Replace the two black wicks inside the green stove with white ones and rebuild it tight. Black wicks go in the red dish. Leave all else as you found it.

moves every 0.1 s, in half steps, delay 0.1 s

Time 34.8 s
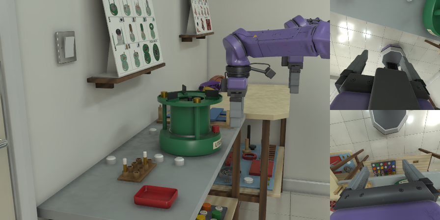C512 R614559590500600500474500403094e669512653 L550568515500600500526500597094e613511459

hold
R500496500 L500496500
R500488500e500488500 L500488500e500488500
R500474500e500474500 L500474500e500474500
R500458500e500458500 L500458500e500458500
R500444500e502446499 L500444500e501446502
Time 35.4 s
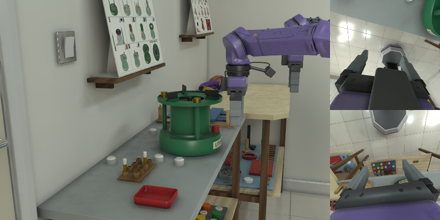C512 R614558590500600500474500403094e669511653 L550566515500600500526500597094e613510459

R500432500e503440496 L500432500e502440504
R500434500e503438496 L500432500e501440502
R502436499e502440499 L500436500e501440502
R502440499e500440500 L502440499e500440500
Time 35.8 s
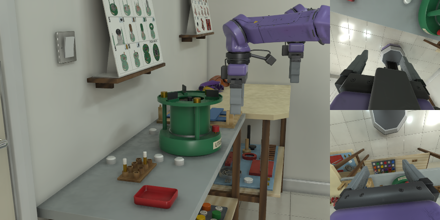C512 R614549590500600500474500403094e670502652 L550557515500600500526500597094e613501459

R500440500e500440500 L500442500e500440500
R500440500e500440500 L500440500e500440500
R500440500e500440500 L500440500e500440500
R500440500e500440500 L500440500e500440500
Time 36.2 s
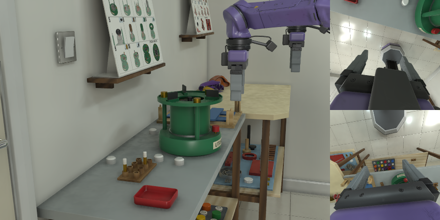C512 R614538590500600500474500403094e670491652 L550547515500600500526500597094e613490459

R500440500e500440500 L500440500e500440500
R500440500e500440500 L500440500e500440500
R500440500e500440500 L500440500e500440500
R500442500e500440500 L500440500e500440500
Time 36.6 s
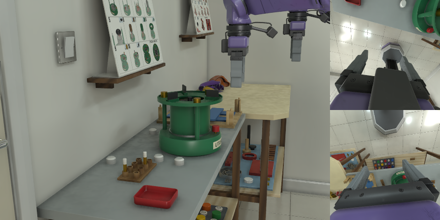C512 R614529590500600500474500403094e670482652 L550538515500600500526500597094e613481459

R500442500e500440500 L502440499e500440500
R500444500e499442503 L502444499e499442498
R500450500e497444504 L500450500e498444496
R502462499e497454504 L500462500e496454497
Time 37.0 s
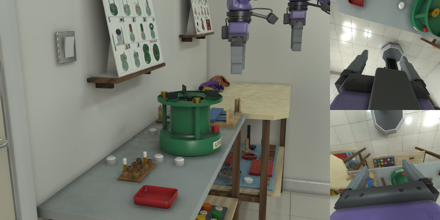C512 R614522590500600500474500403094e670475652 L550530515500600500526500597094e613474459

R500476500e497470504
hold
hold
hold
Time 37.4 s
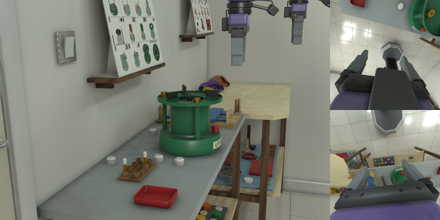C512 R614517590500600500474500403094e669469653 L550525515500600500526500597094e613468459

hold
hold
B503500500
B514500500
B529500500
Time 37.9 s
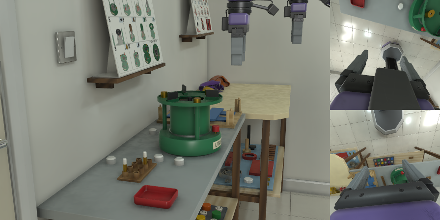C512 R614516590500600500474500403094e669469653 L550525515500600500526500597094e613468459

B543500501
B554500501
R490504503 B561500501
B563500500
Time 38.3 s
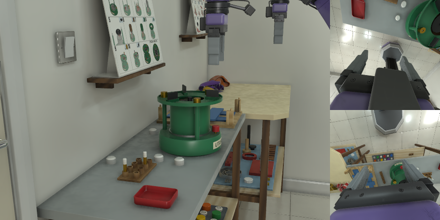C512 R596517594500600500474500403094e654469657 L532525520500600500526500597094e598468463

B559500501
B552500501
B541500501
B527500500
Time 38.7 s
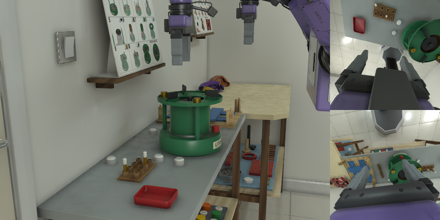C512 R573517600500600500475500403094e630469663 L509525525500600500526500597094e574468469

B512500500
hold
hold
hold
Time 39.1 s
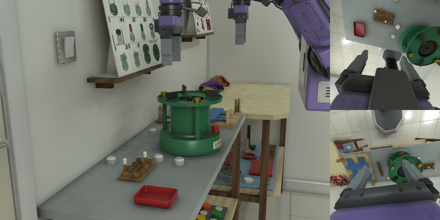C512 R568517602500600500475500403094e623469665 L505525526500600500525500597094e568468471

hold
hold
hold
hold
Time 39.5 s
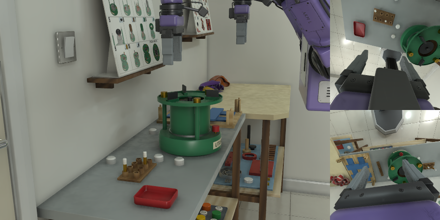C512 R568517602500600500475500403094e624469665 L505525527500600500525500597094e568468471

hold
L505504506500520500460
L507510512500546500460
L513518525500584500460
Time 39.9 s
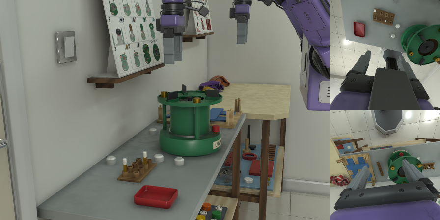C512 R569517601500600500475500403094e623469665 L505525527500600500533500595054e567469470

L518524534500614500482e469536485
L523528540500636500500e463544486
L524530542500646500500e461550486
L524530542500650500500e461550491
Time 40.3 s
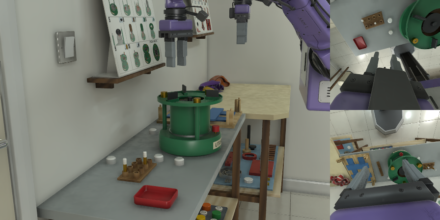C512 R569517601500600500475500403094e623469665 L508529532500600500577500564036e564472469

L523530544500650500500e461550495
L525530543500650500500
L525530543502650499500
L525532543502652499500e464548505
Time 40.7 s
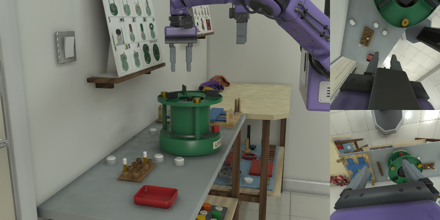C512 R569517601500600500475500403094e623469665 L512534539500600500598500481036e557481468

R498502501500502500460 L525532543502652499500e463550508
R489512501500510500460 L525532543500652500500e464552512
R475528500500524500460 L525530543500652500500e465552516
R455552501500544500482 L525530543500652500500e466552518
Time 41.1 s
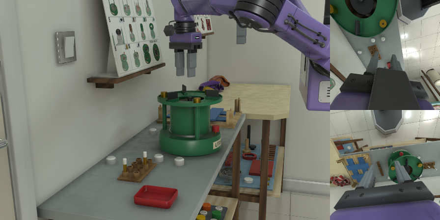C512 R568517602500600500472500404041e623469665 L515538545501600500563500423036e553487469

R435572500500564500500 L523530544500652500500e467554519
R421586501500576500500 L523532544500652500500e467554524
R414594500500584500500 L523532544502650499500e470556525
R411598502501586502500 L523532544502650499500e471558527
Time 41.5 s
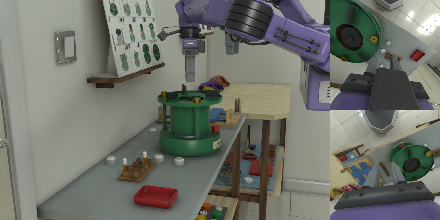C512 R559528602501600500444501417036e618469662 L519543551500600499489499401036e548495472

R411600502501586502500 L525532543502650499500e473560530
R415594502501582502500 L524530542500648500500e475562529
R421588501499576503500 L523528540500638500500
R437570501499562503500 L519522531500614500500
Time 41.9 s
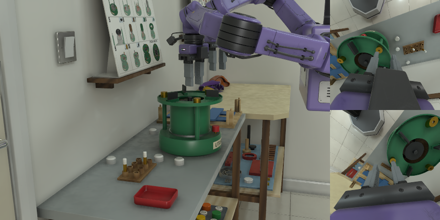C512 R544544602501600500412501453036e606469654 L523548559500600499417500445036e542506478

R454552502499546503500 L515518524500584500500
R473530501 L509510513500550500500
R487514500501514502500
hold
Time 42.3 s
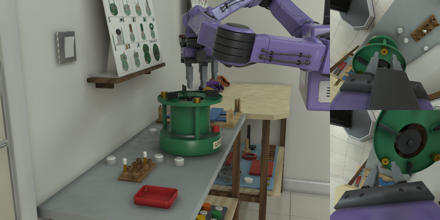C512 R538550602501600500404501471036e602470651 L525550561500600499403500477036e541510481

L501500502
hold
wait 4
R502512499 L500514500
R504528498e492512506 L500528500
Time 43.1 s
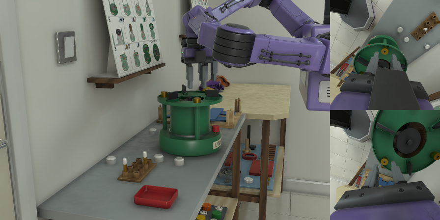C512 R538551602500600501404500473036e602470650 L525550562500600499402500479036e541510481

R504544498 L500544500
R504550498 L500552500
R502548499 L501548502
R502540499 L503542501
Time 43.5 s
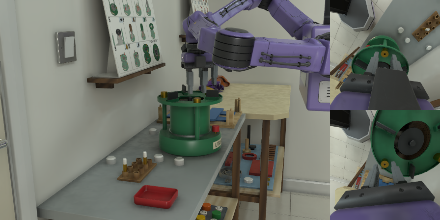C512 R538557602500600500404500473036e600472650 L525557562500600499402500479036e541514481

R502526499 L503526501
hold
L500506500
hold
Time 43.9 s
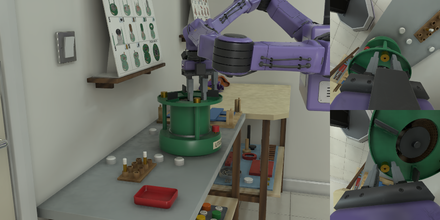C512 R539561602500600501404500473036e599473650 L525561562500600499402500479036e540516480

hold
R500500500500500500464 L500500500500502500464
hold
hold
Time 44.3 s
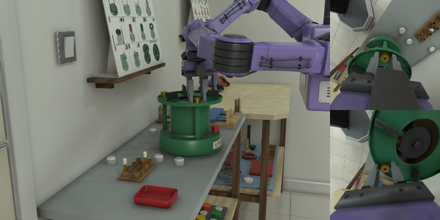C512 R539561602500600500404500473024e599473650 L525561562500600499402500479024e541516480

hold
hold
R507498496500506500500 L499496498500504500500e500508500
R515494490500512500500 L498494496500510500500
R523494483500518500500 L496494493500518500500
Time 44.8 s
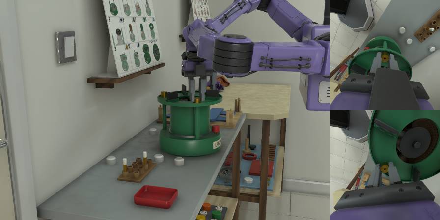C512 R539561602500600501404500474024e599473650 L525561562500600499402500481023e540517480

R534494475500524500500 L495494491501524502500
R544494468499528498500e512476489 L493494488501528502500
R549494465499530498500 L493494488501530502500
R548494463499532498500 L494494489501532502500
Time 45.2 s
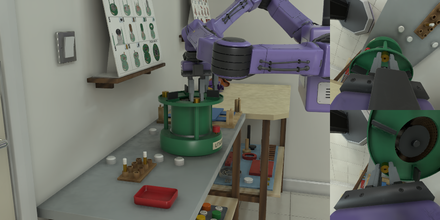C512 R541561600499600501401499485023e601471648 L524561561501600499400501492023e541518480

R546494462499532498500e519464467 L493494490501532502500
R542494464499530498500e521458455 L494494492501530502500
R540494465499530498500e526456446 L494494492501528502500
R535498468499526498500e523462445 L495496494501526502500
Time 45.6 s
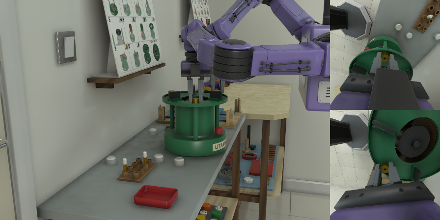C512 R547561595500600501400500502023e603466644 L524561560501600499400501509023e541519479

R531500473500522500500e520470451 L495500496501522502500
R521500480500514500500e512480467
R514500488500508500513 L496500497500508500514
hold
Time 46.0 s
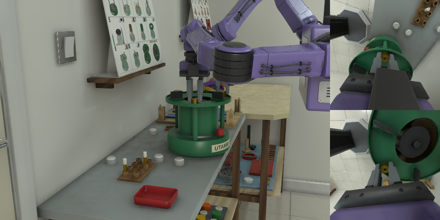C512 R551561591499600501401499514023e605461636 L523561560500600500402501522023e541521479

R510500493 L501500497
hold
hold
hold
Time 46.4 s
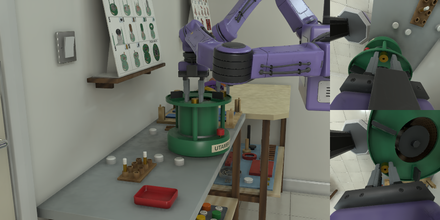C512 R551561591499600501401499516028e606460635 L523561560501600499403501523037e541521479

hold
hold
hold
hold
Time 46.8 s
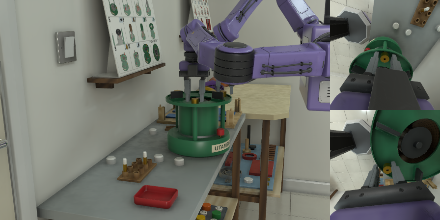C512 R552561590500600501401500516036e606460635 L523561559500600499403501523037e541521479

hold
hold
hold
hold
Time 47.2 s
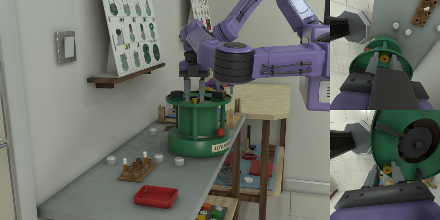C512 R552561590500600500401500516036e606460635 L523561559500600499403501523037e541521479

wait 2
R496500505
R491500509 L501500502
R492500511
R495500507500492500464 L501500502500492500464
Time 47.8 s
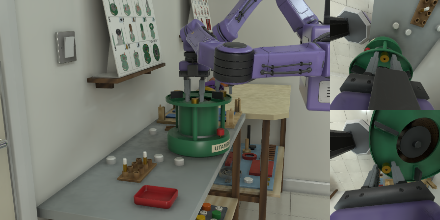C512 R551561591500600500401500516036e606460635 L523561559500600499403501523037e541521479

R499500503500450500500 L500500500501450502500e501490497
R500500500500402500500 L502498499501402502500
R500500500499360498500e472550571 L500498500501360502500e503460494
R500500500499340498500 L500498500501340502500
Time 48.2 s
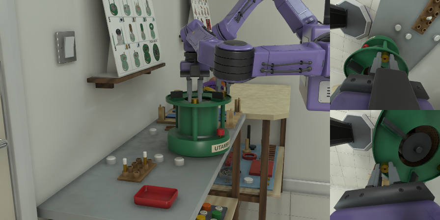C512 R551561591500600500401500488022e605462638 L523561559500600500400500496022e541520479

R500500500499332498500e468568576 L500498500499332503500e505448497
R500500500499330498500e469572570 L500498500499328503500
R500500500499330498500 L500498500499328503500
R500500500499330498500e471574556 L500498500498328501500
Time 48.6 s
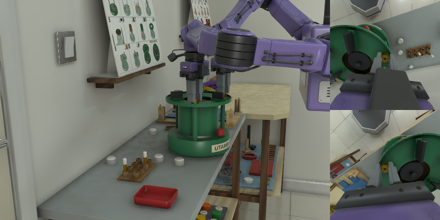C512 R551561591500600501455501411022e599474652 L523561559500600500448500415022e542510478

R500500500499330498500 L502498499498328501500e510442506
R500500500499328498500 L503500501500328500500
R499500498499328498500e477570537 L503500501498328501500e512444510
R499500498499328498500 L503500501499328503500
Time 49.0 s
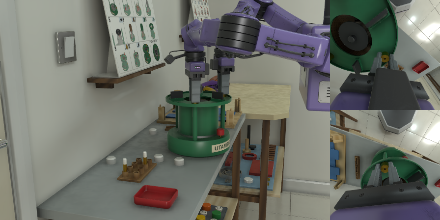C512 R551561591500600501531501405022e596482657 L523561559500600499524500403022e543503478

R499500498499328498500e479570529 L501500502499328503500e515444512
R499500498499330498500 L501500502501330502500
R499500498499330498500e483572523 L501500502501330502500e518446518
R499500498499330498500 L501500502501328502500
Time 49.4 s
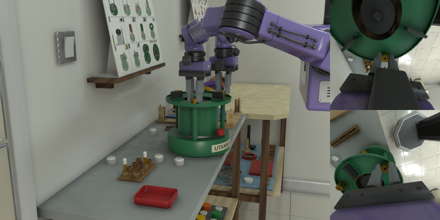C512 R551561591500600501597500475022e593494663 L523561559500600498595500468022e546492480

R499500498499328498500e486570516 L501500502501328502500e523444522
R499500498499328498500 L501500502501328502500
R499500498499328498500e488568511 L501500502501328502500e527442526
R501500497499328498500 L499500503499328503500
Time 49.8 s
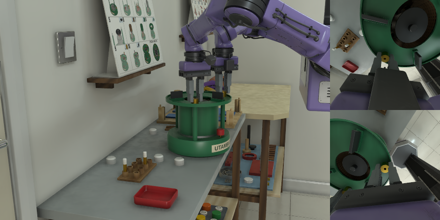C512 R551561591499600501586500550022e591501664 L523561559501600499590500544022e549486483

R502500499499328498500e488568504 L499500503499328503500e532440535
R502500499499328498500 L499500503499328503500
R502500499501328497500e490568498 L499500503499328503500e538442543
R502500499501336497500 L498500501499338503500
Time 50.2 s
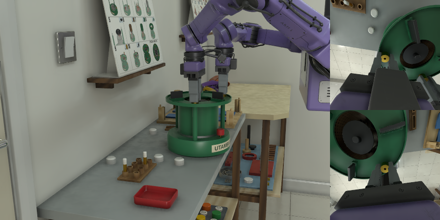C512 R551561591499600501504499600022e589514666 L523561559501600499510500599022e555474489

R500500500501378497500 L498500501499378503500
R500500500499434498514 L498498501498436501514
R500500500499516498500e500496500 L498498501498516501500e495506496
R500500500499586498500 L500498500500588500500
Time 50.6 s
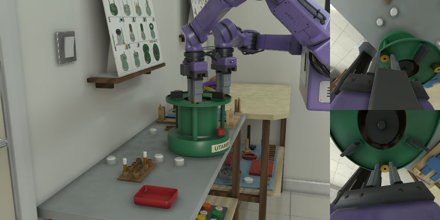C512 R551561591499600500457500590036e589519665 L523561559501600499464501593036e559470493

R500500500500636500500e505450502 L500500500500636500500e463548460
R502498499500660500500 L501500497500660500500
R502498499500668500500e508438498 L499500498500668500500e461562460
R500498500500670500500 L500500500499670498500
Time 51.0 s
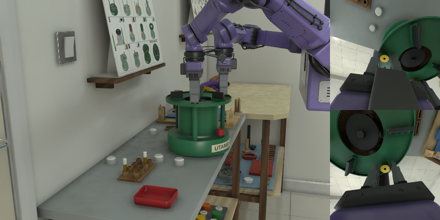C512 R551561591500600500519500598036e589513665 L523561559501600499526501596036e555475489

R500500500500670500500e510438493 L500500500499670498500e464566467
R500500500500672500500 L498500501499670498500
R500500500500672500500e512438489 L499500498499670498500e472564472
R500498500500672500500 L499500498500670500500
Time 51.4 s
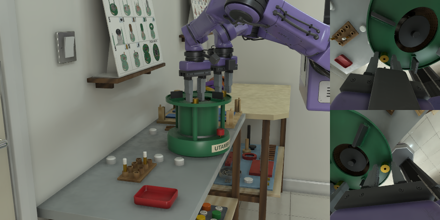C512 R551561591500600501593500537036e591500664 L523561560500600498596500530036e548487483

R500498500500672500500e514440484 L499500498500670500500e477562478
R500498500500672500500 L500500500502672499500
R500500500500670500500e516438478 L500500500499672498500e481560485
R500500500500670500500e517436476 L500500500499672498500
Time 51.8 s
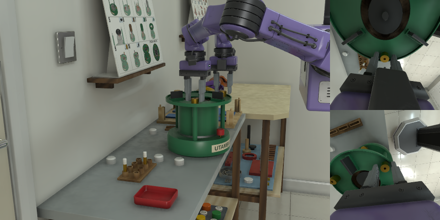C512 R551561591500600500592500460036e593493662 L523561559500600499589500454036e546493480

R500500500501670502500e517436473 L500500500499670498500
R500500500501672502500 L498500501499670498500
R501500502500672500500e523434463 L500500500501670497500e487556493
R500498500500672500500 L500500500502672499500
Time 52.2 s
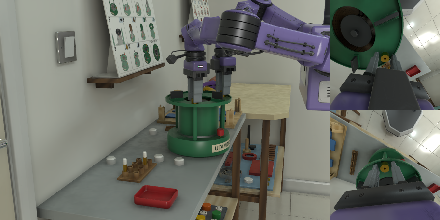C512 R551561591500600501526501404036e596483658 L523561560500600499519499402036e543502479

R500498500500672500500e526436455 L500500500502672499500e491558496
R500498500500672500500 L500500500500672500500
R500500500501672502500e528436442 L500500500500672500500e492558502
R500500500501670502500 L500500500499670498500
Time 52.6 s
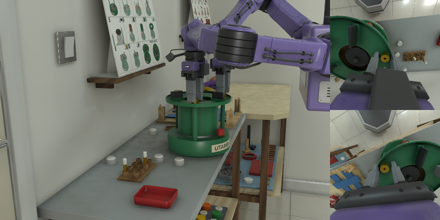C512 R551561591501600500432501426036e600471649 L523561559500600500427499432036e541512478

R500500500501670502500e533438429 L500500500499670498500e494560505
R500498500501662502500 L500500500499662498500
R498498501499622503500 L500500500500622500500
R498498501498574501500 L500500500
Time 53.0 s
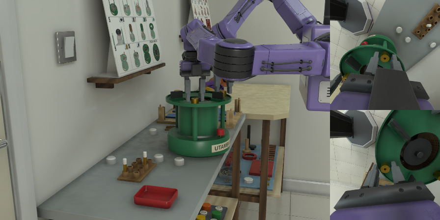C512 R551561591500600501400500502036e605462637 L523561559500600499400500509036e541520479

L500500500500532500500
R501500502
R501500502500502500500
hold
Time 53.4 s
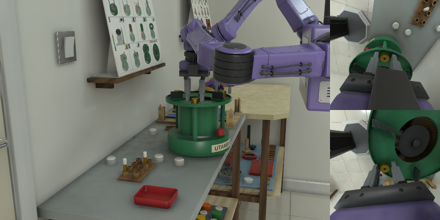C512 R551561591500600500401500516036e606460636 L523561560500600499403500523036e541521479

R502500499500490500464 L502500499500492500464
R502500499500450500500e486518530 L502500499500450500500
R500500500500402500500 L500500500501402502500e503472492
R500500500500362500500 L500500500501362502500
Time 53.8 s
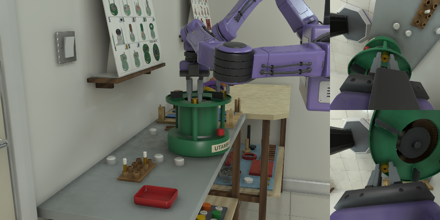C512 R551561591500600500400500497023e605462639 L523561559500600500400500505023e541519479

R500500500500340500500e468562576 L500500500501340502500e503452494
R500500500500332500500 L500500500501332502500
R500500500499328498500e466572570 L500500500500330500500e506448499
R500500500499328498500 L500500500501330502500
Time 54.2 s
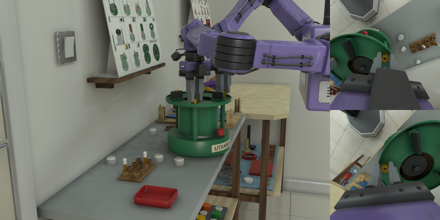C512 R551561591500600500436500423023e600471649 L523561559500600500430500428022e542512478

R500500500499328498500e471574556 L500500500499328503500e508446503
R500500500500330500500 L500500500499328503500
R500500500500330500500e476574544 L501500502499328503500e511446508
R499500498499330498500 L501500502498328501500
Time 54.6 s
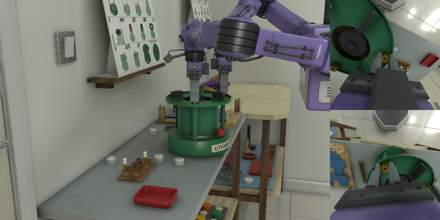C512 R551561591500600501520501402023e596481657 L523561559499600499512500401022e543503478

R499500498499328498500e477574534 L501500502500328500500e515446510
R499500498499328498500 L501500502501328502500
R500500500499328498500e482572525 L501500502501328502500e516444514
R500500500499328498500 L501500502499330503500
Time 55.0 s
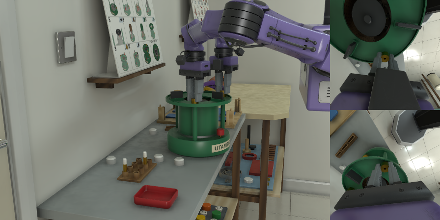C512 R551561591500600501583501444022e594489661 L523561559500600499579500439022e545497479

R500502500499328498500e483570520 L501500502499330503500e519444519
R500502500499328498500 L501500502499328503500
R500502500499330498500e486568512 L501500502501328502500e524444524
R500502500499330498500 L501500502501328502500
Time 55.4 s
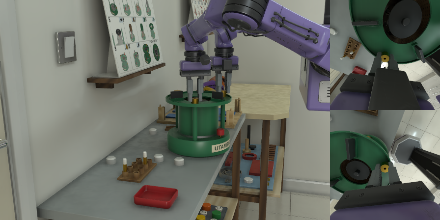C512 R551561591499600501591500541022e591501665 L523561559500600499594500534022e549486483

R500502500499328498500e488570507 L501500502499328503500e531442529
R500502500499328498500 L499500503499328503500
R500502500501328497500e488570499 L499500503499328503500e536442538
R500502500501328497500 L499500503499328503500
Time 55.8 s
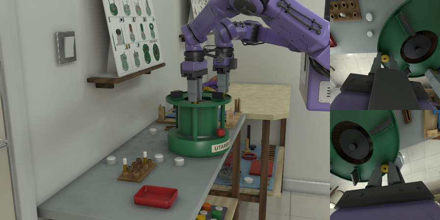C512 R551561591499600501536500593022e590509665 L523561559501600499543500590022e552479486

R500502500501336497500e490566494 L499500503499338503500e541444544
R500500500499378498500 L498500501499378503500
R500500500500436500514 L498500501499436503514
R500500500500516500500 L500500500498518501500
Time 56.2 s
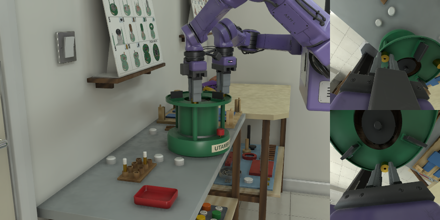C512 R551561591500600501456499590022e588519665 L523561559501600500463501593028e559470493

R500500500500586500500e504466503 L500500500500588500500e475530475
R500500500500636500500 L500498500499636498500
R499500498500660500500e508442503 L499498498499658498500e459560456
R499500498500668500500 L499500498500666500500
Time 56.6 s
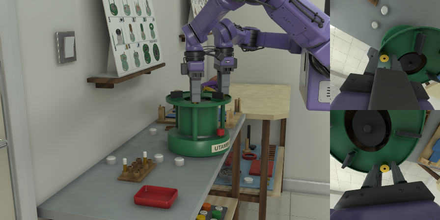C512 R551561591500600501497499600036e589515665 L523561560501600499505501600036e556473490

R500500500498670501500e509442495 L499500498500668500500
R500498500501670502500 L500500500500670500500e466562466
R501498502501672502500 L500500500499672498500
R500498500500672500500e512436489 L500500500499672498500e471564475
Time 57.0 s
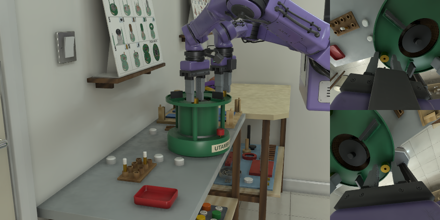C512 R551561591500600501582500557036e591503665 L523561560500600499586501550036e549484483

R500500500498672501500 L497500499499672498500
R500500500498672501500e515440485 L497500499499670498500e478562480
R500500500500670500500 L498500501499670498500
R500498500500670500500e516438478 L500500500501670497500e483560484
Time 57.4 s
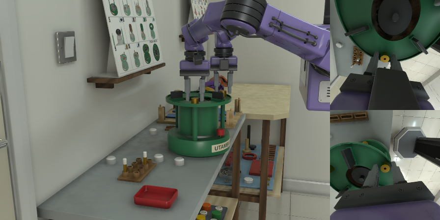C512 R551561591500600500598500481036e592496663 L523561559500600498597500474036e546491481

R500498500500670500500 L500500500501672497500
R500498500500672500500e519436472 L500500500501672497500e485560488
R500500500500672500500 L500500500500672500500
R501500502500672500500e522434464 L500500500500670500500e487558493
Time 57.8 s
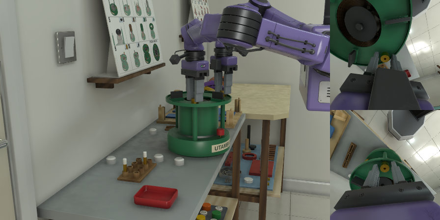C512 R551561591500600500547500412036e595486659 L523561559500600499540499408036e544500479

R500500500501672502500e523434458 L500500500500670500500
R500498500501672502500 L500500500500670500500
R500500500500672500500e527434448 L500500500501672497500e492558497
R500498500500670500500 L500500500501672497500
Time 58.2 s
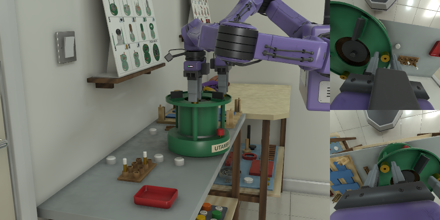C512 R551561591500600501460501408036e598476653 L523561560499600499454499411036e542508478

R500500500500670500500e529436435 L502500499499672498500e495558503
R500498500501670502500 L500500500500670500500
R500500500501664502500e532446427 L502500499500662500500
R498498501501622502500 L500500500500622500500
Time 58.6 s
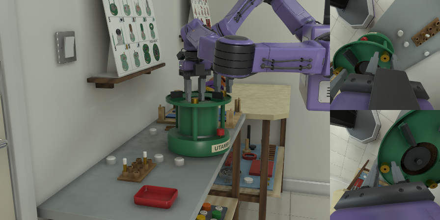C512 R551561591501600500404501473036e603466643 L523560560500600500402500480036e541517478

hold
R499500503500532500500
hold
R501500502
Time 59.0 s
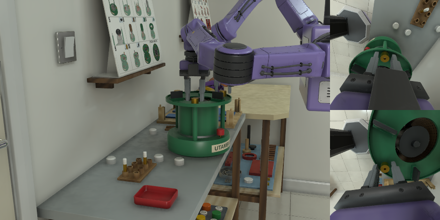C512 R551561591500600500401500515036e606461636 L523561559500600500402500522036e541521479

hold
R502498499500492500464 L502500499500492500464
R502500499500450500500 L500500500500450500500e501488497
R502500499500402500500 L500500500500402500500
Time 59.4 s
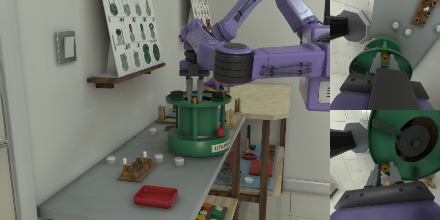C512 R551560591500600500401500511024e605461637 L523561559500600500402500518023e541521479

R500500500500360500500e473548569 L500500500500362500500e503458494
R500500500500340500500 L500500500500340500500
R500500500499332498500e468568576 L500500500501332502500e506448495
R500500500499330498500 L500500500501330502500
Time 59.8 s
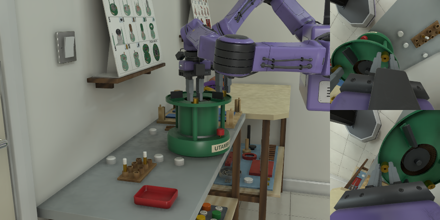C512 R551560591500600501414500449023e603466644 L523561559500600500411500455023e541516478

R500500500499330498500e468574564 L500500500499330503500e509448500
R500500500499328498500 L500500500498330501500
R500502500499328498500e472576551 L502500499500328500500e509446504
R500502500499328498500 L503500501500328500500
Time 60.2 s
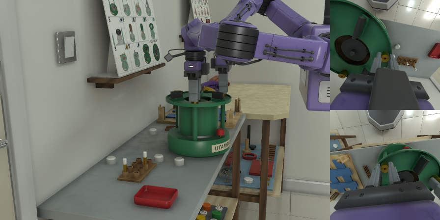C512 R551560591500600501486501401022e598476654 L523560559500600500479499402023e542508478

R499502498499330498500e477574537 L501500502501328502500e513446507
R499502498499330498500 L501500502499328503500
R499502498499328498500e478572527 L501500502499328503500e515446512
R499502498499328498500 L501500502499328503500
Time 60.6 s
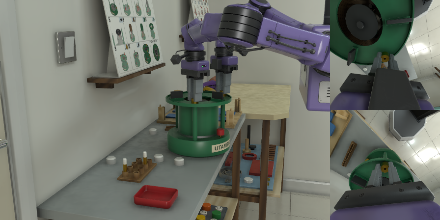C512 R551560591500600501569501427022e595487660 L523560559500600499563500423022e544499479

R499502498499328498500e482570521 L501500502501328502500e517446516
R499502498499328498500 L501500502501328502500
R499502498499328498500e483570516 L501500502501330502500e522444520
R499502498499328498500 L501502502501330502500
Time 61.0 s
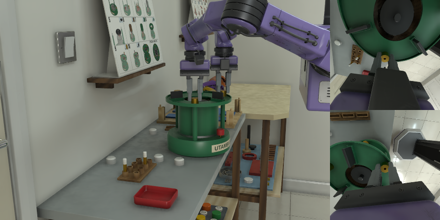C512 R551560591500600501598500519022e592499664 L523560559500600499599500512022e548488482

R499502498499328498500e485570510 L501502502501330502500e527442526
R501502497499328498500 L501502502499328503500
R502502499499328498500e488570504 L501502502499328503500e533442532
R502502499499328498500 L501502502499328503500
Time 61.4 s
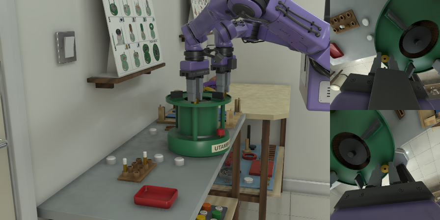C512 R551560591499600501556500583022e590506665 L523560559501600499562500579022e551482484

R502502499501328497500e487570498 L501502502499328503500e537442541
R502502499501338497500 L501502502499336503500
R502502499501378497500 L500500500498378501500
R500500500499436498514 L500500500498434501514
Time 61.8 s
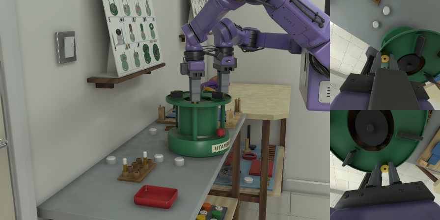C512 R551560591499600500465499594022e589518665 L523560559501600499471501596022e558471492

R500500500500516500500e500496500 L500500500500518500500e495508494
R500500500500586500500 L500500500500588500500
R502500499500636500500e505450502 L500500500500636500500e463550460
R502500499500658500500 L499500498500658500500
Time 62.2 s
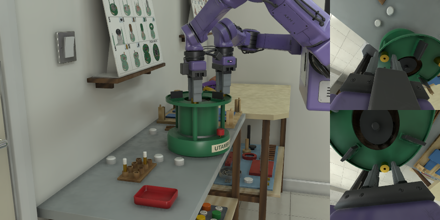C512 R551560591500600500477500597036e589518665 L523560560501600499484501599036e558471491

R502500499500668500500e509438500 L499500498500666500500e461562460
R500500500500670500500 L500498500499670498500
R500498500500672500500e511438494 L500498500499672498500e465564468
R500498500500672500500 L498500501499672498500
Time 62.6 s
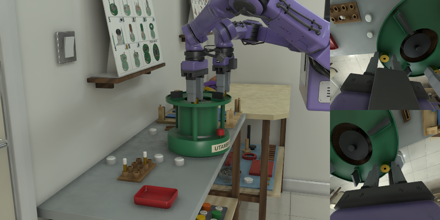C512 R551560591500600501568500573036e590506665 L523560559500600499573501568036e551482484

R500498500500672500500e513440491 L497500499499670498500e471564475
R500500500500672500500 L499500498500670500500
R500500500501670502500e515438485 L500500500502670499500e477562478
R500500500501670502500 L500500500502672499500
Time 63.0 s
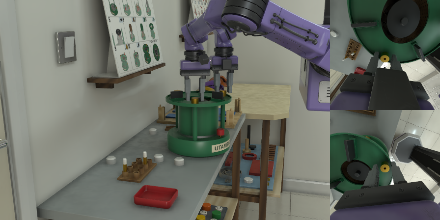C512 R551560591500600501600500504036e592498664 L523560559500600498600500497036e547489482

R500500500500670500500e516438478 L500500500499672498500e481560485
R500498500500672500500 L500500500499672498500
R500500500500672500500e520438474 L500500500499670498500e484560490
R500498500500672500500 L500500500500670500500
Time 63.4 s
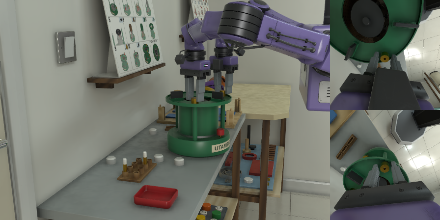C512 R551560591500600501557500418036e595486659 L523560559500600499550499414036e544500479

R501500502501672502500e523436466 L500500500500670500500e487560493
R500498500501672502500 L500500500500672500500
R500498500501672502500e526434455 L500500500499672498500
R500500500500670500500 L500500500499672498500
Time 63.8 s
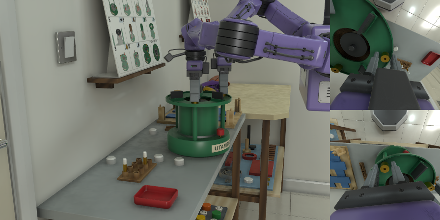C512 R551560591500600501482501402036e597478655 L523560559499600499475499403036e542506478

R500500500498670501500e529436444 L500500500501670497500e492558502
R498500501498670501500 L500500500501670497500
R500498500501672502500e533438429 L500500500501670497500e496562505
R500498500501664502500 L500502500500664500500
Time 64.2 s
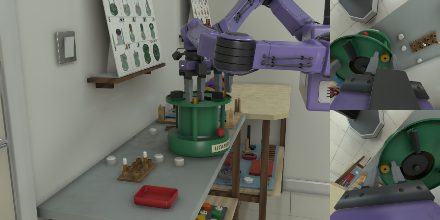C512 R551561591500600500412500452036e602468647 L523560560500600500409500459036e541515478

R498498501501622502500 L500502500500622500500
L500500500500574500500
R499500503500532500500 L500500500
hold
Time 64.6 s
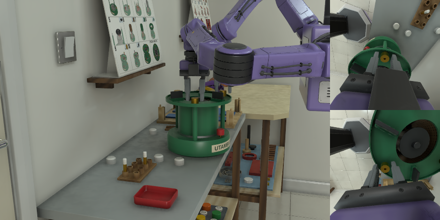C512 R551560591500600500401500513036e606461637 L523560559500600500402500520036e541521479

hold
hold
R501500497500450500464e489518531 L502500499500450500464
R502500499500400500500 L500500500500400500500
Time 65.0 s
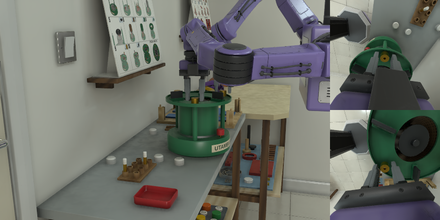C512 R551560591500600500401500516036e606460636 L523560560500600500403500523036e541522479

R500500500500356500500e471552574 L500500500501356502500e503456492
R500500500500338500500 L500500500501338502500
R500500500499332498500e468568576 L500500500499332503500e506450495
R500500500499330498500 L500500500499330503500
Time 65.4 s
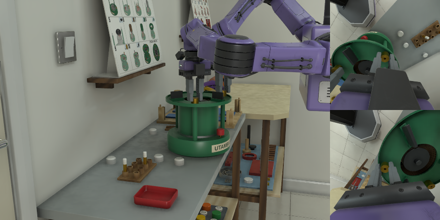C512 R551560591500600501414500449024e603466644 L523560559500600500411500455024e541516478

R500500500499328498500e468574564 L500500500498328501500e507446501
R500500500499328498500 L500500500499328503500
R498500501499328498500e471574549 L500500500498328501500e509446504
R498500501499328498500 L501500502501328502500
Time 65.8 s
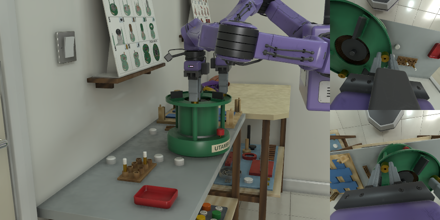C512 R551560591500600501498501400024e597479656 L523560559499600499490499400024e542506478

R497500499499330498500e477572537 L501500502501328502500e511446508
R499500498500330500500 L501500502501328502500
R499500498499330498500e479572529 L501500502500328500500e515446512
R499500498497328499500 L500500500500328500500
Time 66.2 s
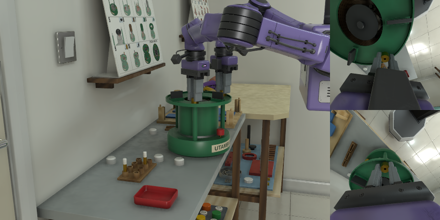C512 R551560591500600501569501427024e595487660 L523560559499600499563500423023e544499479

R499500498499328498500e483572523 L500500500500330500500e517444516
R499500498499328498500 L500500500501328502500
R499500498499328498500e485568515 L500500500499330503500e522444520
R499502498499328498500 L500500500499328503500
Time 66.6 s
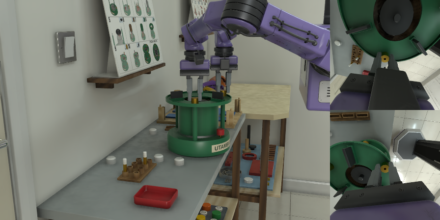C512 R551560591500600501598500519024e592499664 L523560559500600499599500512022e548488482

R499502498499328498500e487570509 L500500500499328503500e527444526
R501502497499328498500 L500500500499328503500
R502502499499328498500e488570504 L501500502499328503500e533440532
R502502499499328498500 L501500502499328503500
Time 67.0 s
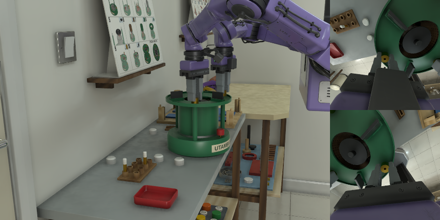C512 R551560591500600501556499583024e590506665 L523560559501600499562500579022e551482484

R502502499499328498500e490570498 L501500502499328503500e539440540
R502502499499336498500 L501500502499338503500
R502500499500378500500 L501500502499378503500
R500500500500436500513 L501500502498436501514
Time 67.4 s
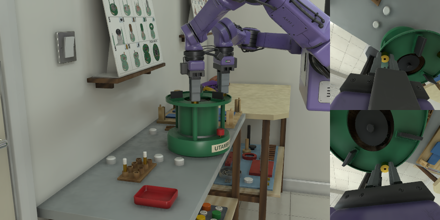C512 R551560591500600501464499593023e588518665 L523560559501600499471501596022e558471492

R500500500500518500500e500498500 L501500502500518500500e495508494
R500500500500586500500 L500498500500588500500
R501500497500636500500e506452503 L499498498500636500500e463550459
R501498497500658500500 L498500496500658500500
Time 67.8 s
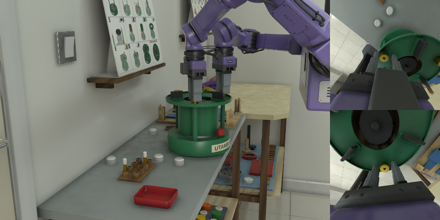C512 R551560591500600501477499597037e588518665 L523560560501600499485501599036e557471491

R500498500498668501500e512438501 L499500498499666498500e461562460
R501500502498670501500 L500500500499670498500
R501500502500672500500e512438496 L500500500499670498500e467564468
R500500500500672500500 L500500500499670498500
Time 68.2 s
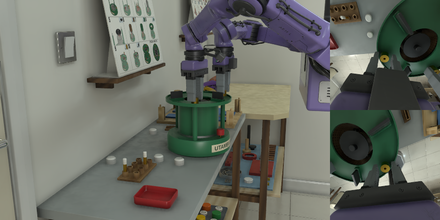C512 R551560591500600500559500580037e590508665 L523560560501600499565501576036e552480485

R500498500500672500500e512438489 L499500498500670500500e473562474
R500498500501670502500 L499500498502672499500
R500498500501670502500e515438485 L499500498502672499500e477562478
R500500500500670500500 L500500500499672498500
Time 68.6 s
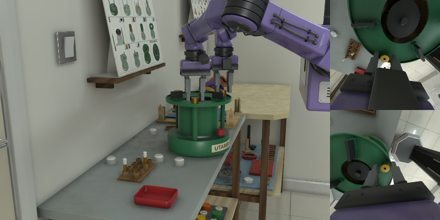C512 R551560591500600501600500504037e592498664 L523560559500600499600500497036e547489481

R500500500500672500500e516438478 L500500500499670498500e480560488
R500500500500672500500 L498500501499670498500
R500500500500672500500e519436472 L498500501500670500500e484560490
R500498500500672500500 L500500500500672500500
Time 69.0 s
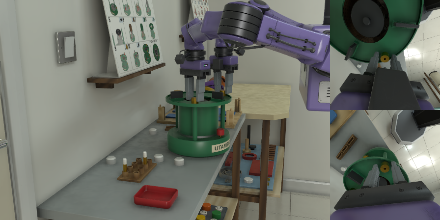C512 R551560591500600501557500418037e595486659 L523560560500600499551499414036e544500479

R500498500501672502500e523436466 L500500500500672500500e487558493
R500498500501672502500 L502500499499672498500
R500500500501670502500e524436456 L500500500499670498500e490560498
R500500500498670501500 L500500500501670497500
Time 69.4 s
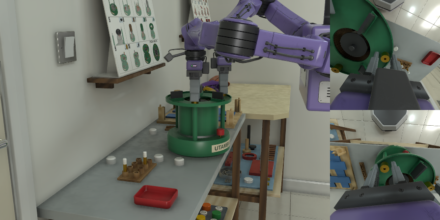C512 R551560591500600501482501402037e597478655 L523560560499600499475499403036e542506478

R500500500498670501500e529436444 L500500500501670497500
R500500500500672500500 L500500500501672497500
R500498500500672500500e532438427 L500500500500672500500e495558507
R498498501501664502500 L500500500500664500500
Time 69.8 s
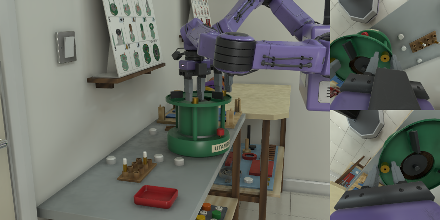C512 R551560591501600500407501463037e603466644 L523560560500600500405500470036e541517479

R498498501501622502500e524460447 L500500500500622500500
hold
R501500502500532500500 L500500500500532500500
hold
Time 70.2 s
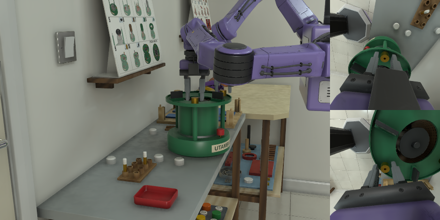C512 R551560591500600500401500513037e606461637 L523560559500600500402500520036e541521479

hold
R500500500
hold
R500500500500492500464 L502500499500492500464
R500500500500450500500 L500500500500450500500e500488496
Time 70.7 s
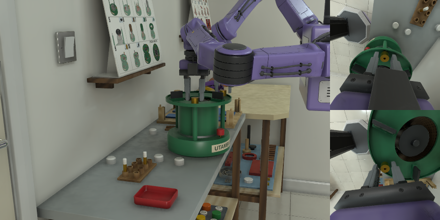C512 R551560591500600500401500516034e606461637 L523560559500600500403500523036e541522479

R500500500500402500500 L500500500500402500500
R500500500500360500500e474550568 L500500500500360500500e503458494
R500500500500340500500 L500500500501340502500
R500500500499332498500e468568576 L500500500501332502500e506448495
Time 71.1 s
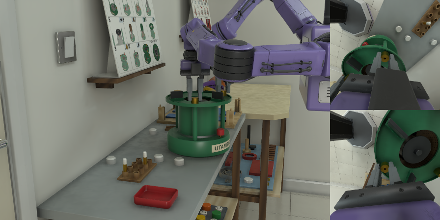C512 R551560591500600501402500479024e604464642 L523560559500600500401500486024e541518479

R500500500499330498500 L500500500501330502500
R500500500499330498500e470572563 L500500500500330500500e507446501
R500500500499330498500 L500500500498328501500
R500500500499330498500e473572548 L500500500498328501500e509446504
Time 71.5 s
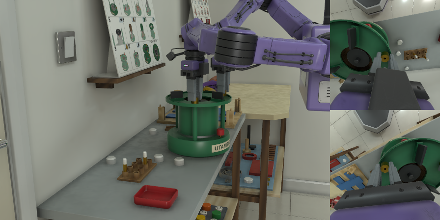C512 R551560591500600501454501411024e599474652 L523560559500600500448500415024e542510478

R500500500499328498500 L501500502499328503500
R499500498499328498500e477572537 L501500502499328503500e511446508
R499498498499328498500 L501500502501328502500
R499498498499328498500e478572527 L501500502501328502500e515446510
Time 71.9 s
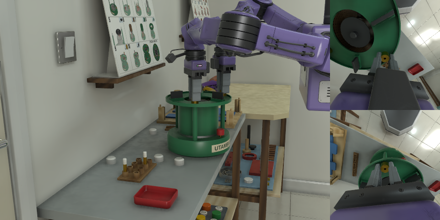C512 R551560591500600501541501409024e596484659 L523560559499600499534499406024e543501478

R499498498499328498500 L501500502501328502500
R499498498499330498500e482570521 L500500500501330502500e519444515
R499498498499330498500 L500500500501330502500
R499498498499330498500e485568515 L500500500501330502500e524444519
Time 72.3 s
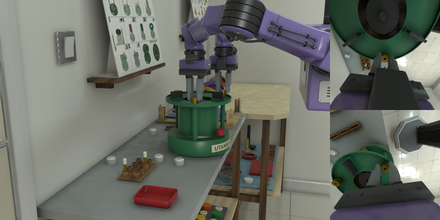C512 R551560591500600501597500475024e593494663 L523560559500600499595500468022e546493480

R499498498499328498500 L500500500501328502500
R499500498499328498500e487568509 L500500500501328502500e526444525
R500500500500328500500 L500500500501328502500
R500500500500328500500e489568506 L500500500500328500500e532442531
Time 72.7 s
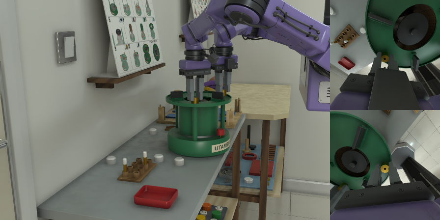C512 R551560591500600501573499568024e590506665 L523560559500600499578501563022e551482484

R502500499500328500500 L500500500500328500500
R502500499499328498500e490570498 L500500500501328502500e538442539
R500500500499338498500 L500498500499336503500
R500496500499378498500 L500494500499378503500
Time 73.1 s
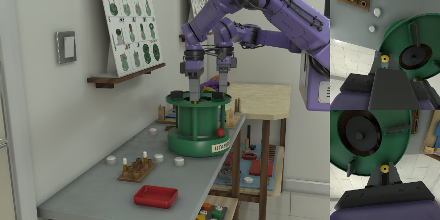C512 R551560591500600501503499600024e589514665 L523560559501600499510501599022e555475489

R500492500 L500490500
R500490500 L500490500500468500500
hold
hold
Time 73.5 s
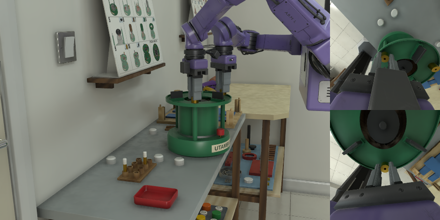C512 R551559591500600500453500588024e588519665 L523559559500600499459501591022e559469493

hold
hold
R502488499 L501486502
R502476499500502500500 L500476500500504500500
R502474490500514500500e495482494 L493474504500516500500e497504490
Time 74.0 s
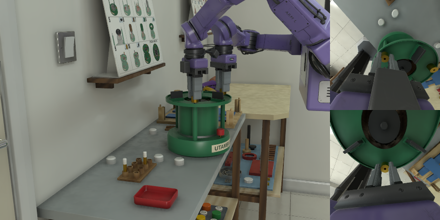C512 R551558591500600500452500588024e588518665 L523558559501600499458501591022e560468493

R501482481501534502500 L484482508500534500500e485516492
R499490464500562500500 L471492518500562500500e470534498
R498496454500586500500 L458496524500584500500e460546505
R498498449500592500500 L455498526502592499500
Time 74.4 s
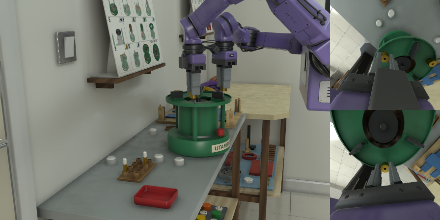C512 R551555589500600501464499593024e587515663 L521555560501600499471501596022e558470492

R499502451500588500500 L457502525502586499500
R499512464499566503500 L469514519500566500500
R500524475499544503500 L480526513500544500500
R501532488 L490534507500524500500
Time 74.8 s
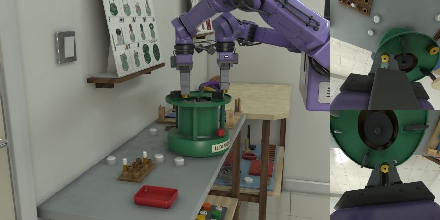C512 R551556581500600501512499599024e584508657 L514556564501600499519501598022e552478494

R500534496500510500500 L496532505
R501524497e496522502 L498524501
R502514499e496514497
hold
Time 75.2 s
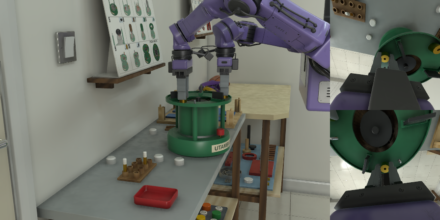C512 R551560580500600501519499598024e583510657 L513560565501600499526501597022e550480495

L502502499
hold
hold
R500502500500500500512 L502502499500500500514
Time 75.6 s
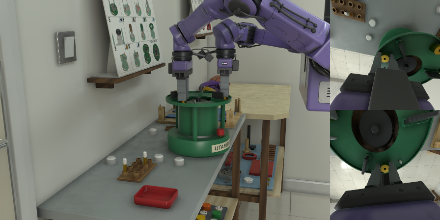C512 R551561580500600501519499598024e583511657 L513561565501600499526501597022e550480495

hold
hold
hold
R500496500 L500496500
R500480500 L500482500
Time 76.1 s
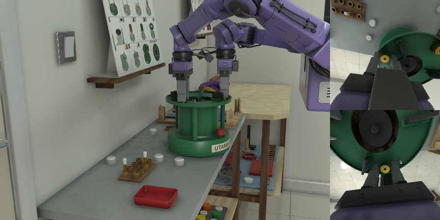C512 R551561580500600501519499598036e583511657 L514561565501600499526501597036e550481495

R500462500500504500500 L499466498e503492494
R495450503500518500500 L503454489
R491450505500540500500 L510450472
R480460508500574500500e512448496 L521460441
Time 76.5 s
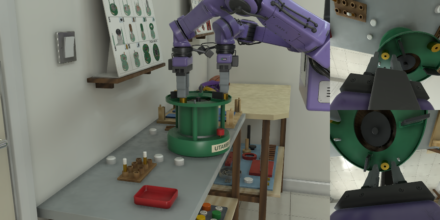C512 R550556580500600501523499597036e583508657 L514557564501600499526501597036e551479494

R471470513500606500500e512446493 L530472410
R464478517500630500500e514444493 L537482386
R459480517500644500500e515442490 L540488375
R457482518500648500500e516440487 L544490369
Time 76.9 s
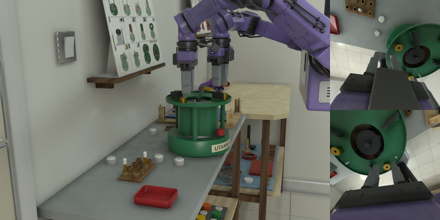C512 R546552582500600501569499572036e585500656 L518552552500600499526500597036e555476482

R458484520501650502500e516442483 L545490370
R458486520501650502500e517442480 L544490373
R457490521501650502500e515446476 L540492382
R457494521500650500500e514448475 L534494405
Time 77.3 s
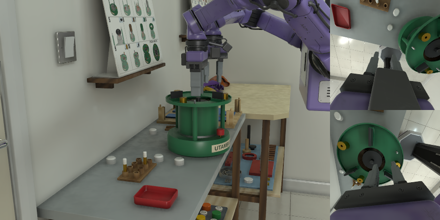C512 R540549585500600501600500503036e588491654 L524550532500600500526500597036e563477463

R457500521500650500500e512452471 L525496431
R458504522500650500500e511456469 L515498460
R456506523501650502500e509458466 L508500480
R456506523501650502500e507462462
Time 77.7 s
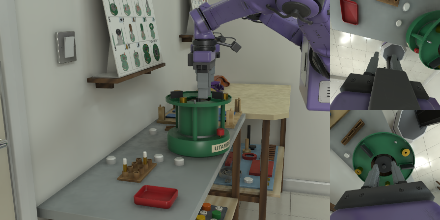C512 R533549589501600501565500424036e590482648 L528550521500600500526500597036e571482451

R455506521501650502500e505464459 L501500497500500500500
R457506521501650502500e504466455
R455506521501650502500e504468452
R455506521499650503500e501472450
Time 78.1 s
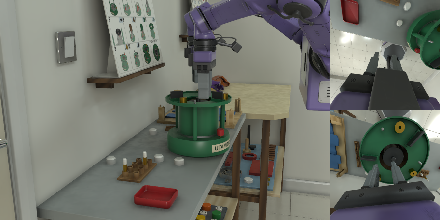C512 R527550591501600501502501400036e590478643 L528550521500600500526500597036e571482450

R455506521499650503500e500476448
R455506521498650501500e496480446
R457506521500650500500e495486444
R457508521500650500500e493490443
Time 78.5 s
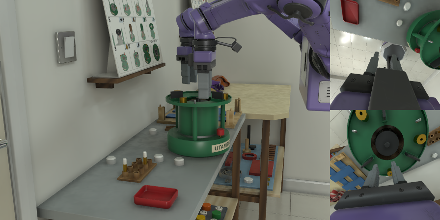C512 R520551595501600500431500428036e590474636 L528550521500600500526500597036e571482450

R456506519501650502500e491496444
R456506519501646502500
R460506519501636502500
R467504515501610502500
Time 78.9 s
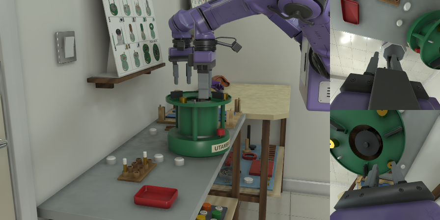C512 R513553598500600500400500506036e588473625 L528550521500600500526500597036e571482450

R476502510501582502500
R485502506500550500500
hold
hold
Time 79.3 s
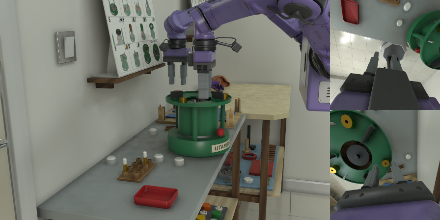C512 R509553599500600500409500541036e587474621 L528550521500600500526500597036e571482450

hold
hold
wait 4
R500510500
R500520500
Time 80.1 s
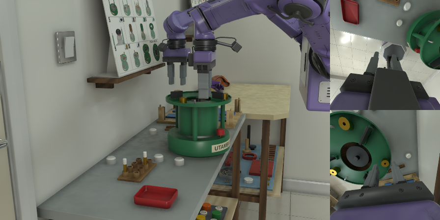C512 R509553599500600500409500542036e587474621 L528550521500600500526500597036e571482450

R500532500
R500538500
R500536500
R500530500e492510506
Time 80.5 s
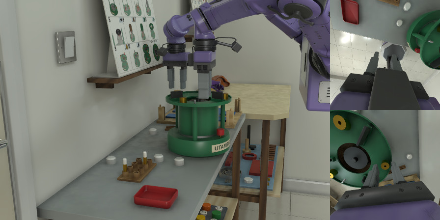C512 R509559599500600500409501542036e585475620 L528550521500600500526500597036e571482450

R500520500
R500510500501492502464
R501504502501450502500
R502500499498402501500
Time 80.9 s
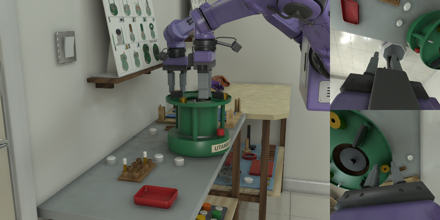C512 R509561599500600500409500541023e585476621 L528550521500600500526500597036e571482450

R502500499498362501500e492520549
R502500499499340498500
R500500500500332500500
R500500500500330500500e489536556
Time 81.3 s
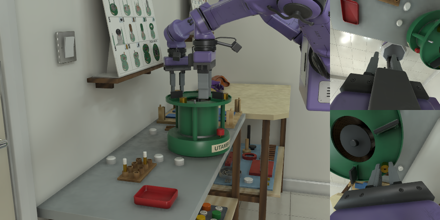C512 R509561599500600500403500474022e584478626 L528550521500600500526500597036e571482450

R500500500499328498500
R500500500499328498500
R500500500499328498500e488544547
R500500500499330498500
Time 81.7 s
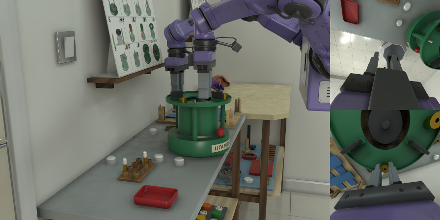C512 R510561599500600500460500408022e582483634 L528550521500600500526500597036e571482450

R499500498497330499500
R499500498497330499500e489548535
R499500498498328501500
R499500498498328501500e490552532
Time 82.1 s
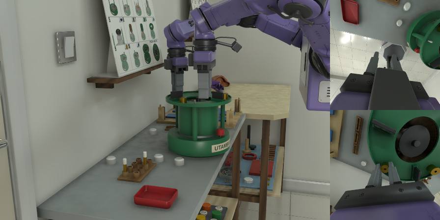C512 R510561600501600500556500417022e580492641 L528550521500600500526500597036e571482450

R499500498498328501500
R499500498500328500500e489552522
R499500498500328500500
R501500497499328498500e493550517
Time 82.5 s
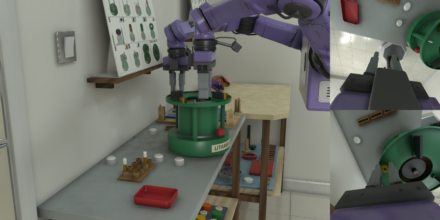C512 R509561600500600501598500481022e580497644 L528550521500600500526500597036e571482450

R501500497499328498500
R501500497499330498500e493552513
R501500497499330498500
R501502497499328498500
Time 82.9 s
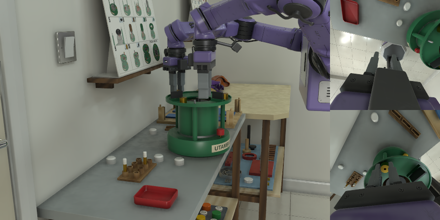C512 R509561600500600501569500572022e578506647 L528550521500600500526500597036e571482450

R501502497499328498500e497550506
R501502497499336498500
R502500499499378498500
R502500499500434500514
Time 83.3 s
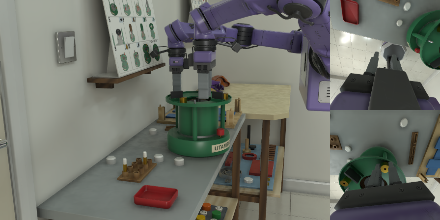C512 R509561599500600500491500600022e577512648 L528550521500600500526500597036e571482450

R502500499500516500500e500498500
R502500499500586500500
R502500499500636500500e503466496
R500498500500660500500
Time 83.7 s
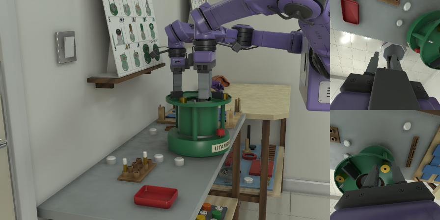C512 R509561599500600500504500600036e578512648 L528550521500600500526500597036e571482450

R500498500500668500500e505456493
R500498500500670500500
R500500500500672500500e505456488
R500500500500672500500
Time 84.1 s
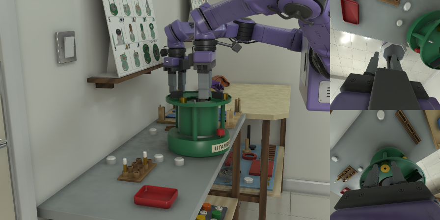C512 R509561599500600501585499552036e578504646 L528550521500600500526500597036e571482450

R500500500500672500500e506458486
R501498502500672500500
R501498502500672500500
R500498500500672500500e509454479
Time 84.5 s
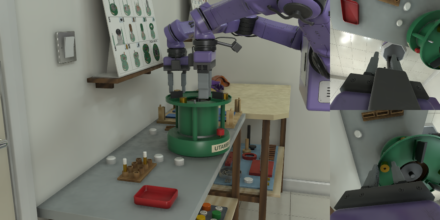C512 R509561599501600500597500476036e579499645 L528550521500600500526500597036e571482450

R500498500500672500500
R500498500500670500500
R500500500500670500500e509456470
R501500502500670500500
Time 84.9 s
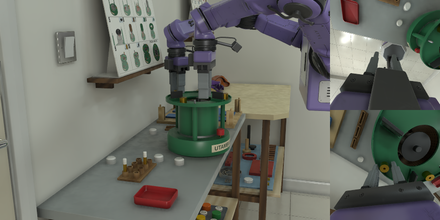C512 R509561599500600500532500405036e581489640 L528550521500600500526500597036e571482450

R500500500500672500500e511460465
R501500502500672500500
R500500500500672500500
R500498500500672500500e510464454
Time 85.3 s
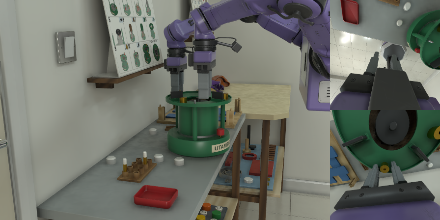C512 R510561599500600500446500416036e582483634 L528550521500600500526500597036e571482450

R500498500500672500500
R499498503500672500500
R499498503500670500500e511472447
R498500501500662500500
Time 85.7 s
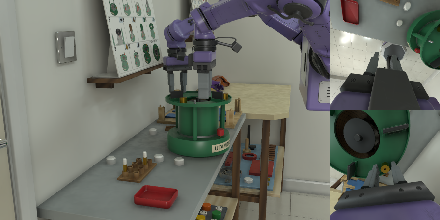C512 R509561599500600500402500479036e584479628 L528550521500600500526500597036e571482450

R500500500500622500500
hold
hold
hold
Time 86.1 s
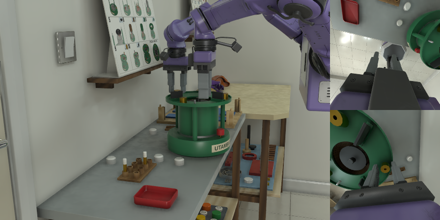C512 R509561599500600500408500540036e585476621 L528550521500600500526500597036e571482450

hold
hold
R500500500500450500464
R500500500500400500500e493514538
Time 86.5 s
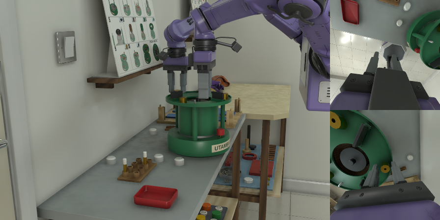C512 R509561599500600500408500539031e585476621 L528550521500600500526500597036e571482450

R500500500500358500500
R502498499500338500500e488528558
R500500500500332500500
R500500500500330500500
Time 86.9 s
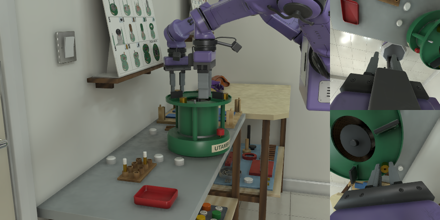C512 R509561599500600500407500464024e584479629 L528550521500600500526500597036e571482450

R500500500499330498500e488540551
R500500500499330498500
R500500500499328498500
R500500500499328498500e488546542
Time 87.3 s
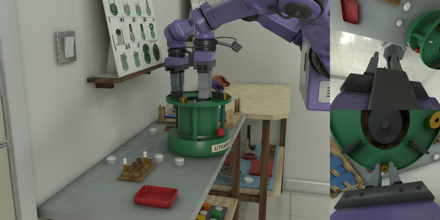C512 R510561599500600500459500409024e582483634 L528550521500600500526500597036e571482450

R499500498498328501500
R499500498498328501500
R499500498498330501500e490548532
R499500498497330499500
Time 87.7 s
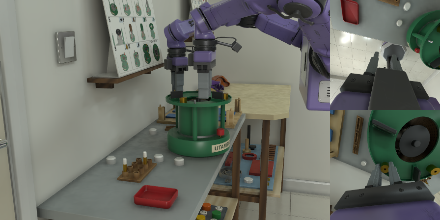C512 R510561600500600500546500411024e581490640 L528550521500600500526500597036e571482450

R499500498499330498500e492552527
R499500498499328498500
R499500498500328500500e491552521
R501500497500328500500
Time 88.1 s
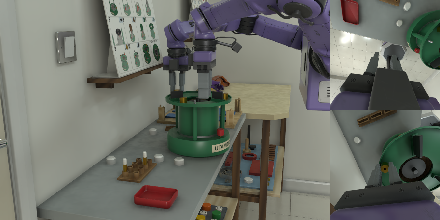C512 R509561600500600501600500491024e579499645 L528550521500600500526500597036e571482450

R501500497499328498500e495552516
R501500497499328498500
R501500497499328498500
R501500497499328498500e495550507
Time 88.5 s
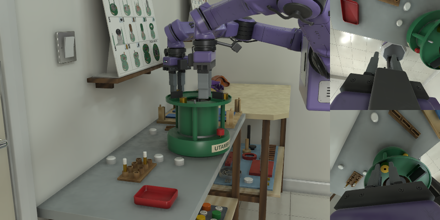C512 R509561600500600501569499573024e578506647 L528550521500600500526500597036e571482450

R501500497500328500500
R501500497500336500500
R502500499500378500500e497538504
R502498499500436500513
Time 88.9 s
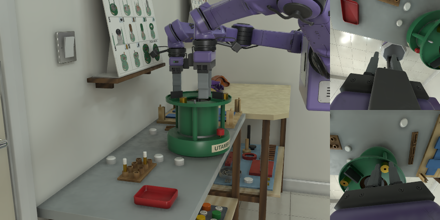C512 R509561599500600501499499600024e578511648 L528550521500600500526500597036e571482450

R502498499500518500500
R502498499500586500500
R500500500500636500500e505460497
R500500500500658500500
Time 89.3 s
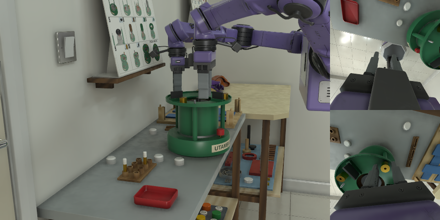C512 R509561599500600501505499600037e577512648 L528550521500600500526500597036e571482450

R500500500500668500500e506458495
R500500500500670500500
R500500500500672500500e510458493
R500498500500672500500
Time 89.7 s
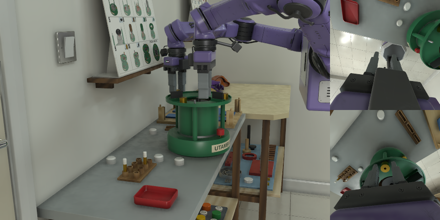C512 R509561599500600501579499561037e578505647 L528550521500600500526500597036e571482450

R500498500500672500500e509456486
R500498500500672500500
R500498500500672500500e509456482
R500500500500672500500
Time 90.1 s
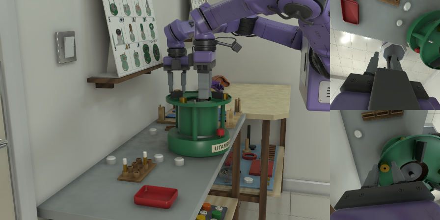C512 R509561599501600500597500476037e579498645 L528550521500600500526500597036e571482450

R501500502500672500500
R501500502500670500500e509456475
R501498502500670500500
R500498500500670500500
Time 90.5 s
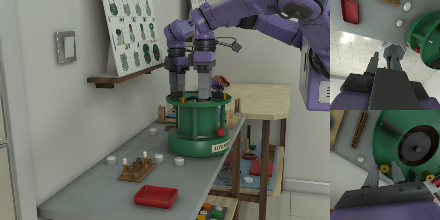C512 R509561599501600500542500409037e581491641 L528550521500600500526500597036e571482450

R500498500500672500500e510458463
R500500500500672500500
R500500500500672500500
R500500500500672500500e510464454
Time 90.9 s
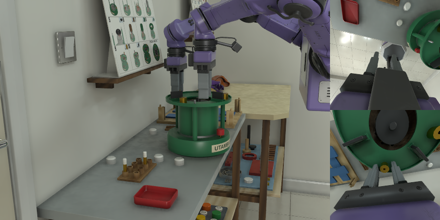C512 R509561599500600500446500416037e582483634 L528550521500600500526500597036e571482450

R499498503500672500500
R499498503500672500500
R499498503500670500500e511472447
R500498500500662500500
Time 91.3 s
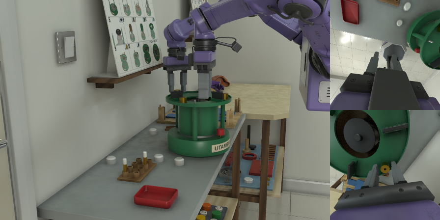C512 R509561599500600500402500479037e584479628 L528550521500600500526500597036e571482450

R500500500500622500500
hold
R500500500
hold
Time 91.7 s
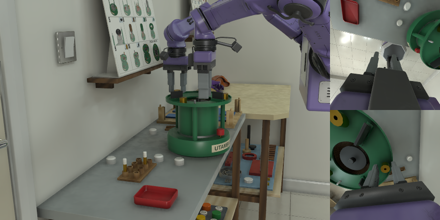C512 R509561599500600500408500540037e585476621 L528550521500600500526500597036e571482450

hold
hold
R500500500500450500464e496508522
R500500500500400500500
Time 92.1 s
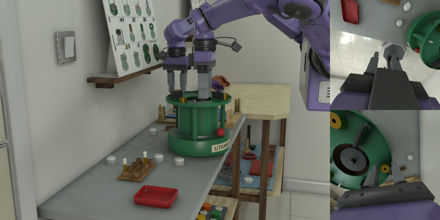C512 R509561599500600500408500539034e585476621 L528550521500600500526500597036e571482450

R500500500500358500500
R500500500500338500500e489528556
R500500500500332500500
R500500500500330500500
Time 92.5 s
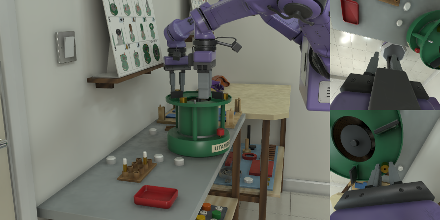C512 R509561599500600500407500464024e584479629 L528550521500600500526500597036e571482450

R500500500499330498500e489540553
R500500500499330498500
R500500500499328498500
R500500500499328498500e488546542
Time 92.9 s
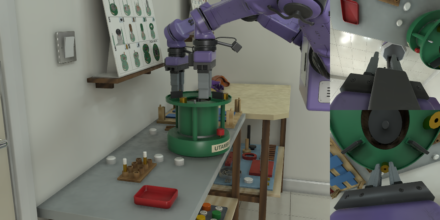C512 R510561599500600500459500409024e582483634 L528550521500600500526500597036e571482450

R499500498498328501500
R499500498498328501500
R499500498498330501500e490548532
R499500498499328498500
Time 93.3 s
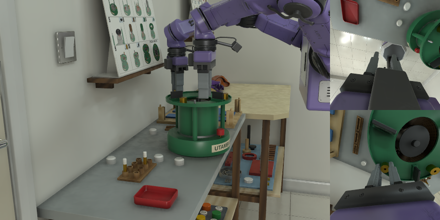C512 R510561600500600500556500417024e581491642 L528550521500600500526500597036e571482450

R499500498499328498500e491552525
R499500498499328498500
R499500498497328499500e494552523
R501500497497330499500
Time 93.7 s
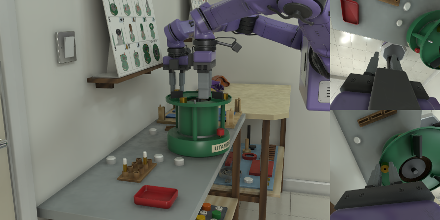C512 R509561600501600501598500481024e579497644 L528550521500600500526500597036e571482450

R501500497497330499500e493552517
R501500497497330499500
R501500497500328500500e495550512
R501500497500328500500
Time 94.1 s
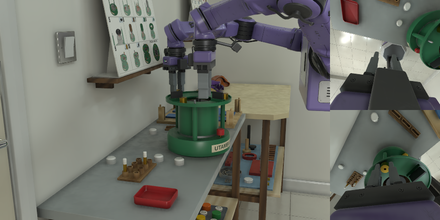C512 R509560600500600500569500572024e578506647 L528550521500600500526500597036e571482450

R501500497500328500500e493550504
R501500497500336500500
R502500499500378500500
R502500499500434500512
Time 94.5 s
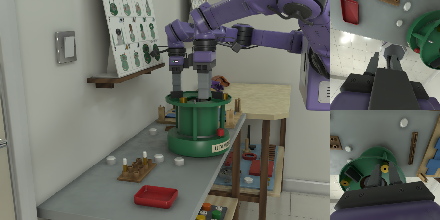C512 R509560599500600500492500600024e577513648 L528550521500600500526500597036e571482450

R502500499500516500500e500498500
R502500499500586500500
R502498499500636500500e503466496
R500500500500660500500
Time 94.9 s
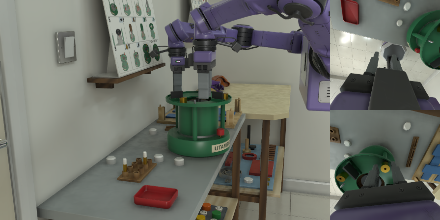C512 R509561599500600501514500599036e578511648 L528550521500600500526500597036e571482450

R500498500500668500500
R500498500500670500500e507454492
R500498500500672500500
R500500500500672500500e508458489
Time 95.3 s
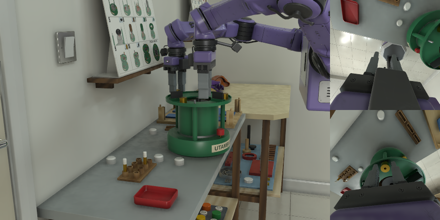C512 R509560599500600501579500561036e578505647 L528550521500600500526500597036e571482450

R500500500500672500500
R501500502500672500500e508456485
R501498502500672500500
R500498500500672500500
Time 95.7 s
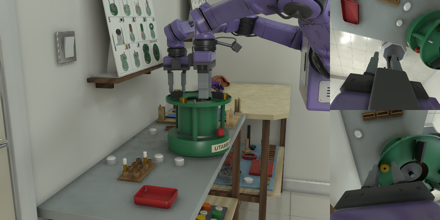C512 R509561599501600500594500465036e579497644 L528550521500600500526500597036e571482450

R500498500500670500500e509454475
R500498500500670500500
R500500500500670500500e510460472
R501500502500672500500
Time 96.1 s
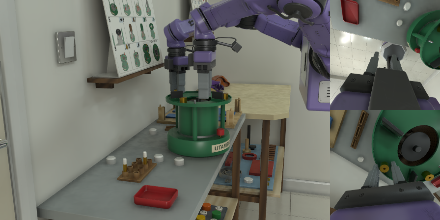C512 R509560599501600500542500409036e581491641 L528550521500600500526500597036e571482450

R500500500500672500500e509460466
R501498502500672500500
R500498500500672500500
R500500500500672500500e510462454
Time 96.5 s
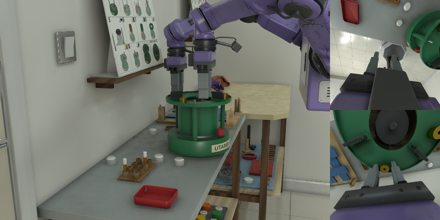C512 R510560599500600500446500416036e582483634 L528550521500600500526500597036e571482450

R498498501500672500500
R498498501500670500500
R498498501500670500500e511472447
R500500500500662500500
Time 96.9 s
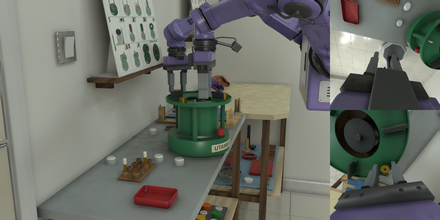C512 R509560599500600499401500490036e584478626 L528550521500600500526500597036e571482450

R501500502500622500500
R501500502500574500500
hold
hold
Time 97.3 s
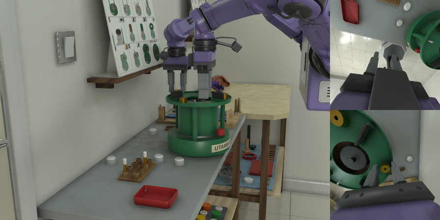C512 R509560599500600500408500540036e585476622 L528550521500600500526500597036e571482450

R500500500
hold
R500498500500492500464
R500500500500450500500
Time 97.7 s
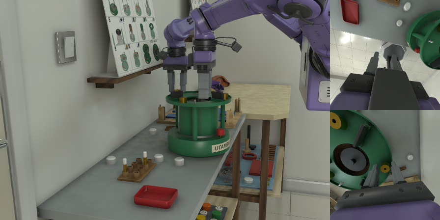C512 R509560599500600499409500542033e585476621 L528550521500600500526500597036e571482450

R502500499500400500500e494516537
R502500499500360500500
R502500499500340500500
R500500500500332500500e489532556
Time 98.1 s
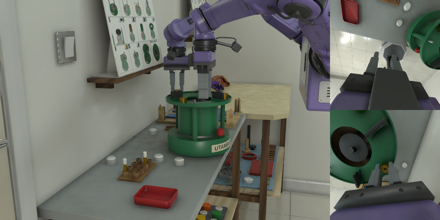C512 R509560599500600500400500496022e584477625 L528550521500600500526500597036e571482450

R500500500500330500500
R500500500498330501500e488540554
R500500500498328501500
R500500500498328501500e488544547
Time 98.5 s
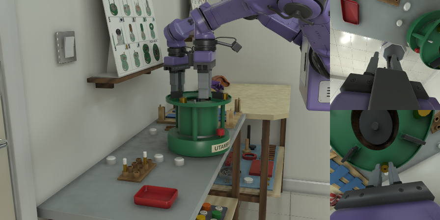C512 R510560599500600500449500414022e582483634 L528550521500600500526500597036e571482450

R500500500500328500500
R499500498500328500500e487550541
R499500498500330500500
R499500498499330498500
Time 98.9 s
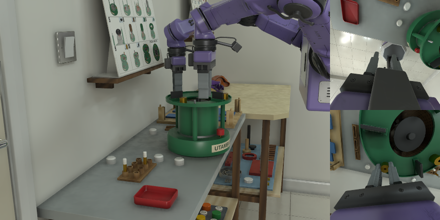C512 R510560600500600500526500403022e581488639 L528550521500600500526500597036e571482450

R499500498499330498500e492548527
R499500498499328498500
R499500498497328499500e492550524
R501500497497328499500
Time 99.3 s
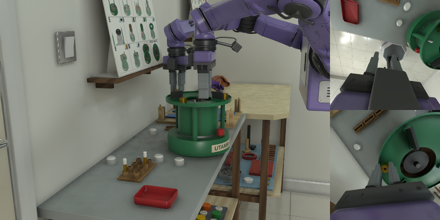C512 R509560600500600501595500470022e579497644 L528550521500600500526500597036e571482450

R501500497497328499500e492552520
R501500497500328500500
R501500497500328500500e494552514
R501500497500328500500
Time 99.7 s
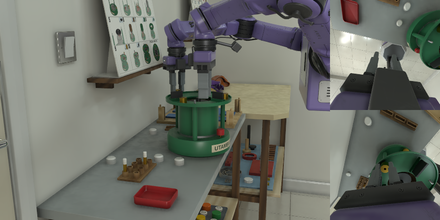C512 R509560600500600501583500556022e578504647 L528550521500600500526500597036e571482450

R501500497499328498500e495550507
R501500497499328498500
R502500499499338498500e495548503
R502500499500378500500
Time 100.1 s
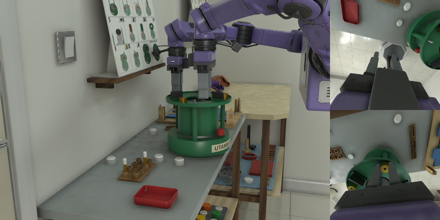C512 R509560599500600501520500598022e578510648 L528550521500600500526500597036e571482450

R502500499500436500514
R502500499500516500500
R502498499499586498500e504476500
R500498500500636500500
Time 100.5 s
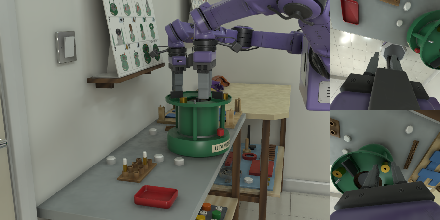C512 R509560599499600500496500600036e578512648 L528550521500600500526500597036e571482450

R500500500500660500500e504460495
R500500500500668500500
R500500500500670500500
R500498500500670500500e505454488
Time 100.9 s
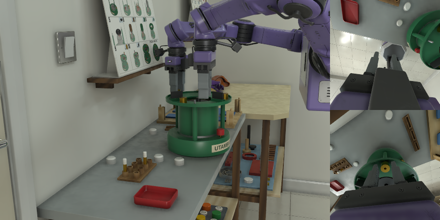C512 R509560599500600500572500570036e578506647 L528550521500600500526500597036e571482450

R500498500500672500500
R500498500500672500500e508454485
R501498502500672500500
R501500502500672500500e509456482
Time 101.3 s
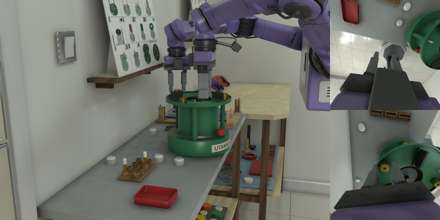C512 R509560599500600500600500499036e579500646 L528550521500600500526500597036e571482450

R500500500500672500500
R500500500500672500500e509458477
R498498501500672500500
R500498500500670500500
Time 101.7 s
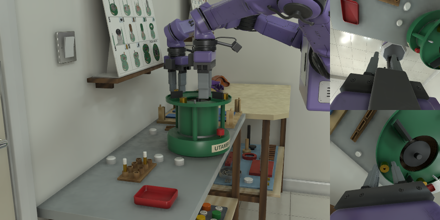C512 R509560599500600500561500421036e580493642 L528550521500600500526500597036e571482450

R501498502500670500500e510458468
R500498500500670500500
R501500502500672500500
R500500500500672500500e510462459
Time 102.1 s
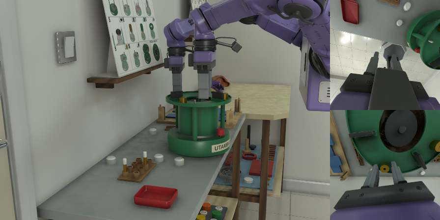C512 R509560599500600500466500406036e582485636 L528550521500600500526500597036e571482450

R500500500500672500500
R500498500500672500500
R498498501500672500500e512468449
R498498501500672500500
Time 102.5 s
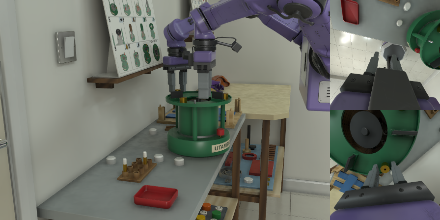C512 R510560599500600500409500458036e583480630 L528550521500600500526500597036e571482450

R500500500500662500500
R500500500500622500500e507482462
hold
hold
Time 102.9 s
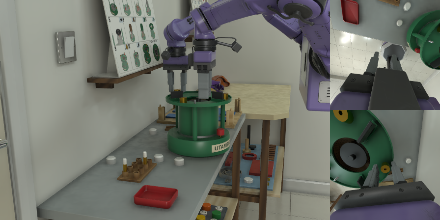C512 R509560599500600499406500534036e585476622 L528550521500600500526500597036e571482450

hold
hold
hold
R500498500500450500464
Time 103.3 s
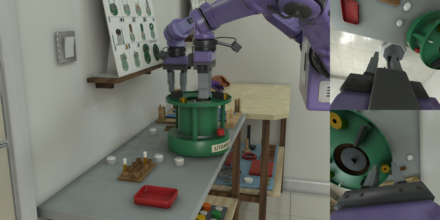C512 R509560599500600499409500542036e585476622 L528550521500600500526500597036e571482450

R500498500500400500500
R503500501500358500500e492522549
R501500502500338500500
R501500502500332500500
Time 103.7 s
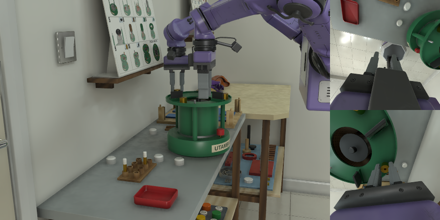C512 R509560599500600500400500496024e584477625 L528550521500600500526500597036e571482450

R500500500500330500500e489538556
R500498500498330501500
R500498500498330501500
R498498501498328501500e489542544
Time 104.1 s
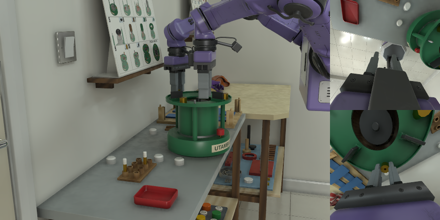C512 R510560599500600500449500414024e582484635 L528550521500600500526500597036e571482450

R498498501500328500500
R497498499500328500500e488548538
R497498499500330500500
R499498498497330499500
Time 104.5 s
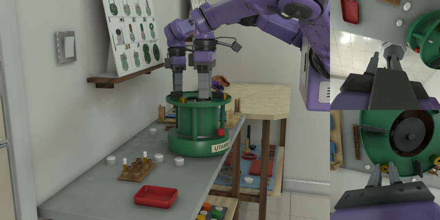C512 R510560600501600500536500407024e581490641 L528550521500600500526500597036e571482450

R499498498498328501500e490546528
R499498498498328501500
R498498496498328501500e490552523
R498498496500328500500
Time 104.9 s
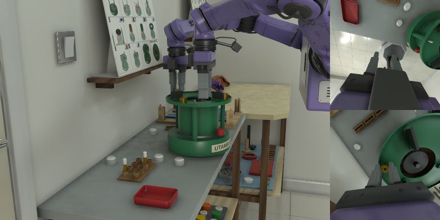C512 R509560600500600501595500470024e580497645 L528550521500600500526500597036e571482450

R500498496500328500500e490552516
R500498496500328500500
R501498497499330498500e492550511
R501498497499330498500
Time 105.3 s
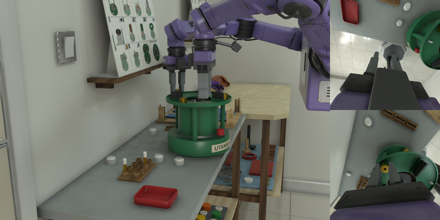C512 R509560600500600501589500546024e579502646 L528550521500600500526500597036e571482450

R501498497499328498500e495550507 L502500499
R503498496500328500500
R502500499500336500500e496548505
R502496499500378500500
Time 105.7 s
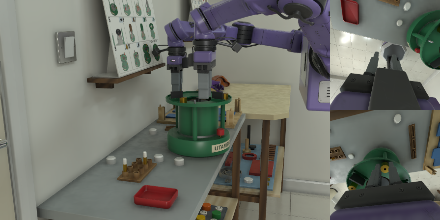C512 R509560599500600501520499598024e578509648 L528550521500600500526500597036e571482450

R502492499499426498500
hold
hold
hold
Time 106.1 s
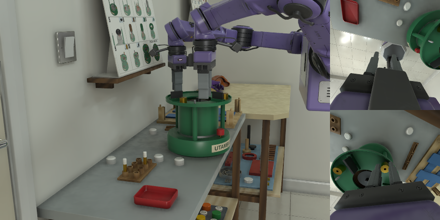C512 R509559599500600500477500597024e577513648 L528550521500600500526500597036e571482450

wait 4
R502498499
R502496499
hold
hold
hold
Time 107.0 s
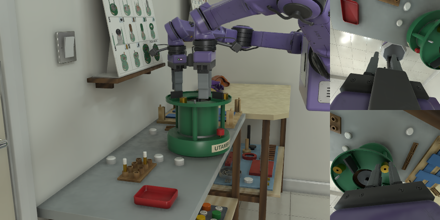C512 R509559599500600500477500597024e577513648 L528550521500600500526500597036e571482450

R502486499
R505476502500502500500
R517474507500514500500
R531482515500530500500
R548492527500546500500
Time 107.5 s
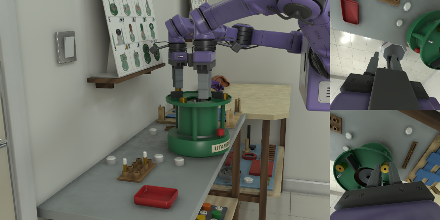C512 R510556600500600500480500598024e578512648 L528550521500600500526500597036e571482450

R555500532500556500500e534488557
R550512530500550500500e531496551
R535524520499536498500
R519532510
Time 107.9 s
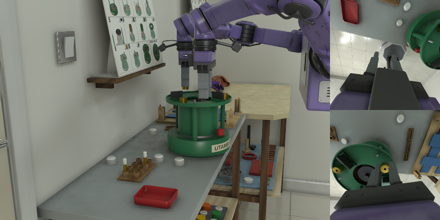C512 R518557604499600500508500600024e583509657 L528550521500600500526500597036e571482450

R509532504
R503524501
hold
hold
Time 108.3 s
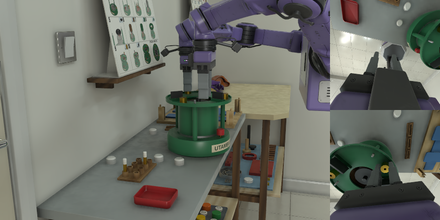C512 R519561605500600500512500599024e584511658 L528550521500600500526500597036e571482450

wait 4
R500500500
hold
hold
R500502500500500500513
hold
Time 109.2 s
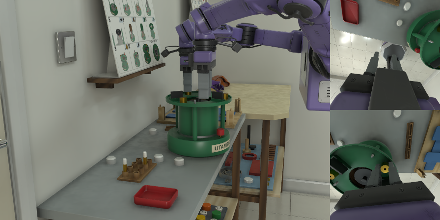C512 R519561605500600500512500599024e584511658 L528550521500600500526500597036e571482450

hold
hold
R500488500
R500468500
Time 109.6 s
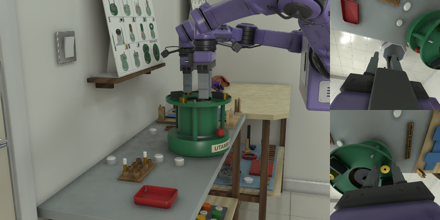C512 R519561605500600500512500599037e584511658 L528550521500600500526500597036e571482450

R508452494501514502500
R523446483501534502500
R547450464500566500540e513444500
R570458445500602500540e520432499
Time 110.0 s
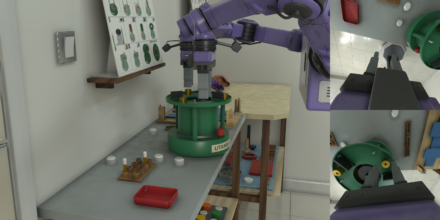C512 R522554603499600500525500597045e585505658 L528550521500600500526500597036e571482450

R590468430500630500535e524422494
R601478422500648500500e527412488
R605492420499652498500e528412481
R603506421499650498500e526414473
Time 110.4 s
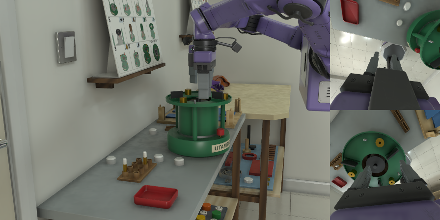C512 R533550593499600501576500566080e587496658 L528550521500600500526500597036e571482450

R589518433499634498500e520428469
R570520448499606498500e515446472
R546518467499572498500
R526512482499540498500
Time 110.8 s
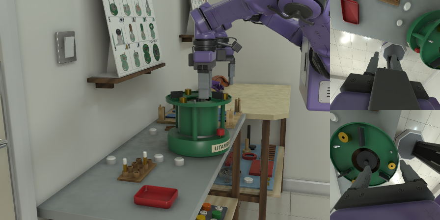C512 R547552583500600501600500499080e591483653 L528550521500600500526500597036e571482450

hold
hold
hold
hold
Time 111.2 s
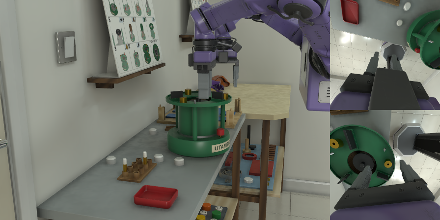C512 R549553582500600500600500492080e592482652 L528550521500600500526500597036e571482450

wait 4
R500514500
R500530500
R502550499
R502562499
R502560499
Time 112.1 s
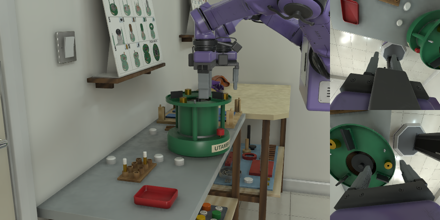C512 R549556582500600500600500492080e591484652 L528550521500600500526500597036e571482450

R502550499e485524501
R502532499
hold
hold
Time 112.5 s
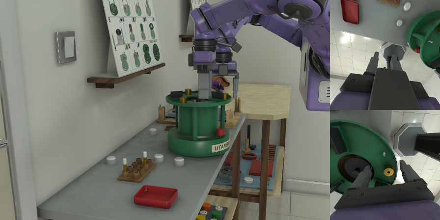C512 R549565581500600500600500492080e588487652 L528550521500600500526500597036e571482450

R500502500
hold
R500500500500500500460
R500500500500500500460
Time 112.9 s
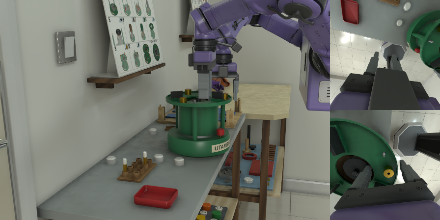C512 R549565581500600500600500492080e588488652 L528550521500600500526500597036e571482450

R500500500500500500460
R500500500500500500490
R500500500500500500490
R500500500500500500490
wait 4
R500484500
R500470500 L500500504500502500540
R498452501 L500500522500506500540
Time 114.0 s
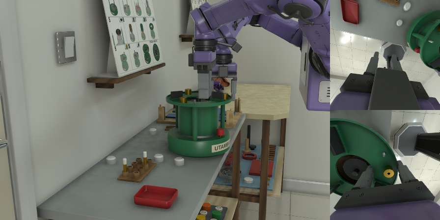C512 R549565581500600500600500492067e588488652 L528550521500600500526500597036e571482450

R498442505 L501500545500514500529
R502442526 L502498580500524500500e458476563
R507454553e538490543 L500498613500534500500e444474588
R512470588e555504570 L500500638500542500500e437476608
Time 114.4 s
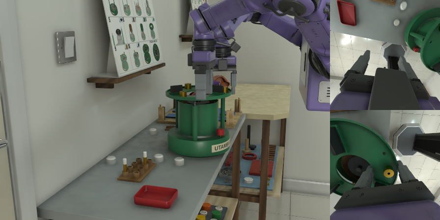C512 R549559582502600500600498492067e590484652 L528550526500600500531500595083e568480454

R515482619e570516590 L502502650502546499500e439480620
R517490640e583524599 L502504655502546499500e442488626
R521492647e594530597 L504508654503548501500e445500628
R522494649e600536592 L505518651503548501500e448512629
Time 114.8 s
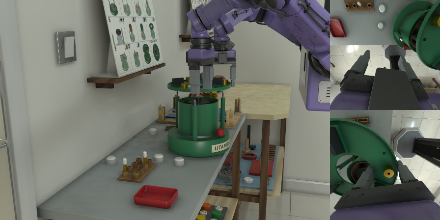C512 R551555597502600500600498492067e599486664 L527550547501600499551501586083e559476472

R522494649e603542584 L503530648503548501500e452524629
R520494650 L501542640503546501500e457536624
R520494650 L500550629503542501500e464542616
R520494650 L502546603503536501500e474540593
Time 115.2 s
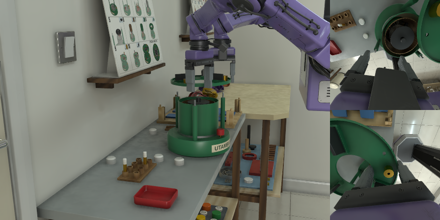C512 R554555620502600500600498492067e614492677 L528553569501600499571500571083e552479491

R520494650 L502536576503526501500e482534568
R520494645 L502522542
R520494636
R516494612 L501504506
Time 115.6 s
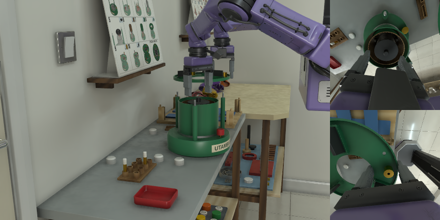C512 R557555642502600499600498492067e629500685 L528560583501600499581500558083e548484504

R511494582
R507494548
hold
R500494509
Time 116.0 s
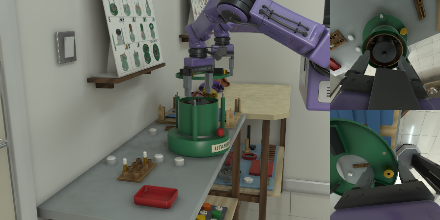C512 R559554657502600500600498492067e637505687 L528560584500600500582500557083e548485505

hold
hold
R500496500501500506500
hold
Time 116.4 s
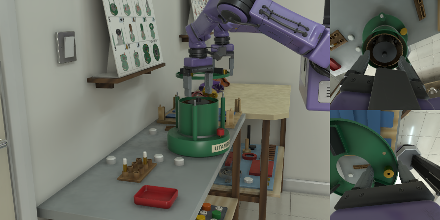C512 R559554659502600500600498492067e637505687 L528560584500600500582500558083e548485505

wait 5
L501498497
hold
hold
L501514497
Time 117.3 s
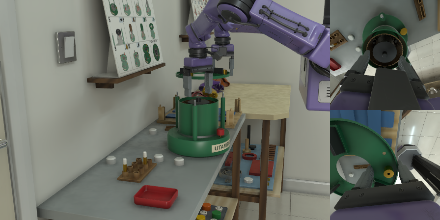C512 R559554659501600500600499492067e638505688 L528560584500600500582500558083e548484505

L503530496
R499494498500500504500 L503546496
L503554496
L503550496
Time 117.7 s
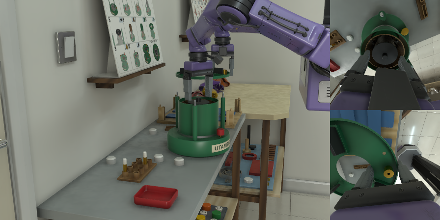C512 R559554659501600500600499492067e638505688 L528565583500600500582500558083e547486505

L503544496
L502528499
L502514499500502500511
hold
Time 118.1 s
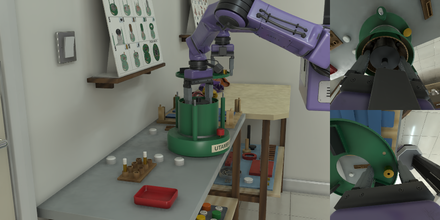C512 R559554659500600500600500492067e638505688 L528571583500600500582500558083e546488506

R502496499
hold
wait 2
L502480499e502496495
L502456499e507486492
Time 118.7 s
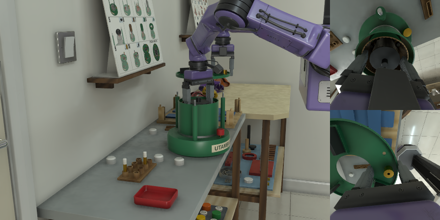C512 R559555659500600500600500492067e638505688 L528571583501600500582500557093e546488506

L502416499e514470488
L502384499e523456488
L502362499e530446489
L502354499e534446491
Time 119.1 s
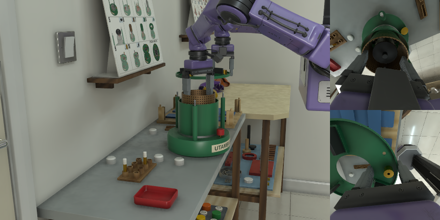C512 R559555659501600500600499492067e638505688 L528557583500600500582500557093e549483504

L502352499e534448496
L501354497e535452498
L500372487e532458492
L498396470e526466480
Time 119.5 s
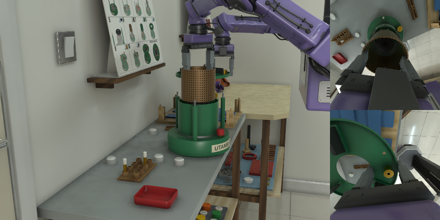C512 R559555659501600500600499492067e638506688 L528535583500600500582500557093e554475503

L492432437e518476448
L486460404e511488417
L480482375e509498392
L476492359e511508379
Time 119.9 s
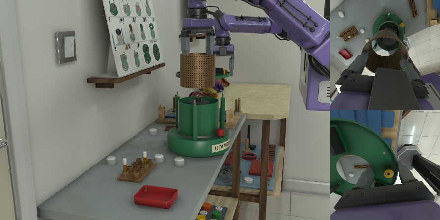C512 R560555659500600500600500492067e638506688 L526527574500600500582500557093e556473497

L475498353e516514376
L476502352e519522377
L478514356e523532380
L478530360e522542387
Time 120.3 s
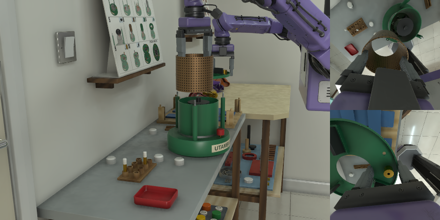C512 R559554659500600500600500492067e638505688 L522527550500600500582500557093e559475474

L480558372e518554396
R499494498 L482586388e513562409
L487610410e506568425
L490626426e501570438
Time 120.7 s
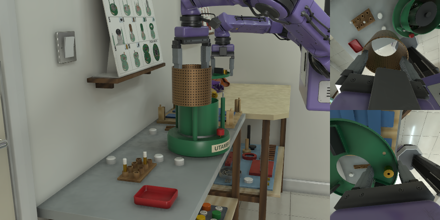C512 R559554658500600500600500492067e638505688 L519535534500600500582500557093e561481462

L493634438e500568448
L494636445e499568455
L494636446e501568459
L494636446e503566462
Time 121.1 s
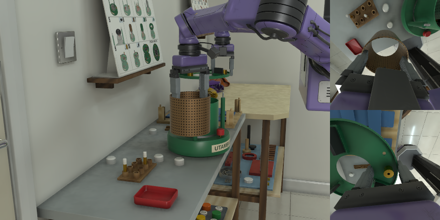C512 R559554659500600500600500492067e638505688 L517555524500600500582500557093e561492453

L495632448e502562470
L495624453e501556477
L497602463
L498580474
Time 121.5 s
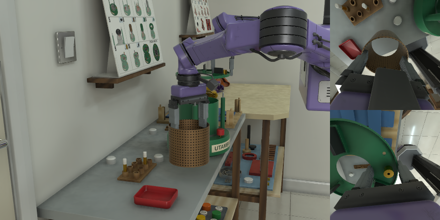C512 R559554658500600500600500492067e638505688 L516576517501600500582500557093e561502448

L499558485
L501544493
L503528496
L502514499
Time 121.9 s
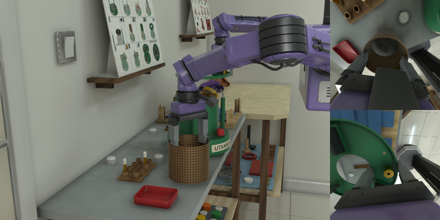C512 R559554659500600500600500492067e638505688 L516585514501600500582500557093e560506447

hold
L502502499
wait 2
L502502499500500500490
L502502499500500500490
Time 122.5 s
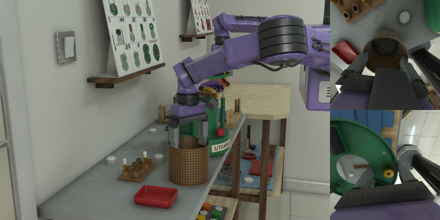C512 R559554659500600500600500492067e638505688 L516586514501600500582500557085e560506447

L502502499501500502490
hold
hold
hold
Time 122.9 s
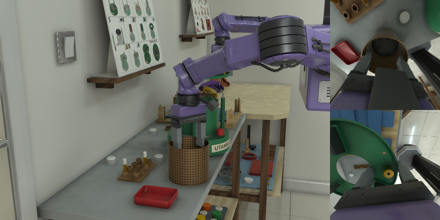C512 R559554659500600500600500492067e638505688 L516587514500600500582500557075e560507447

L500488500
L500470500
L499450512
L500436530
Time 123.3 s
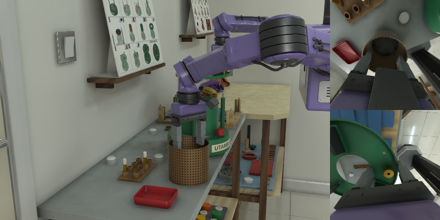C512 R559554659501600500600499492067e638505688 L516585514500600500582500557075e560506447

L499428559500500500460e476464540
L496426588498500501460e461454563
L497426610499500498460e452450581
L496426622500500500478e453446595
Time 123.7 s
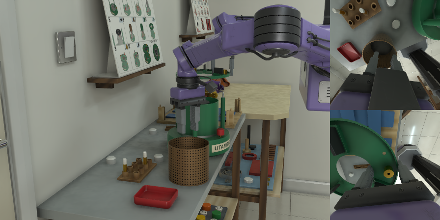C512 R559554658500600500600500492067e638505688 L515573525500600500582500557030e556499454

L497426628e456448602
L497428628e462450608
L497436632e466458615
L497450637e468466621
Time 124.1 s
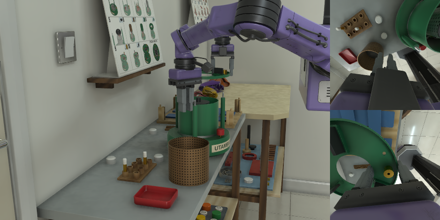C512 R559554658500600500600500492067e638505688 L514562545500600500582500557016e550491470

L496470640e471480626
L496490638e474492627
L496504622e478504613
L497512594e485510587
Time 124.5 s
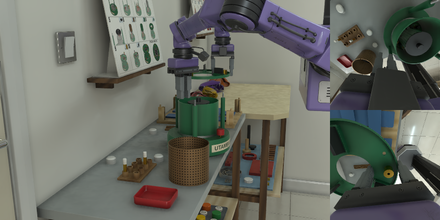C512 R559554659500600500600500492067e638505688 L514559565500600499582500557016e546489489

L498512560
L500508530
hold
hold
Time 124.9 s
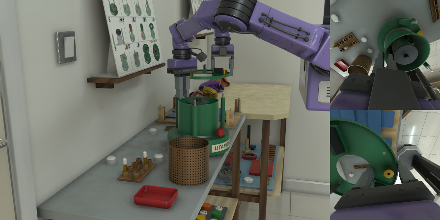C512 R559555659500600500600500492067e638505688 L513560573500600500582500557016e545490496

L500500500
L500500500500500500500
hold
hold
hold
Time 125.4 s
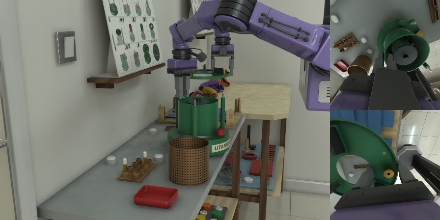C512 R559554659500600500600500492067e638505688 L513560573500600500582500557016e545490497

hold
L503510496
L503524496
L503540496
L501550497
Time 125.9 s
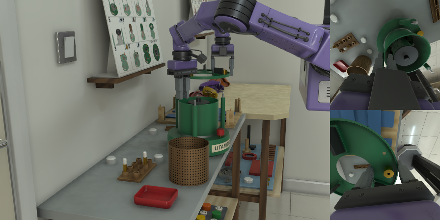C512 R559554659500600500600500492067e638505688 L513563573500600500582500557016e544491497

L501548497
L501540497
L502524499e493518499
Le495514498
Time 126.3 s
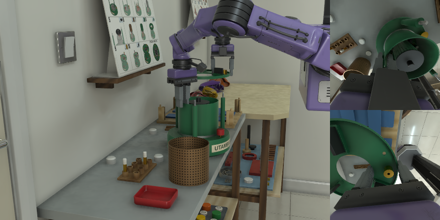C512 R559554659500600500600500492067e638505688 L513569573500600500582500557016e544493497

L502504499
hold
hold
L502500499500500500484
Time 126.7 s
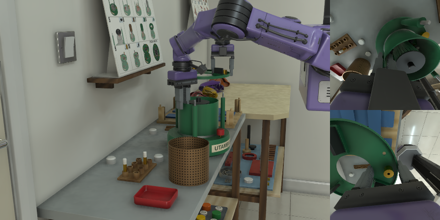C512 R559554659500600500600500492067e638505688 L513570573500600500582500557016e543495497

hold
hold
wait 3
L501478497
L501454497
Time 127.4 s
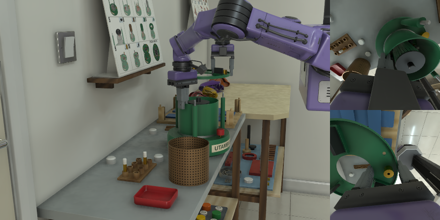C512 R559554659500600500600500492067e638505688 L513570573500600500582500557003e543495497

L502416499
L502384499
L502362499e526446498
L502352499e527448499
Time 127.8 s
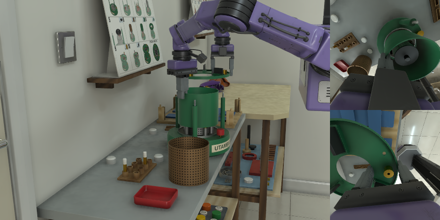C512 R559554659501600500600499492067e638505688 L513559573500600499582500557003e545490497

L502350499
L501356497
L501372488
L499396473
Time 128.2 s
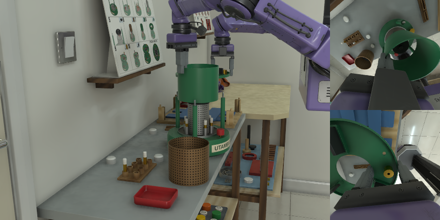C512 R559554659501600500600499492067e638505688 L513537573500600500582500557003e549482497

L493430440e516480458
L485458406e510494425
L479480378e509506401
L477492361e514512389
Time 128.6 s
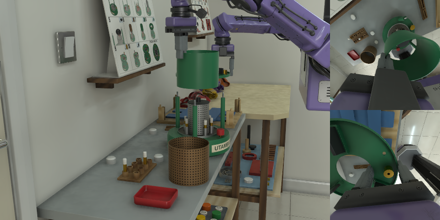C512 R559554659500600500600500492067e638505688 L511525562500600500582501557003e553477489

L477498354e518518389
L479500353e524524390
L478508356e526530394
L478520356e526538398
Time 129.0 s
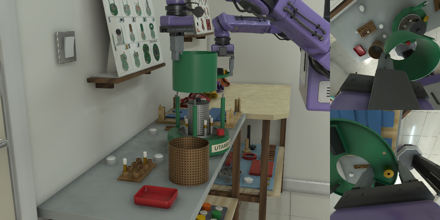C512 R559554659500600500600500492067e638506688 L507525540500600500582500557003e556480472

L478542363
L480564371
L482586383
L486602396
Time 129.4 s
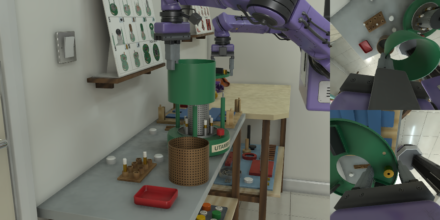C512 R559554658500600500600500492067e638505688 L504531522500600500582500557003e559485461

L488606409e517572434
L489604420e517564446
L491584435e514554459
L495562451
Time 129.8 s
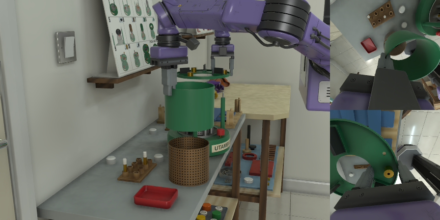C512 R559554659500600500600500492067e638505688 L502547509500600500582500557003e561496450

L499536471
hold
hold
hold
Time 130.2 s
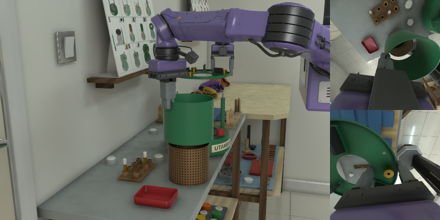C512 R559554658500600500600500492067e638506688 L501554504500600500582500557003e563500447

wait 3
L502498499
hold
hold
L502518499502500499500
L502542499
L502580499
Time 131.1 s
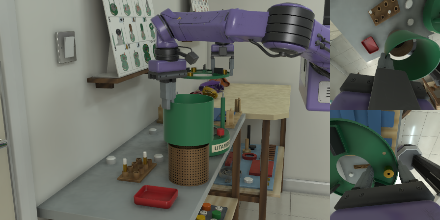C512 R559554659500600500600500492067e638506688 L501555504500600500582500557003e563501447

L502606499503500496500
L499618498
L497614495e486536503
L495598494502500499500e488536502
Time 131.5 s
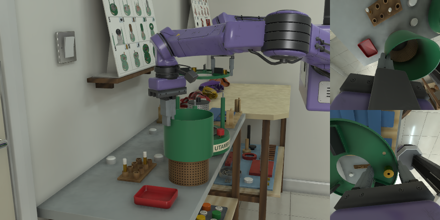C512 R559554658500600500600500492067e638506688 L501570504501600500582499557003e561506447

L495578494
L497558495
L498542496
L501526497
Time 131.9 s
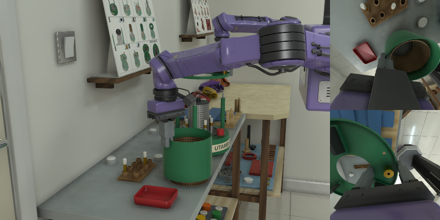C512 R559554658500600500600500492067e638505688 L500582503501600501582499557003e560509447

hold
hold
hold
hold
hold
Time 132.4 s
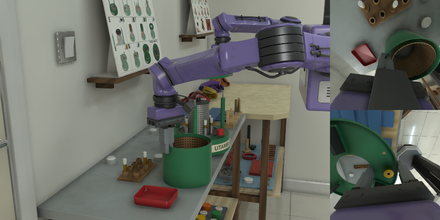C512 R559554659500600500600500492067e638505688 L500585503501600501582499557003e559510447

L502500499500500500510
hold
L502498499
L500480500
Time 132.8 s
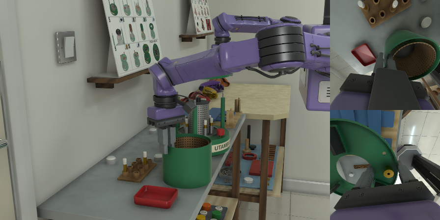C512 R559554659500600500600500492067e638505688 L500585503501600501582499557013e559510447

L502458504
L505436522
L512422544500502500507
L518412574500504500500
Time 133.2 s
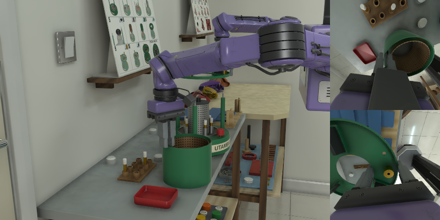C512 R559554658501600500600499492067e638505688 L500578505501600501582499557020e559507448

L522408597500504500500e475456543
L525408613500506500500
L527412621500506500500
L529424629500506500500
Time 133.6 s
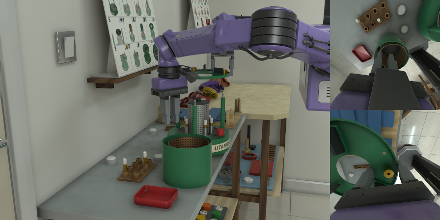C512 R559554659501600500600500492067e638505688 L503564521501600500584499555020e555500455

L533440636500506500500e463452589
L534460642500506500500e461462597
L535480649500506500500e461472606
L534492651500506500500e463478614
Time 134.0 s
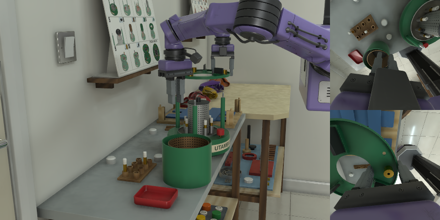C512 R559554659500600500600500492067e638505688 L508556542500600500585500552020e550493469

L535498653500506500500e468482621
L534498651501506502500e475488624
L535500653503506501500e481492627
L535500653503506501500e489498630
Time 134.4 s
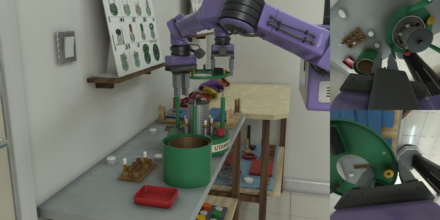C512 R559554659500600500600500492067e638505688 L513556565500600499587500549020e545490488

L534500651503506501500e496504635
L534502647501506502500e504510633
L531508637501506502500e510518626
L525528609501506502500
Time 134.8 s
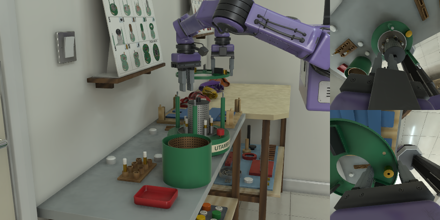C512 R559554659500600500600500492067e638505688 L518556588500600499588500547020e545491509

L518556577
L511586542503504501500
L503606519e487554523
L500600504e487548509
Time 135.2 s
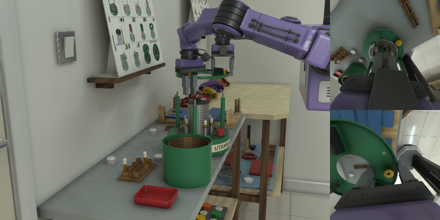C512 R560554659500600500600500492067e638505688 L521567597500600499589500545020e545497519

L500580500e488542504
L501550497
hold
hold
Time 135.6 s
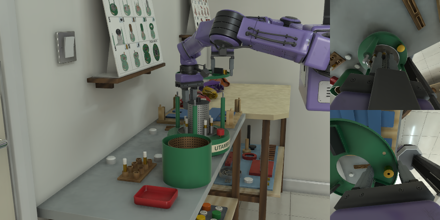C512 R559555659501600500600499492067e638505688 L521577598500600500589500545020e544502519

hold
hold
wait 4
L503506496
L505514493
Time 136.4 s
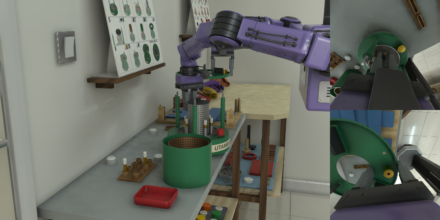C512 R559554659500600500600500492067e638505688 L521578597500600500590500545020e544502519

L508524489
L507530487
L506528490500502500500
L503526494
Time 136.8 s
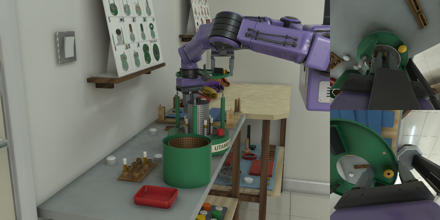C512 R559554659500600500600500492067e638505688 L521580596500600500589500545020e544503518

hold
L502510499500500500500
hold
hold
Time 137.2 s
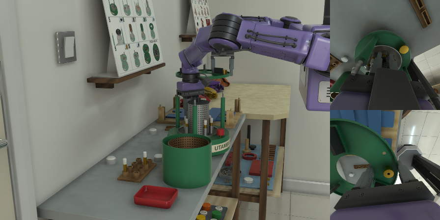C512 R559554659500600500600500492067e638505688 L522584596500600500590500544020e543504518

hold
L501498497500500500480
hold
hold
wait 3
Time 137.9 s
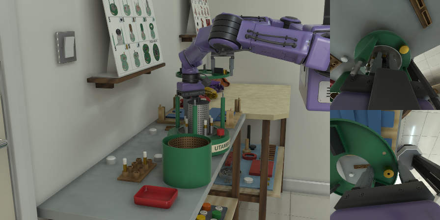C512 R559554659500600500600500492067e638505688 L522584596500600500590500544014e543504518

hold
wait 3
L500482500
L500462500
L499438503e505474497
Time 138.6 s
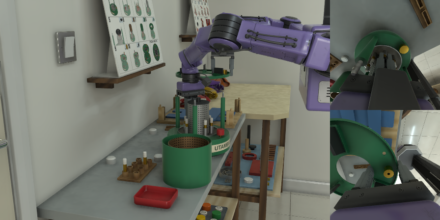C512 R559554659500600500600500492067e638505688 L522583596500600500590500544010e543504518

L497420506e508468498
L493396513500508504500e514460504
L490376515497518508500e518454509
L492366506496530514500
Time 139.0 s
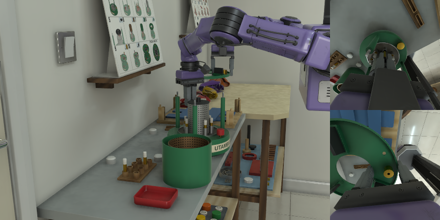C512 R559555659501600500600499492067e638505688 L521568597499600500591501541010e545498518

L491368491495540516500
L489394458494546519500
L484426422492550520500e500460423
L478456390490550519500e492476391
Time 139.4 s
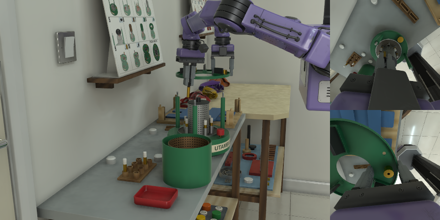C512 R560555659500600500600500492067e638505688 L519552595491600499597509524010e547491516

L474478365488552520500e490488370
L474492351485552519500e495498358
L473496345483552520500e502506354
L474498342482550518500e511516354
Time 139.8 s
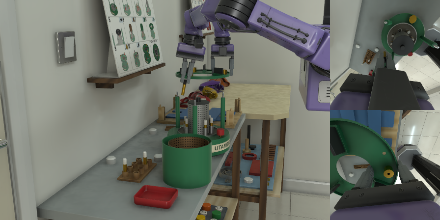C512 R559554659500600500600499492067e638505688 L515548576480598497598520496010e546488499

L474498342481550519500e520524354
L474500342479550520500e530532355
L473500340478550518500e539540360
L473500340476550519500e549546361
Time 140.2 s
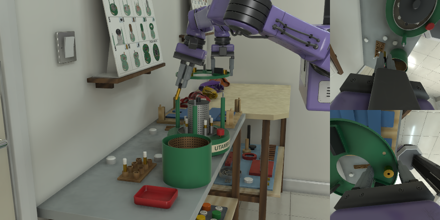C512 R559554659501600500600499492067e638506688 L510548550467594495589529465010e549492471

L473498340475548517500e559552367
L474500342474548518500e568560372
L474504342472548519500
L474520347469548519500
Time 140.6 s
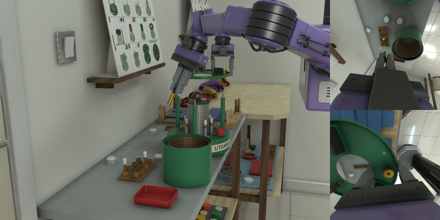C512 R559554659500600500600500492067e638506688 L506548529458590494576532443010e556498455

L475540353469548519500
L479566364466546518500
L480584375466544518500
L482598383465544519500
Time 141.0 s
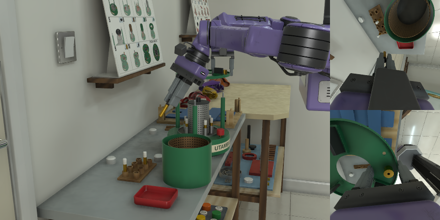C512 R559554658500600500600500492067e638505688 L502554507447585492556527422010e569509439

L482604388464544517500
L482606388464542517500
L483606389464542517500
L484608396465538516500
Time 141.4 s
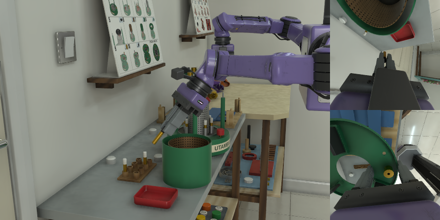C512 R559554659500600500600500492067e638505688 L498569490438578490535515407010e583519430

L485610406466534513500
L490610433476524510500
L495606460485514506500
L500594482493508504500
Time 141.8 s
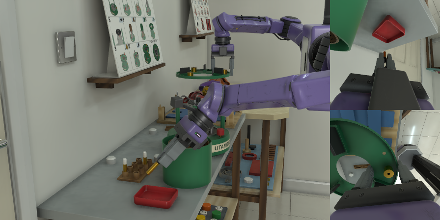C512 R559554658500600500600500492067e638505688 L496586477431572489518502402010e592524427

L501578493
L501562497
L502550499
L502532499
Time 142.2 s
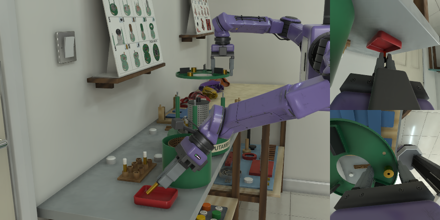C512 R559554659500600500600500492067e638505688 L496598475430570489516500401010e590524428

hold
hold
L502502499
hold
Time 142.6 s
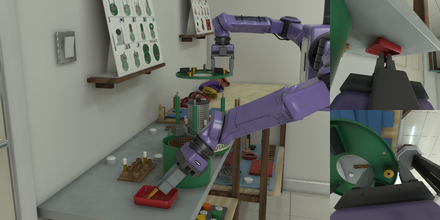C512 R559554659500600500600500492067e638505688 L496601475430570489516500401010e587524429

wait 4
L502500499500500500514
hold
hold
hold
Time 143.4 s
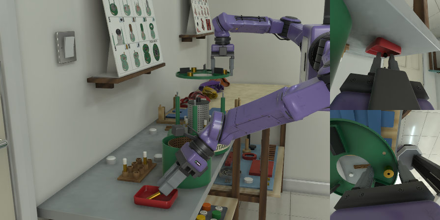C512 R559554659500600500600500492067e638505688 L496601475430571489516500401024e587524429

L504490500
L514474502
L512456498503496496500
L503446494508492494500
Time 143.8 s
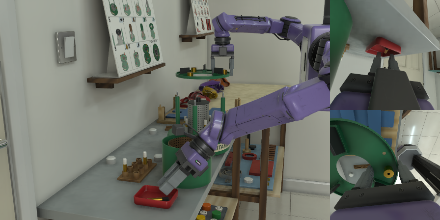C512 R559554659501600500600499492067e638505688 L497599476430571489516500401024e590524428

L478444489515484485500
L451448488525476478500
L435458509532468470500
L431472545534464466500
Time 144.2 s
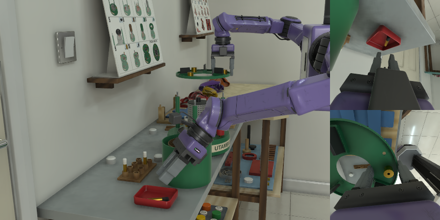C512 R560554658500600500600500492067e638505688 L495592474435575489522505403024e590524428

L439484586535460464500e370462562
L446494616534456462500e359460583
L453500635531452461500e361466598
L460502643531450459500
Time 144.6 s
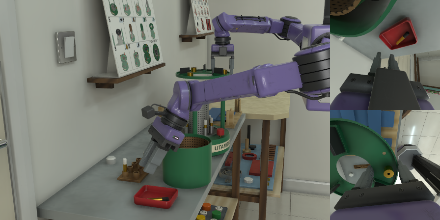C512 R559554658500600500600500492067e638506688 L484589486455589492546516413024e568517439

L470502649527448457500
L483500653524446456500
L501500653521446458500e409486632
L517500649517448459500e427492624
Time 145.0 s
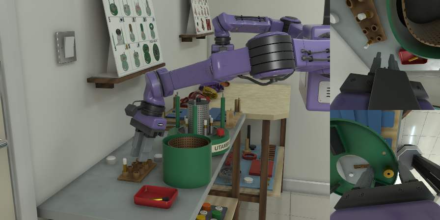C512 R559554658500600500600500492067e638505688 L479590508478597496571513431024e550513459

L525498629513454464500e448500604
L525500600509466470500
L521500566506476481500
L511498535503488489500
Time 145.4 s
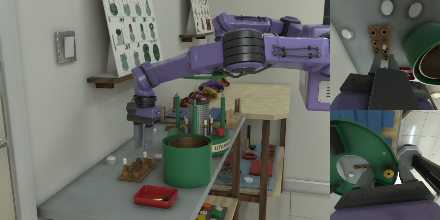C512 R559555659500600500600500492067e638506688 L482590526495600499586503449024e544513471

hold
hold
hold
hold
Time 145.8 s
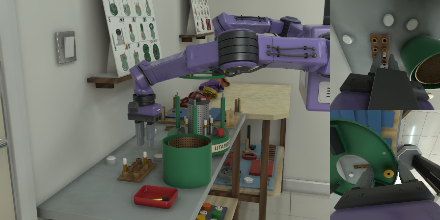C512 R559554659500600500600500492067e638506688 L483590530500600500589500454024e542513475

L502500499
hold
L502500499
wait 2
L500508500
L501518502
L501528502
L503534501
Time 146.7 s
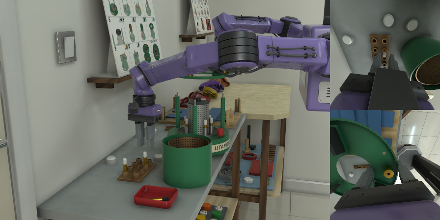C512 R559554659500600500600500492067e638506688 L483591530500600500589500454024e542513475

L503534501
L502528499
L502518499
hold
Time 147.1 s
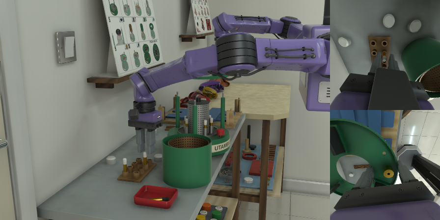C512 R559554659500600500600500492067e638506688 L483596531500600500589500454024e542515476

hold
L502500499500498500500
L502500499500498500476
hold
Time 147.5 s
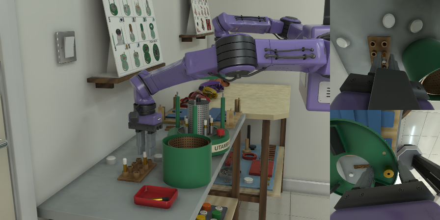C512 R559554659500600500600500492067e638506688 L483597530500600500589500454024e542516476

hold
hold
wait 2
L499482498
L500464500
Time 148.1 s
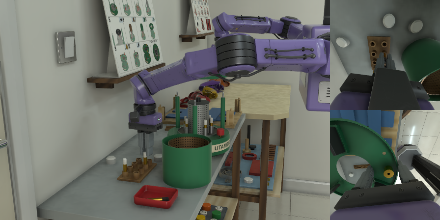C512 R559554659500600500600500492067e638506688 L483597531500600500589500454010e542516476

L504446507
L513436520e504476495
L527432547
L541432573
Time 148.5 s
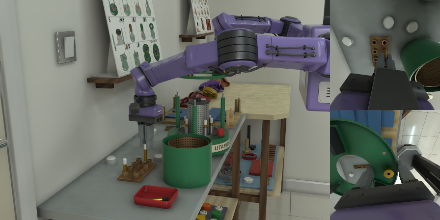C512 R559554659501600500600499492067e638506688 L484589532500600500589500454010e542513476

L553432596
L561432608
L564430613e497458554
L567430614e498458560
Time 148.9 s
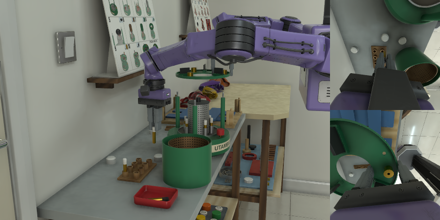C512 R559554659501600500600499492067e638505688 L491579546500600500589500454010e542507480

L564430613e499462564
L565430615e501460572
L565430615e504460577
L565430615e509460581
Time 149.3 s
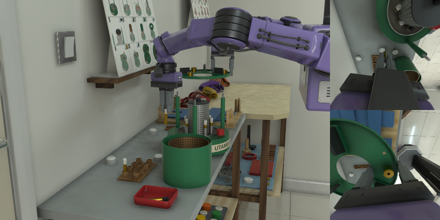C512 R559554658501600500600500492067e638505688 L501569563500600500589500455010e541501490

L565430615e513462586
L565430615e519464587
L564434613502496499500e522468590
L564440609502488499500e526470593
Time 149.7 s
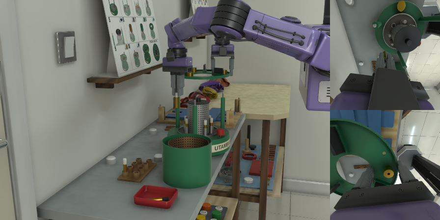C512 R559554659501600500600499492067e638505688 L511558581500600499589500455010e543495502

L556464597502468499500e529476584
L546492580500442500500e527482574
L532530553501410502500e520488555
L520562530501384502500e516492539
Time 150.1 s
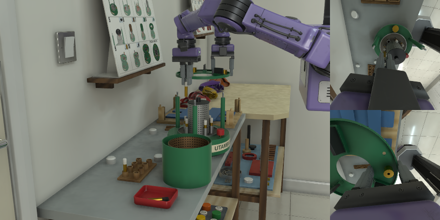C512 R560554659500600500600500492067e638505688 L519553596500600500596499471010e547491516

L508576511501380502500e511496526
L504580500500390500500e508500519
L508576489500420500500e501504506
L510574481500450500500
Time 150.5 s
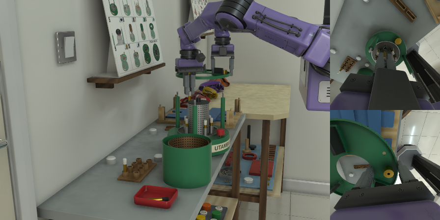C512 R559554659500600500600500492067e638505688 L520564598500600500595500530010e549490521

L510564481
L506552486
L503534492
L503518496
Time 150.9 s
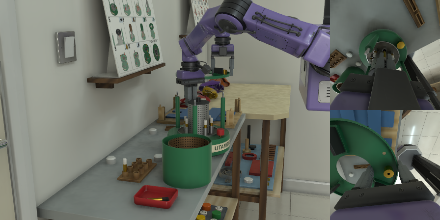C512 R559554659500600500600500492067e638505688 L522574596500600499590500544010e549491521

hold
hold
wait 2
L499502498
L500506500
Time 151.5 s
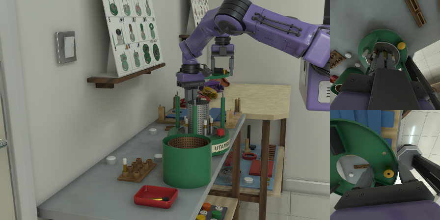C512 R559554659500600500600500492067e638505688 L522575596500600499590500544010e548492521

L500510500
L502512499
L502512499
L501514497
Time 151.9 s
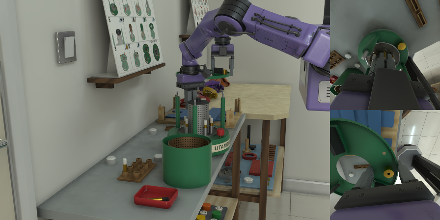C512 R559554659500600500600500492067e638505688 L522577596500600499590500544010e548493522

L502514499
L501514497
L502514499
L501514497
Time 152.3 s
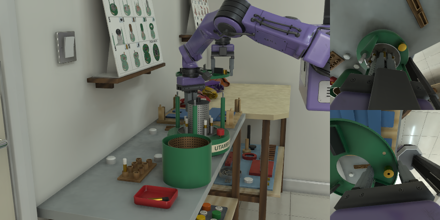C512 R559554659500600500600500492067e638505688 L522579596500600500590500544010e548494522

L502514499
L502514499
L502514499
L501514497
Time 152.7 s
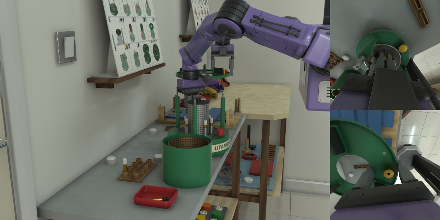C512 R559554659500600500600500492067e638505688 L522581596500600500590500544010e548495522

L501514497
L501512497
hold
L502504499
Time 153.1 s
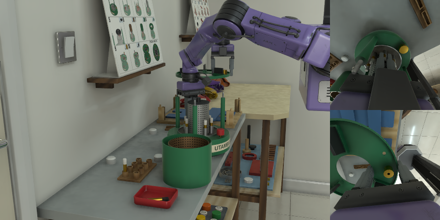C512 R559554659500600500600500492067e638505688 L522584596500600500590500544010e547496523

hold
hold
L502500499502500499510
hold
hold
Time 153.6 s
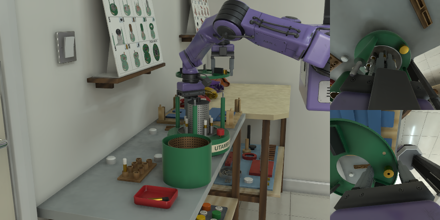C512 R559554659500600500600500492067e638505688 L522584596500600500590500544020e547496523

L499498498500500500500
L500488500
L498472505e502496499
L497444508e504484495
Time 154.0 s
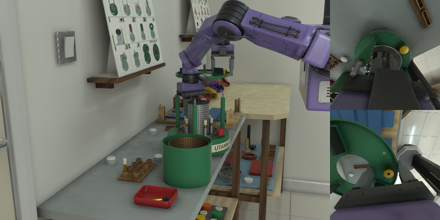C512 R559554659500600500600500492067e638505688 L522584596500600500590500544020e547496523

L497412506500502500500
L497388504500510500500
L499374498500524500500
L502384483500538500500
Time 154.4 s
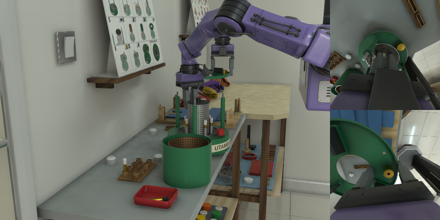C512 R559554659501600500600499492067e638505688 L521573597500600500590500543020e548492522

L504408460500548500500e501466445
L505438427500554500500e492474416
L505466393500558500500e485484386
L506486375500560500500e487492371
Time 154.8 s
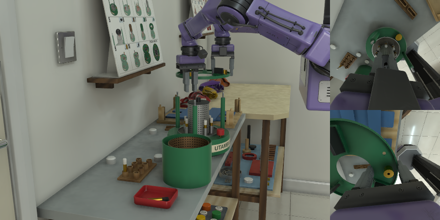C512 R560555659500600500600500492067e638505688 L521558593500600500597500523020e549486515

L509500371500558500500e489502368
L509522389500556500500
L507550419499554498500
L506580452497548499500
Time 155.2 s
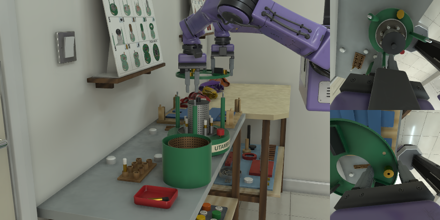C512 R559554658500600500600500492067e638506688 L522557575499600501600501493020e547485496

L503602476497538499500e476556483
L503602489498526501500e478554496
L502586495500514500500
L503558496
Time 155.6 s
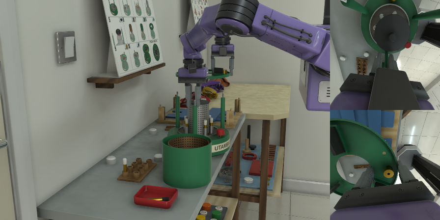C512 R559554659500600500600500492067e638505688 L522570569500600500596500471020e544493491

L501532497
hold
hold
hold
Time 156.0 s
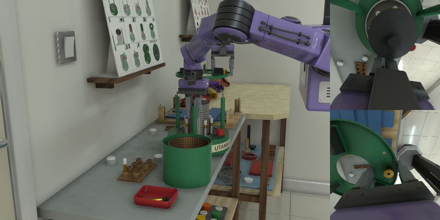C512 R559554659500600500600500492067e638506688 L523577568500600500595500468020e543496491

hold
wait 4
L504512503
L506526508
L506538508
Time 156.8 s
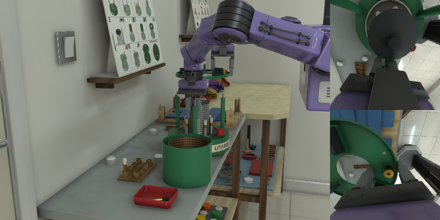C512 R559554659500600500600500492067e638506688 L523578569500600500595500468020e543496491

L504538507
L502528504
hold
hold
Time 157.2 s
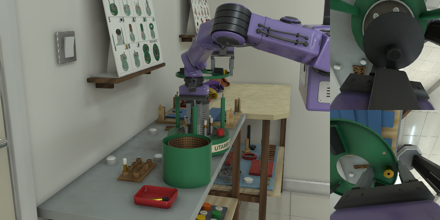C512 R559554659500600500600500492067e638506688 L523583570500600500595500468020e542499493

hold
hold
L502500499500500500480
hold
hold
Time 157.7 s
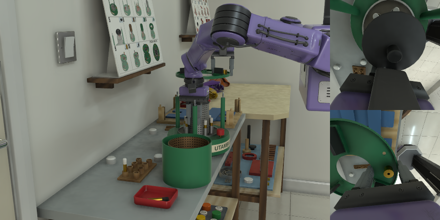C512 R559554659500600500600500492067e638506688 L523584570500600500595500468015e542499494

hold
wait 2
L501482497
L501464497e504488491
L500440496e509476486
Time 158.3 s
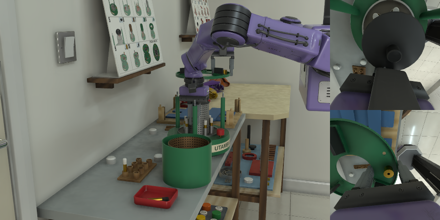C512 R559554659500600500600500492067e638506688 L523583570500600500595500468010e542499494

L498426492e511472483
L487422489501502502500
L473428487499506503500
L447448494498514505500
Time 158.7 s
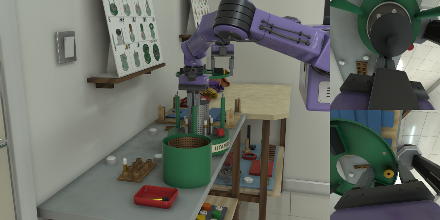C512 R559554659501600500600499492067e638506688 L522573569499600500595501468010e543495491

L424468497498524510500
L418486477496530514500
L421494449495534516500e498518465
L432498409495536516500e505518427
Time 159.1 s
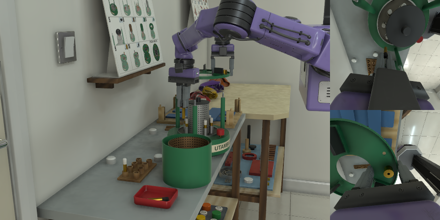C512 R559554659500600500600500492067e638506688 L512568568495600499590504457010e544494491

L441498379493538517500e513520400
L445498362491540518500e522520387
L448498353491542518500e530524385
L448498353489542517500e537526386
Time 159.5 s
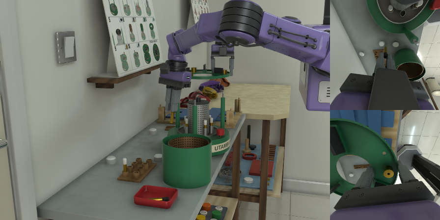C512 R559554658500600500600500492067e638505688 L502567550486599498579510439010e545497479

L448500353489540517500e543530392
L450500352486540516500e548530398
L451504352484540517500e553536402
L457514353484540517500e557542407
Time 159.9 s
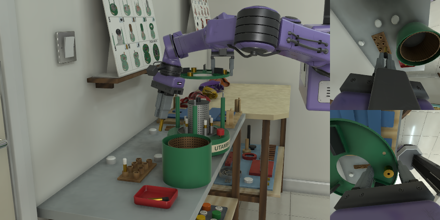C512 R559555659501600500600499492067e638505688 L494567528476597497563513423010e551501462

L465526356482542518500
L478544358482542518500
L489560363482542516500
L498574368482540516500
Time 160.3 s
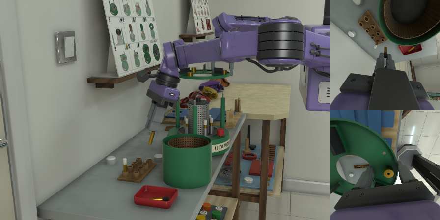C512 R559554659500600500600500492067e638506688 L488571507466594495543511411010e559508448

L504582374482538516500
L508584385481534515500
L510582402482530514500
L508572428487522509500
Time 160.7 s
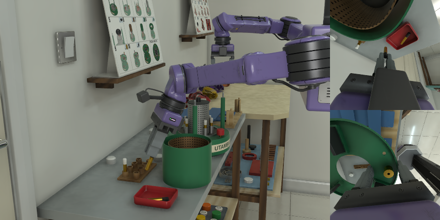C512 R559554658500600500600500492067e638506688 L488585486457590493522503403010e573517435

L504564452492514506500
L502554474495508503500
L502546487
L502530495
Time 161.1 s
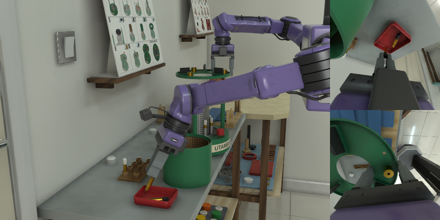C512 R559554658500600500600500492067e638506688 L489594480454589493516500401010e576519434

hold
L502506499
hold
hold
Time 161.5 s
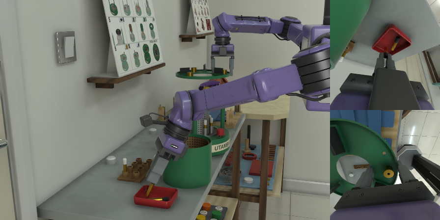C512 R559554659500600500600500492067e638506688 L489597480454589492516500401010e575520434

hold
hold
hold
hold
L502500499500500500514
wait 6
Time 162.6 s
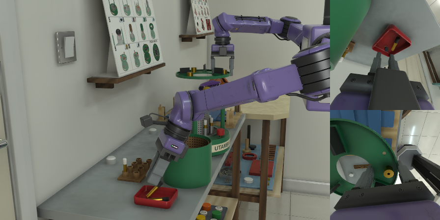C512 R559554659500600500600500492067e638506688 L489597480454589492516500401024e575520434

hold
L504488498
L509470500
L507456510504496498500
L500454522505492493500
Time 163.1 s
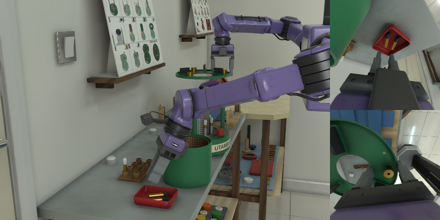C512 R559554659501600500600499492067e638506688 L490595480454589492516500401024e576520434

L479464545512480485500
L451480571517468473500e402468567
L429492594522458461500e372466601
L415498610524450456500e358472633
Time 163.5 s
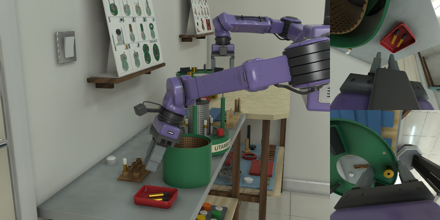C512 R560554658500600500600500492067e638506688 L486590487463593493527504404024e571517437

L412500616523448454500e363484656
L413498618520446456500e376500673
L427498606515452460500
L444498586511462469500
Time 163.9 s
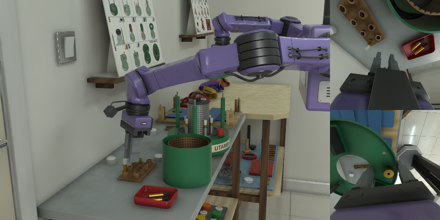C512 R559554659500600500600500492067e638505688 L473590503488599497553504415024e550513458

L463498558507474478500
hold
hold
hold
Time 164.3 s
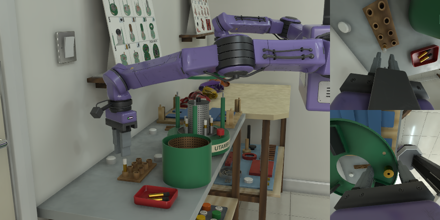C512 R559555659500600500600500492067e638506688 L467590513500600500564500423024e541516478

hold
hold
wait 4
L500508500
L500518500
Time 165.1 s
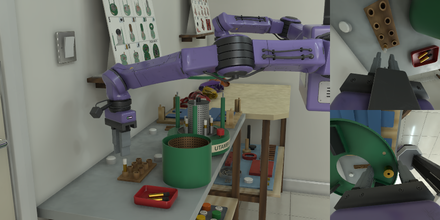C512 R559554659500600500600500492067e638506688 L466590513500600500565500424024e541517479

L500530500
L500534500
L500532500
L500526500
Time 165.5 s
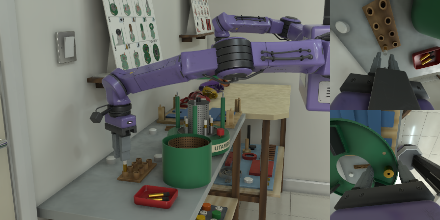C512 R559554659500600500600500492067e638506688 L466594513500600500565500424024e541518479

L500518500501500502500
hold
hold
hold
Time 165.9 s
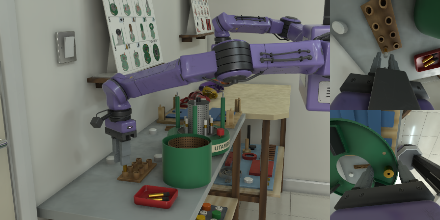C512 R559554659500600500600500492067e638506688 L466597513500600500565500424024e540520480

hold
L502500499500500500476
hold
hold
hold
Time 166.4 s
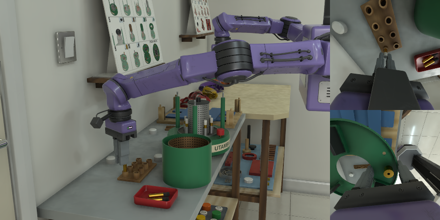C512 R559554659500600500600500492067e638506688 L466597513500600500565500424010e540520480

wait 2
L500482500
L503464501
L508444507500498500500
L520434517500496500500
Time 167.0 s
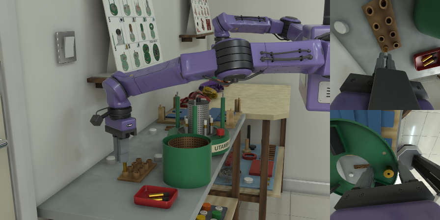C512 R559554659501600500600499492067e638506688 L466594513500600500565500424010e541519480

L544430540500490500500e512456471
L566428560500486500500e516450467
L585428580500482500500e516446471
L594428588502478499500e515444481
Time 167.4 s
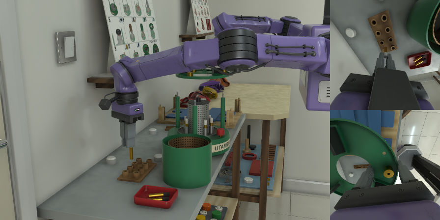C512 R559554659501600500600499492067e638505688 L472584519499600500568500427010e542512476

L598428593501478497500e514442493
L601428594501476497500e513442502
L601428594501478497500e511442512
L602428595499478498500e512442519
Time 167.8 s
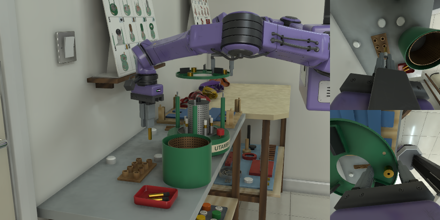C512 R559554659501600500600499492067e638505688 L487573533499600500576501435010e544504473

L601428594499478498500
L602428595500478500500
L601428594500476500500
L599430595502476499500
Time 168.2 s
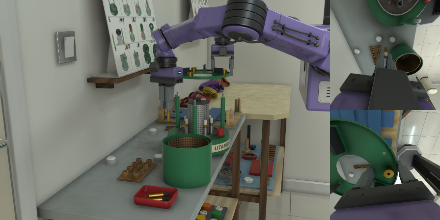C512 R559554659501600500600499492067e638505688 L502562547499600500583501445010e546495477

L598434591502478499500e515442551
L593444587501478497500e514450552
L578476572499478498500e509466547
L560514554500478500500
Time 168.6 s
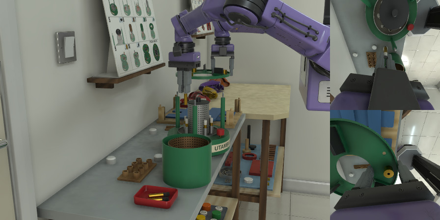C512 R559554659501600500600500492067e638505688 L516553561499600500589501455010e549485484

L538562534500478500500
L520598521502480499500
L512608519502486499500e475538526
L510600519e476540528
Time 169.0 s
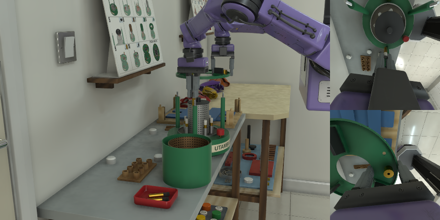C512 R560554659500600500600500492067e638505688 L522561567500600500594500466010e548484490

L509580518e481536524
L507560512501498502500
L505536504
L503518501
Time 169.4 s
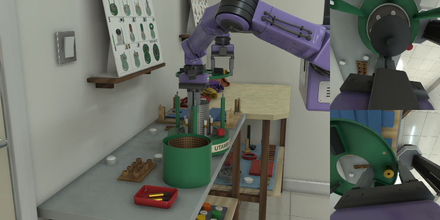C512 R559555659500600500600500492067e638506688 L523574570500600500595500468010e545490493

hold
hold
hold
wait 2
L501502497
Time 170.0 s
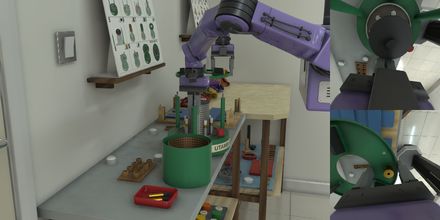C512 R559554659500600500600500492067e638506688 L523575570500600500595500468010e545491494

L501506497
L501510497
L501512497
L502514499
L500514500
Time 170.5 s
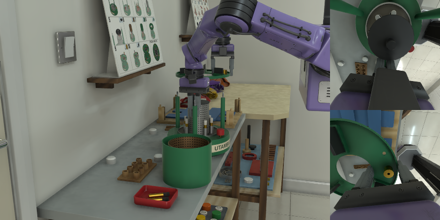C512 R559554659500600500600500492067e638506688 L523577570500600500595500468010e544491494

L500514500
L500514500
L502514499
L502514499
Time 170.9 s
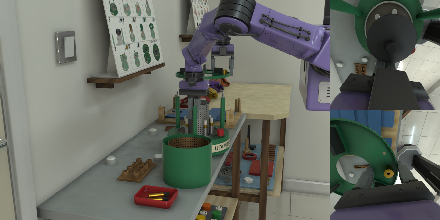C512 R559554659500600500600500492067e638506688 L523579570500600500595500468010e544492495

L501514497
L501514497
L501514497
L502514499
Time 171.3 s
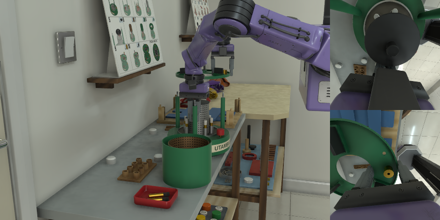C512 R559554659500600500600500492067e638506688 L523581570500600500595500468010e544493495

L502514499
L502512499
L502510499
hold
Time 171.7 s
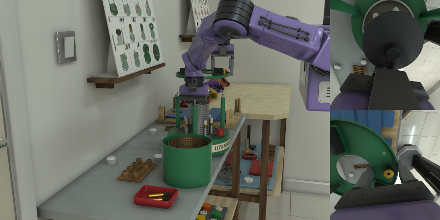C512 R559554659500600500600500492067e638506688 L523583570500600500595501468010e543494496

hold
hold
hold
L500500500500500500510
hold
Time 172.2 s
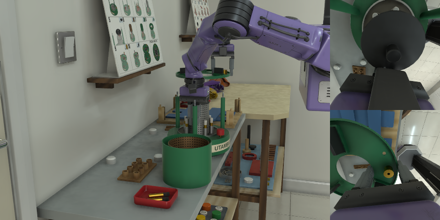C512 R559554659500600500600500492067e638506688 L523584570499600500595501468010e543494496

hold
hold
L501496497
L499482494
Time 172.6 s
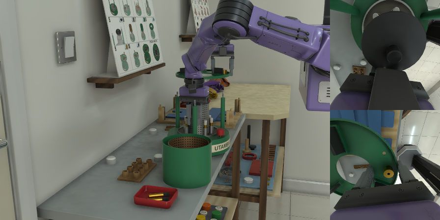C512 R559554659500600500600500492067e638506688 L523584570500600500595501468020e543494496

L491464491500500500492e503492485
L468454499
L444454505500498500500
L424462497500492500500
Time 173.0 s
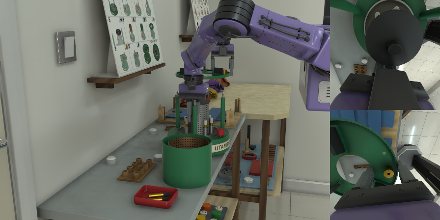C512 R559554659500600500600500492067e638505688 L522580569500600500595500468012e544493495

L420474477500486500500
L426484437500474500500e501504463
L437492397500462500500e507500431
L445494369500454500500e513498409
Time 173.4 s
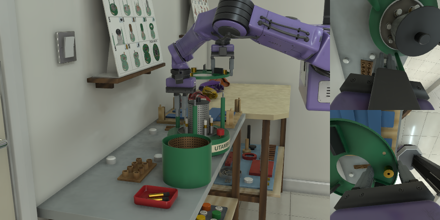C512 R559555659500600500600499492067e638505688 L509576566500600500597500476012e544494492

L449498355500450500500e520496401
L449498351500448500500e524498404
L451500350500448500500e527500409
L449500351500448500500e530504414
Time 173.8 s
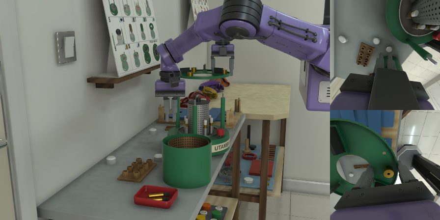C512 R559554658500600500600500492067e638505688 L502575547500600500600500498012e546493480

L451500350500450500500e531506421
L455500350500448500500e531510425
L465500351498448501500e534508428
L495498365498446501500e543506423
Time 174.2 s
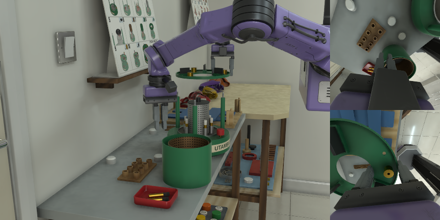C512 R559554659500600500600500492067e638505688 L493575522500600501596500528012e551494465

L525500385498448501500
L548498419500456500500
L553500450500468500500
L541500474
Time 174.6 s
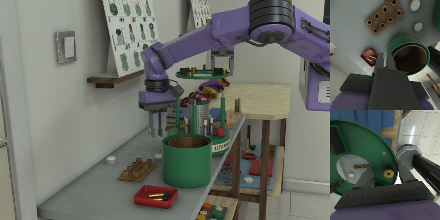C512 R559554658501600500600499492067e638505688 L494575506499600500586501550012e557495455

hold
L510500497499496498500
L504500498
hold
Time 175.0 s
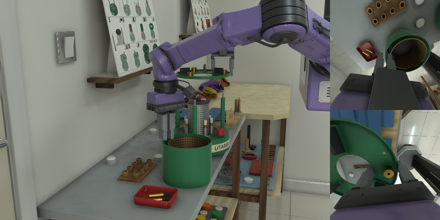C512 R559554659500600500600500492067e638505688 L499575503500600500582500557012e561495451

hold
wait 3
L502510499
L502524499
L501540497
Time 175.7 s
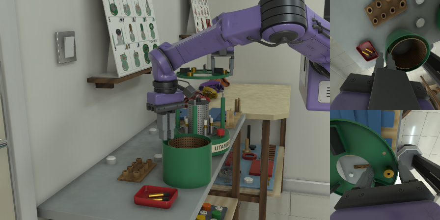C512 R559554659500600500600500492067e638505688 L499575503500600500582500557012e561494451

L501550497
L501548497
L500540500
hold
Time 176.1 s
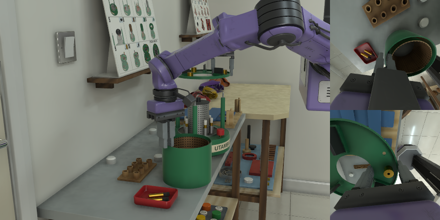C512 R559554659500600500600500492067e638505688 L499582503500600500582500557012e559496452

L502512499
hold
hold
hold
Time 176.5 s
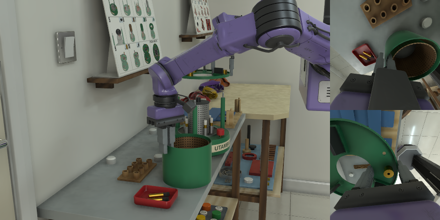C512 R559554659500600500600500492067e638505688 L499585503500600500582500557012e558497453

L502500499500500500488
hold
hold
hold
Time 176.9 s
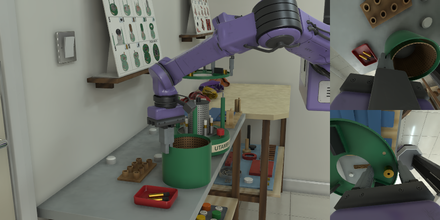C512 R559554659500600500600500492067e638505688 L499585503500600500582500557003e558497453

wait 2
L502478499e504500495
L503452501
L507412505
L512380510502500499500
L512358510e530456493
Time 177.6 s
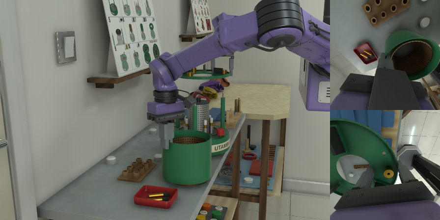C512 R559554658501600500600499492067e638505688 L500578503500600500582500557003e561494451

L511348512e529454499
L509352527
L512360548
L515370571
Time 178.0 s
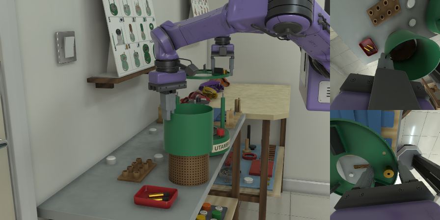C512 R559554658501600500600499492067e638505688 L501556505500600500582500557003e565487452

L518376590
L521390604e492438572
L523404617e488444581
L524426627e484452590
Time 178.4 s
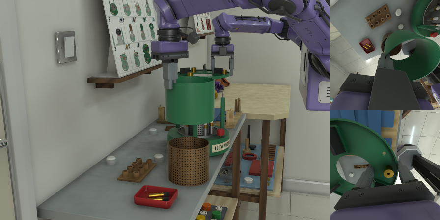C512 R559554659501600500600499492067e638505688 L503540517500600500582500557003e565479460

L525448638e481458598
L527468646e480466603
L529482650e478474609
L530494651e479482610
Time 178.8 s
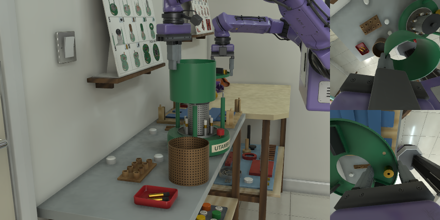C512 R559554658501600500600500492067e638505688 L506530537500600500582500557003e562472474

L529498650e481490614
L528500643e484496612
L526502631e490504605
L521518600e490510580
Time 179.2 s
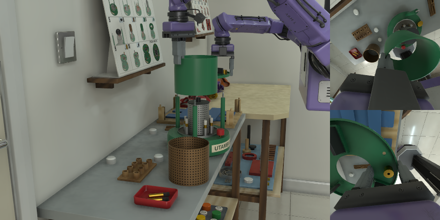C512 R559554659500600500600500492067e638505688 L511530559500600500582500557003e559469491

L515538567
L507568535
L502594512
L501614502
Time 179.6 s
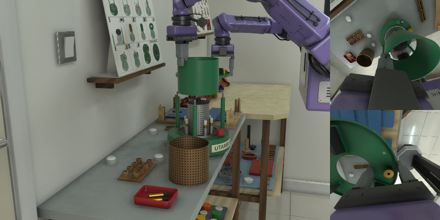C512 R559555659500600500600500492067e638506688 L513534573500600500582500557003e558471502

L502622499e469538501
L502624499e465542502
L504620498
L504600498
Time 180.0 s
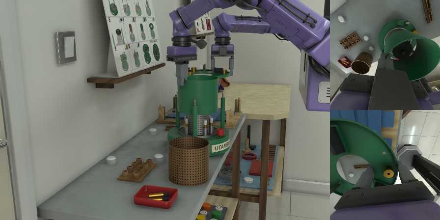C512 R559554659500600500600500492067e638506688 L513552573500600500582500558003e554476503

L504576498
L504544498
L504522498
hold
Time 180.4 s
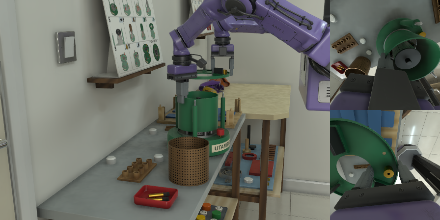C512 R559554659501600500600499492067e638505688 L513566573500600500582500557003e550481504

hold
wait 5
L502498499
L502502499
L502506499
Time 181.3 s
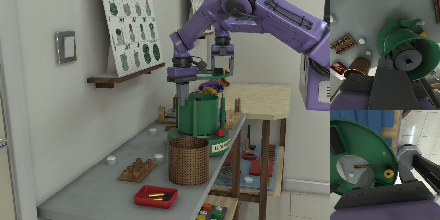C512 R559554659500600500600500492067e638505688 L513567573500600500582500557003e550481504

L502508499
L502510499
L502510499
L502510499
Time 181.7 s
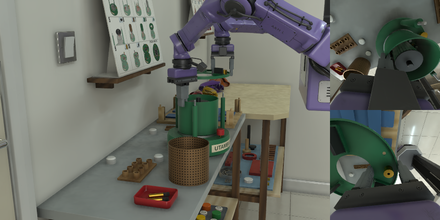C512 R559554659500600500600500492067e638505688 L513568573500600500582500557003e550481504

L502498499
R500496500
hold
hold
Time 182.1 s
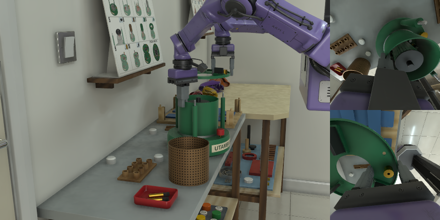C512 R559554659500600500600500492067e638505688 L513569573500600500582500557003e550481505

hold
hold
L504492498502500499500
L504490498
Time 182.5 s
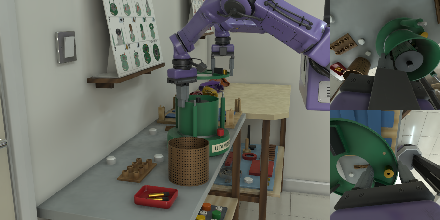C512 R560554659500600500600500492067e638505688 L513568573500600500582500557003e550481505

L504486500
L504486500
hold
L502492499
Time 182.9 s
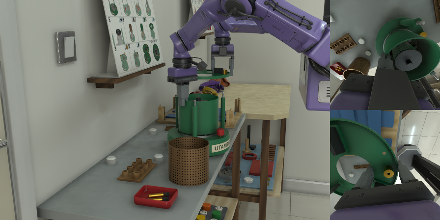C512 R559555659501600500600499492067e638505688 L514567573500600500582500557003e550481504

hold
hold
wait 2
L504500498
L502504499
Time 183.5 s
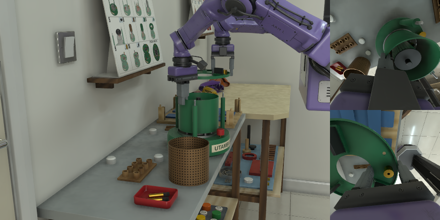C512 R560554659500600500600500492067e638505688 L514567573500600500582500557003e550480504

L502508499
L501510497
L501510497
L502510499
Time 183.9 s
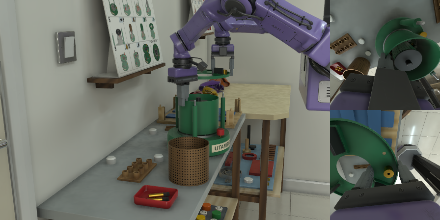C512 R560555659501600500600500492067e638505688 L514568573500600500582500557003e550481504

L502508499
L502508499
hold
hold
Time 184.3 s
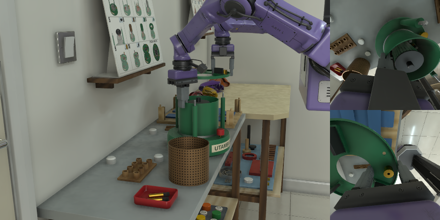C512 R560554659500600500600500492067e638505688 L514570573500600500582500557003e550481505

hold
hold
L504500498500500500511
hold
hold
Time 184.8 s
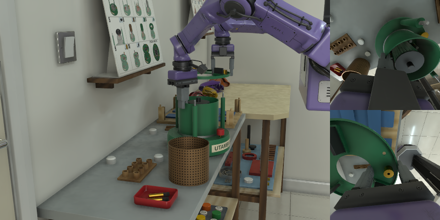C512 R560554659500600500600500492067e638505688 L514570573500600500582500557014e550482505

hold
L500496500
L502480499
L502458495
L502438478
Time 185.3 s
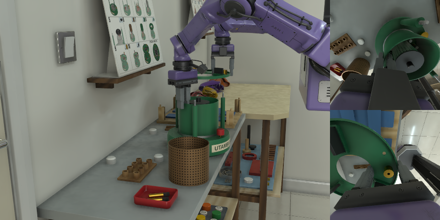C512 R560555659501600500600500492067e638505688 L514569573500600500582500557014e550481505

L503426453500500500540e520468449
L504424421500500500540e525464419
L504432392500500500540e529466397
L504460369500500500531e532476384
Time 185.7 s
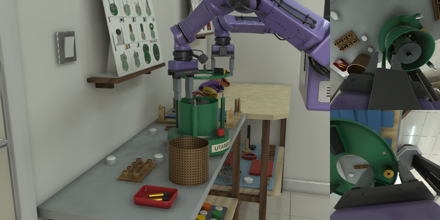C512 R560555659501600500600499492067e638506688 L514560568500600500582500557053e553477499

L505492359e529492379
L507528359e525510383
L506554361e520524388
L507570363e521532394
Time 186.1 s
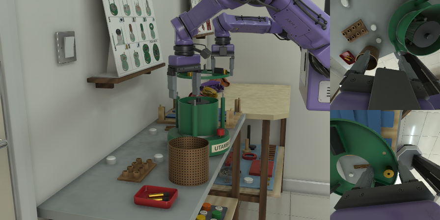C512 R560554659500600500600500492067e638505688 L514556549500600501582500557084e557474481

L506576366e521540398
L508576369e526544403
L507570376e527546409
L508558399e524540429
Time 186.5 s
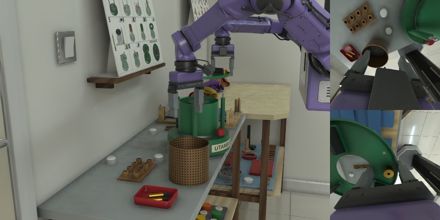C512 R560554659500600500600500492067e638506688 L515568526500600501582500557084e561482461

L505542427498500501500e519530450
L503526458
L502512478
hold
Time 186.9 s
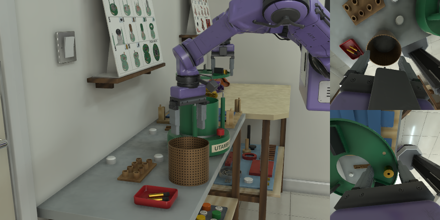C512 R560554658500600500600500492067e638506688 L515574515500600500582500557084e563485455

hold
hold
hold
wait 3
L502514499
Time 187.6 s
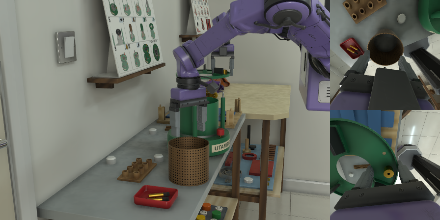C512 R560554659500600500600500492067e638506688 L515575514500600500582500557084e564486454

L502530499
L502548499
L500556500
L500554500
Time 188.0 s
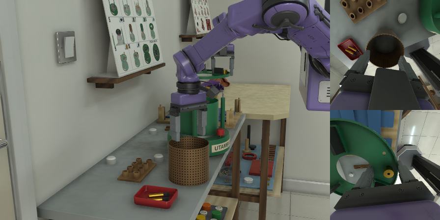C512 R560554659500600500600500492067e638506688 L515579514500600500582500557084e563486455

L500544500
L502528499
L502516499500500500510
L502506499
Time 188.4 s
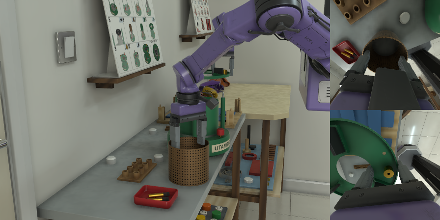C512 R560554659500600500600500492067e638506688 L515586514500600500582500557085e560488457

hold
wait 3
L502478499e507498492
L502452504e515488490
L504414516e524472494
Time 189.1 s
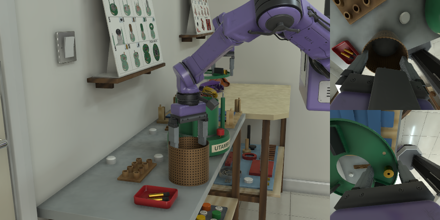C512 R560554659500600500600500492067e638505688 L515585514500600499582500557093e560488456

L507382530e527456504
L510364545e529444516
L511356555e526440525
L511354560
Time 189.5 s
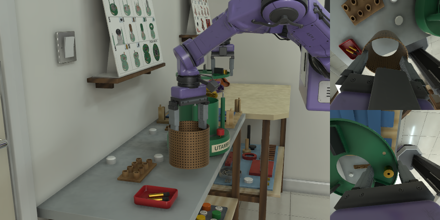C512 R560554658501600500600499492067e638505688 L516572518500600500582500557093e563483457

L512356561
L514358565
L516362573e520442555
L519378592e511446569
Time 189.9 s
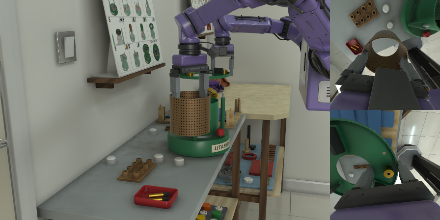C512 R559554659501600500600499492067e638505688 L518547528500600500582500558093e568472464

L522400610e502452585
L525432629e492460601
L527460642e487470613
L529482650e484480619
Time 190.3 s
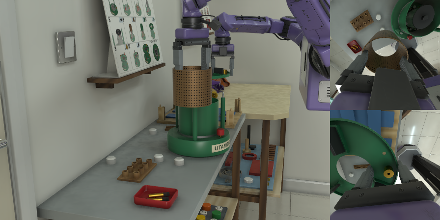C512 R560554658500600500600500492067e638505688 L520533542500600499582500558093e568466474

L529492654e484488624
L530498651e485496626
L527500646e488504624
L525508625e491510604
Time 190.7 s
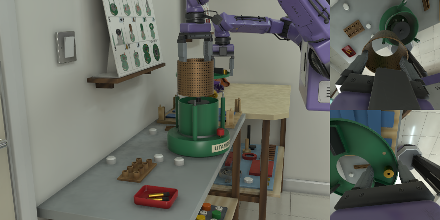C512 R560554659500600500600500492067e638505688 L525531568500600499582500557093e565463498

L520520598
L514548561
L507578530
L502604508
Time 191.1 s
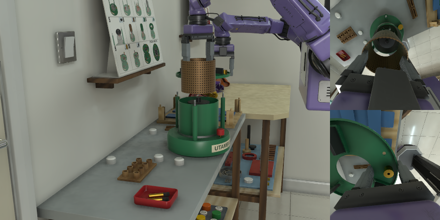C512 R560555659500600500600500492067e638505688 L528533582500600499582500557093e564465508

L500614500
L499600498e473528509
L501578497
L502548499
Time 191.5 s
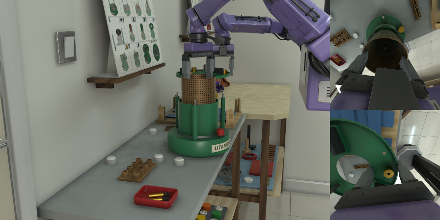C512 R559554659500600500600500492067e638505688 L528549583500600499582500557093e561469511

hold
R501494497
hold
hold
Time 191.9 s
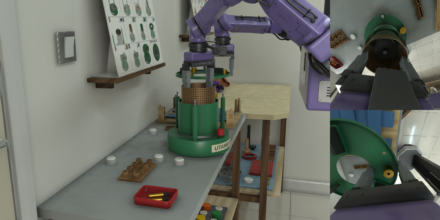C512 R560554659500600500600500492067e638505688 L528556583500600500582500557093e559471511

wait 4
L503510496
L504522498
L504538498
L502546499
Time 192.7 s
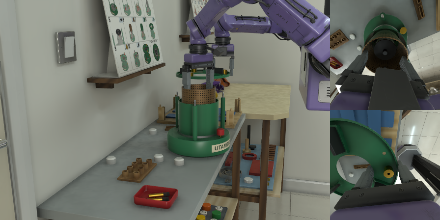C512 R560554659500600500600500492067e638505688 L528558583500600500582500557093e559471511

L502550499
L502552499
L501546497
L501538497
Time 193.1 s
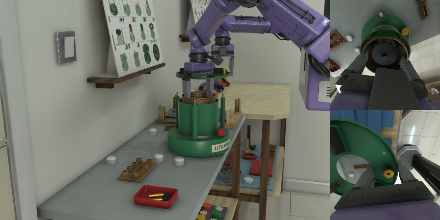C512 R560554659500600500600500492067e638505688 L528565583500600500582500557093e557473513

L501530497
L502524499
hold
hold
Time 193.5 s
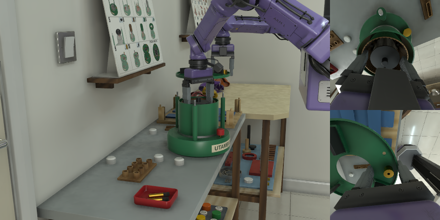C512 R560554659500600500600500492067e638505688 L528570583500600500582500557093e556475515

hold
hold
hold
R498494479 L501498497501500502490
R495494455 L501496497e497502495
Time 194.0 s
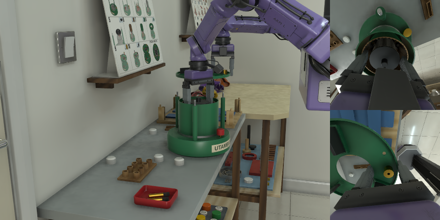C512 R560554659500600500600500492067e638505688 L528571583500600500582500557093e556476515

R489494418 L501478497
R486494388 L501458497500500500500
R482494367 L501438488
R484494357 L501428477
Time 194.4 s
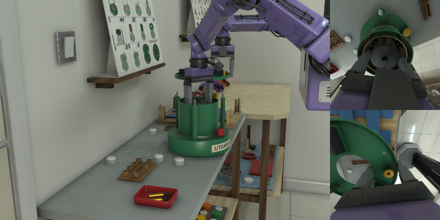C512 R557554644501600501600499491067e630500685 L528567583499600500582501557083e557474513

R482496354e411448456 L502434443
R483496351e408452449 L502446409
R483496351e405454439 L501456377
R482494349e406456432 L500462358
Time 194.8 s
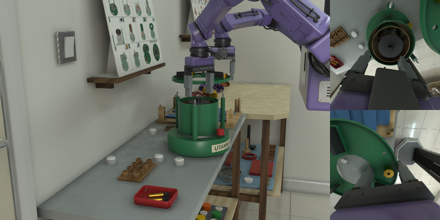C512 R555554623501600501600499492067e616492678 L528557572499600500582501557083e560468502

R482494349e405458421 L502464350e531482362
R481494352 L502466345
R481494352498500505500 L504470344499500498500
R481496356 L504476344
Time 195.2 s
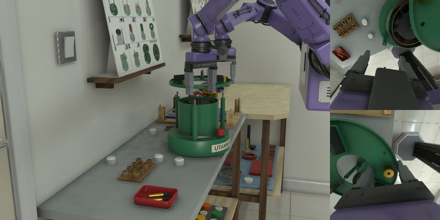C512 R552554603501600501600499492067e605487669 L528553553499600500582501557083e564466486

R485502372e428482409 L503482347e552522367
R488510396e439496423 L503488356
R492520429e457504448 L503494381
R495524460 L504498412
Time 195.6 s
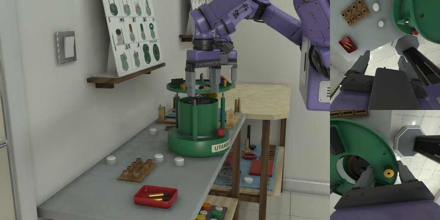C512 R549555584500600501600500492067e593483655 L528550530500600501582500557083e571468465

R498520483 L503500449
R498510496500500504500 L502500474
hold
hold
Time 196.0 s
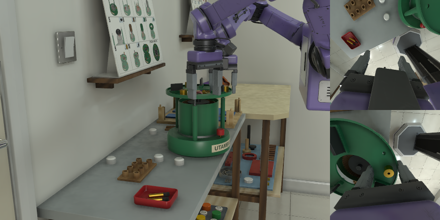C512 R549559581500600500600500492067e590484651 L528550521500600500582500557083e576471456

hold
hold
hold
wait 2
R500498500
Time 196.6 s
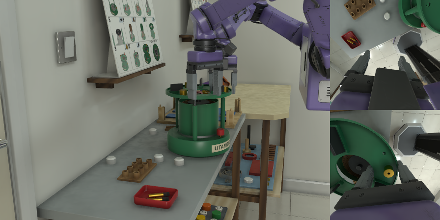C512 R549559581500600500600500492067e590484651 L528550521500600500582500557083e576471456

R500502500
R500506500
R501510502
R501510502
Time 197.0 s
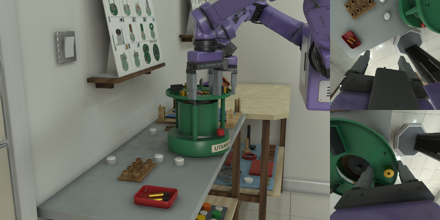C512 R549560581500600500600500492067e590484651 L528550521500600500582500557083e576471456

R500512500500500504500
R500510500
R500510500
R500510500
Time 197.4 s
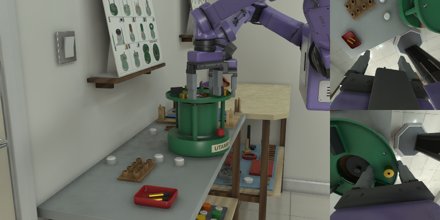C512 R549562581500600500600500492067e589485651 L528550521500600500582500557083e576471456

R500512500
R500510500
R500508500
R500504500
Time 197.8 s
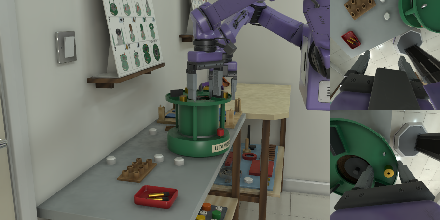C512 R549565581499600500600501492067e588486651 L528550521500600500582500557083e576471456

hold
hold
hold
hold
R500500500500500500513
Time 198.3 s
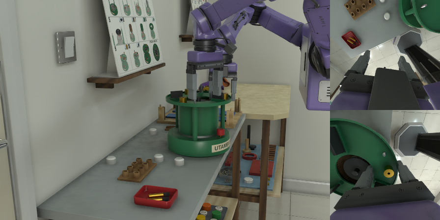C512 R549565581500600500600500492067e588486651 L528550521500600500582500557083e576471456

hold
hold
hold
R500492500
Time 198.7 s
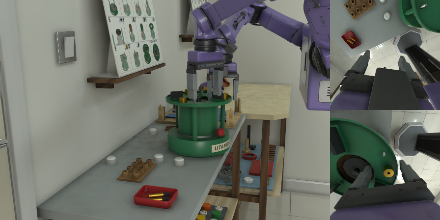C512 R549565581500600500600500492080e588486651 L528550521500600500582500557083e576471456

R502474499
R500452500500498500500e514486504
R497436504500494500500
R484434513500474500460
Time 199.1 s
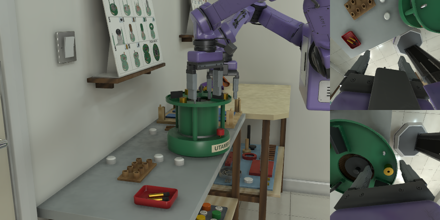C512 R549563581500600500600500492080e589485651 L528550521500600500582500557083e576471456

R468444526500444500460
R451458539500414500465e495534525
R437470551500388500500e486554530
R427478559502372499500e481568528
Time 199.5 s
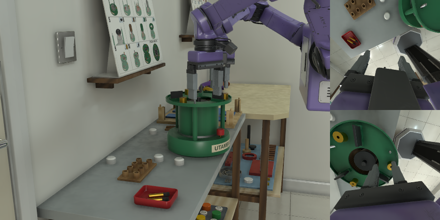C512 R545554584499600500599501514036e591485654 L528550521500600500582500557083e576472456

R423482563502362499500
R423488563502358499500
R423494563500358500500e481568512
R426504561500360500500e479572507
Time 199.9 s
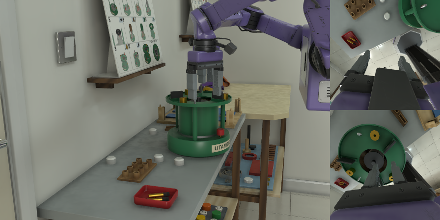C512 R534550593500600500568500574036e588495657 L528550521500600500582500557083e576472456

R430514560500366500500e479572502
R439520552501384502500e482564500
R453520540501410502500e488548499
R470514525501440502500e493534499
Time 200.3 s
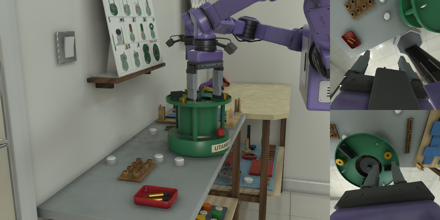C512 R523551602500600500504500600036e585506658 L528550521500600500582500557083e576472456

R484508513
R494502505500484500500
hold
hold
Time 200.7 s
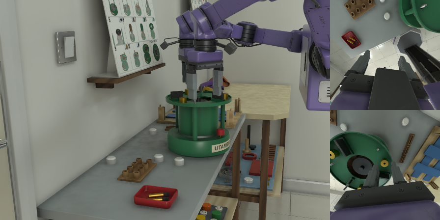C512 R519553605500600500478500598036e584510658 L528550521500600500582500557083e576472456

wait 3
R500500500
hold
hold
R501510497
R503520496
R503532496
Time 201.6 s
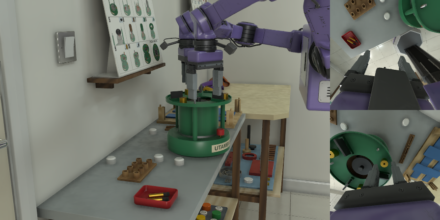C512 R519554605500600500477500597036e584510658 L528550521500600500582500557083e576472456

R504538498
R502538499
R500532500
hold
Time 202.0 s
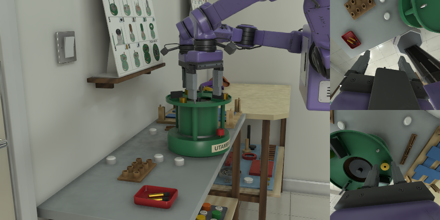C512 R520560605500600500477500597036e583513658 L528550521500600500582500557083e576472456

hold
hold
hold
R502500499500500500464
hold
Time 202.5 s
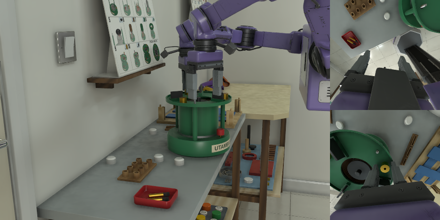C512 R520561605500600500477500597036e583514658 L528550521500600500582500557083e576472456

hold
R500500500
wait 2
R500486500
R497472499
R485464492
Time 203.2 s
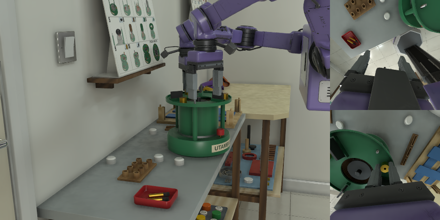C512 R520561605500600500477500597024e583514658 L528550521500600500582500557083e576472456

R471466484
R453476475e472492451
R444488471e468500442
R450498474e470506448
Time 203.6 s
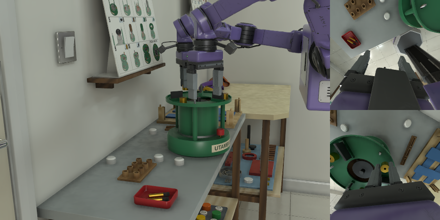C512 R515556602500600500477500597024e580511652 L528550521500600500582500557083e576472456

R464506483e481508465
Re491508482
R492504497
hold
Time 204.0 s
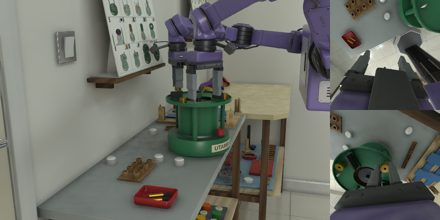C512 R510556600500600500477500597024e577512648 L528550521500600500582500557083e576472456

hold
R499500498
hold
hold
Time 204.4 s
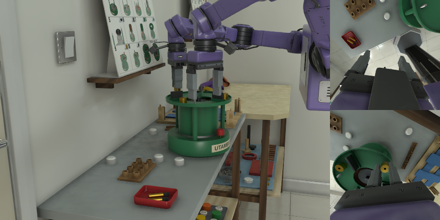C512 R509556600500600500477500597024e577512648 L528550521500600500582500557083e576471456

R500504500
R500508500
R500512500
R502512499
R502514499
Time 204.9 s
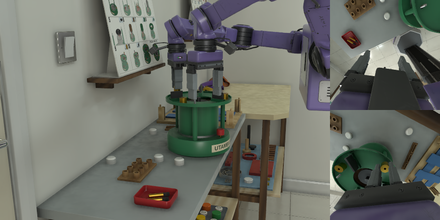C512 R509557599500600500477500597024e577513647 L528550521500600500582500557083e576471456

R502514499
R500512500
R500510500
hold
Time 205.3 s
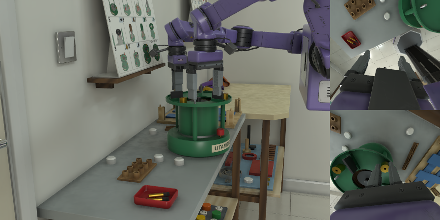C512 R509559599500600500477500597024e577514648 L528550521500600500582500557083e576471456

hold
R500500500
hold
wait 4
R500500500500550500500
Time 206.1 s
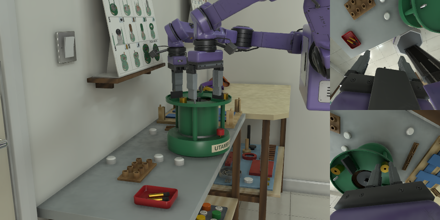C512 R509560599500600500477500597024e577514648 L528550521500600500582500557083e576471456

R500500500500600500500e505472502
R500500500500644500500
R500500500500662500500e504456495
R500498500500668500500
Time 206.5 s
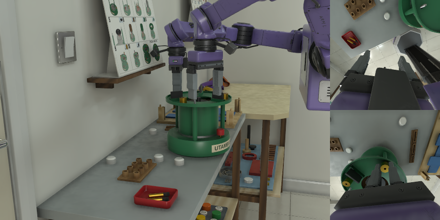C512 R509560599500600500535500594024e578509648 L528550521500600500582500557083e576471456

R500498500500670500500e505456493
R499498498500670500500
R499498498500672500500e507456487
R499498498500672500500
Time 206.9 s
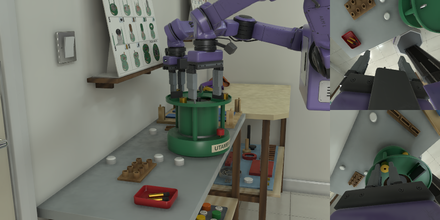C512 R509560599500600500595500532024e579502646 L528550521500600500582500557083e576471456

R499498498500672500500e507456483
R499498498500672500500
R499498498500672500500
R499498498500672500500e508452473
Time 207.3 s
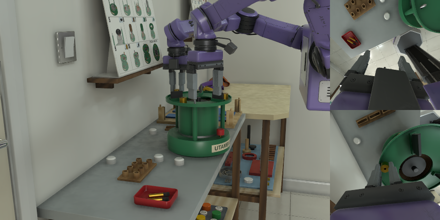C512 R509560599500600500590500456024e580497644 L528550521500600500582500557083e576472456

R499498498500672500500
R499498498500672500500e509458470
R499498498500672500500
R499498498500670500500
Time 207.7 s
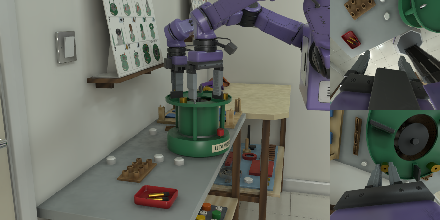C512 R509560599500600500510500400024e581488639 L528550521500600500582500557083e576472456

R499498498500670500500e511460460
R499498498500672500500
R499498498500672500500
R499498498500672500500e511464451
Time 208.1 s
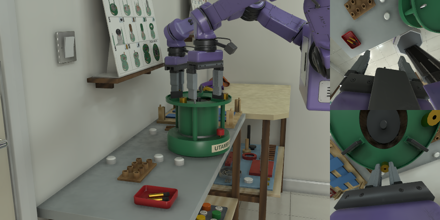C512 R509560599500600500437500422024e582483634 L528550521500600500582500557083e576472456

R499498498500672500500
R499498498500672500500
R499498498500662500500e511476447
R499498498500622500500
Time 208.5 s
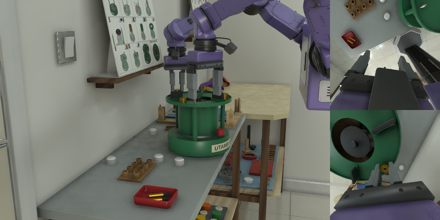C512 R509560599500600500400500501024e584478626 L528550521500600500582500557083e576471456

R499500498500566500513
R499500498500484500500
R500500500500412500500
R503502501500364500500e491522548
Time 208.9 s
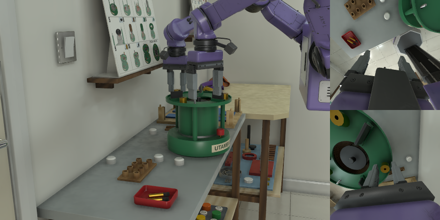C512 R509560599500600500405500532037e585476622 L528550521500600500582500557083e576471456

R501500502500340500500
R501500502500332500500e490532557
R500498500500330500500
R500500500500330500500e489538553
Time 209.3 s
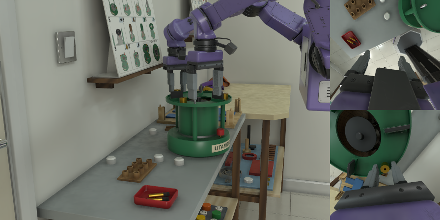C512 R509560599500600500411500453037e584479629 L528550521500600500582500557083e576472456

R500500500500330500500
R501500502500330500500
R499500503500328500500e490544541
R501500502500328500500
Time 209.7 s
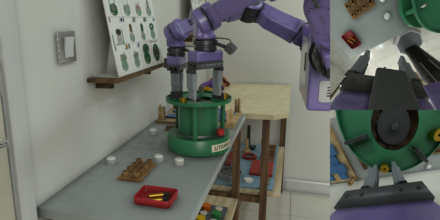C512 R509560599500600500481500402037e582485636 L528550521500600500582500557083e576472456

R498500501500328500500e490550537
R500500500500330500500
R500500500500330500500
R501500502500330500500e491548525
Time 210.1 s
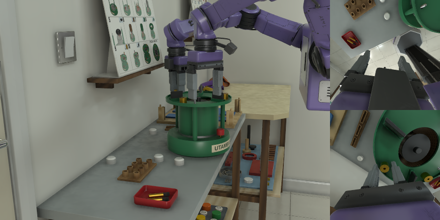C512 R509560599501600500565500424037e580492642 L528550521500600500582500557083e576471456

R500500500500328500500
R500500500500328500500
R498500501500328500500e493550517
R498500501500330500500
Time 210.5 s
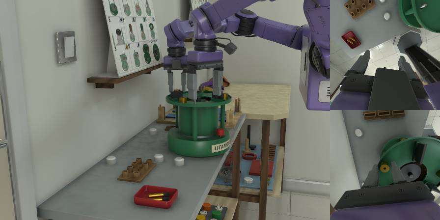C512 R509560599501600500600499503037e579499645 L528550521500600500582500557083e576471456

R501500502500330500500e494550514
R501500502500330500500
R501500502500328500500e493550508
R500500500500328500500
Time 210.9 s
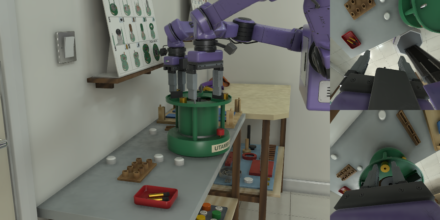C512 R509560599500600501551499586037e578507647 L528550521500600500582500557083e576472456

R500500500500336500500e496546505
R500500500500378500500
hold
R500500500500468500500
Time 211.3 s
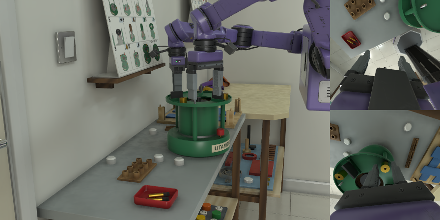C512 R509560599500600501486499599037e577512648 L528550521500600500582500557083e576472456

hold
hold
hold
hold
R500500500500550500464e499492498
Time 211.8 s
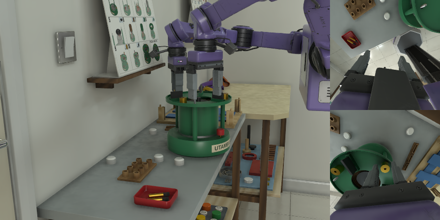C512 R509560599500600501477499597037e577513648 L528550521500600500582500557083e576472456

R500498500500600500500
R500498500500644500500
R502498499500662500500e504456495
R502498499500668500500
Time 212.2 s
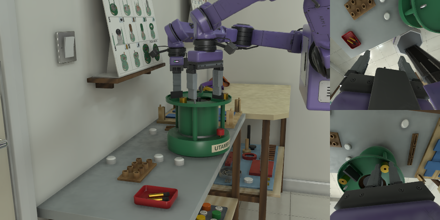C512 R509560599500600501514499599024e577511648 L528550521500600500582500557083e576471456

R502498499500670500500e505458493
R502498499500670500500
R501498497500672500500
R501498497500672500500e508452485
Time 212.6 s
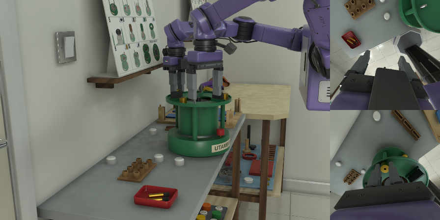C512 R509560600500600500585499552024e578504647 L528550521500600500582500557083e576472456

R501498497500672500500
R501498497500672500500e509456482
R499498498500672500500
R499498498500672500500e509456477
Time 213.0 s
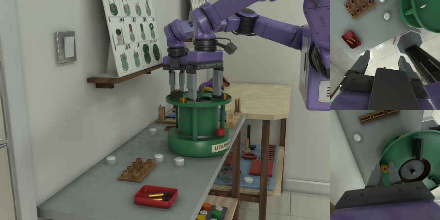C512 R509560600501600500594499466024e580496644 L528550521500600500582500557083e576472456

R499498498500672500500
R499498498500672500500e509456470
R499498498500672500500
R499498498500670500500e510458463
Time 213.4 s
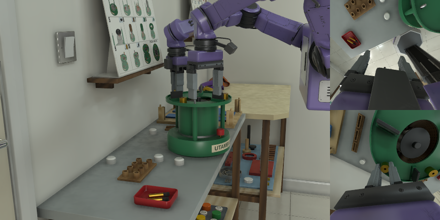C512 R509560599500600499532499405024e581490640 L528550521500600500582500557083e576471456

R499498498500670500500
R499498498500670500500e509462457
R499498498500672500500
R499498498500672500500
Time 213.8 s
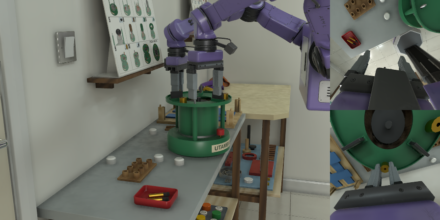C512 R509561599500600500446500416024e582483634 L528550521500600500582500557083e576472456

R499498498500672500500e511468447
R500498500500672500500
R500498500500664500500
R500498500500622500500
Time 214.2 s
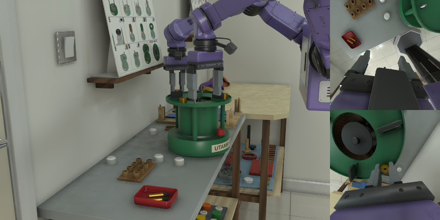C512 R509561599500600500401500490024e584478627 L528550521500600500582500557083e576472456

R500498500502564499512
R500500500502482499500e496506509
R500500500502412499500
R500502500500364500500
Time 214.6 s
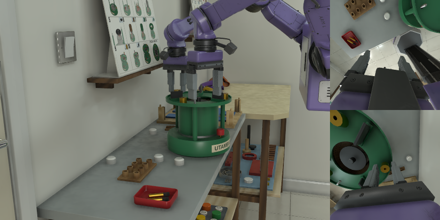C512 R509560599500600500405500531036e585477623 L528550521500600500582500557083e576472456

R501500502500342500500e489528556
R500500500500334500500
R500498500500330500500
R500498500500330500500e488538551
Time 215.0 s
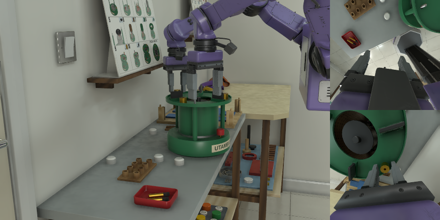C512 R509561599500600500407500464036e583479629 L528550521500600500582500557083e576472456

R501500502500328500500
R501500502500328500500
R499500503500328500500e488546542
R500500500500330500500
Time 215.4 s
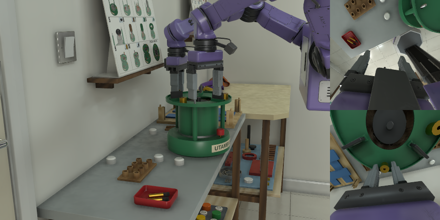C512 R509560599500600500470500405036e582485636 L528550521500600500582500557083e576472456

R500500500500330500500
R500500500500330500500e491548530
R500500500500328500500
R499500503500328500500e491550525
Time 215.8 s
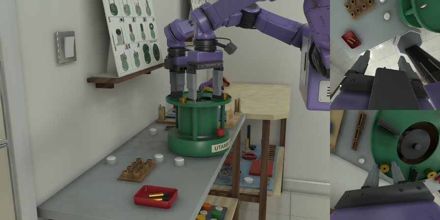C512 R509561599500600500556500417036e580492642 L528550521500600500582500557083e576471456

R499500503500328500500
R499500503500330500500e492550520
R500500500500330500500
R500500500500330500500e494548514
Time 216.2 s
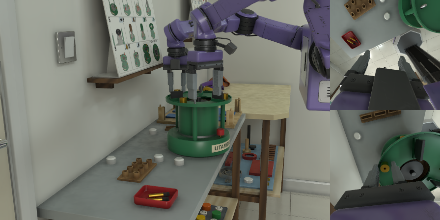C512 R509560599501600500600499503036e579501646 L528550521500600500582500557083e576472456

R500500500500328500500
R500500500500328500500e494550510
R500500500500328500500
R500500500498330501500e495552507
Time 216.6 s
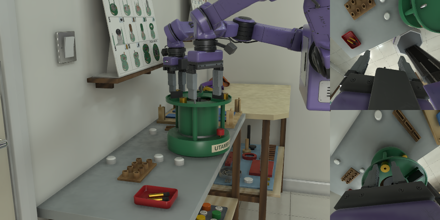C512 R509560599501600500569499573036e578506647 L528550521500600500582500557083e576471456

R500500500498338501500
R501500502500378500500
hold
hold
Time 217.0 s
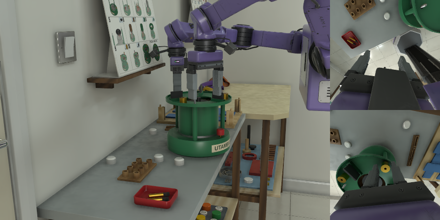C512 R509560599500600500492500600036e577513648 L528550521500600500582500557083e576472456

hold
hold
hold
R500500500498550501464e501492502
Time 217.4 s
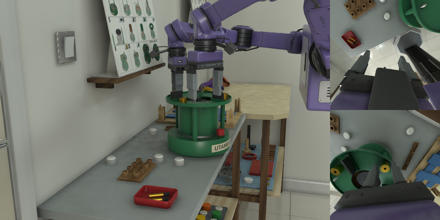C512 R509560599500600501478499597036e577513648 L528550521500600500582500557083e576472456

R500500500500600500500
R500500500500642500500e504466498
R500500500500660500500
R500500500500668500500e503458494
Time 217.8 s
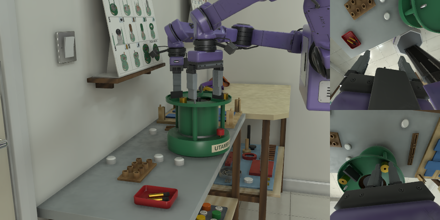C512 R509560599500600500515500599023e578511648 L528550521500600500582500557083e576472456

R500500500500670500500
R500500500500672500500e506454490
R500500500500672500500
R500500500500672500500e506454486
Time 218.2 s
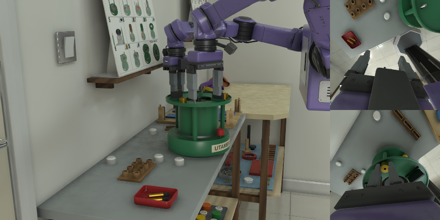C512 R509561599500600500585500552022e578504647 L528550521500600500582500557083e576472456

R499500498500672500500
R499500498502672499500e508456480
R499500498502672499500
R499500498502672499500e509456475
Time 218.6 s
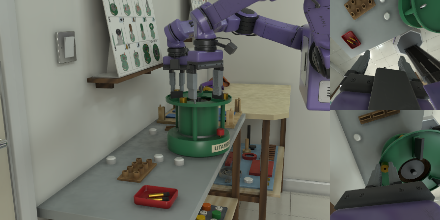C512 R509561599500600500594500466022e580497644 L528550521500600500582500557083e576471456

R499498498500672500500
R499498498500672500500e509456470
R499498498500672500500
R499498498500670500500e511458465
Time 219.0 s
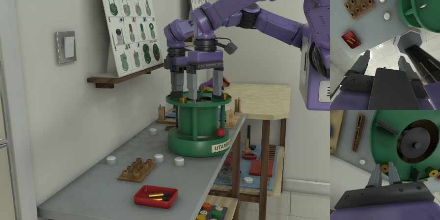C512 R509561599500600500532500405022e581490640 L528550521500600500582500557083e576471456

R499498498500670500500
R499498498500670500500
R499498498500672500500e512462453
R499498498500672500500
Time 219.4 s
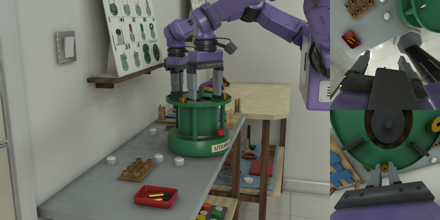C512 R509561599500600499437500422022e583482633 L528550521500600500582500557083e576471456

R499498498502672499500e510470450
R499498498502672499500
R499498498502664499500
R499500498500622500500
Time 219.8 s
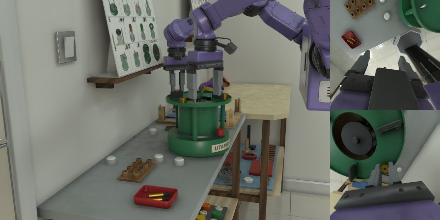C512 R509561599500600500401500490022e584478627 L528550521500600500582500557083e576471456

R499500498500564500514
R499500498500482500500e498504510
R500500500501412502500
R501500502500364500500
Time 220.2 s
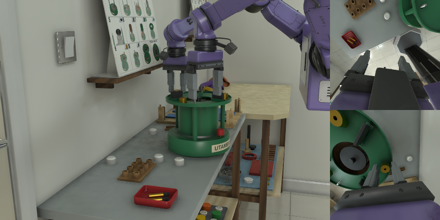C512 R509561599500600500405500531036e584477623 L528550521500600500582500557083e576471456

R502500504500342500500e490528555
R501500502500332500500
R500500500500330500500e489538556
R500500500500330500500
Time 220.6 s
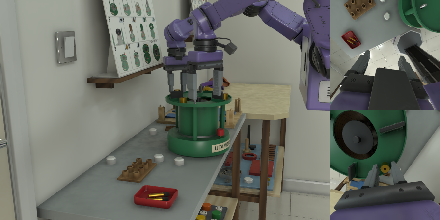C512 R509561599500600500407500464036e583480629 L528550521500600500582500557083e576472456

R500500500500330500500
R499500503500330500500e489544544
R501500502500328500500
R501500502500328500500
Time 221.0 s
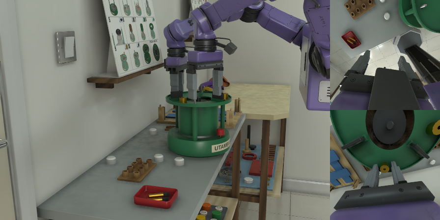C512 R509561599500600500470500405036e582485636 L528550521500600500582500557083e576471456

R500500500500328500500e491546534
R500500500500330500500
R500500500500330500500e491550530
R499498503500330500500
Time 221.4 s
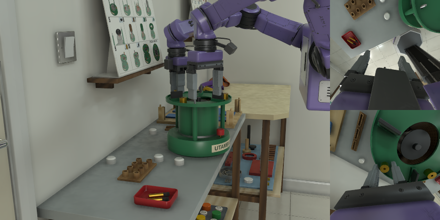C512 R510561599501600500556500417036e580492642 L528550521500600500582500557083e576471456

R498500501500328500500
R498500501500328500500e494548519
R500500500500328500500
R500500500500330500500e495550516
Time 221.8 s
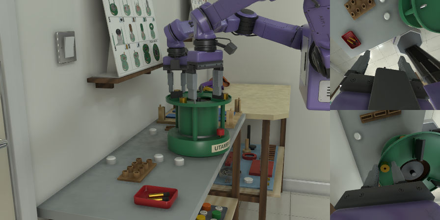C512 R509561599500600500600500492036e579499645 L528550521500600500582500557083e576471456

R501500502500330500500
R500500500500330500500e495552512
R500500500500328500500
R500500500500328500500
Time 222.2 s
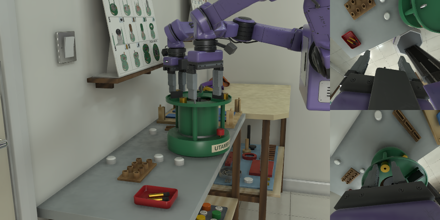C512 R509561599500600501569499572036e578506647 L528550521500600500582500557083e576471456

R500500500500336500500e495548503
R500500500500378500500
hold
R501500502500468500500
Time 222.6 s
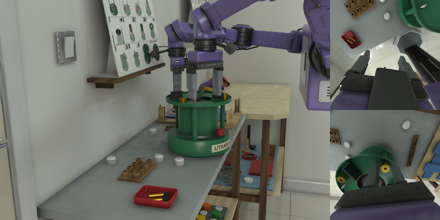C512 R509561599500600500486500599036e577514648 L528550521500600500582500557083e576471456

hold
hold
R500500500
hold
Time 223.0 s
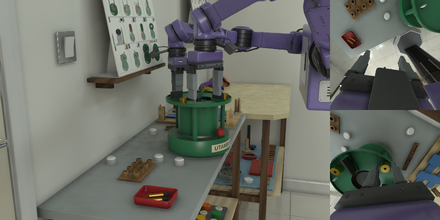C512 R509561599500600500477500597036e577514648 L528550521500600500582500557083e576471456

R500500500500508500464
R500500500500550500500
R500500500500598500500e501474497
R500500500500640500500
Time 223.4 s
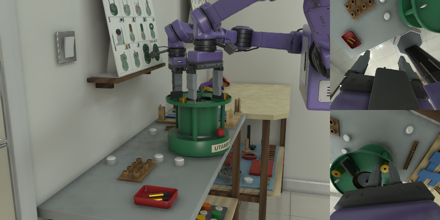C512 R509561599500600500496500600024e577513648 L528550521500600500582500557083e576471456

R500500500500660500500
R502500499500668500500e507454496
R502500499500670500500
R502500499500670500500e504458491
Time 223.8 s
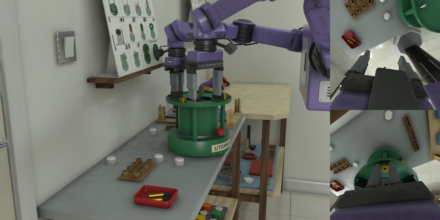C512 R509561599500600500564500577024e578507647 L528550521500600500582500557083e576472456

R501500497500672500500
R501500497500672500500e506456486
R501500497500672500500
R501500497500672500500e505456479
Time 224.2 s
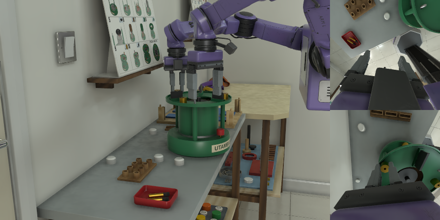C512 R509561600500600500600500498024e579501646 L528550521500600500582500557083e576471456

R499500498500672500500
R499500498500672500500e508456476
R499500498500672500500
R499498498500672500500e509456470
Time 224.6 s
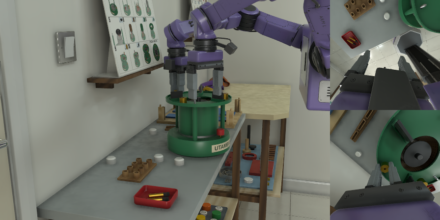C512 R509561599500600500561500421024e580494643 L528550521500600500582500557083e576471456

R499498498500672500500
R499498498500672500500
R499498498500670500500e511458460
R499498498500670500500
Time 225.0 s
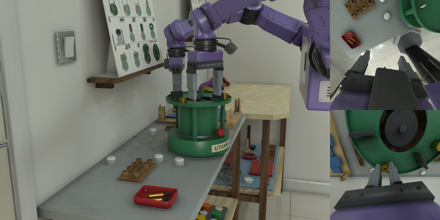C512 R509561599500600500476500403024e582487638 L528550521500600500582500557083e576472456

R499498498500670500500e511464456
R499498498500672500500
R499498498502672499500e510468450
R499498498502672499500
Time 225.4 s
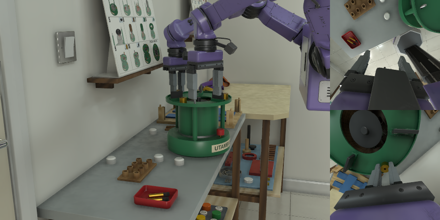C512 R509561599500600499410500457024e583481631 L528550521500600500582500557083e576472456

R500498500502664499500
R500500500500622500500
R500500500500566500513
R500500500500484500500e499504507
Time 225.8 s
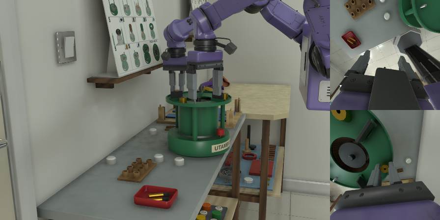C512 R509561599500600500407500537026e585476622 L528550521500600500582500557083e576471456

R500500500500416500500
R500500500501370502500e493522547
R500500500500348500500
R500500500500340500500
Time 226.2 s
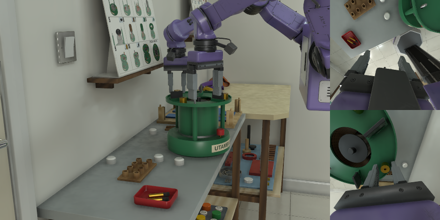C512 R509561599500600500400500498036e584478625 L528550521500600500582500557083e576471456

R501500502500336500500e489534553
R500500500500336500500
R500500500500336500500
R499500503500336500500e489542544
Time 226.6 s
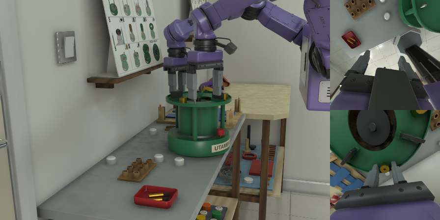C512 R509561599500600500436500423036e583482633 L528550521500600500582500557083e576472456

R501500502500336500500
R499498503500336500500
R500500500500336500500e491544534
R500500500500336500500
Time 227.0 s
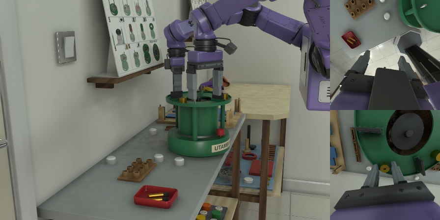C512 R509561599500600500527500404036e581490640 L528550521500600500582500557083e576472456

R500500500500336500500
R501500502500336500500e491548525
R500500500500334500500
R500500500500334500500
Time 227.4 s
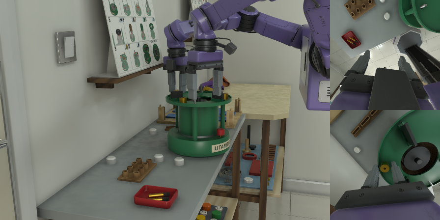C512 R509561599500600500591500458036e580497644 L528550521500600500582500557083e576472456

R498500501500336500500e493548517
R500500500500336500500
R500500500500336500500e494548514
R501500502500336500500
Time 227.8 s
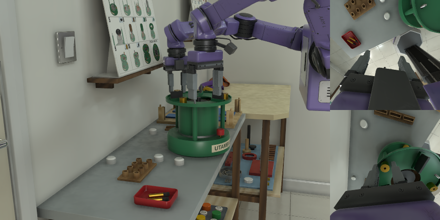C512 R509561599500600500595500531036e579502646 L528550521500600500582500557083e576472456

R501500502500336500500e494548510
R500500500500336500500
R500500500500344500500
R498500501500382500500e496536502
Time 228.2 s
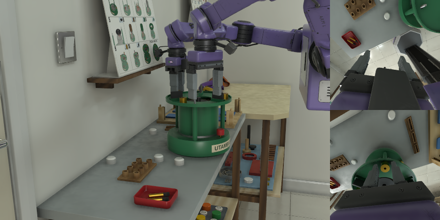C512 R509561599500600500529500596036e578510648 L528550521500600500582500557083e576471456

hold
hold
hold
hold
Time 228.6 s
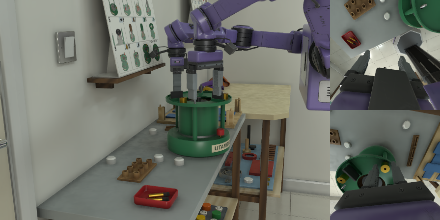C512 R509561599500600500499500600036e577513648 L528550521500600500582500557083e576471456

hold
R502500499500544500464
R502500499500590500500
R502500499500630500500e506462499
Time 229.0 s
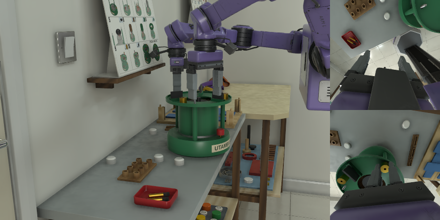C512 R509561599500600500514500599023e577512648 L528550521500600500582500557083e576471456

R502498499500648500500
R502498499500654500500e507460496
R502498499500656500500
R502498499500656500500e503460489
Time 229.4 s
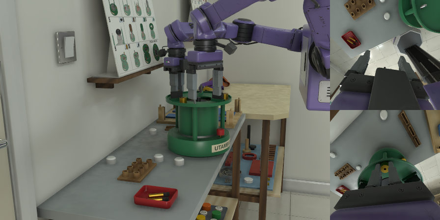C512 R509561600500600500580500560022e578505647 L528550521500600500582500557083e576471456

R501498497500656500500
R501498497500656500500e506458486
R501498497500656500500
R501498497500656500500e507460483
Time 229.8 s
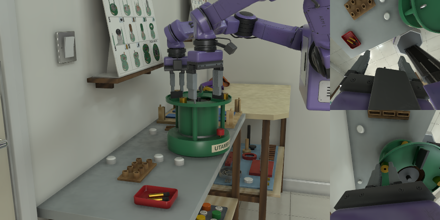C512 R509561600500600500600500494022e579500646 L528550521500600500582500557083e576471456

R501498497500656500500
R499498498500658500500
R499498498500658500500e508458476
R499498498500658500500
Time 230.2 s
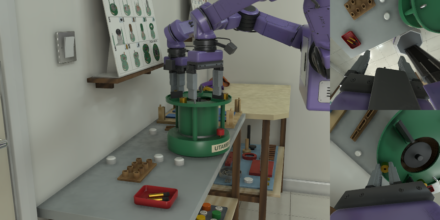C512 R509561600500600500555500417022e580492642 L528550521500600500582500557083e576472456

R499498498500656500500
R499498498500656500500e508462469
R499498498500656500500
R499498498500656500500
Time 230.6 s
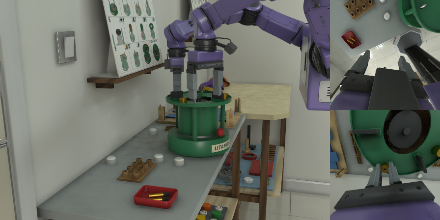C512 R509561599500600500477500403022e582486637 L528550521500600500582500557083e576472456

R499498498500656500500e508464460
R499498498500656500500
R499498498500656500500
R500498500500656500500e509470452
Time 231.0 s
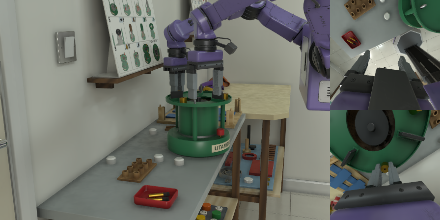C512 R509561599500600499413500450022e583481631 L528550521500600500582500557083e576471456

R500498500502650499500
R500498500502612499500
R500500500500482500500
hold
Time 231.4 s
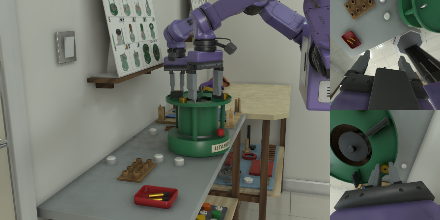C512 R509561599500600500400500507024e584478626 L528550521500600500582500557083e576472456

hold
hold
hold
R500500500500538500500
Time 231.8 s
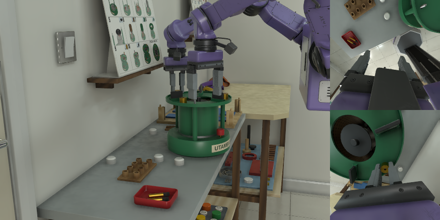C512 R509561599500600499402500482023e584479627 L528550521500600500582500557083e576472456

R500500500500580500500e504488478
R500500500500584500500
R500500500500562500513
hold
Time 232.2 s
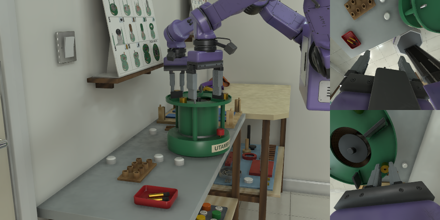C512 R509561599500600499401500515030e584477625 L528550521500600500582500557083e576471456

hold
hold
R501496502
R501480502
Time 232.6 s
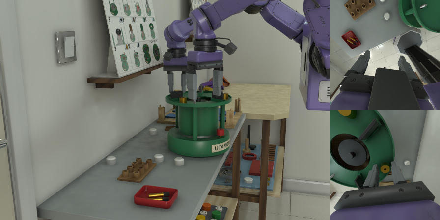C512 R509561599500600499402500521036e584477624 L528550521500600500582500557083e576471456

R503462501500498500500
R505450497500480500500
R512450493500458500500
R522460491500420500500e515488528
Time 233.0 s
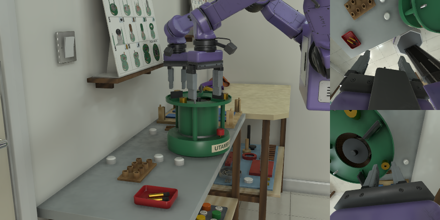C512 R510556599500600499401500517036e585475624 L528550521500600500582500557083e576471456

R531470486500388500500e513492543
R537478485500364500500e513498554
R540480481501352502500e512504557
R541484483501348502500e509508556
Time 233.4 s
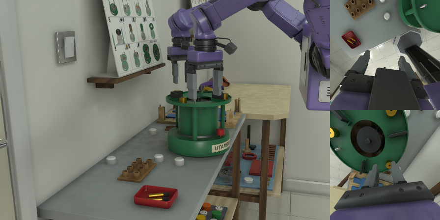C512 R515551597500600500412500453036e588474632 L528550521500600500582500557083e576471456

R542484480501346502500e508514554
R542488480500346500500e504520554
R542490480500346500500e501526554
R543496482500346500500e498530553
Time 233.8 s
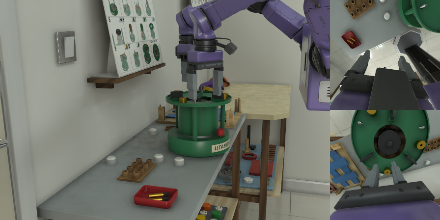C512 R520549594499600500464499407036e589475638 L528550521500600500582500557083e576472456

R543500482500346500500e497534549
R543504482500346500500e495540546
R544506481500346500500e493542542
R544506481501346502500e494546539
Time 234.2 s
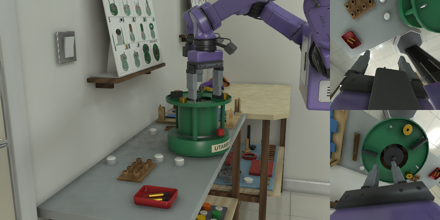C512 R528549591500600499551499414036e589482647 L528550521500600500582500557083e576471456

R544506481501346502500e492548536 L499500503500498500460
R544506481501346502500e490550532 L495502516500490500460
R543508479500346500500e488552529 L487502536500480500471
R543508479500346500500e488552524 L477504568500464500500
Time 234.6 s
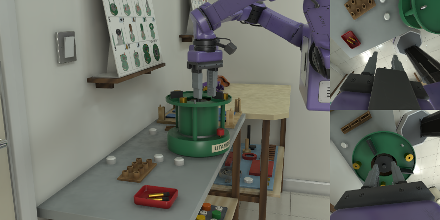C512 R535550588500600500598500478036e588489653 L527550522500600500580500560036e575470458

R543508482500346500500e489552522 L469508595500448500500
R543508482500346500500e487556518 L462510617500436500500
R544508484500346500500e488556515 L460510627500430500500
R543508482500346500500e486558512 L458510631501428502500
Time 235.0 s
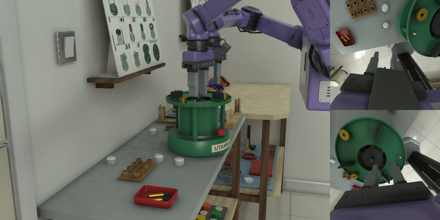C512 R540551585500600499588500547036e586495655 L523551535500600499563501578036e570466470

R543508482500346500500e487558509 L459510632503428501500
R542506480500350500500e487558505 L460510627503430501500
R540506481500360500500e488556502 L463510619503436501500
R533506485500384500500e491544500 L471508595501448502500
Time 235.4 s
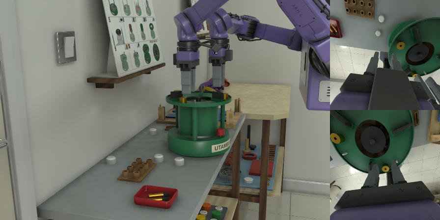C512 R547552582500600500528500596036e584504657 L517552554501600499530501595036e565464492

R526504489500414500500e493534499 L480506569501462502500
R514502493500448500500 L487502541501476502500
hold
hold
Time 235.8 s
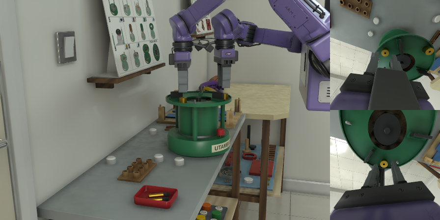C512 R550553581500600500483500599036e583510657 L514553565500600499510501600036e563466505

R502500499
hold
L500500500
hold
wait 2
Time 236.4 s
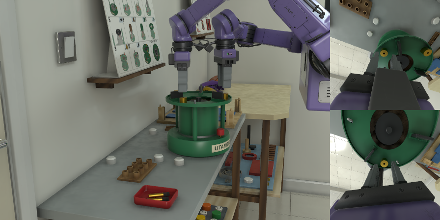C512 R551553581500600500481500598036e583510657 L513553566500600500509500600036e563466506

R502510499 L501510497
R501522497 L503520496
R503534496 L503532496
R501540497 L503538496
R502538499 L501536497
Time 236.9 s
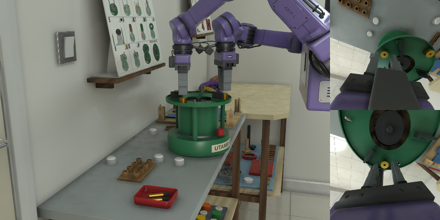C512 R551556580501600500481500598036e583512657 L514556565500600500509500600036e562467506

R502532499 L500530500
L500520500
hold
R500504500
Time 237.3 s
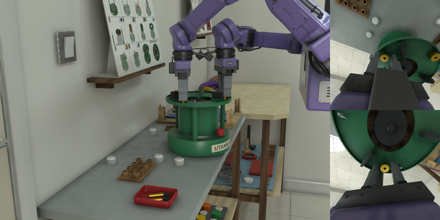C512 R551561580501600500481500598036e583514657 L514561565500600500509500600036e561468507

hold
hold
R500500500500500500464 L500500500500500500464
hold
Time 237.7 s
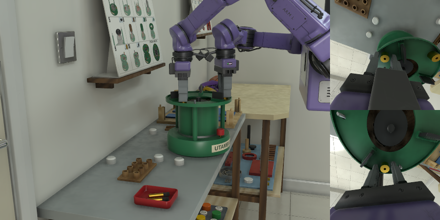C512 R551561580500600500481500598036e583515657 L514561565500600500509500600036e561468507

hold
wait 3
R500486500 L502482499
R500472504500496500500e502492504 L504468498500494500500
R499464516500486500500 L516462492500476500500e524474490
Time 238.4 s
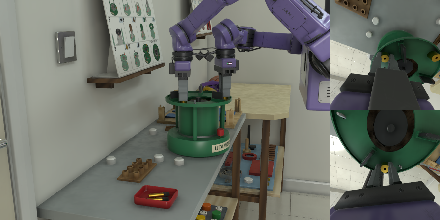C512 R551560580501600500481500598022e583514657 L514560565500600500508500600023e562467507

R502466533500474500500 L531468481500454500500e537466489
R502478551500458500500 L547480473500430500500
R501486563500450500500 L552488470500418500500
R500498556500456500500 L545498474500430500500
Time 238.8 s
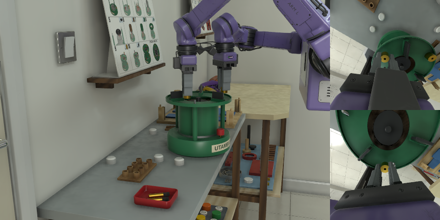C512 R551556586500600500464500593022e586515661 L519556562500600500479500598023e568462506

R501504540500468500500 L533504481500450500500
hold
L508504494
R499502503
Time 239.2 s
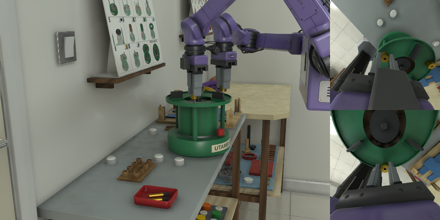C512 R551556591500600500452501588022e588517664 L523556559500600500459500591023e572459506

L502502499500498500500
hold
hold
hold
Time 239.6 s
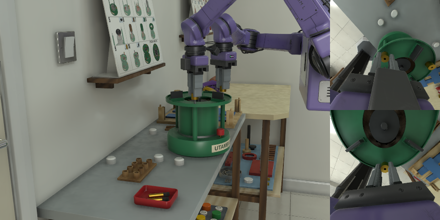C512 R551556591500600500451500587022e588518665 L523556559500600500458500591023e573459506

R500502500 L500502500
R500506500 L500506500
R502510499 L500510500
R502514499 L500514500
R500514500 L500514500
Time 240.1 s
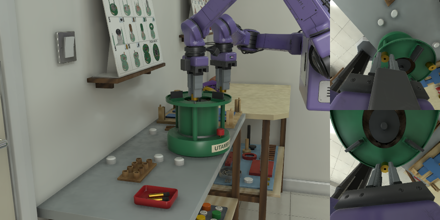C512 R551557591500600500451500587022e588518665 L523557559500600500458500591023e572459507

R500516500 L500514500
R500512500 L500512500
R500510500 L502510499
hold
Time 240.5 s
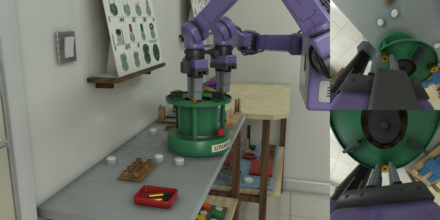C512 R551559591501600500451501587022e588520665 L523559559500600500458500591023e572460507

hold
hold
hold
R500500500501548502500e501486502 L500502500500548500500
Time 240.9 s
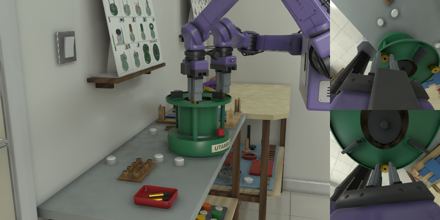C512 R551560591501600500451501587022e588520665 L523560559500600500458500591023e571460508

R500500500501598502500 L500502500500598500500e462522454
R500500500501642502500 L500502500499642498500
R500500500502662499500 L500500500499660498500
R500500500502668499500e510432502 L500500500499668498500e443550430
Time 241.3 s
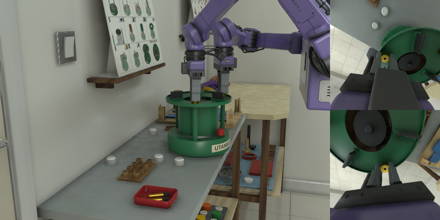C512 R551560591500600500496500600022e589517665 L523560559500600500504500600023e568461503

R500500500502670499500 L500500500499672498500
R500500500502672499500e509440495 L500500500500672500500
R500500500502672499500 L500500500502672499500
R500500500502672499500 L501500502501672497500e452562448
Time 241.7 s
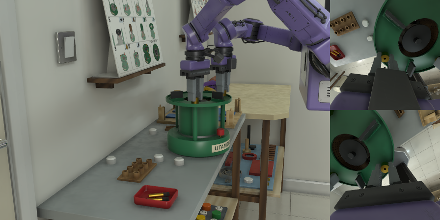C512 R551560591500600500582500557022e591504665 L523560559499600499586501550022e558471491

R500500500502672499500 L501500502499672498500
R500500500500672500500e514436484 L501500502499672498500
R500500500500672500500 L501500502500672500500
R500500500500672500500e514440479 L501500502502672499500e466568466
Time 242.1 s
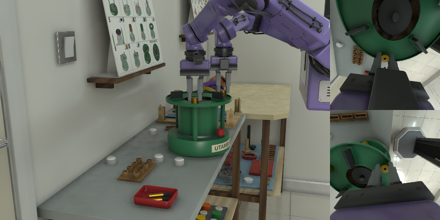C512 R551560591500600500598500482022e593496664 L523560559499600499597500475022e553477486

R500500500500672500500 L501500502501672497500
R500500500500672500500e516438471 L501500502501672497500e470566473
R500500500500670500500 L501500502499672498500
R500500500500670500500e519436463 L501500502499672498500e476564481
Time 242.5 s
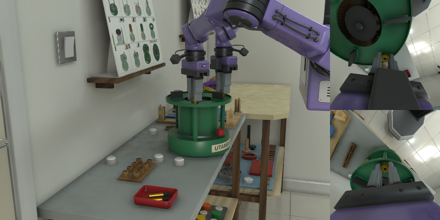C512 R551560591500600500548500412022e595487660 L523560559499600500541500409022e548487481

R500500500500670500500 L501500502499672498500
R500500500500672500500e523434454 L503500501499672498500
R500500500500672500500 L503500501499672498500
R500500500500672500500e526434441 L502500499500672500500e485558492
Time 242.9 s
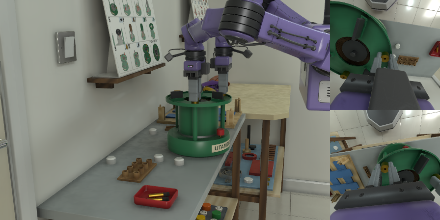C512 R551560591500600500451500413022e599474652 L523560559499600500444500417022e544498478

R500500500500672500500 L502500499499672498500
R500500500500672500500e528438429 L502500499499672498500e486560496
R500500500502664499500 L500500500499664498500
R500500500502622499500 L500500500500622500500
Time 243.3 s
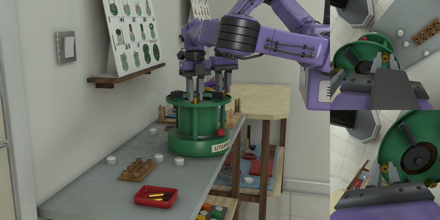C512 R551560591500600499404500473022e602466645 L523560559500600500402500481022e543504478

R500502500502566499514e511482469 L500502500500564500514
R500502500500482500500 L500502500500482500500
R500502500500412500500e481534546 L500502500500412500500e504474500
R498500501500364500500 L501500502500364500500
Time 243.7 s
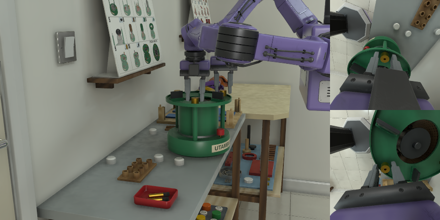C512 R551561591500600500400500504036e605462638 L523561559500600500401500511036e542509478

R499500503500340500500e470560572 L501500502500342500500e510452502
R499498503500332500500 L500500500500334500500
R500498500500330500500e470572568 L499500498500330500500
R500500500500330500500 L499498498500328500500
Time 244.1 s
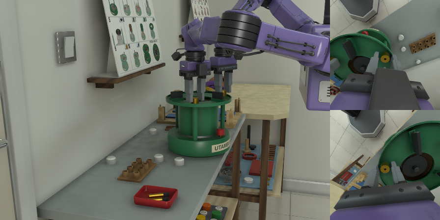C512 R551561591501600500428500430036e601469648 L523561560500600500423500437036e543502478

R500500500498330501500e474574554 L500498500500328500500e516446510
R499500503498330501500 L500498500501328502500
R499500503498330501500e478572541 L500500500500328500500
R498500501500330500500 L502500499500328500500
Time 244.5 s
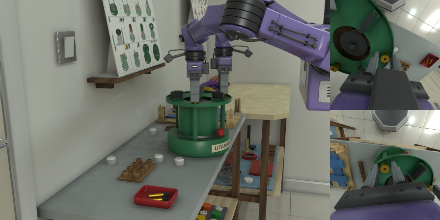C512 R551561591500600500521500402036e596483658 L523561559500600500513500401036e547491480

R500500500500330500500e480570531 L500500500500328500500e524444519
R500500500500328500500 L500498500500330500500
R500500500500328500500e482572525 L500500500500330500500
R500500500500328500500 L499498498500330500500
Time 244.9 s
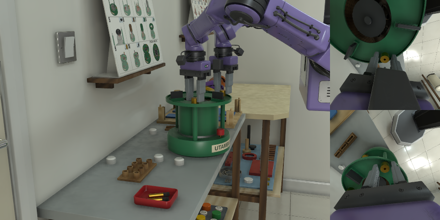C512 R551561591501600500584499445036e594490662 L523561559500600500579500439036e549485483

R500500500500330500500 L500500500500328500500e535440536
R500500500498330501500 L500498500500328500500
R500500500498330501500e488566511 L500500500500328500500e539444545
R500500500498328501500 L499498498500328500500
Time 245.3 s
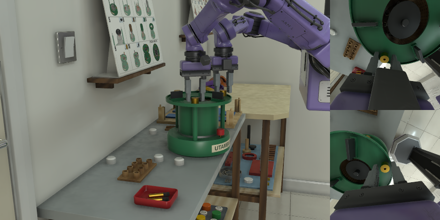C512 R551560591501600500591499541036e591502665 L523561559500600500594500534036e556473490

R501500502500328500500e488568507 L499498498500328500500e546446553
R501502502500328500500 L499498498498328501500
R500502500500330500500e489568501 L500500500500330500500e551454563
R500500500498330501500 L500500500500330500500
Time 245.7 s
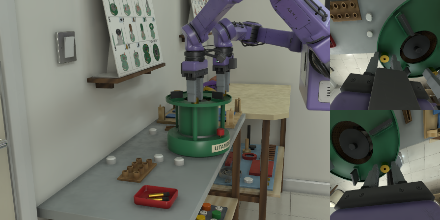C512 R551560591501600500535500594036e590510665 L523561559500600500542500591036e561467496

R500500500498338501500e492564497 L500500500501338502500e551466563
R500500500498378501500 L499498498500378500500
R500500500500426500500
L499498498500468500500
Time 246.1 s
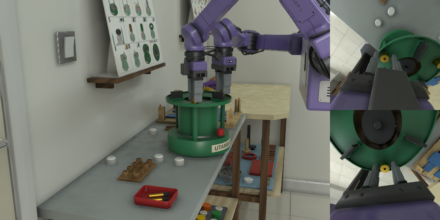C512 R551561591500600500459501591036e589519665 L523561559500600500466500594036e569461505

hold
hold
hold
R500500500500550500464 L501500502500550500464
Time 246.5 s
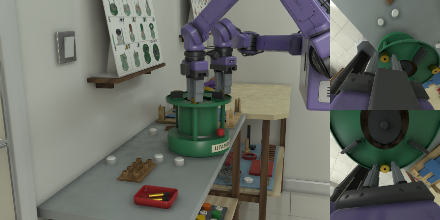C512 R551561591501600500451500587036e588520665 L523560559500600500458500591036e570460507

R500500500500600500500e505466504 L501500502500600500500
R500500500500644500500 L500500500500644500500
R500500500501662502500e509442504 L500500500500662500500e447540433
R500500500501668502500 L500500500500668500500
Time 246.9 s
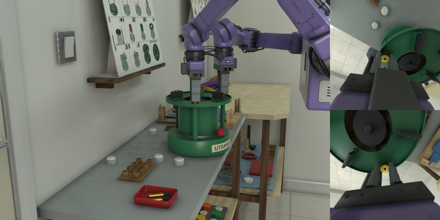C512 R551561591500600500507500600024e589514666 L523560559500600500515500599023e565463500

R500500500502670499500e511436499 L500500500500670500500
R500500500502672499500 L500500500500672500500
R500500500502672499500e510438493 L500500500500672500500e450562443
R500500500502672499500 L501500502499672498500
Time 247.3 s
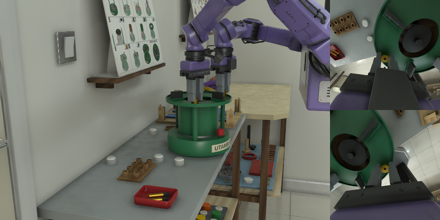C512 R551561591500600500575500566024e591507665 L523560559500600499580501560023e559469493

R500500500502672499500e511438487 L501500502499672498500
R500500500502672499500 L501500502499672498500
R500500500500672500500e513438482 L500500500502672499500e463566460
R500500500500672500500 L500500500501672497500
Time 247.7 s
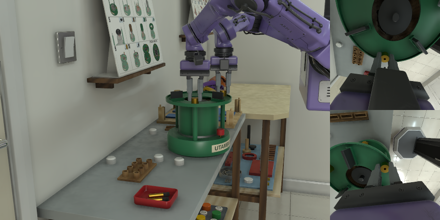C512 R551561591500600500598500482024e592497664 L523561559499600499597500475022e553478486

R500500500500672500500e516438478 L500500500501672497500e468568469
R500500500500672500500 L500500500499672498500
R500500500500670500500e518438470 L500500500500672500500
R500500500500670500500 L500500500500672500500
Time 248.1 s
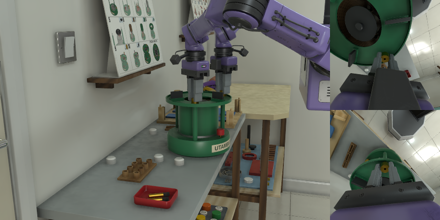C512 R551561591500600500548500412024e595487660 L523561559500600500541500409022e548487481

R500500500500672500500e522436459 L500500500499672498500e480562483
R500500500500672500500 L500500500499672498500
R500500500500672500500e525434449 L500500500499672498500
R500498500500672500500 L500500500500672500500
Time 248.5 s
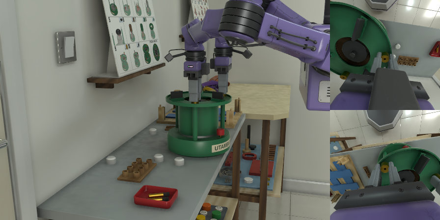C512 R551561591500600500461500408024e598477655 L523561559500600500454500411022e545496479

R500498500500672500500e527436436 L500500500500672500500e486558494
R500498500500672500500 L500500500500670500500
R500498500502662499500e528444429 L500500500500662500500
R500500500502622499500 L500500500500622500500
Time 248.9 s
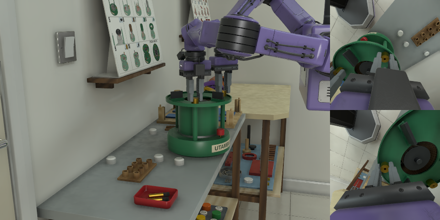C512 R551561591500600499404500473024e602467645 L523561559500600500402500480022e543505478

R500500500502564499512 L500500500500566500514
R500500500500482500500 L500500500500484500500e500500500
R500500500500412500500 L501502502500412500500
R500500500500364500500e474550566 L501502502500364500500
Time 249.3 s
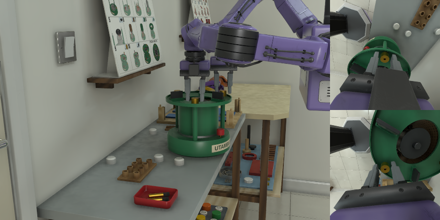C512 R551561591500600500400500503036e605462639 L523561559500600500401500512036e542509477

R499500503500342500500 L501500502500340500500
R499500503500334500500e470568572 L500500500500332500500e512448505
R498500501500330500500 L500498500500330500500
R500500500498330501500e473572560 L500500500500330500500
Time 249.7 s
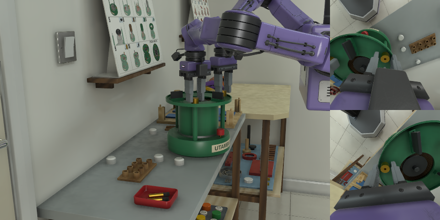C512 R551561591501600500436500423036e600472651 L523561559500600500430500428036e544500478

R498500501498330501500 L500498500500328500500e516446510
R500500500498330501500 L500500500500328500500
R501500502500328500500e478570539 L500500500500328500500
R500500500500328500500 L499500498500328500500
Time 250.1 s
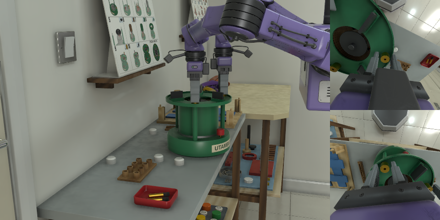C512 R551561591500600500509500400036e597480657 L523561559500600500501500400036e546494480

R500500500500328500500e480570531 L499498498501330502500e524442519
R498500501500330500500 L499498498501328502500
R500500500500330500500e483568523 L500498500500330500500e527444526
R500500500500330500500 L500500500500328500500
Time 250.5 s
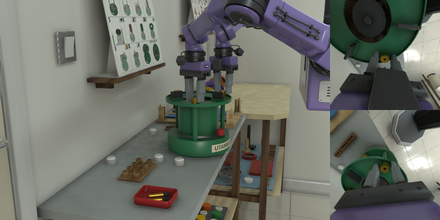C512 R551561591501600500584499445036e594491662 L523561559500600500579500439036e549485482

R501500502500330500500e486568516 L500500500500328500500e532442535
R500500500498328501500 L500500500500328500500
R500500500498328501500e489568513 L500498500500328500500
R500502500498328501500 L500498500500330500500
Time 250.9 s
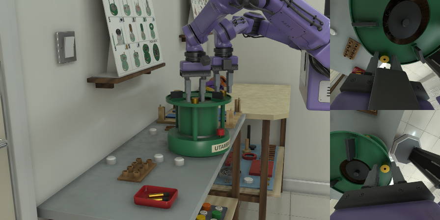C512 R551561591501600500591499542036e591503665 L523561559500600500594500534036e556474489

R500502500500330500500e489566506 L500498500500330500500e546446553
R501500502500330500500 L499498498500330500500
R500500500500330500500e488566499 L499498498500328500500
R500500500498328501500 L499500498500328500500e552456565
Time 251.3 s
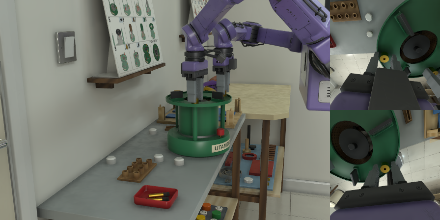C512 R551561591501600500525500597036e589512665 L523561559500600500532500595036e563465498

R500500500498336501500 L500500500501336502500
R500502500498378501500 L500500500501378502500
R500500500
R500500500500468500500 L499498498500468500500
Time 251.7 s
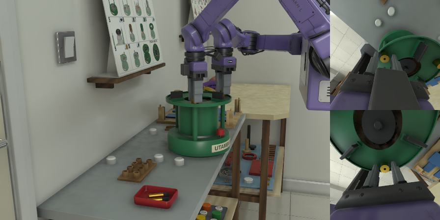C512 R551561591500600500455501589036e588520665 L523561559500600500462500593036e570460506

hold
hold
hold
hold
hold
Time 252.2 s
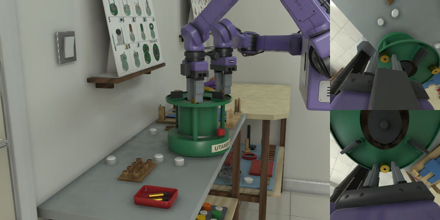C512 R551561591501600500451500587036e588521665 L523561559500600500458500591036e570460507

L500500500
hold
L499500503
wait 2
L500500500
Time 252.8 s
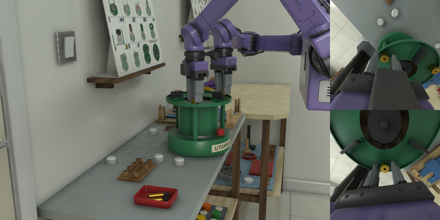C512 R551561591501600500451500587036e588521665 L523561559500600500458500591036e570460507

hold
hold
R500500500500550500464e500486500 L502500499500550500464
R500500500500600500500 L502500499500600500500e465522455
R500500500501642502500 L500500500500644500500
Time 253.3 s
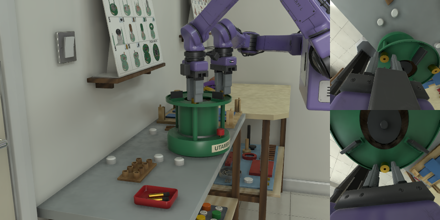C512 R551561591501600500454500589036e588520665 L523561560500600500461500592028e570460506

R500500500502662499500 L501500502500662500500e446544431
R500498500500668500500 L501500502500668500500
R500498500500670500500e510434497 L501500502500670500500
R500498500500670500500 L501500502500672500500
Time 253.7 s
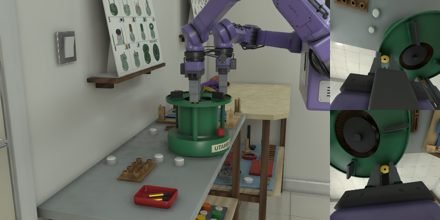C512 R551561591500600500529500596024e590512666 L523561559500600500536500593024e563466497

R500498500500672500500e510440493 L501500502499672498500e451562445
R500498500500672500500 L501500502499672498500
R500498500502672499500e511438487 L501500502499672498500
R500498500502672499500 L501500502501672497500
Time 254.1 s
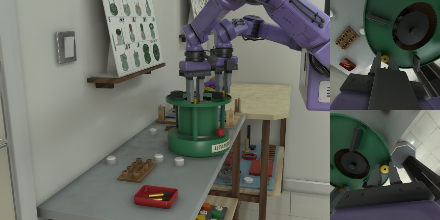C512 R551561591500600500596500527024e592500665 L523561559500600499598501520024e554476487

R500498500502672499500e513438482 L501500502501674497500e464566462
R500498500500672500500 L501500502501674497500
R500498500500672500500e515436476 L499500503502672499500e470568468
R500498500500672500500 L499500503502672499500
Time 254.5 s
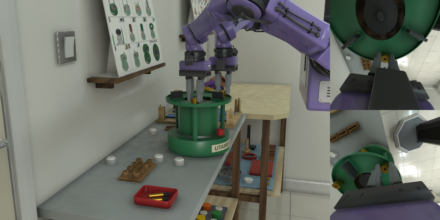C512 R551561591500600500587500451024e593493663 L523561559499600499583500444024e550483483

R500498500500670500500e517434468 L499500503502672499500
R500498500500670500500 L499500503502672499500
R500498500500672500500e522434459 L499500503500672500500e481562485
R500498500500672500500 L499500503500672500500
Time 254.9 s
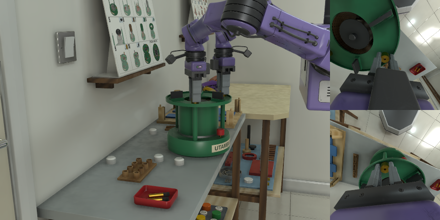C512 R551561591500600500516500401024e596482658 L523561559500600500509500400024e546492480

R500498500500672500500e525434449 L499500503500672500500
R500498500500672500500 L499500503500674500500
R500498500502672499500e527436436 L499500503500674500500e486560494
R500498500502672499500 L499500503500674500500
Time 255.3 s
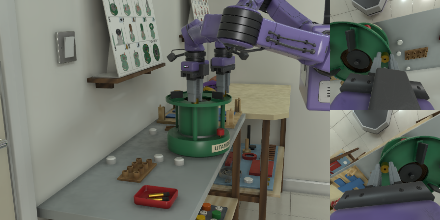C512 R551561591500600500433500426024e600472651 L523561559500600500428499431024e544501478

R500498500502662499500 L499500503502664499500
R500498500502622499500e527448427 L499500503502622499500
R500498500500564500512 L499500503502566499513
R500498500500484500500 L499500503500484500500e500500500
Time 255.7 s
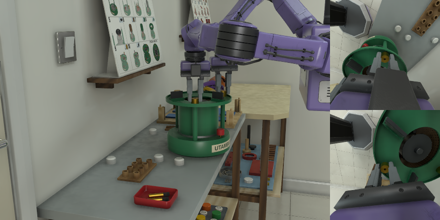C512 R551561591500600500400500501024e604463639 L523561559500600500400500508024e542508478

R501498502500412500500 L499500503500414500500
R501500502500364500500 L501500502500366500500e507462501
R499500503500340500500 L501500502500342500500
R500500500500332500500e468562569 L502500499500334500500e511450503
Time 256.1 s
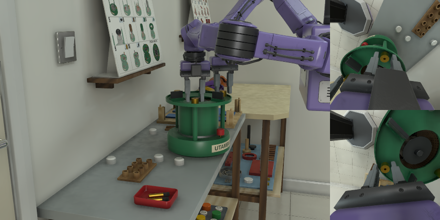C512 R551561591500600500403500478036e604464642 L523561560500600500401500485037e542507478

R498500501500330500500 L499500498500330500500
R500500500500330500500e472570562 L499500498500328500500e514448506
R498500501500330500500 L500500500501328502500
R501500502500330500500e475572551 L500500500501328502500e517446511
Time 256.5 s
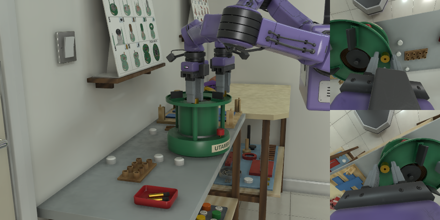C512 R551561591501600500466500406036e598476654 L523561559500600500458500409037e545497479

R498500501498330501500 L500498500501328502500
R500500500498330501500e478572541 L500498500500328500500
R500500500500330500500 L500498500500328500500
R500500500500328500500e481568528 L500500500500328500500e525444523
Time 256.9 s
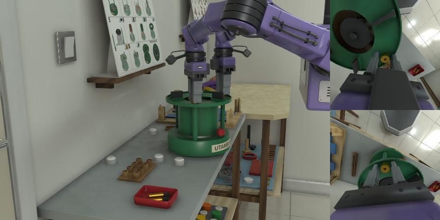C512 R551561591500600500542500409036e596484659 L523561560500600500534500406037e547490481

R501500502500328500500 L499500498500330500500
R500500500500328500500e483570523 L499500498500330500500
R498500501500330500500 L499498498500330500500
R500500500500330500500e486566516 L500498500500328500500e536440538
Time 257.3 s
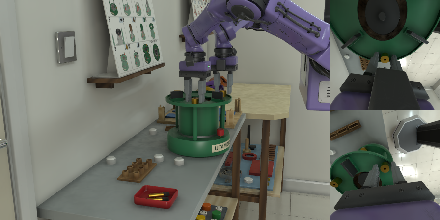C512 R551561591501600500597499476036e593494663 L523561560500600500595500468037e551481485

R498502501500330500500 L500498500500328500500
R500502500498328501500e487568509 L500498500500328500500
R500500500498328501500 L500498500500328500500e545446551
R501500502498328501500 L500500500501328502500
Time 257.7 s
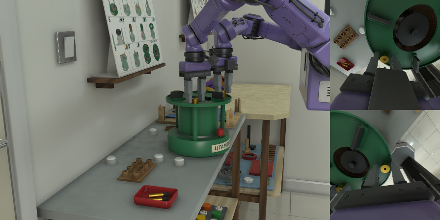C512 R551561591501600500580499560036e591503665 L523561560500600500584500554037e557472491

R501500502500330500500e489566501 L500500500501328502500
R500500500500330500500 L499500498500330500500
R500500500500338500500 L499498498500338500500e551464563
R500500500498378501500 L497498499500378500500
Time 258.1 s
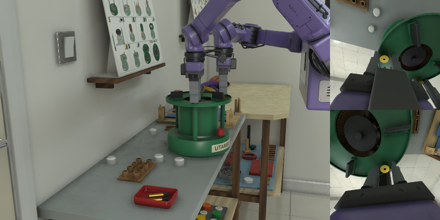C512 R551561591501600500502500600036e589513666 L523561560500600500510500599037e564464500

hold
R500500500
R500500500500488500500
hold
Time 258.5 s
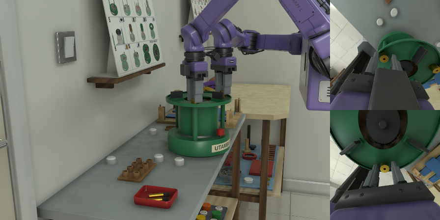C512 R551561591500600500452501588036e589519665 L523561560500600500458500591037e569461506

hold
hold
R500500500500550500464 L502500499500550500464
R500500500500600500500e504462503 L502500499500600500500e466520457
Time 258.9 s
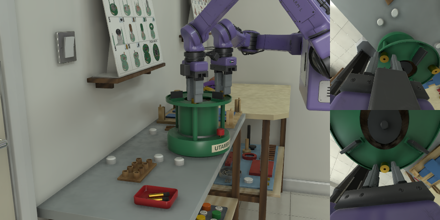C512 R551561591500600500451500587036e589519665 L523561560500600500458500591037e569461506

R500500500502644499500 L502500499500642500500
R500500500502662499500e507442501 L498500501500662500500e447542433
R500500500502668499500 L498500501500668500500
R500500500502670499500e509440495 L499500503500672500500e446556436
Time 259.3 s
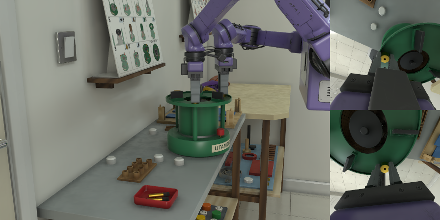C512 R551561591501600500518500598024e590510666 L523561559500600500525500597024e562466497

R500500500502672499500 L499500503500672500500
R500500500502672499500e511436490 L499500503499672498500
R500500500502672499500 L499500503499672498500
R500500500502672499500e512438485 L499500503499672498500e458566454
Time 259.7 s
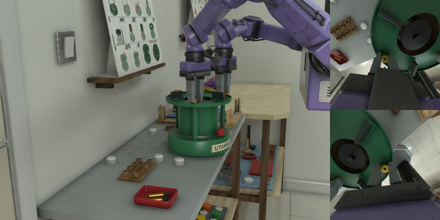C512 R551561591500600500588500548024e592500665 L523561559500600499591501541024e555474489

R500500500502672499500 L499500503502672499500
R500500500502672499500e514436479 L499500503502672499500
R500500500502672499500 L499500503502672499500
R500500500500672500500e516438474 L499500503501672497500e472564472
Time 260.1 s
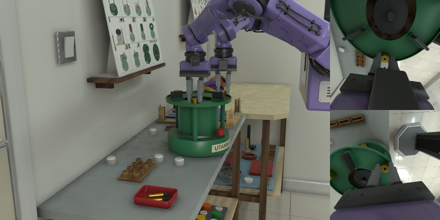C512 R551561591500600500592500461024e594490662 L523561559499600499589500454024e550484483

R500500500500672500500 L499500503501672497500
R500498500500672500500e519438467 L501500502499672498500e475564479
R500498500500672500500 L501500502500672500500
R502498499500670500500e522434457 L501500502500672500500
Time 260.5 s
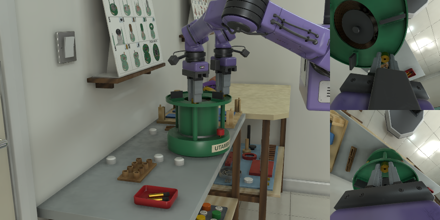C512 R551561591500600500537500407022e596483658 L523561559500600500531500405024e547491480

R502498499500670500500 L501500502500674500500
R502498499500672500500e526434446 L501498502499674498500e484560490
R502498499500672500500 L501498502499674498500
R502498499502672499500e527436431 L501498502499672498500
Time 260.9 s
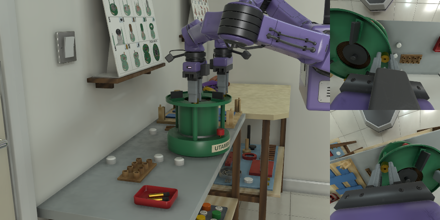C512 R551561591500600500442500419022e601470649 L523561559500600500436500423024e543501478

R502498499502672499500 L501498502500672500500
R501498497502664499500e529444422 L501498502502664499500e490556498
R501500497502622499500 L499500503502622499500
R499500498500564500514 L498500501502566499512
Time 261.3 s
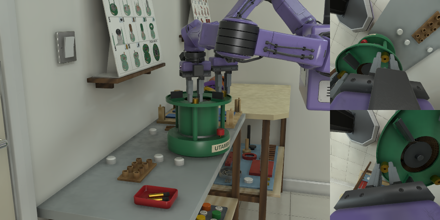C512 R551561592500600500400500493022e605462638 L523561559500600499400500501024e542509478

R499500498500484500500 L498500501502486499500
R500500500500416500500e484528542 L498500501502418499500
R500500500500370500500 L498500501500370500500
R501500502500348500500e471558574 L500500500500346500500e508454503
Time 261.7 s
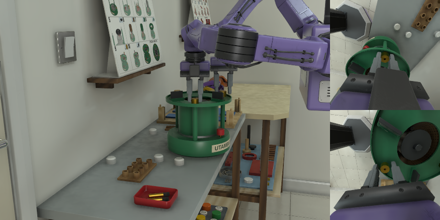C512 R551561591500600500400500497036e604462638 L523561559500600500400500505024e542509478

R498500501500338500500 L500500500500338500500
R498500501500336500500e471568569 L500500500500336500500
R498500501498336501500 L500500500500336500500
R500500500498336501500e475568556 L500500500500336500500e514448509
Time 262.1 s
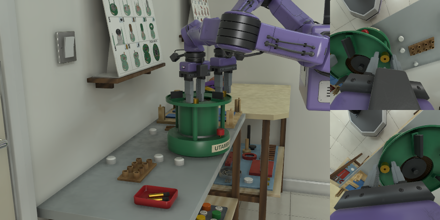C512 R551561591501600500434501425036e600470649 L523561560500600500427500431036e543502478

R501500502498336501500 L500500500500334500500
R500500500500336500500e478568543 L500500500501334502500e517448511
R500500500500336500500 L500500500501334502500
R500500500500336500500e479568534 L502498499500336500500e520446517
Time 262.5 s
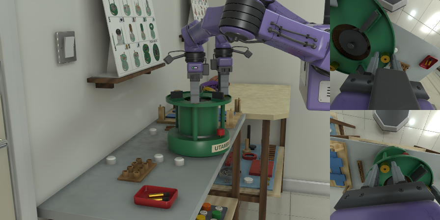C512 R551561591501600500513500401036e597480657 L523562560500600500505500400036e546493480

R500500500500336500500 L500498500500336500500
R500500500500336500500e483566527 L500498500500336500500e524444524
R498500501500336500500 L500500500500336500500
R500500500498336501500e486566521 L500500500500336500500e529444530
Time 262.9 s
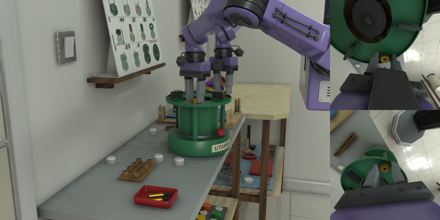C512 R551561591501600500589499455036e593493662 L523561560500600500585500448036e550483484

R500500500498336501500 L500500500500336500500
R501500502498336501500e488564515 L499498498500334500500e536444538
R501500502500336500500 L499498498500334500500
R501500502500336500500e489562510 L499498498500334500500
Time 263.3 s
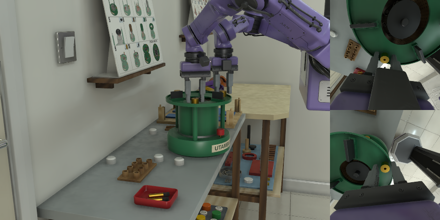C512 R551561591501600500592500538036e591502665 L523561560500600500595500530036e555474489

R500500500500336500500 L500498500500336500500
R500500500498336501500e488566504 L500498500500336500500e547450555
R500500500498336501500 L500500500500336500500
R500502500498344501500e491564500 L500500500500344500500e546460557
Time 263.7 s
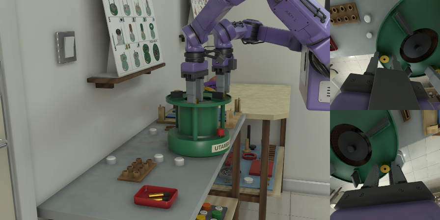C512 R551561591501600500542500591036e590509665 L523561560500600500549500587036e561468495

R498502501500382500500 L499500498501384502500
L499498498499430503500
hold
hold
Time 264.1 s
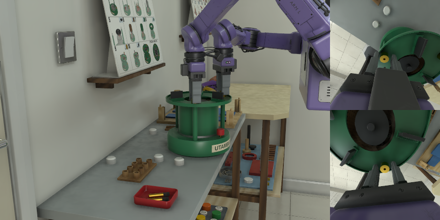C512 R551561592501600500474500597036e589516665 L523561560500600500482500598036e567462503

hold
hold
R502500499500544500464 L500500500499546498464
R502498499500590500500e505468502 L500500500499592498500e467526459
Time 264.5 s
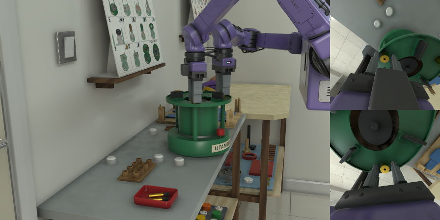C512 R551561591501600500470500596036e589516665 L523561559499600500478500598036e567462503

R500498500501630502500 L500500500501630497500
R500498500501648502500e510446502 L499500498502648499500
R500498500501654502500 L499500498500652500500
R500498500500656500500e509444495 L499500503500654500500e454550447
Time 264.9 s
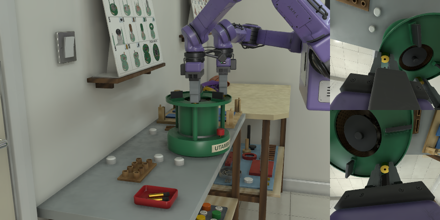C512 R551561591500600500532500595024e590509666 L523561559500600500540500592023e560468495

R500498500500656500500 L499500503500656500500
R500498500500656500500e508446489 L499500503502656499500
R500498500500656500500 L499500503502656499500
R500498500500656500500e510442485 L499500503502656499500e465560460
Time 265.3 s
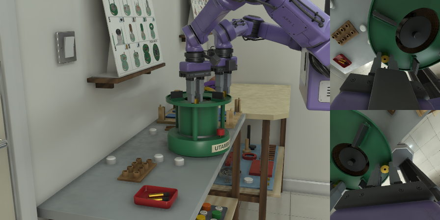C512 R551561591500600500591500541024e592500665 L523561559500600499594500534022e554476488

R499498498502656499500 L499500503502656499500
R499498498502658499500e512442480 L499500503502656499500e469562467
R499498498500658500500 L499500503502656499500
R499498498500658500500e515442476 L499500503502656499500
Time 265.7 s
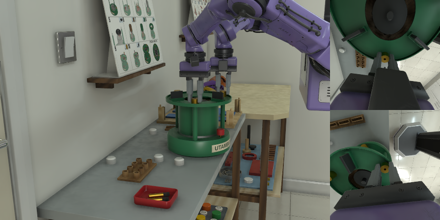C512 R551561591500600500596500472024e593493663 L523561559500600499593500464022e550482484

R499498498500656500500 L499498503500656500500
R499498498500656500500e516440471 L499498503500656500500e476558481
R499498498500656500500 L499498503500656500500
R499498498500656500500e519440463 L499498503499656498500
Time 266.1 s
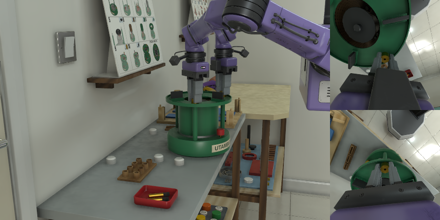C512 R551562591500600500545500411024e595484659 L523561559499600500537500407022e547490481

R499498498500656500500 L501498502499656498500
R499498498500656500500e523438454 L501498502499656498500e485554492
R500498500500656500500 L501498502499656498500
R500498500500656500500e525440444 L501498502500656500500
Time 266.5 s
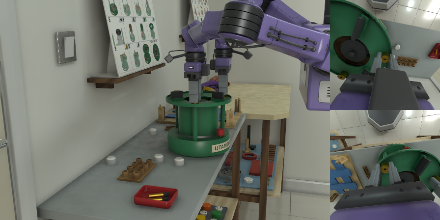C512 R551562591500600500466500406024e598475653 L523561559499600500458499409022e544498479

R500498500502656499500 L501498502500658500500
R500498500502650499500e525446435 L500498500500650500500e490550498
R500498500502612499500 L498498501500612500500
hold
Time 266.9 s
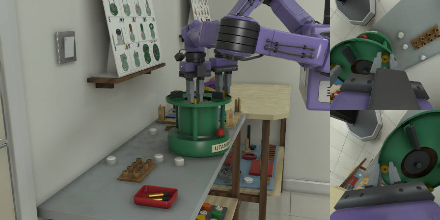C512 R551562591501600499408500461024e602466644 L523562559499600500405499468022e542506478

R500498500503530501500 L498498501500530500500
R500500500500496500500 L500500500500496500500
hold
hold
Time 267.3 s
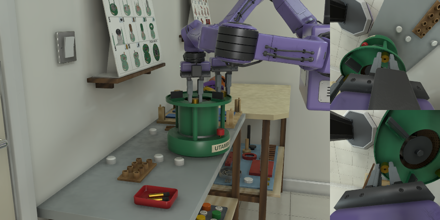C512 R551562591500600500401500488024e604463640 L523562559500600500400500494022e542509478

hold
hold
R500500500500514500500
R500500500500528500500
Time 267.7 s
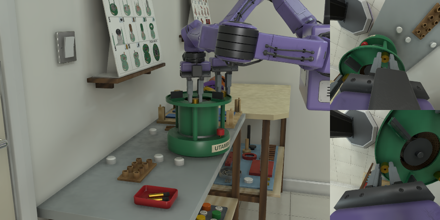C512 R551562591500600500401500483024e604463641 L523562559500600500400500491022e542508478

R500500500500530500500
hold
hold
hold
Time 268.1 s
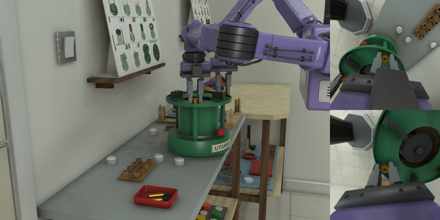C512 R551562591500600500400500495024e604462639 L523562559500600500400500491022e542508478

hold
R500500500500462500512e491516525
R500500500500422500500
R500500500500388500500e478544557
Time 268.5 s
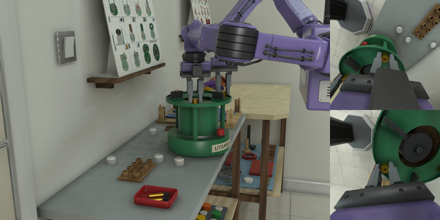C512 R551562591500600500401500489036e603463641 L523562559500600500400500490022e542508478

R501500502500374500500
R500500500500370500500e476552558
R500500500500368500500
R500500500498368501500e477556551
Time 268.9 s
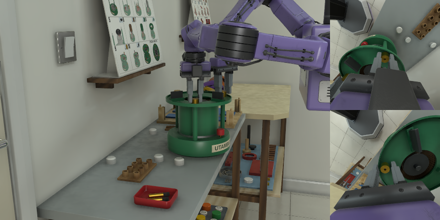C512 R551562591500600500422500438036e601469647 L523562559500600500400500490022e542508478

R500500500498368501500
R500500500500368500500e482556543
R500500500500374500500
R498500501500406500500
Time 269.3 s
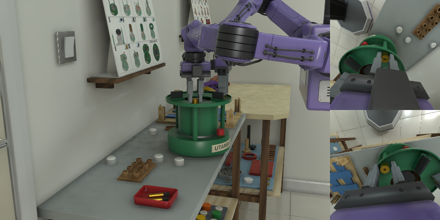C512 R551562591500600500488500401036e597479656 L523562559500600500400500490022e542508478

R499498503500442500500
hold
hold
R502500499500498500500
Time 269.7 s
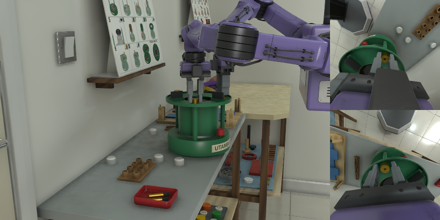C512 R551561591501600500521500402036e596481657 L523562559500600500400500490022e542508478

hold
R500500500500508500464
R500500500500548500500e504484491
R500500500500592500500
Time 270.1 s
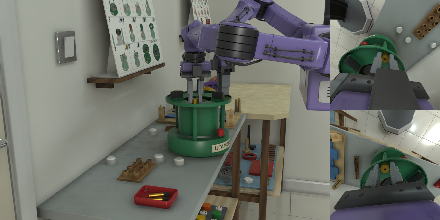C512 R551561591501600500517500401024e597481657 L523562559500600500400500490022e542508478

R500500500500630500500e515450465
R500500500500644500500
R500500500500480500500e497508506 L500500500500500500500
hold
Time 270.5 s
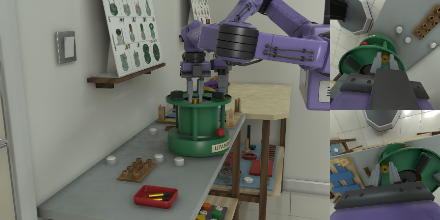C512 R551562591500600500460500408023e598475653 L523562559500600500400500490022e542508478

hold
hold
hold
R500500500500540500500 L500500500500536500500
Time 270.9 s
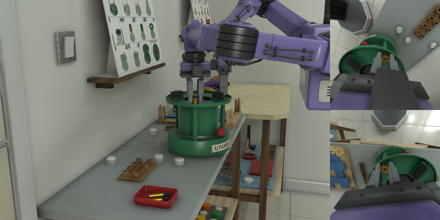C512 R551562591501600500494500400022e597478655 L523562559500600500400500490022e542508478

R498498501500582500500e513468477 L500500500500564500500
R494496505500580500500 L500496500500562500500
R488494511500548500500 L502494499500536500500
R481494519500512500500 L503494501500508500500
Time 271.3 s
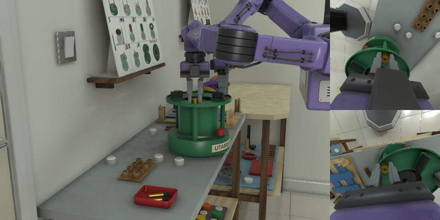C512 R551562591501600500464500407022e598475653 L523562559500600500401500513023e542510478

R474494527501490502500 L504494503500490500500
R465494532502480504500 L506494503498482501500
R458494531500474504500 L505494502498476501500
R454496529500472504500 L504496498498474501500
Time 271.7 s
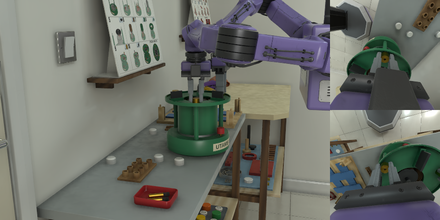C512 R549561596502600499469500405022e598477655 L524561561500600500400500506023e542509478

R453494527500470504500 L504494500500472500500
R457494525500470504500 L507494501500472500500e500492504
R461494525502472504500 L508494503500474500500
R466496522500476504500e493524513 L509496504500478500500
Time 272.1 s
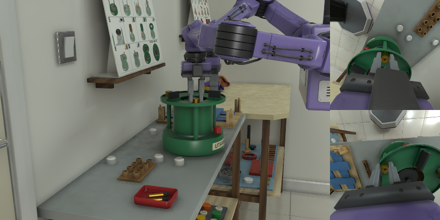C512 R543562599502600499483500401022e598479657 L524561561500600500400500492023e542508479

R470498520499480503500 L507500505500482500500
R478500514 L506500503
L505500502500494500500
R488500507
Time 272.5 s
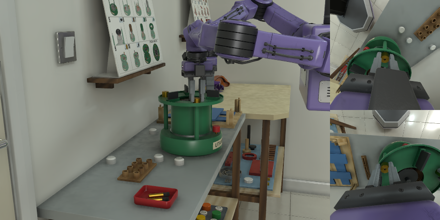C512 R540562601502600499493499400022e596482658 L525561562499600500402499483023e542507479

R488500507502498504500
hold
hold
R498500501500500500500 L498500501500500500500
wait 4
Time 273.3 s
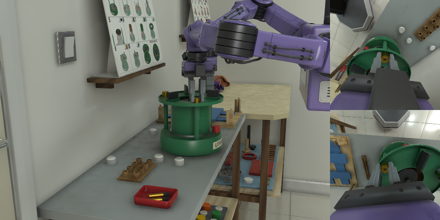C512 R540562601502600499494499400022e596482658 L525561562499600500402499482023e542507479

hold
hold
hold
R498500501500500500514 L498500501500500500513
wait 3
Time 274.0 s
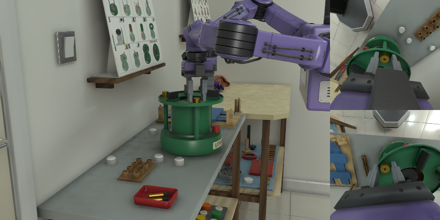C512 R540562601502600499494499400036e596482658 L525561562499600500402499481036e542507479

L502500499
R498486501501500502500 L504490500500502500500
R493466504502500504500 L504476500
R494450514 L504458495
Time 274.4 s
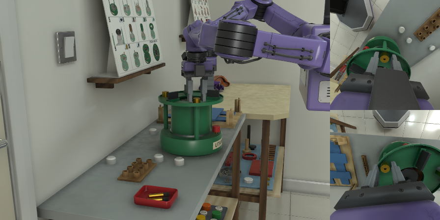C512 R540561602502600499494500400036e597482658 L525561562499600500402499482036e542506479

R506444529499500503524 L502448487499500498524
R524452559e553492545 L498450465499496498500
R543464590e575506569 L492460437499494498500
R555476618e593518582 L486472408500490500500
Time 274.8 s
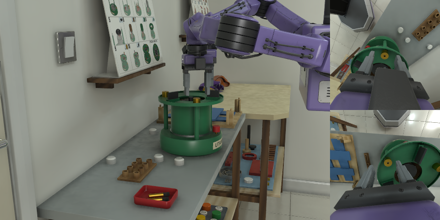C512 R540554605500600499494499400060e601480660 L525555560500600500402500482060e543503478

R561482629e604526586 L483482389500488500500
R558486614e594530572 L482486380500488500500
R546490589502500499500e576528555 L483488382499488498500
R531494558 L485492399499490498500
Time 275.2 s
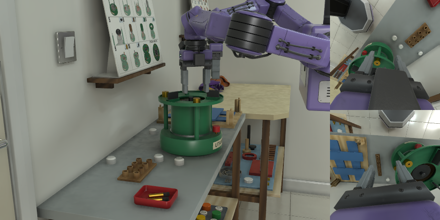C512 R548550623500600499494499400060e615483673 L522551545500600500403500476060e548503465

R517498532 L489494422
L492496450
hold
hold
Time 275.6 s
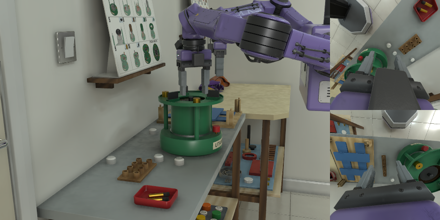C512 R552550630500600499494499400060e622485677 L520550531500600500404500472060e554505455

R501500502
hold
hold
hold
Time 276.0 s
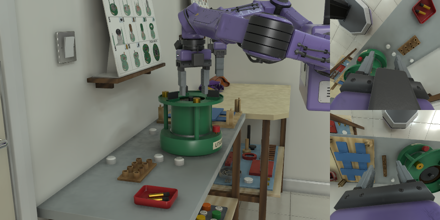C512 R552550630500600500494500400060e622485677 L520550531500600500404500472060e554505455

hold
hold
hold
hold
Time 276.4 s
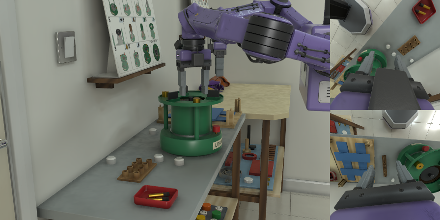C512 R552550630500600500494500400060e622485677 L520550531500600500404500472060e554505455

hold
hold
hold
hold
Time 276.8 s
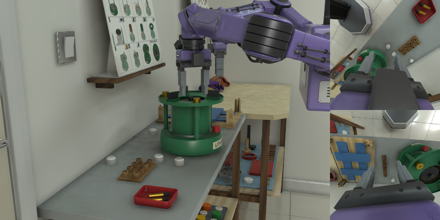C512 R552550630500600500494500400060e622485677 L520550531500600500404500472060e554505455

done
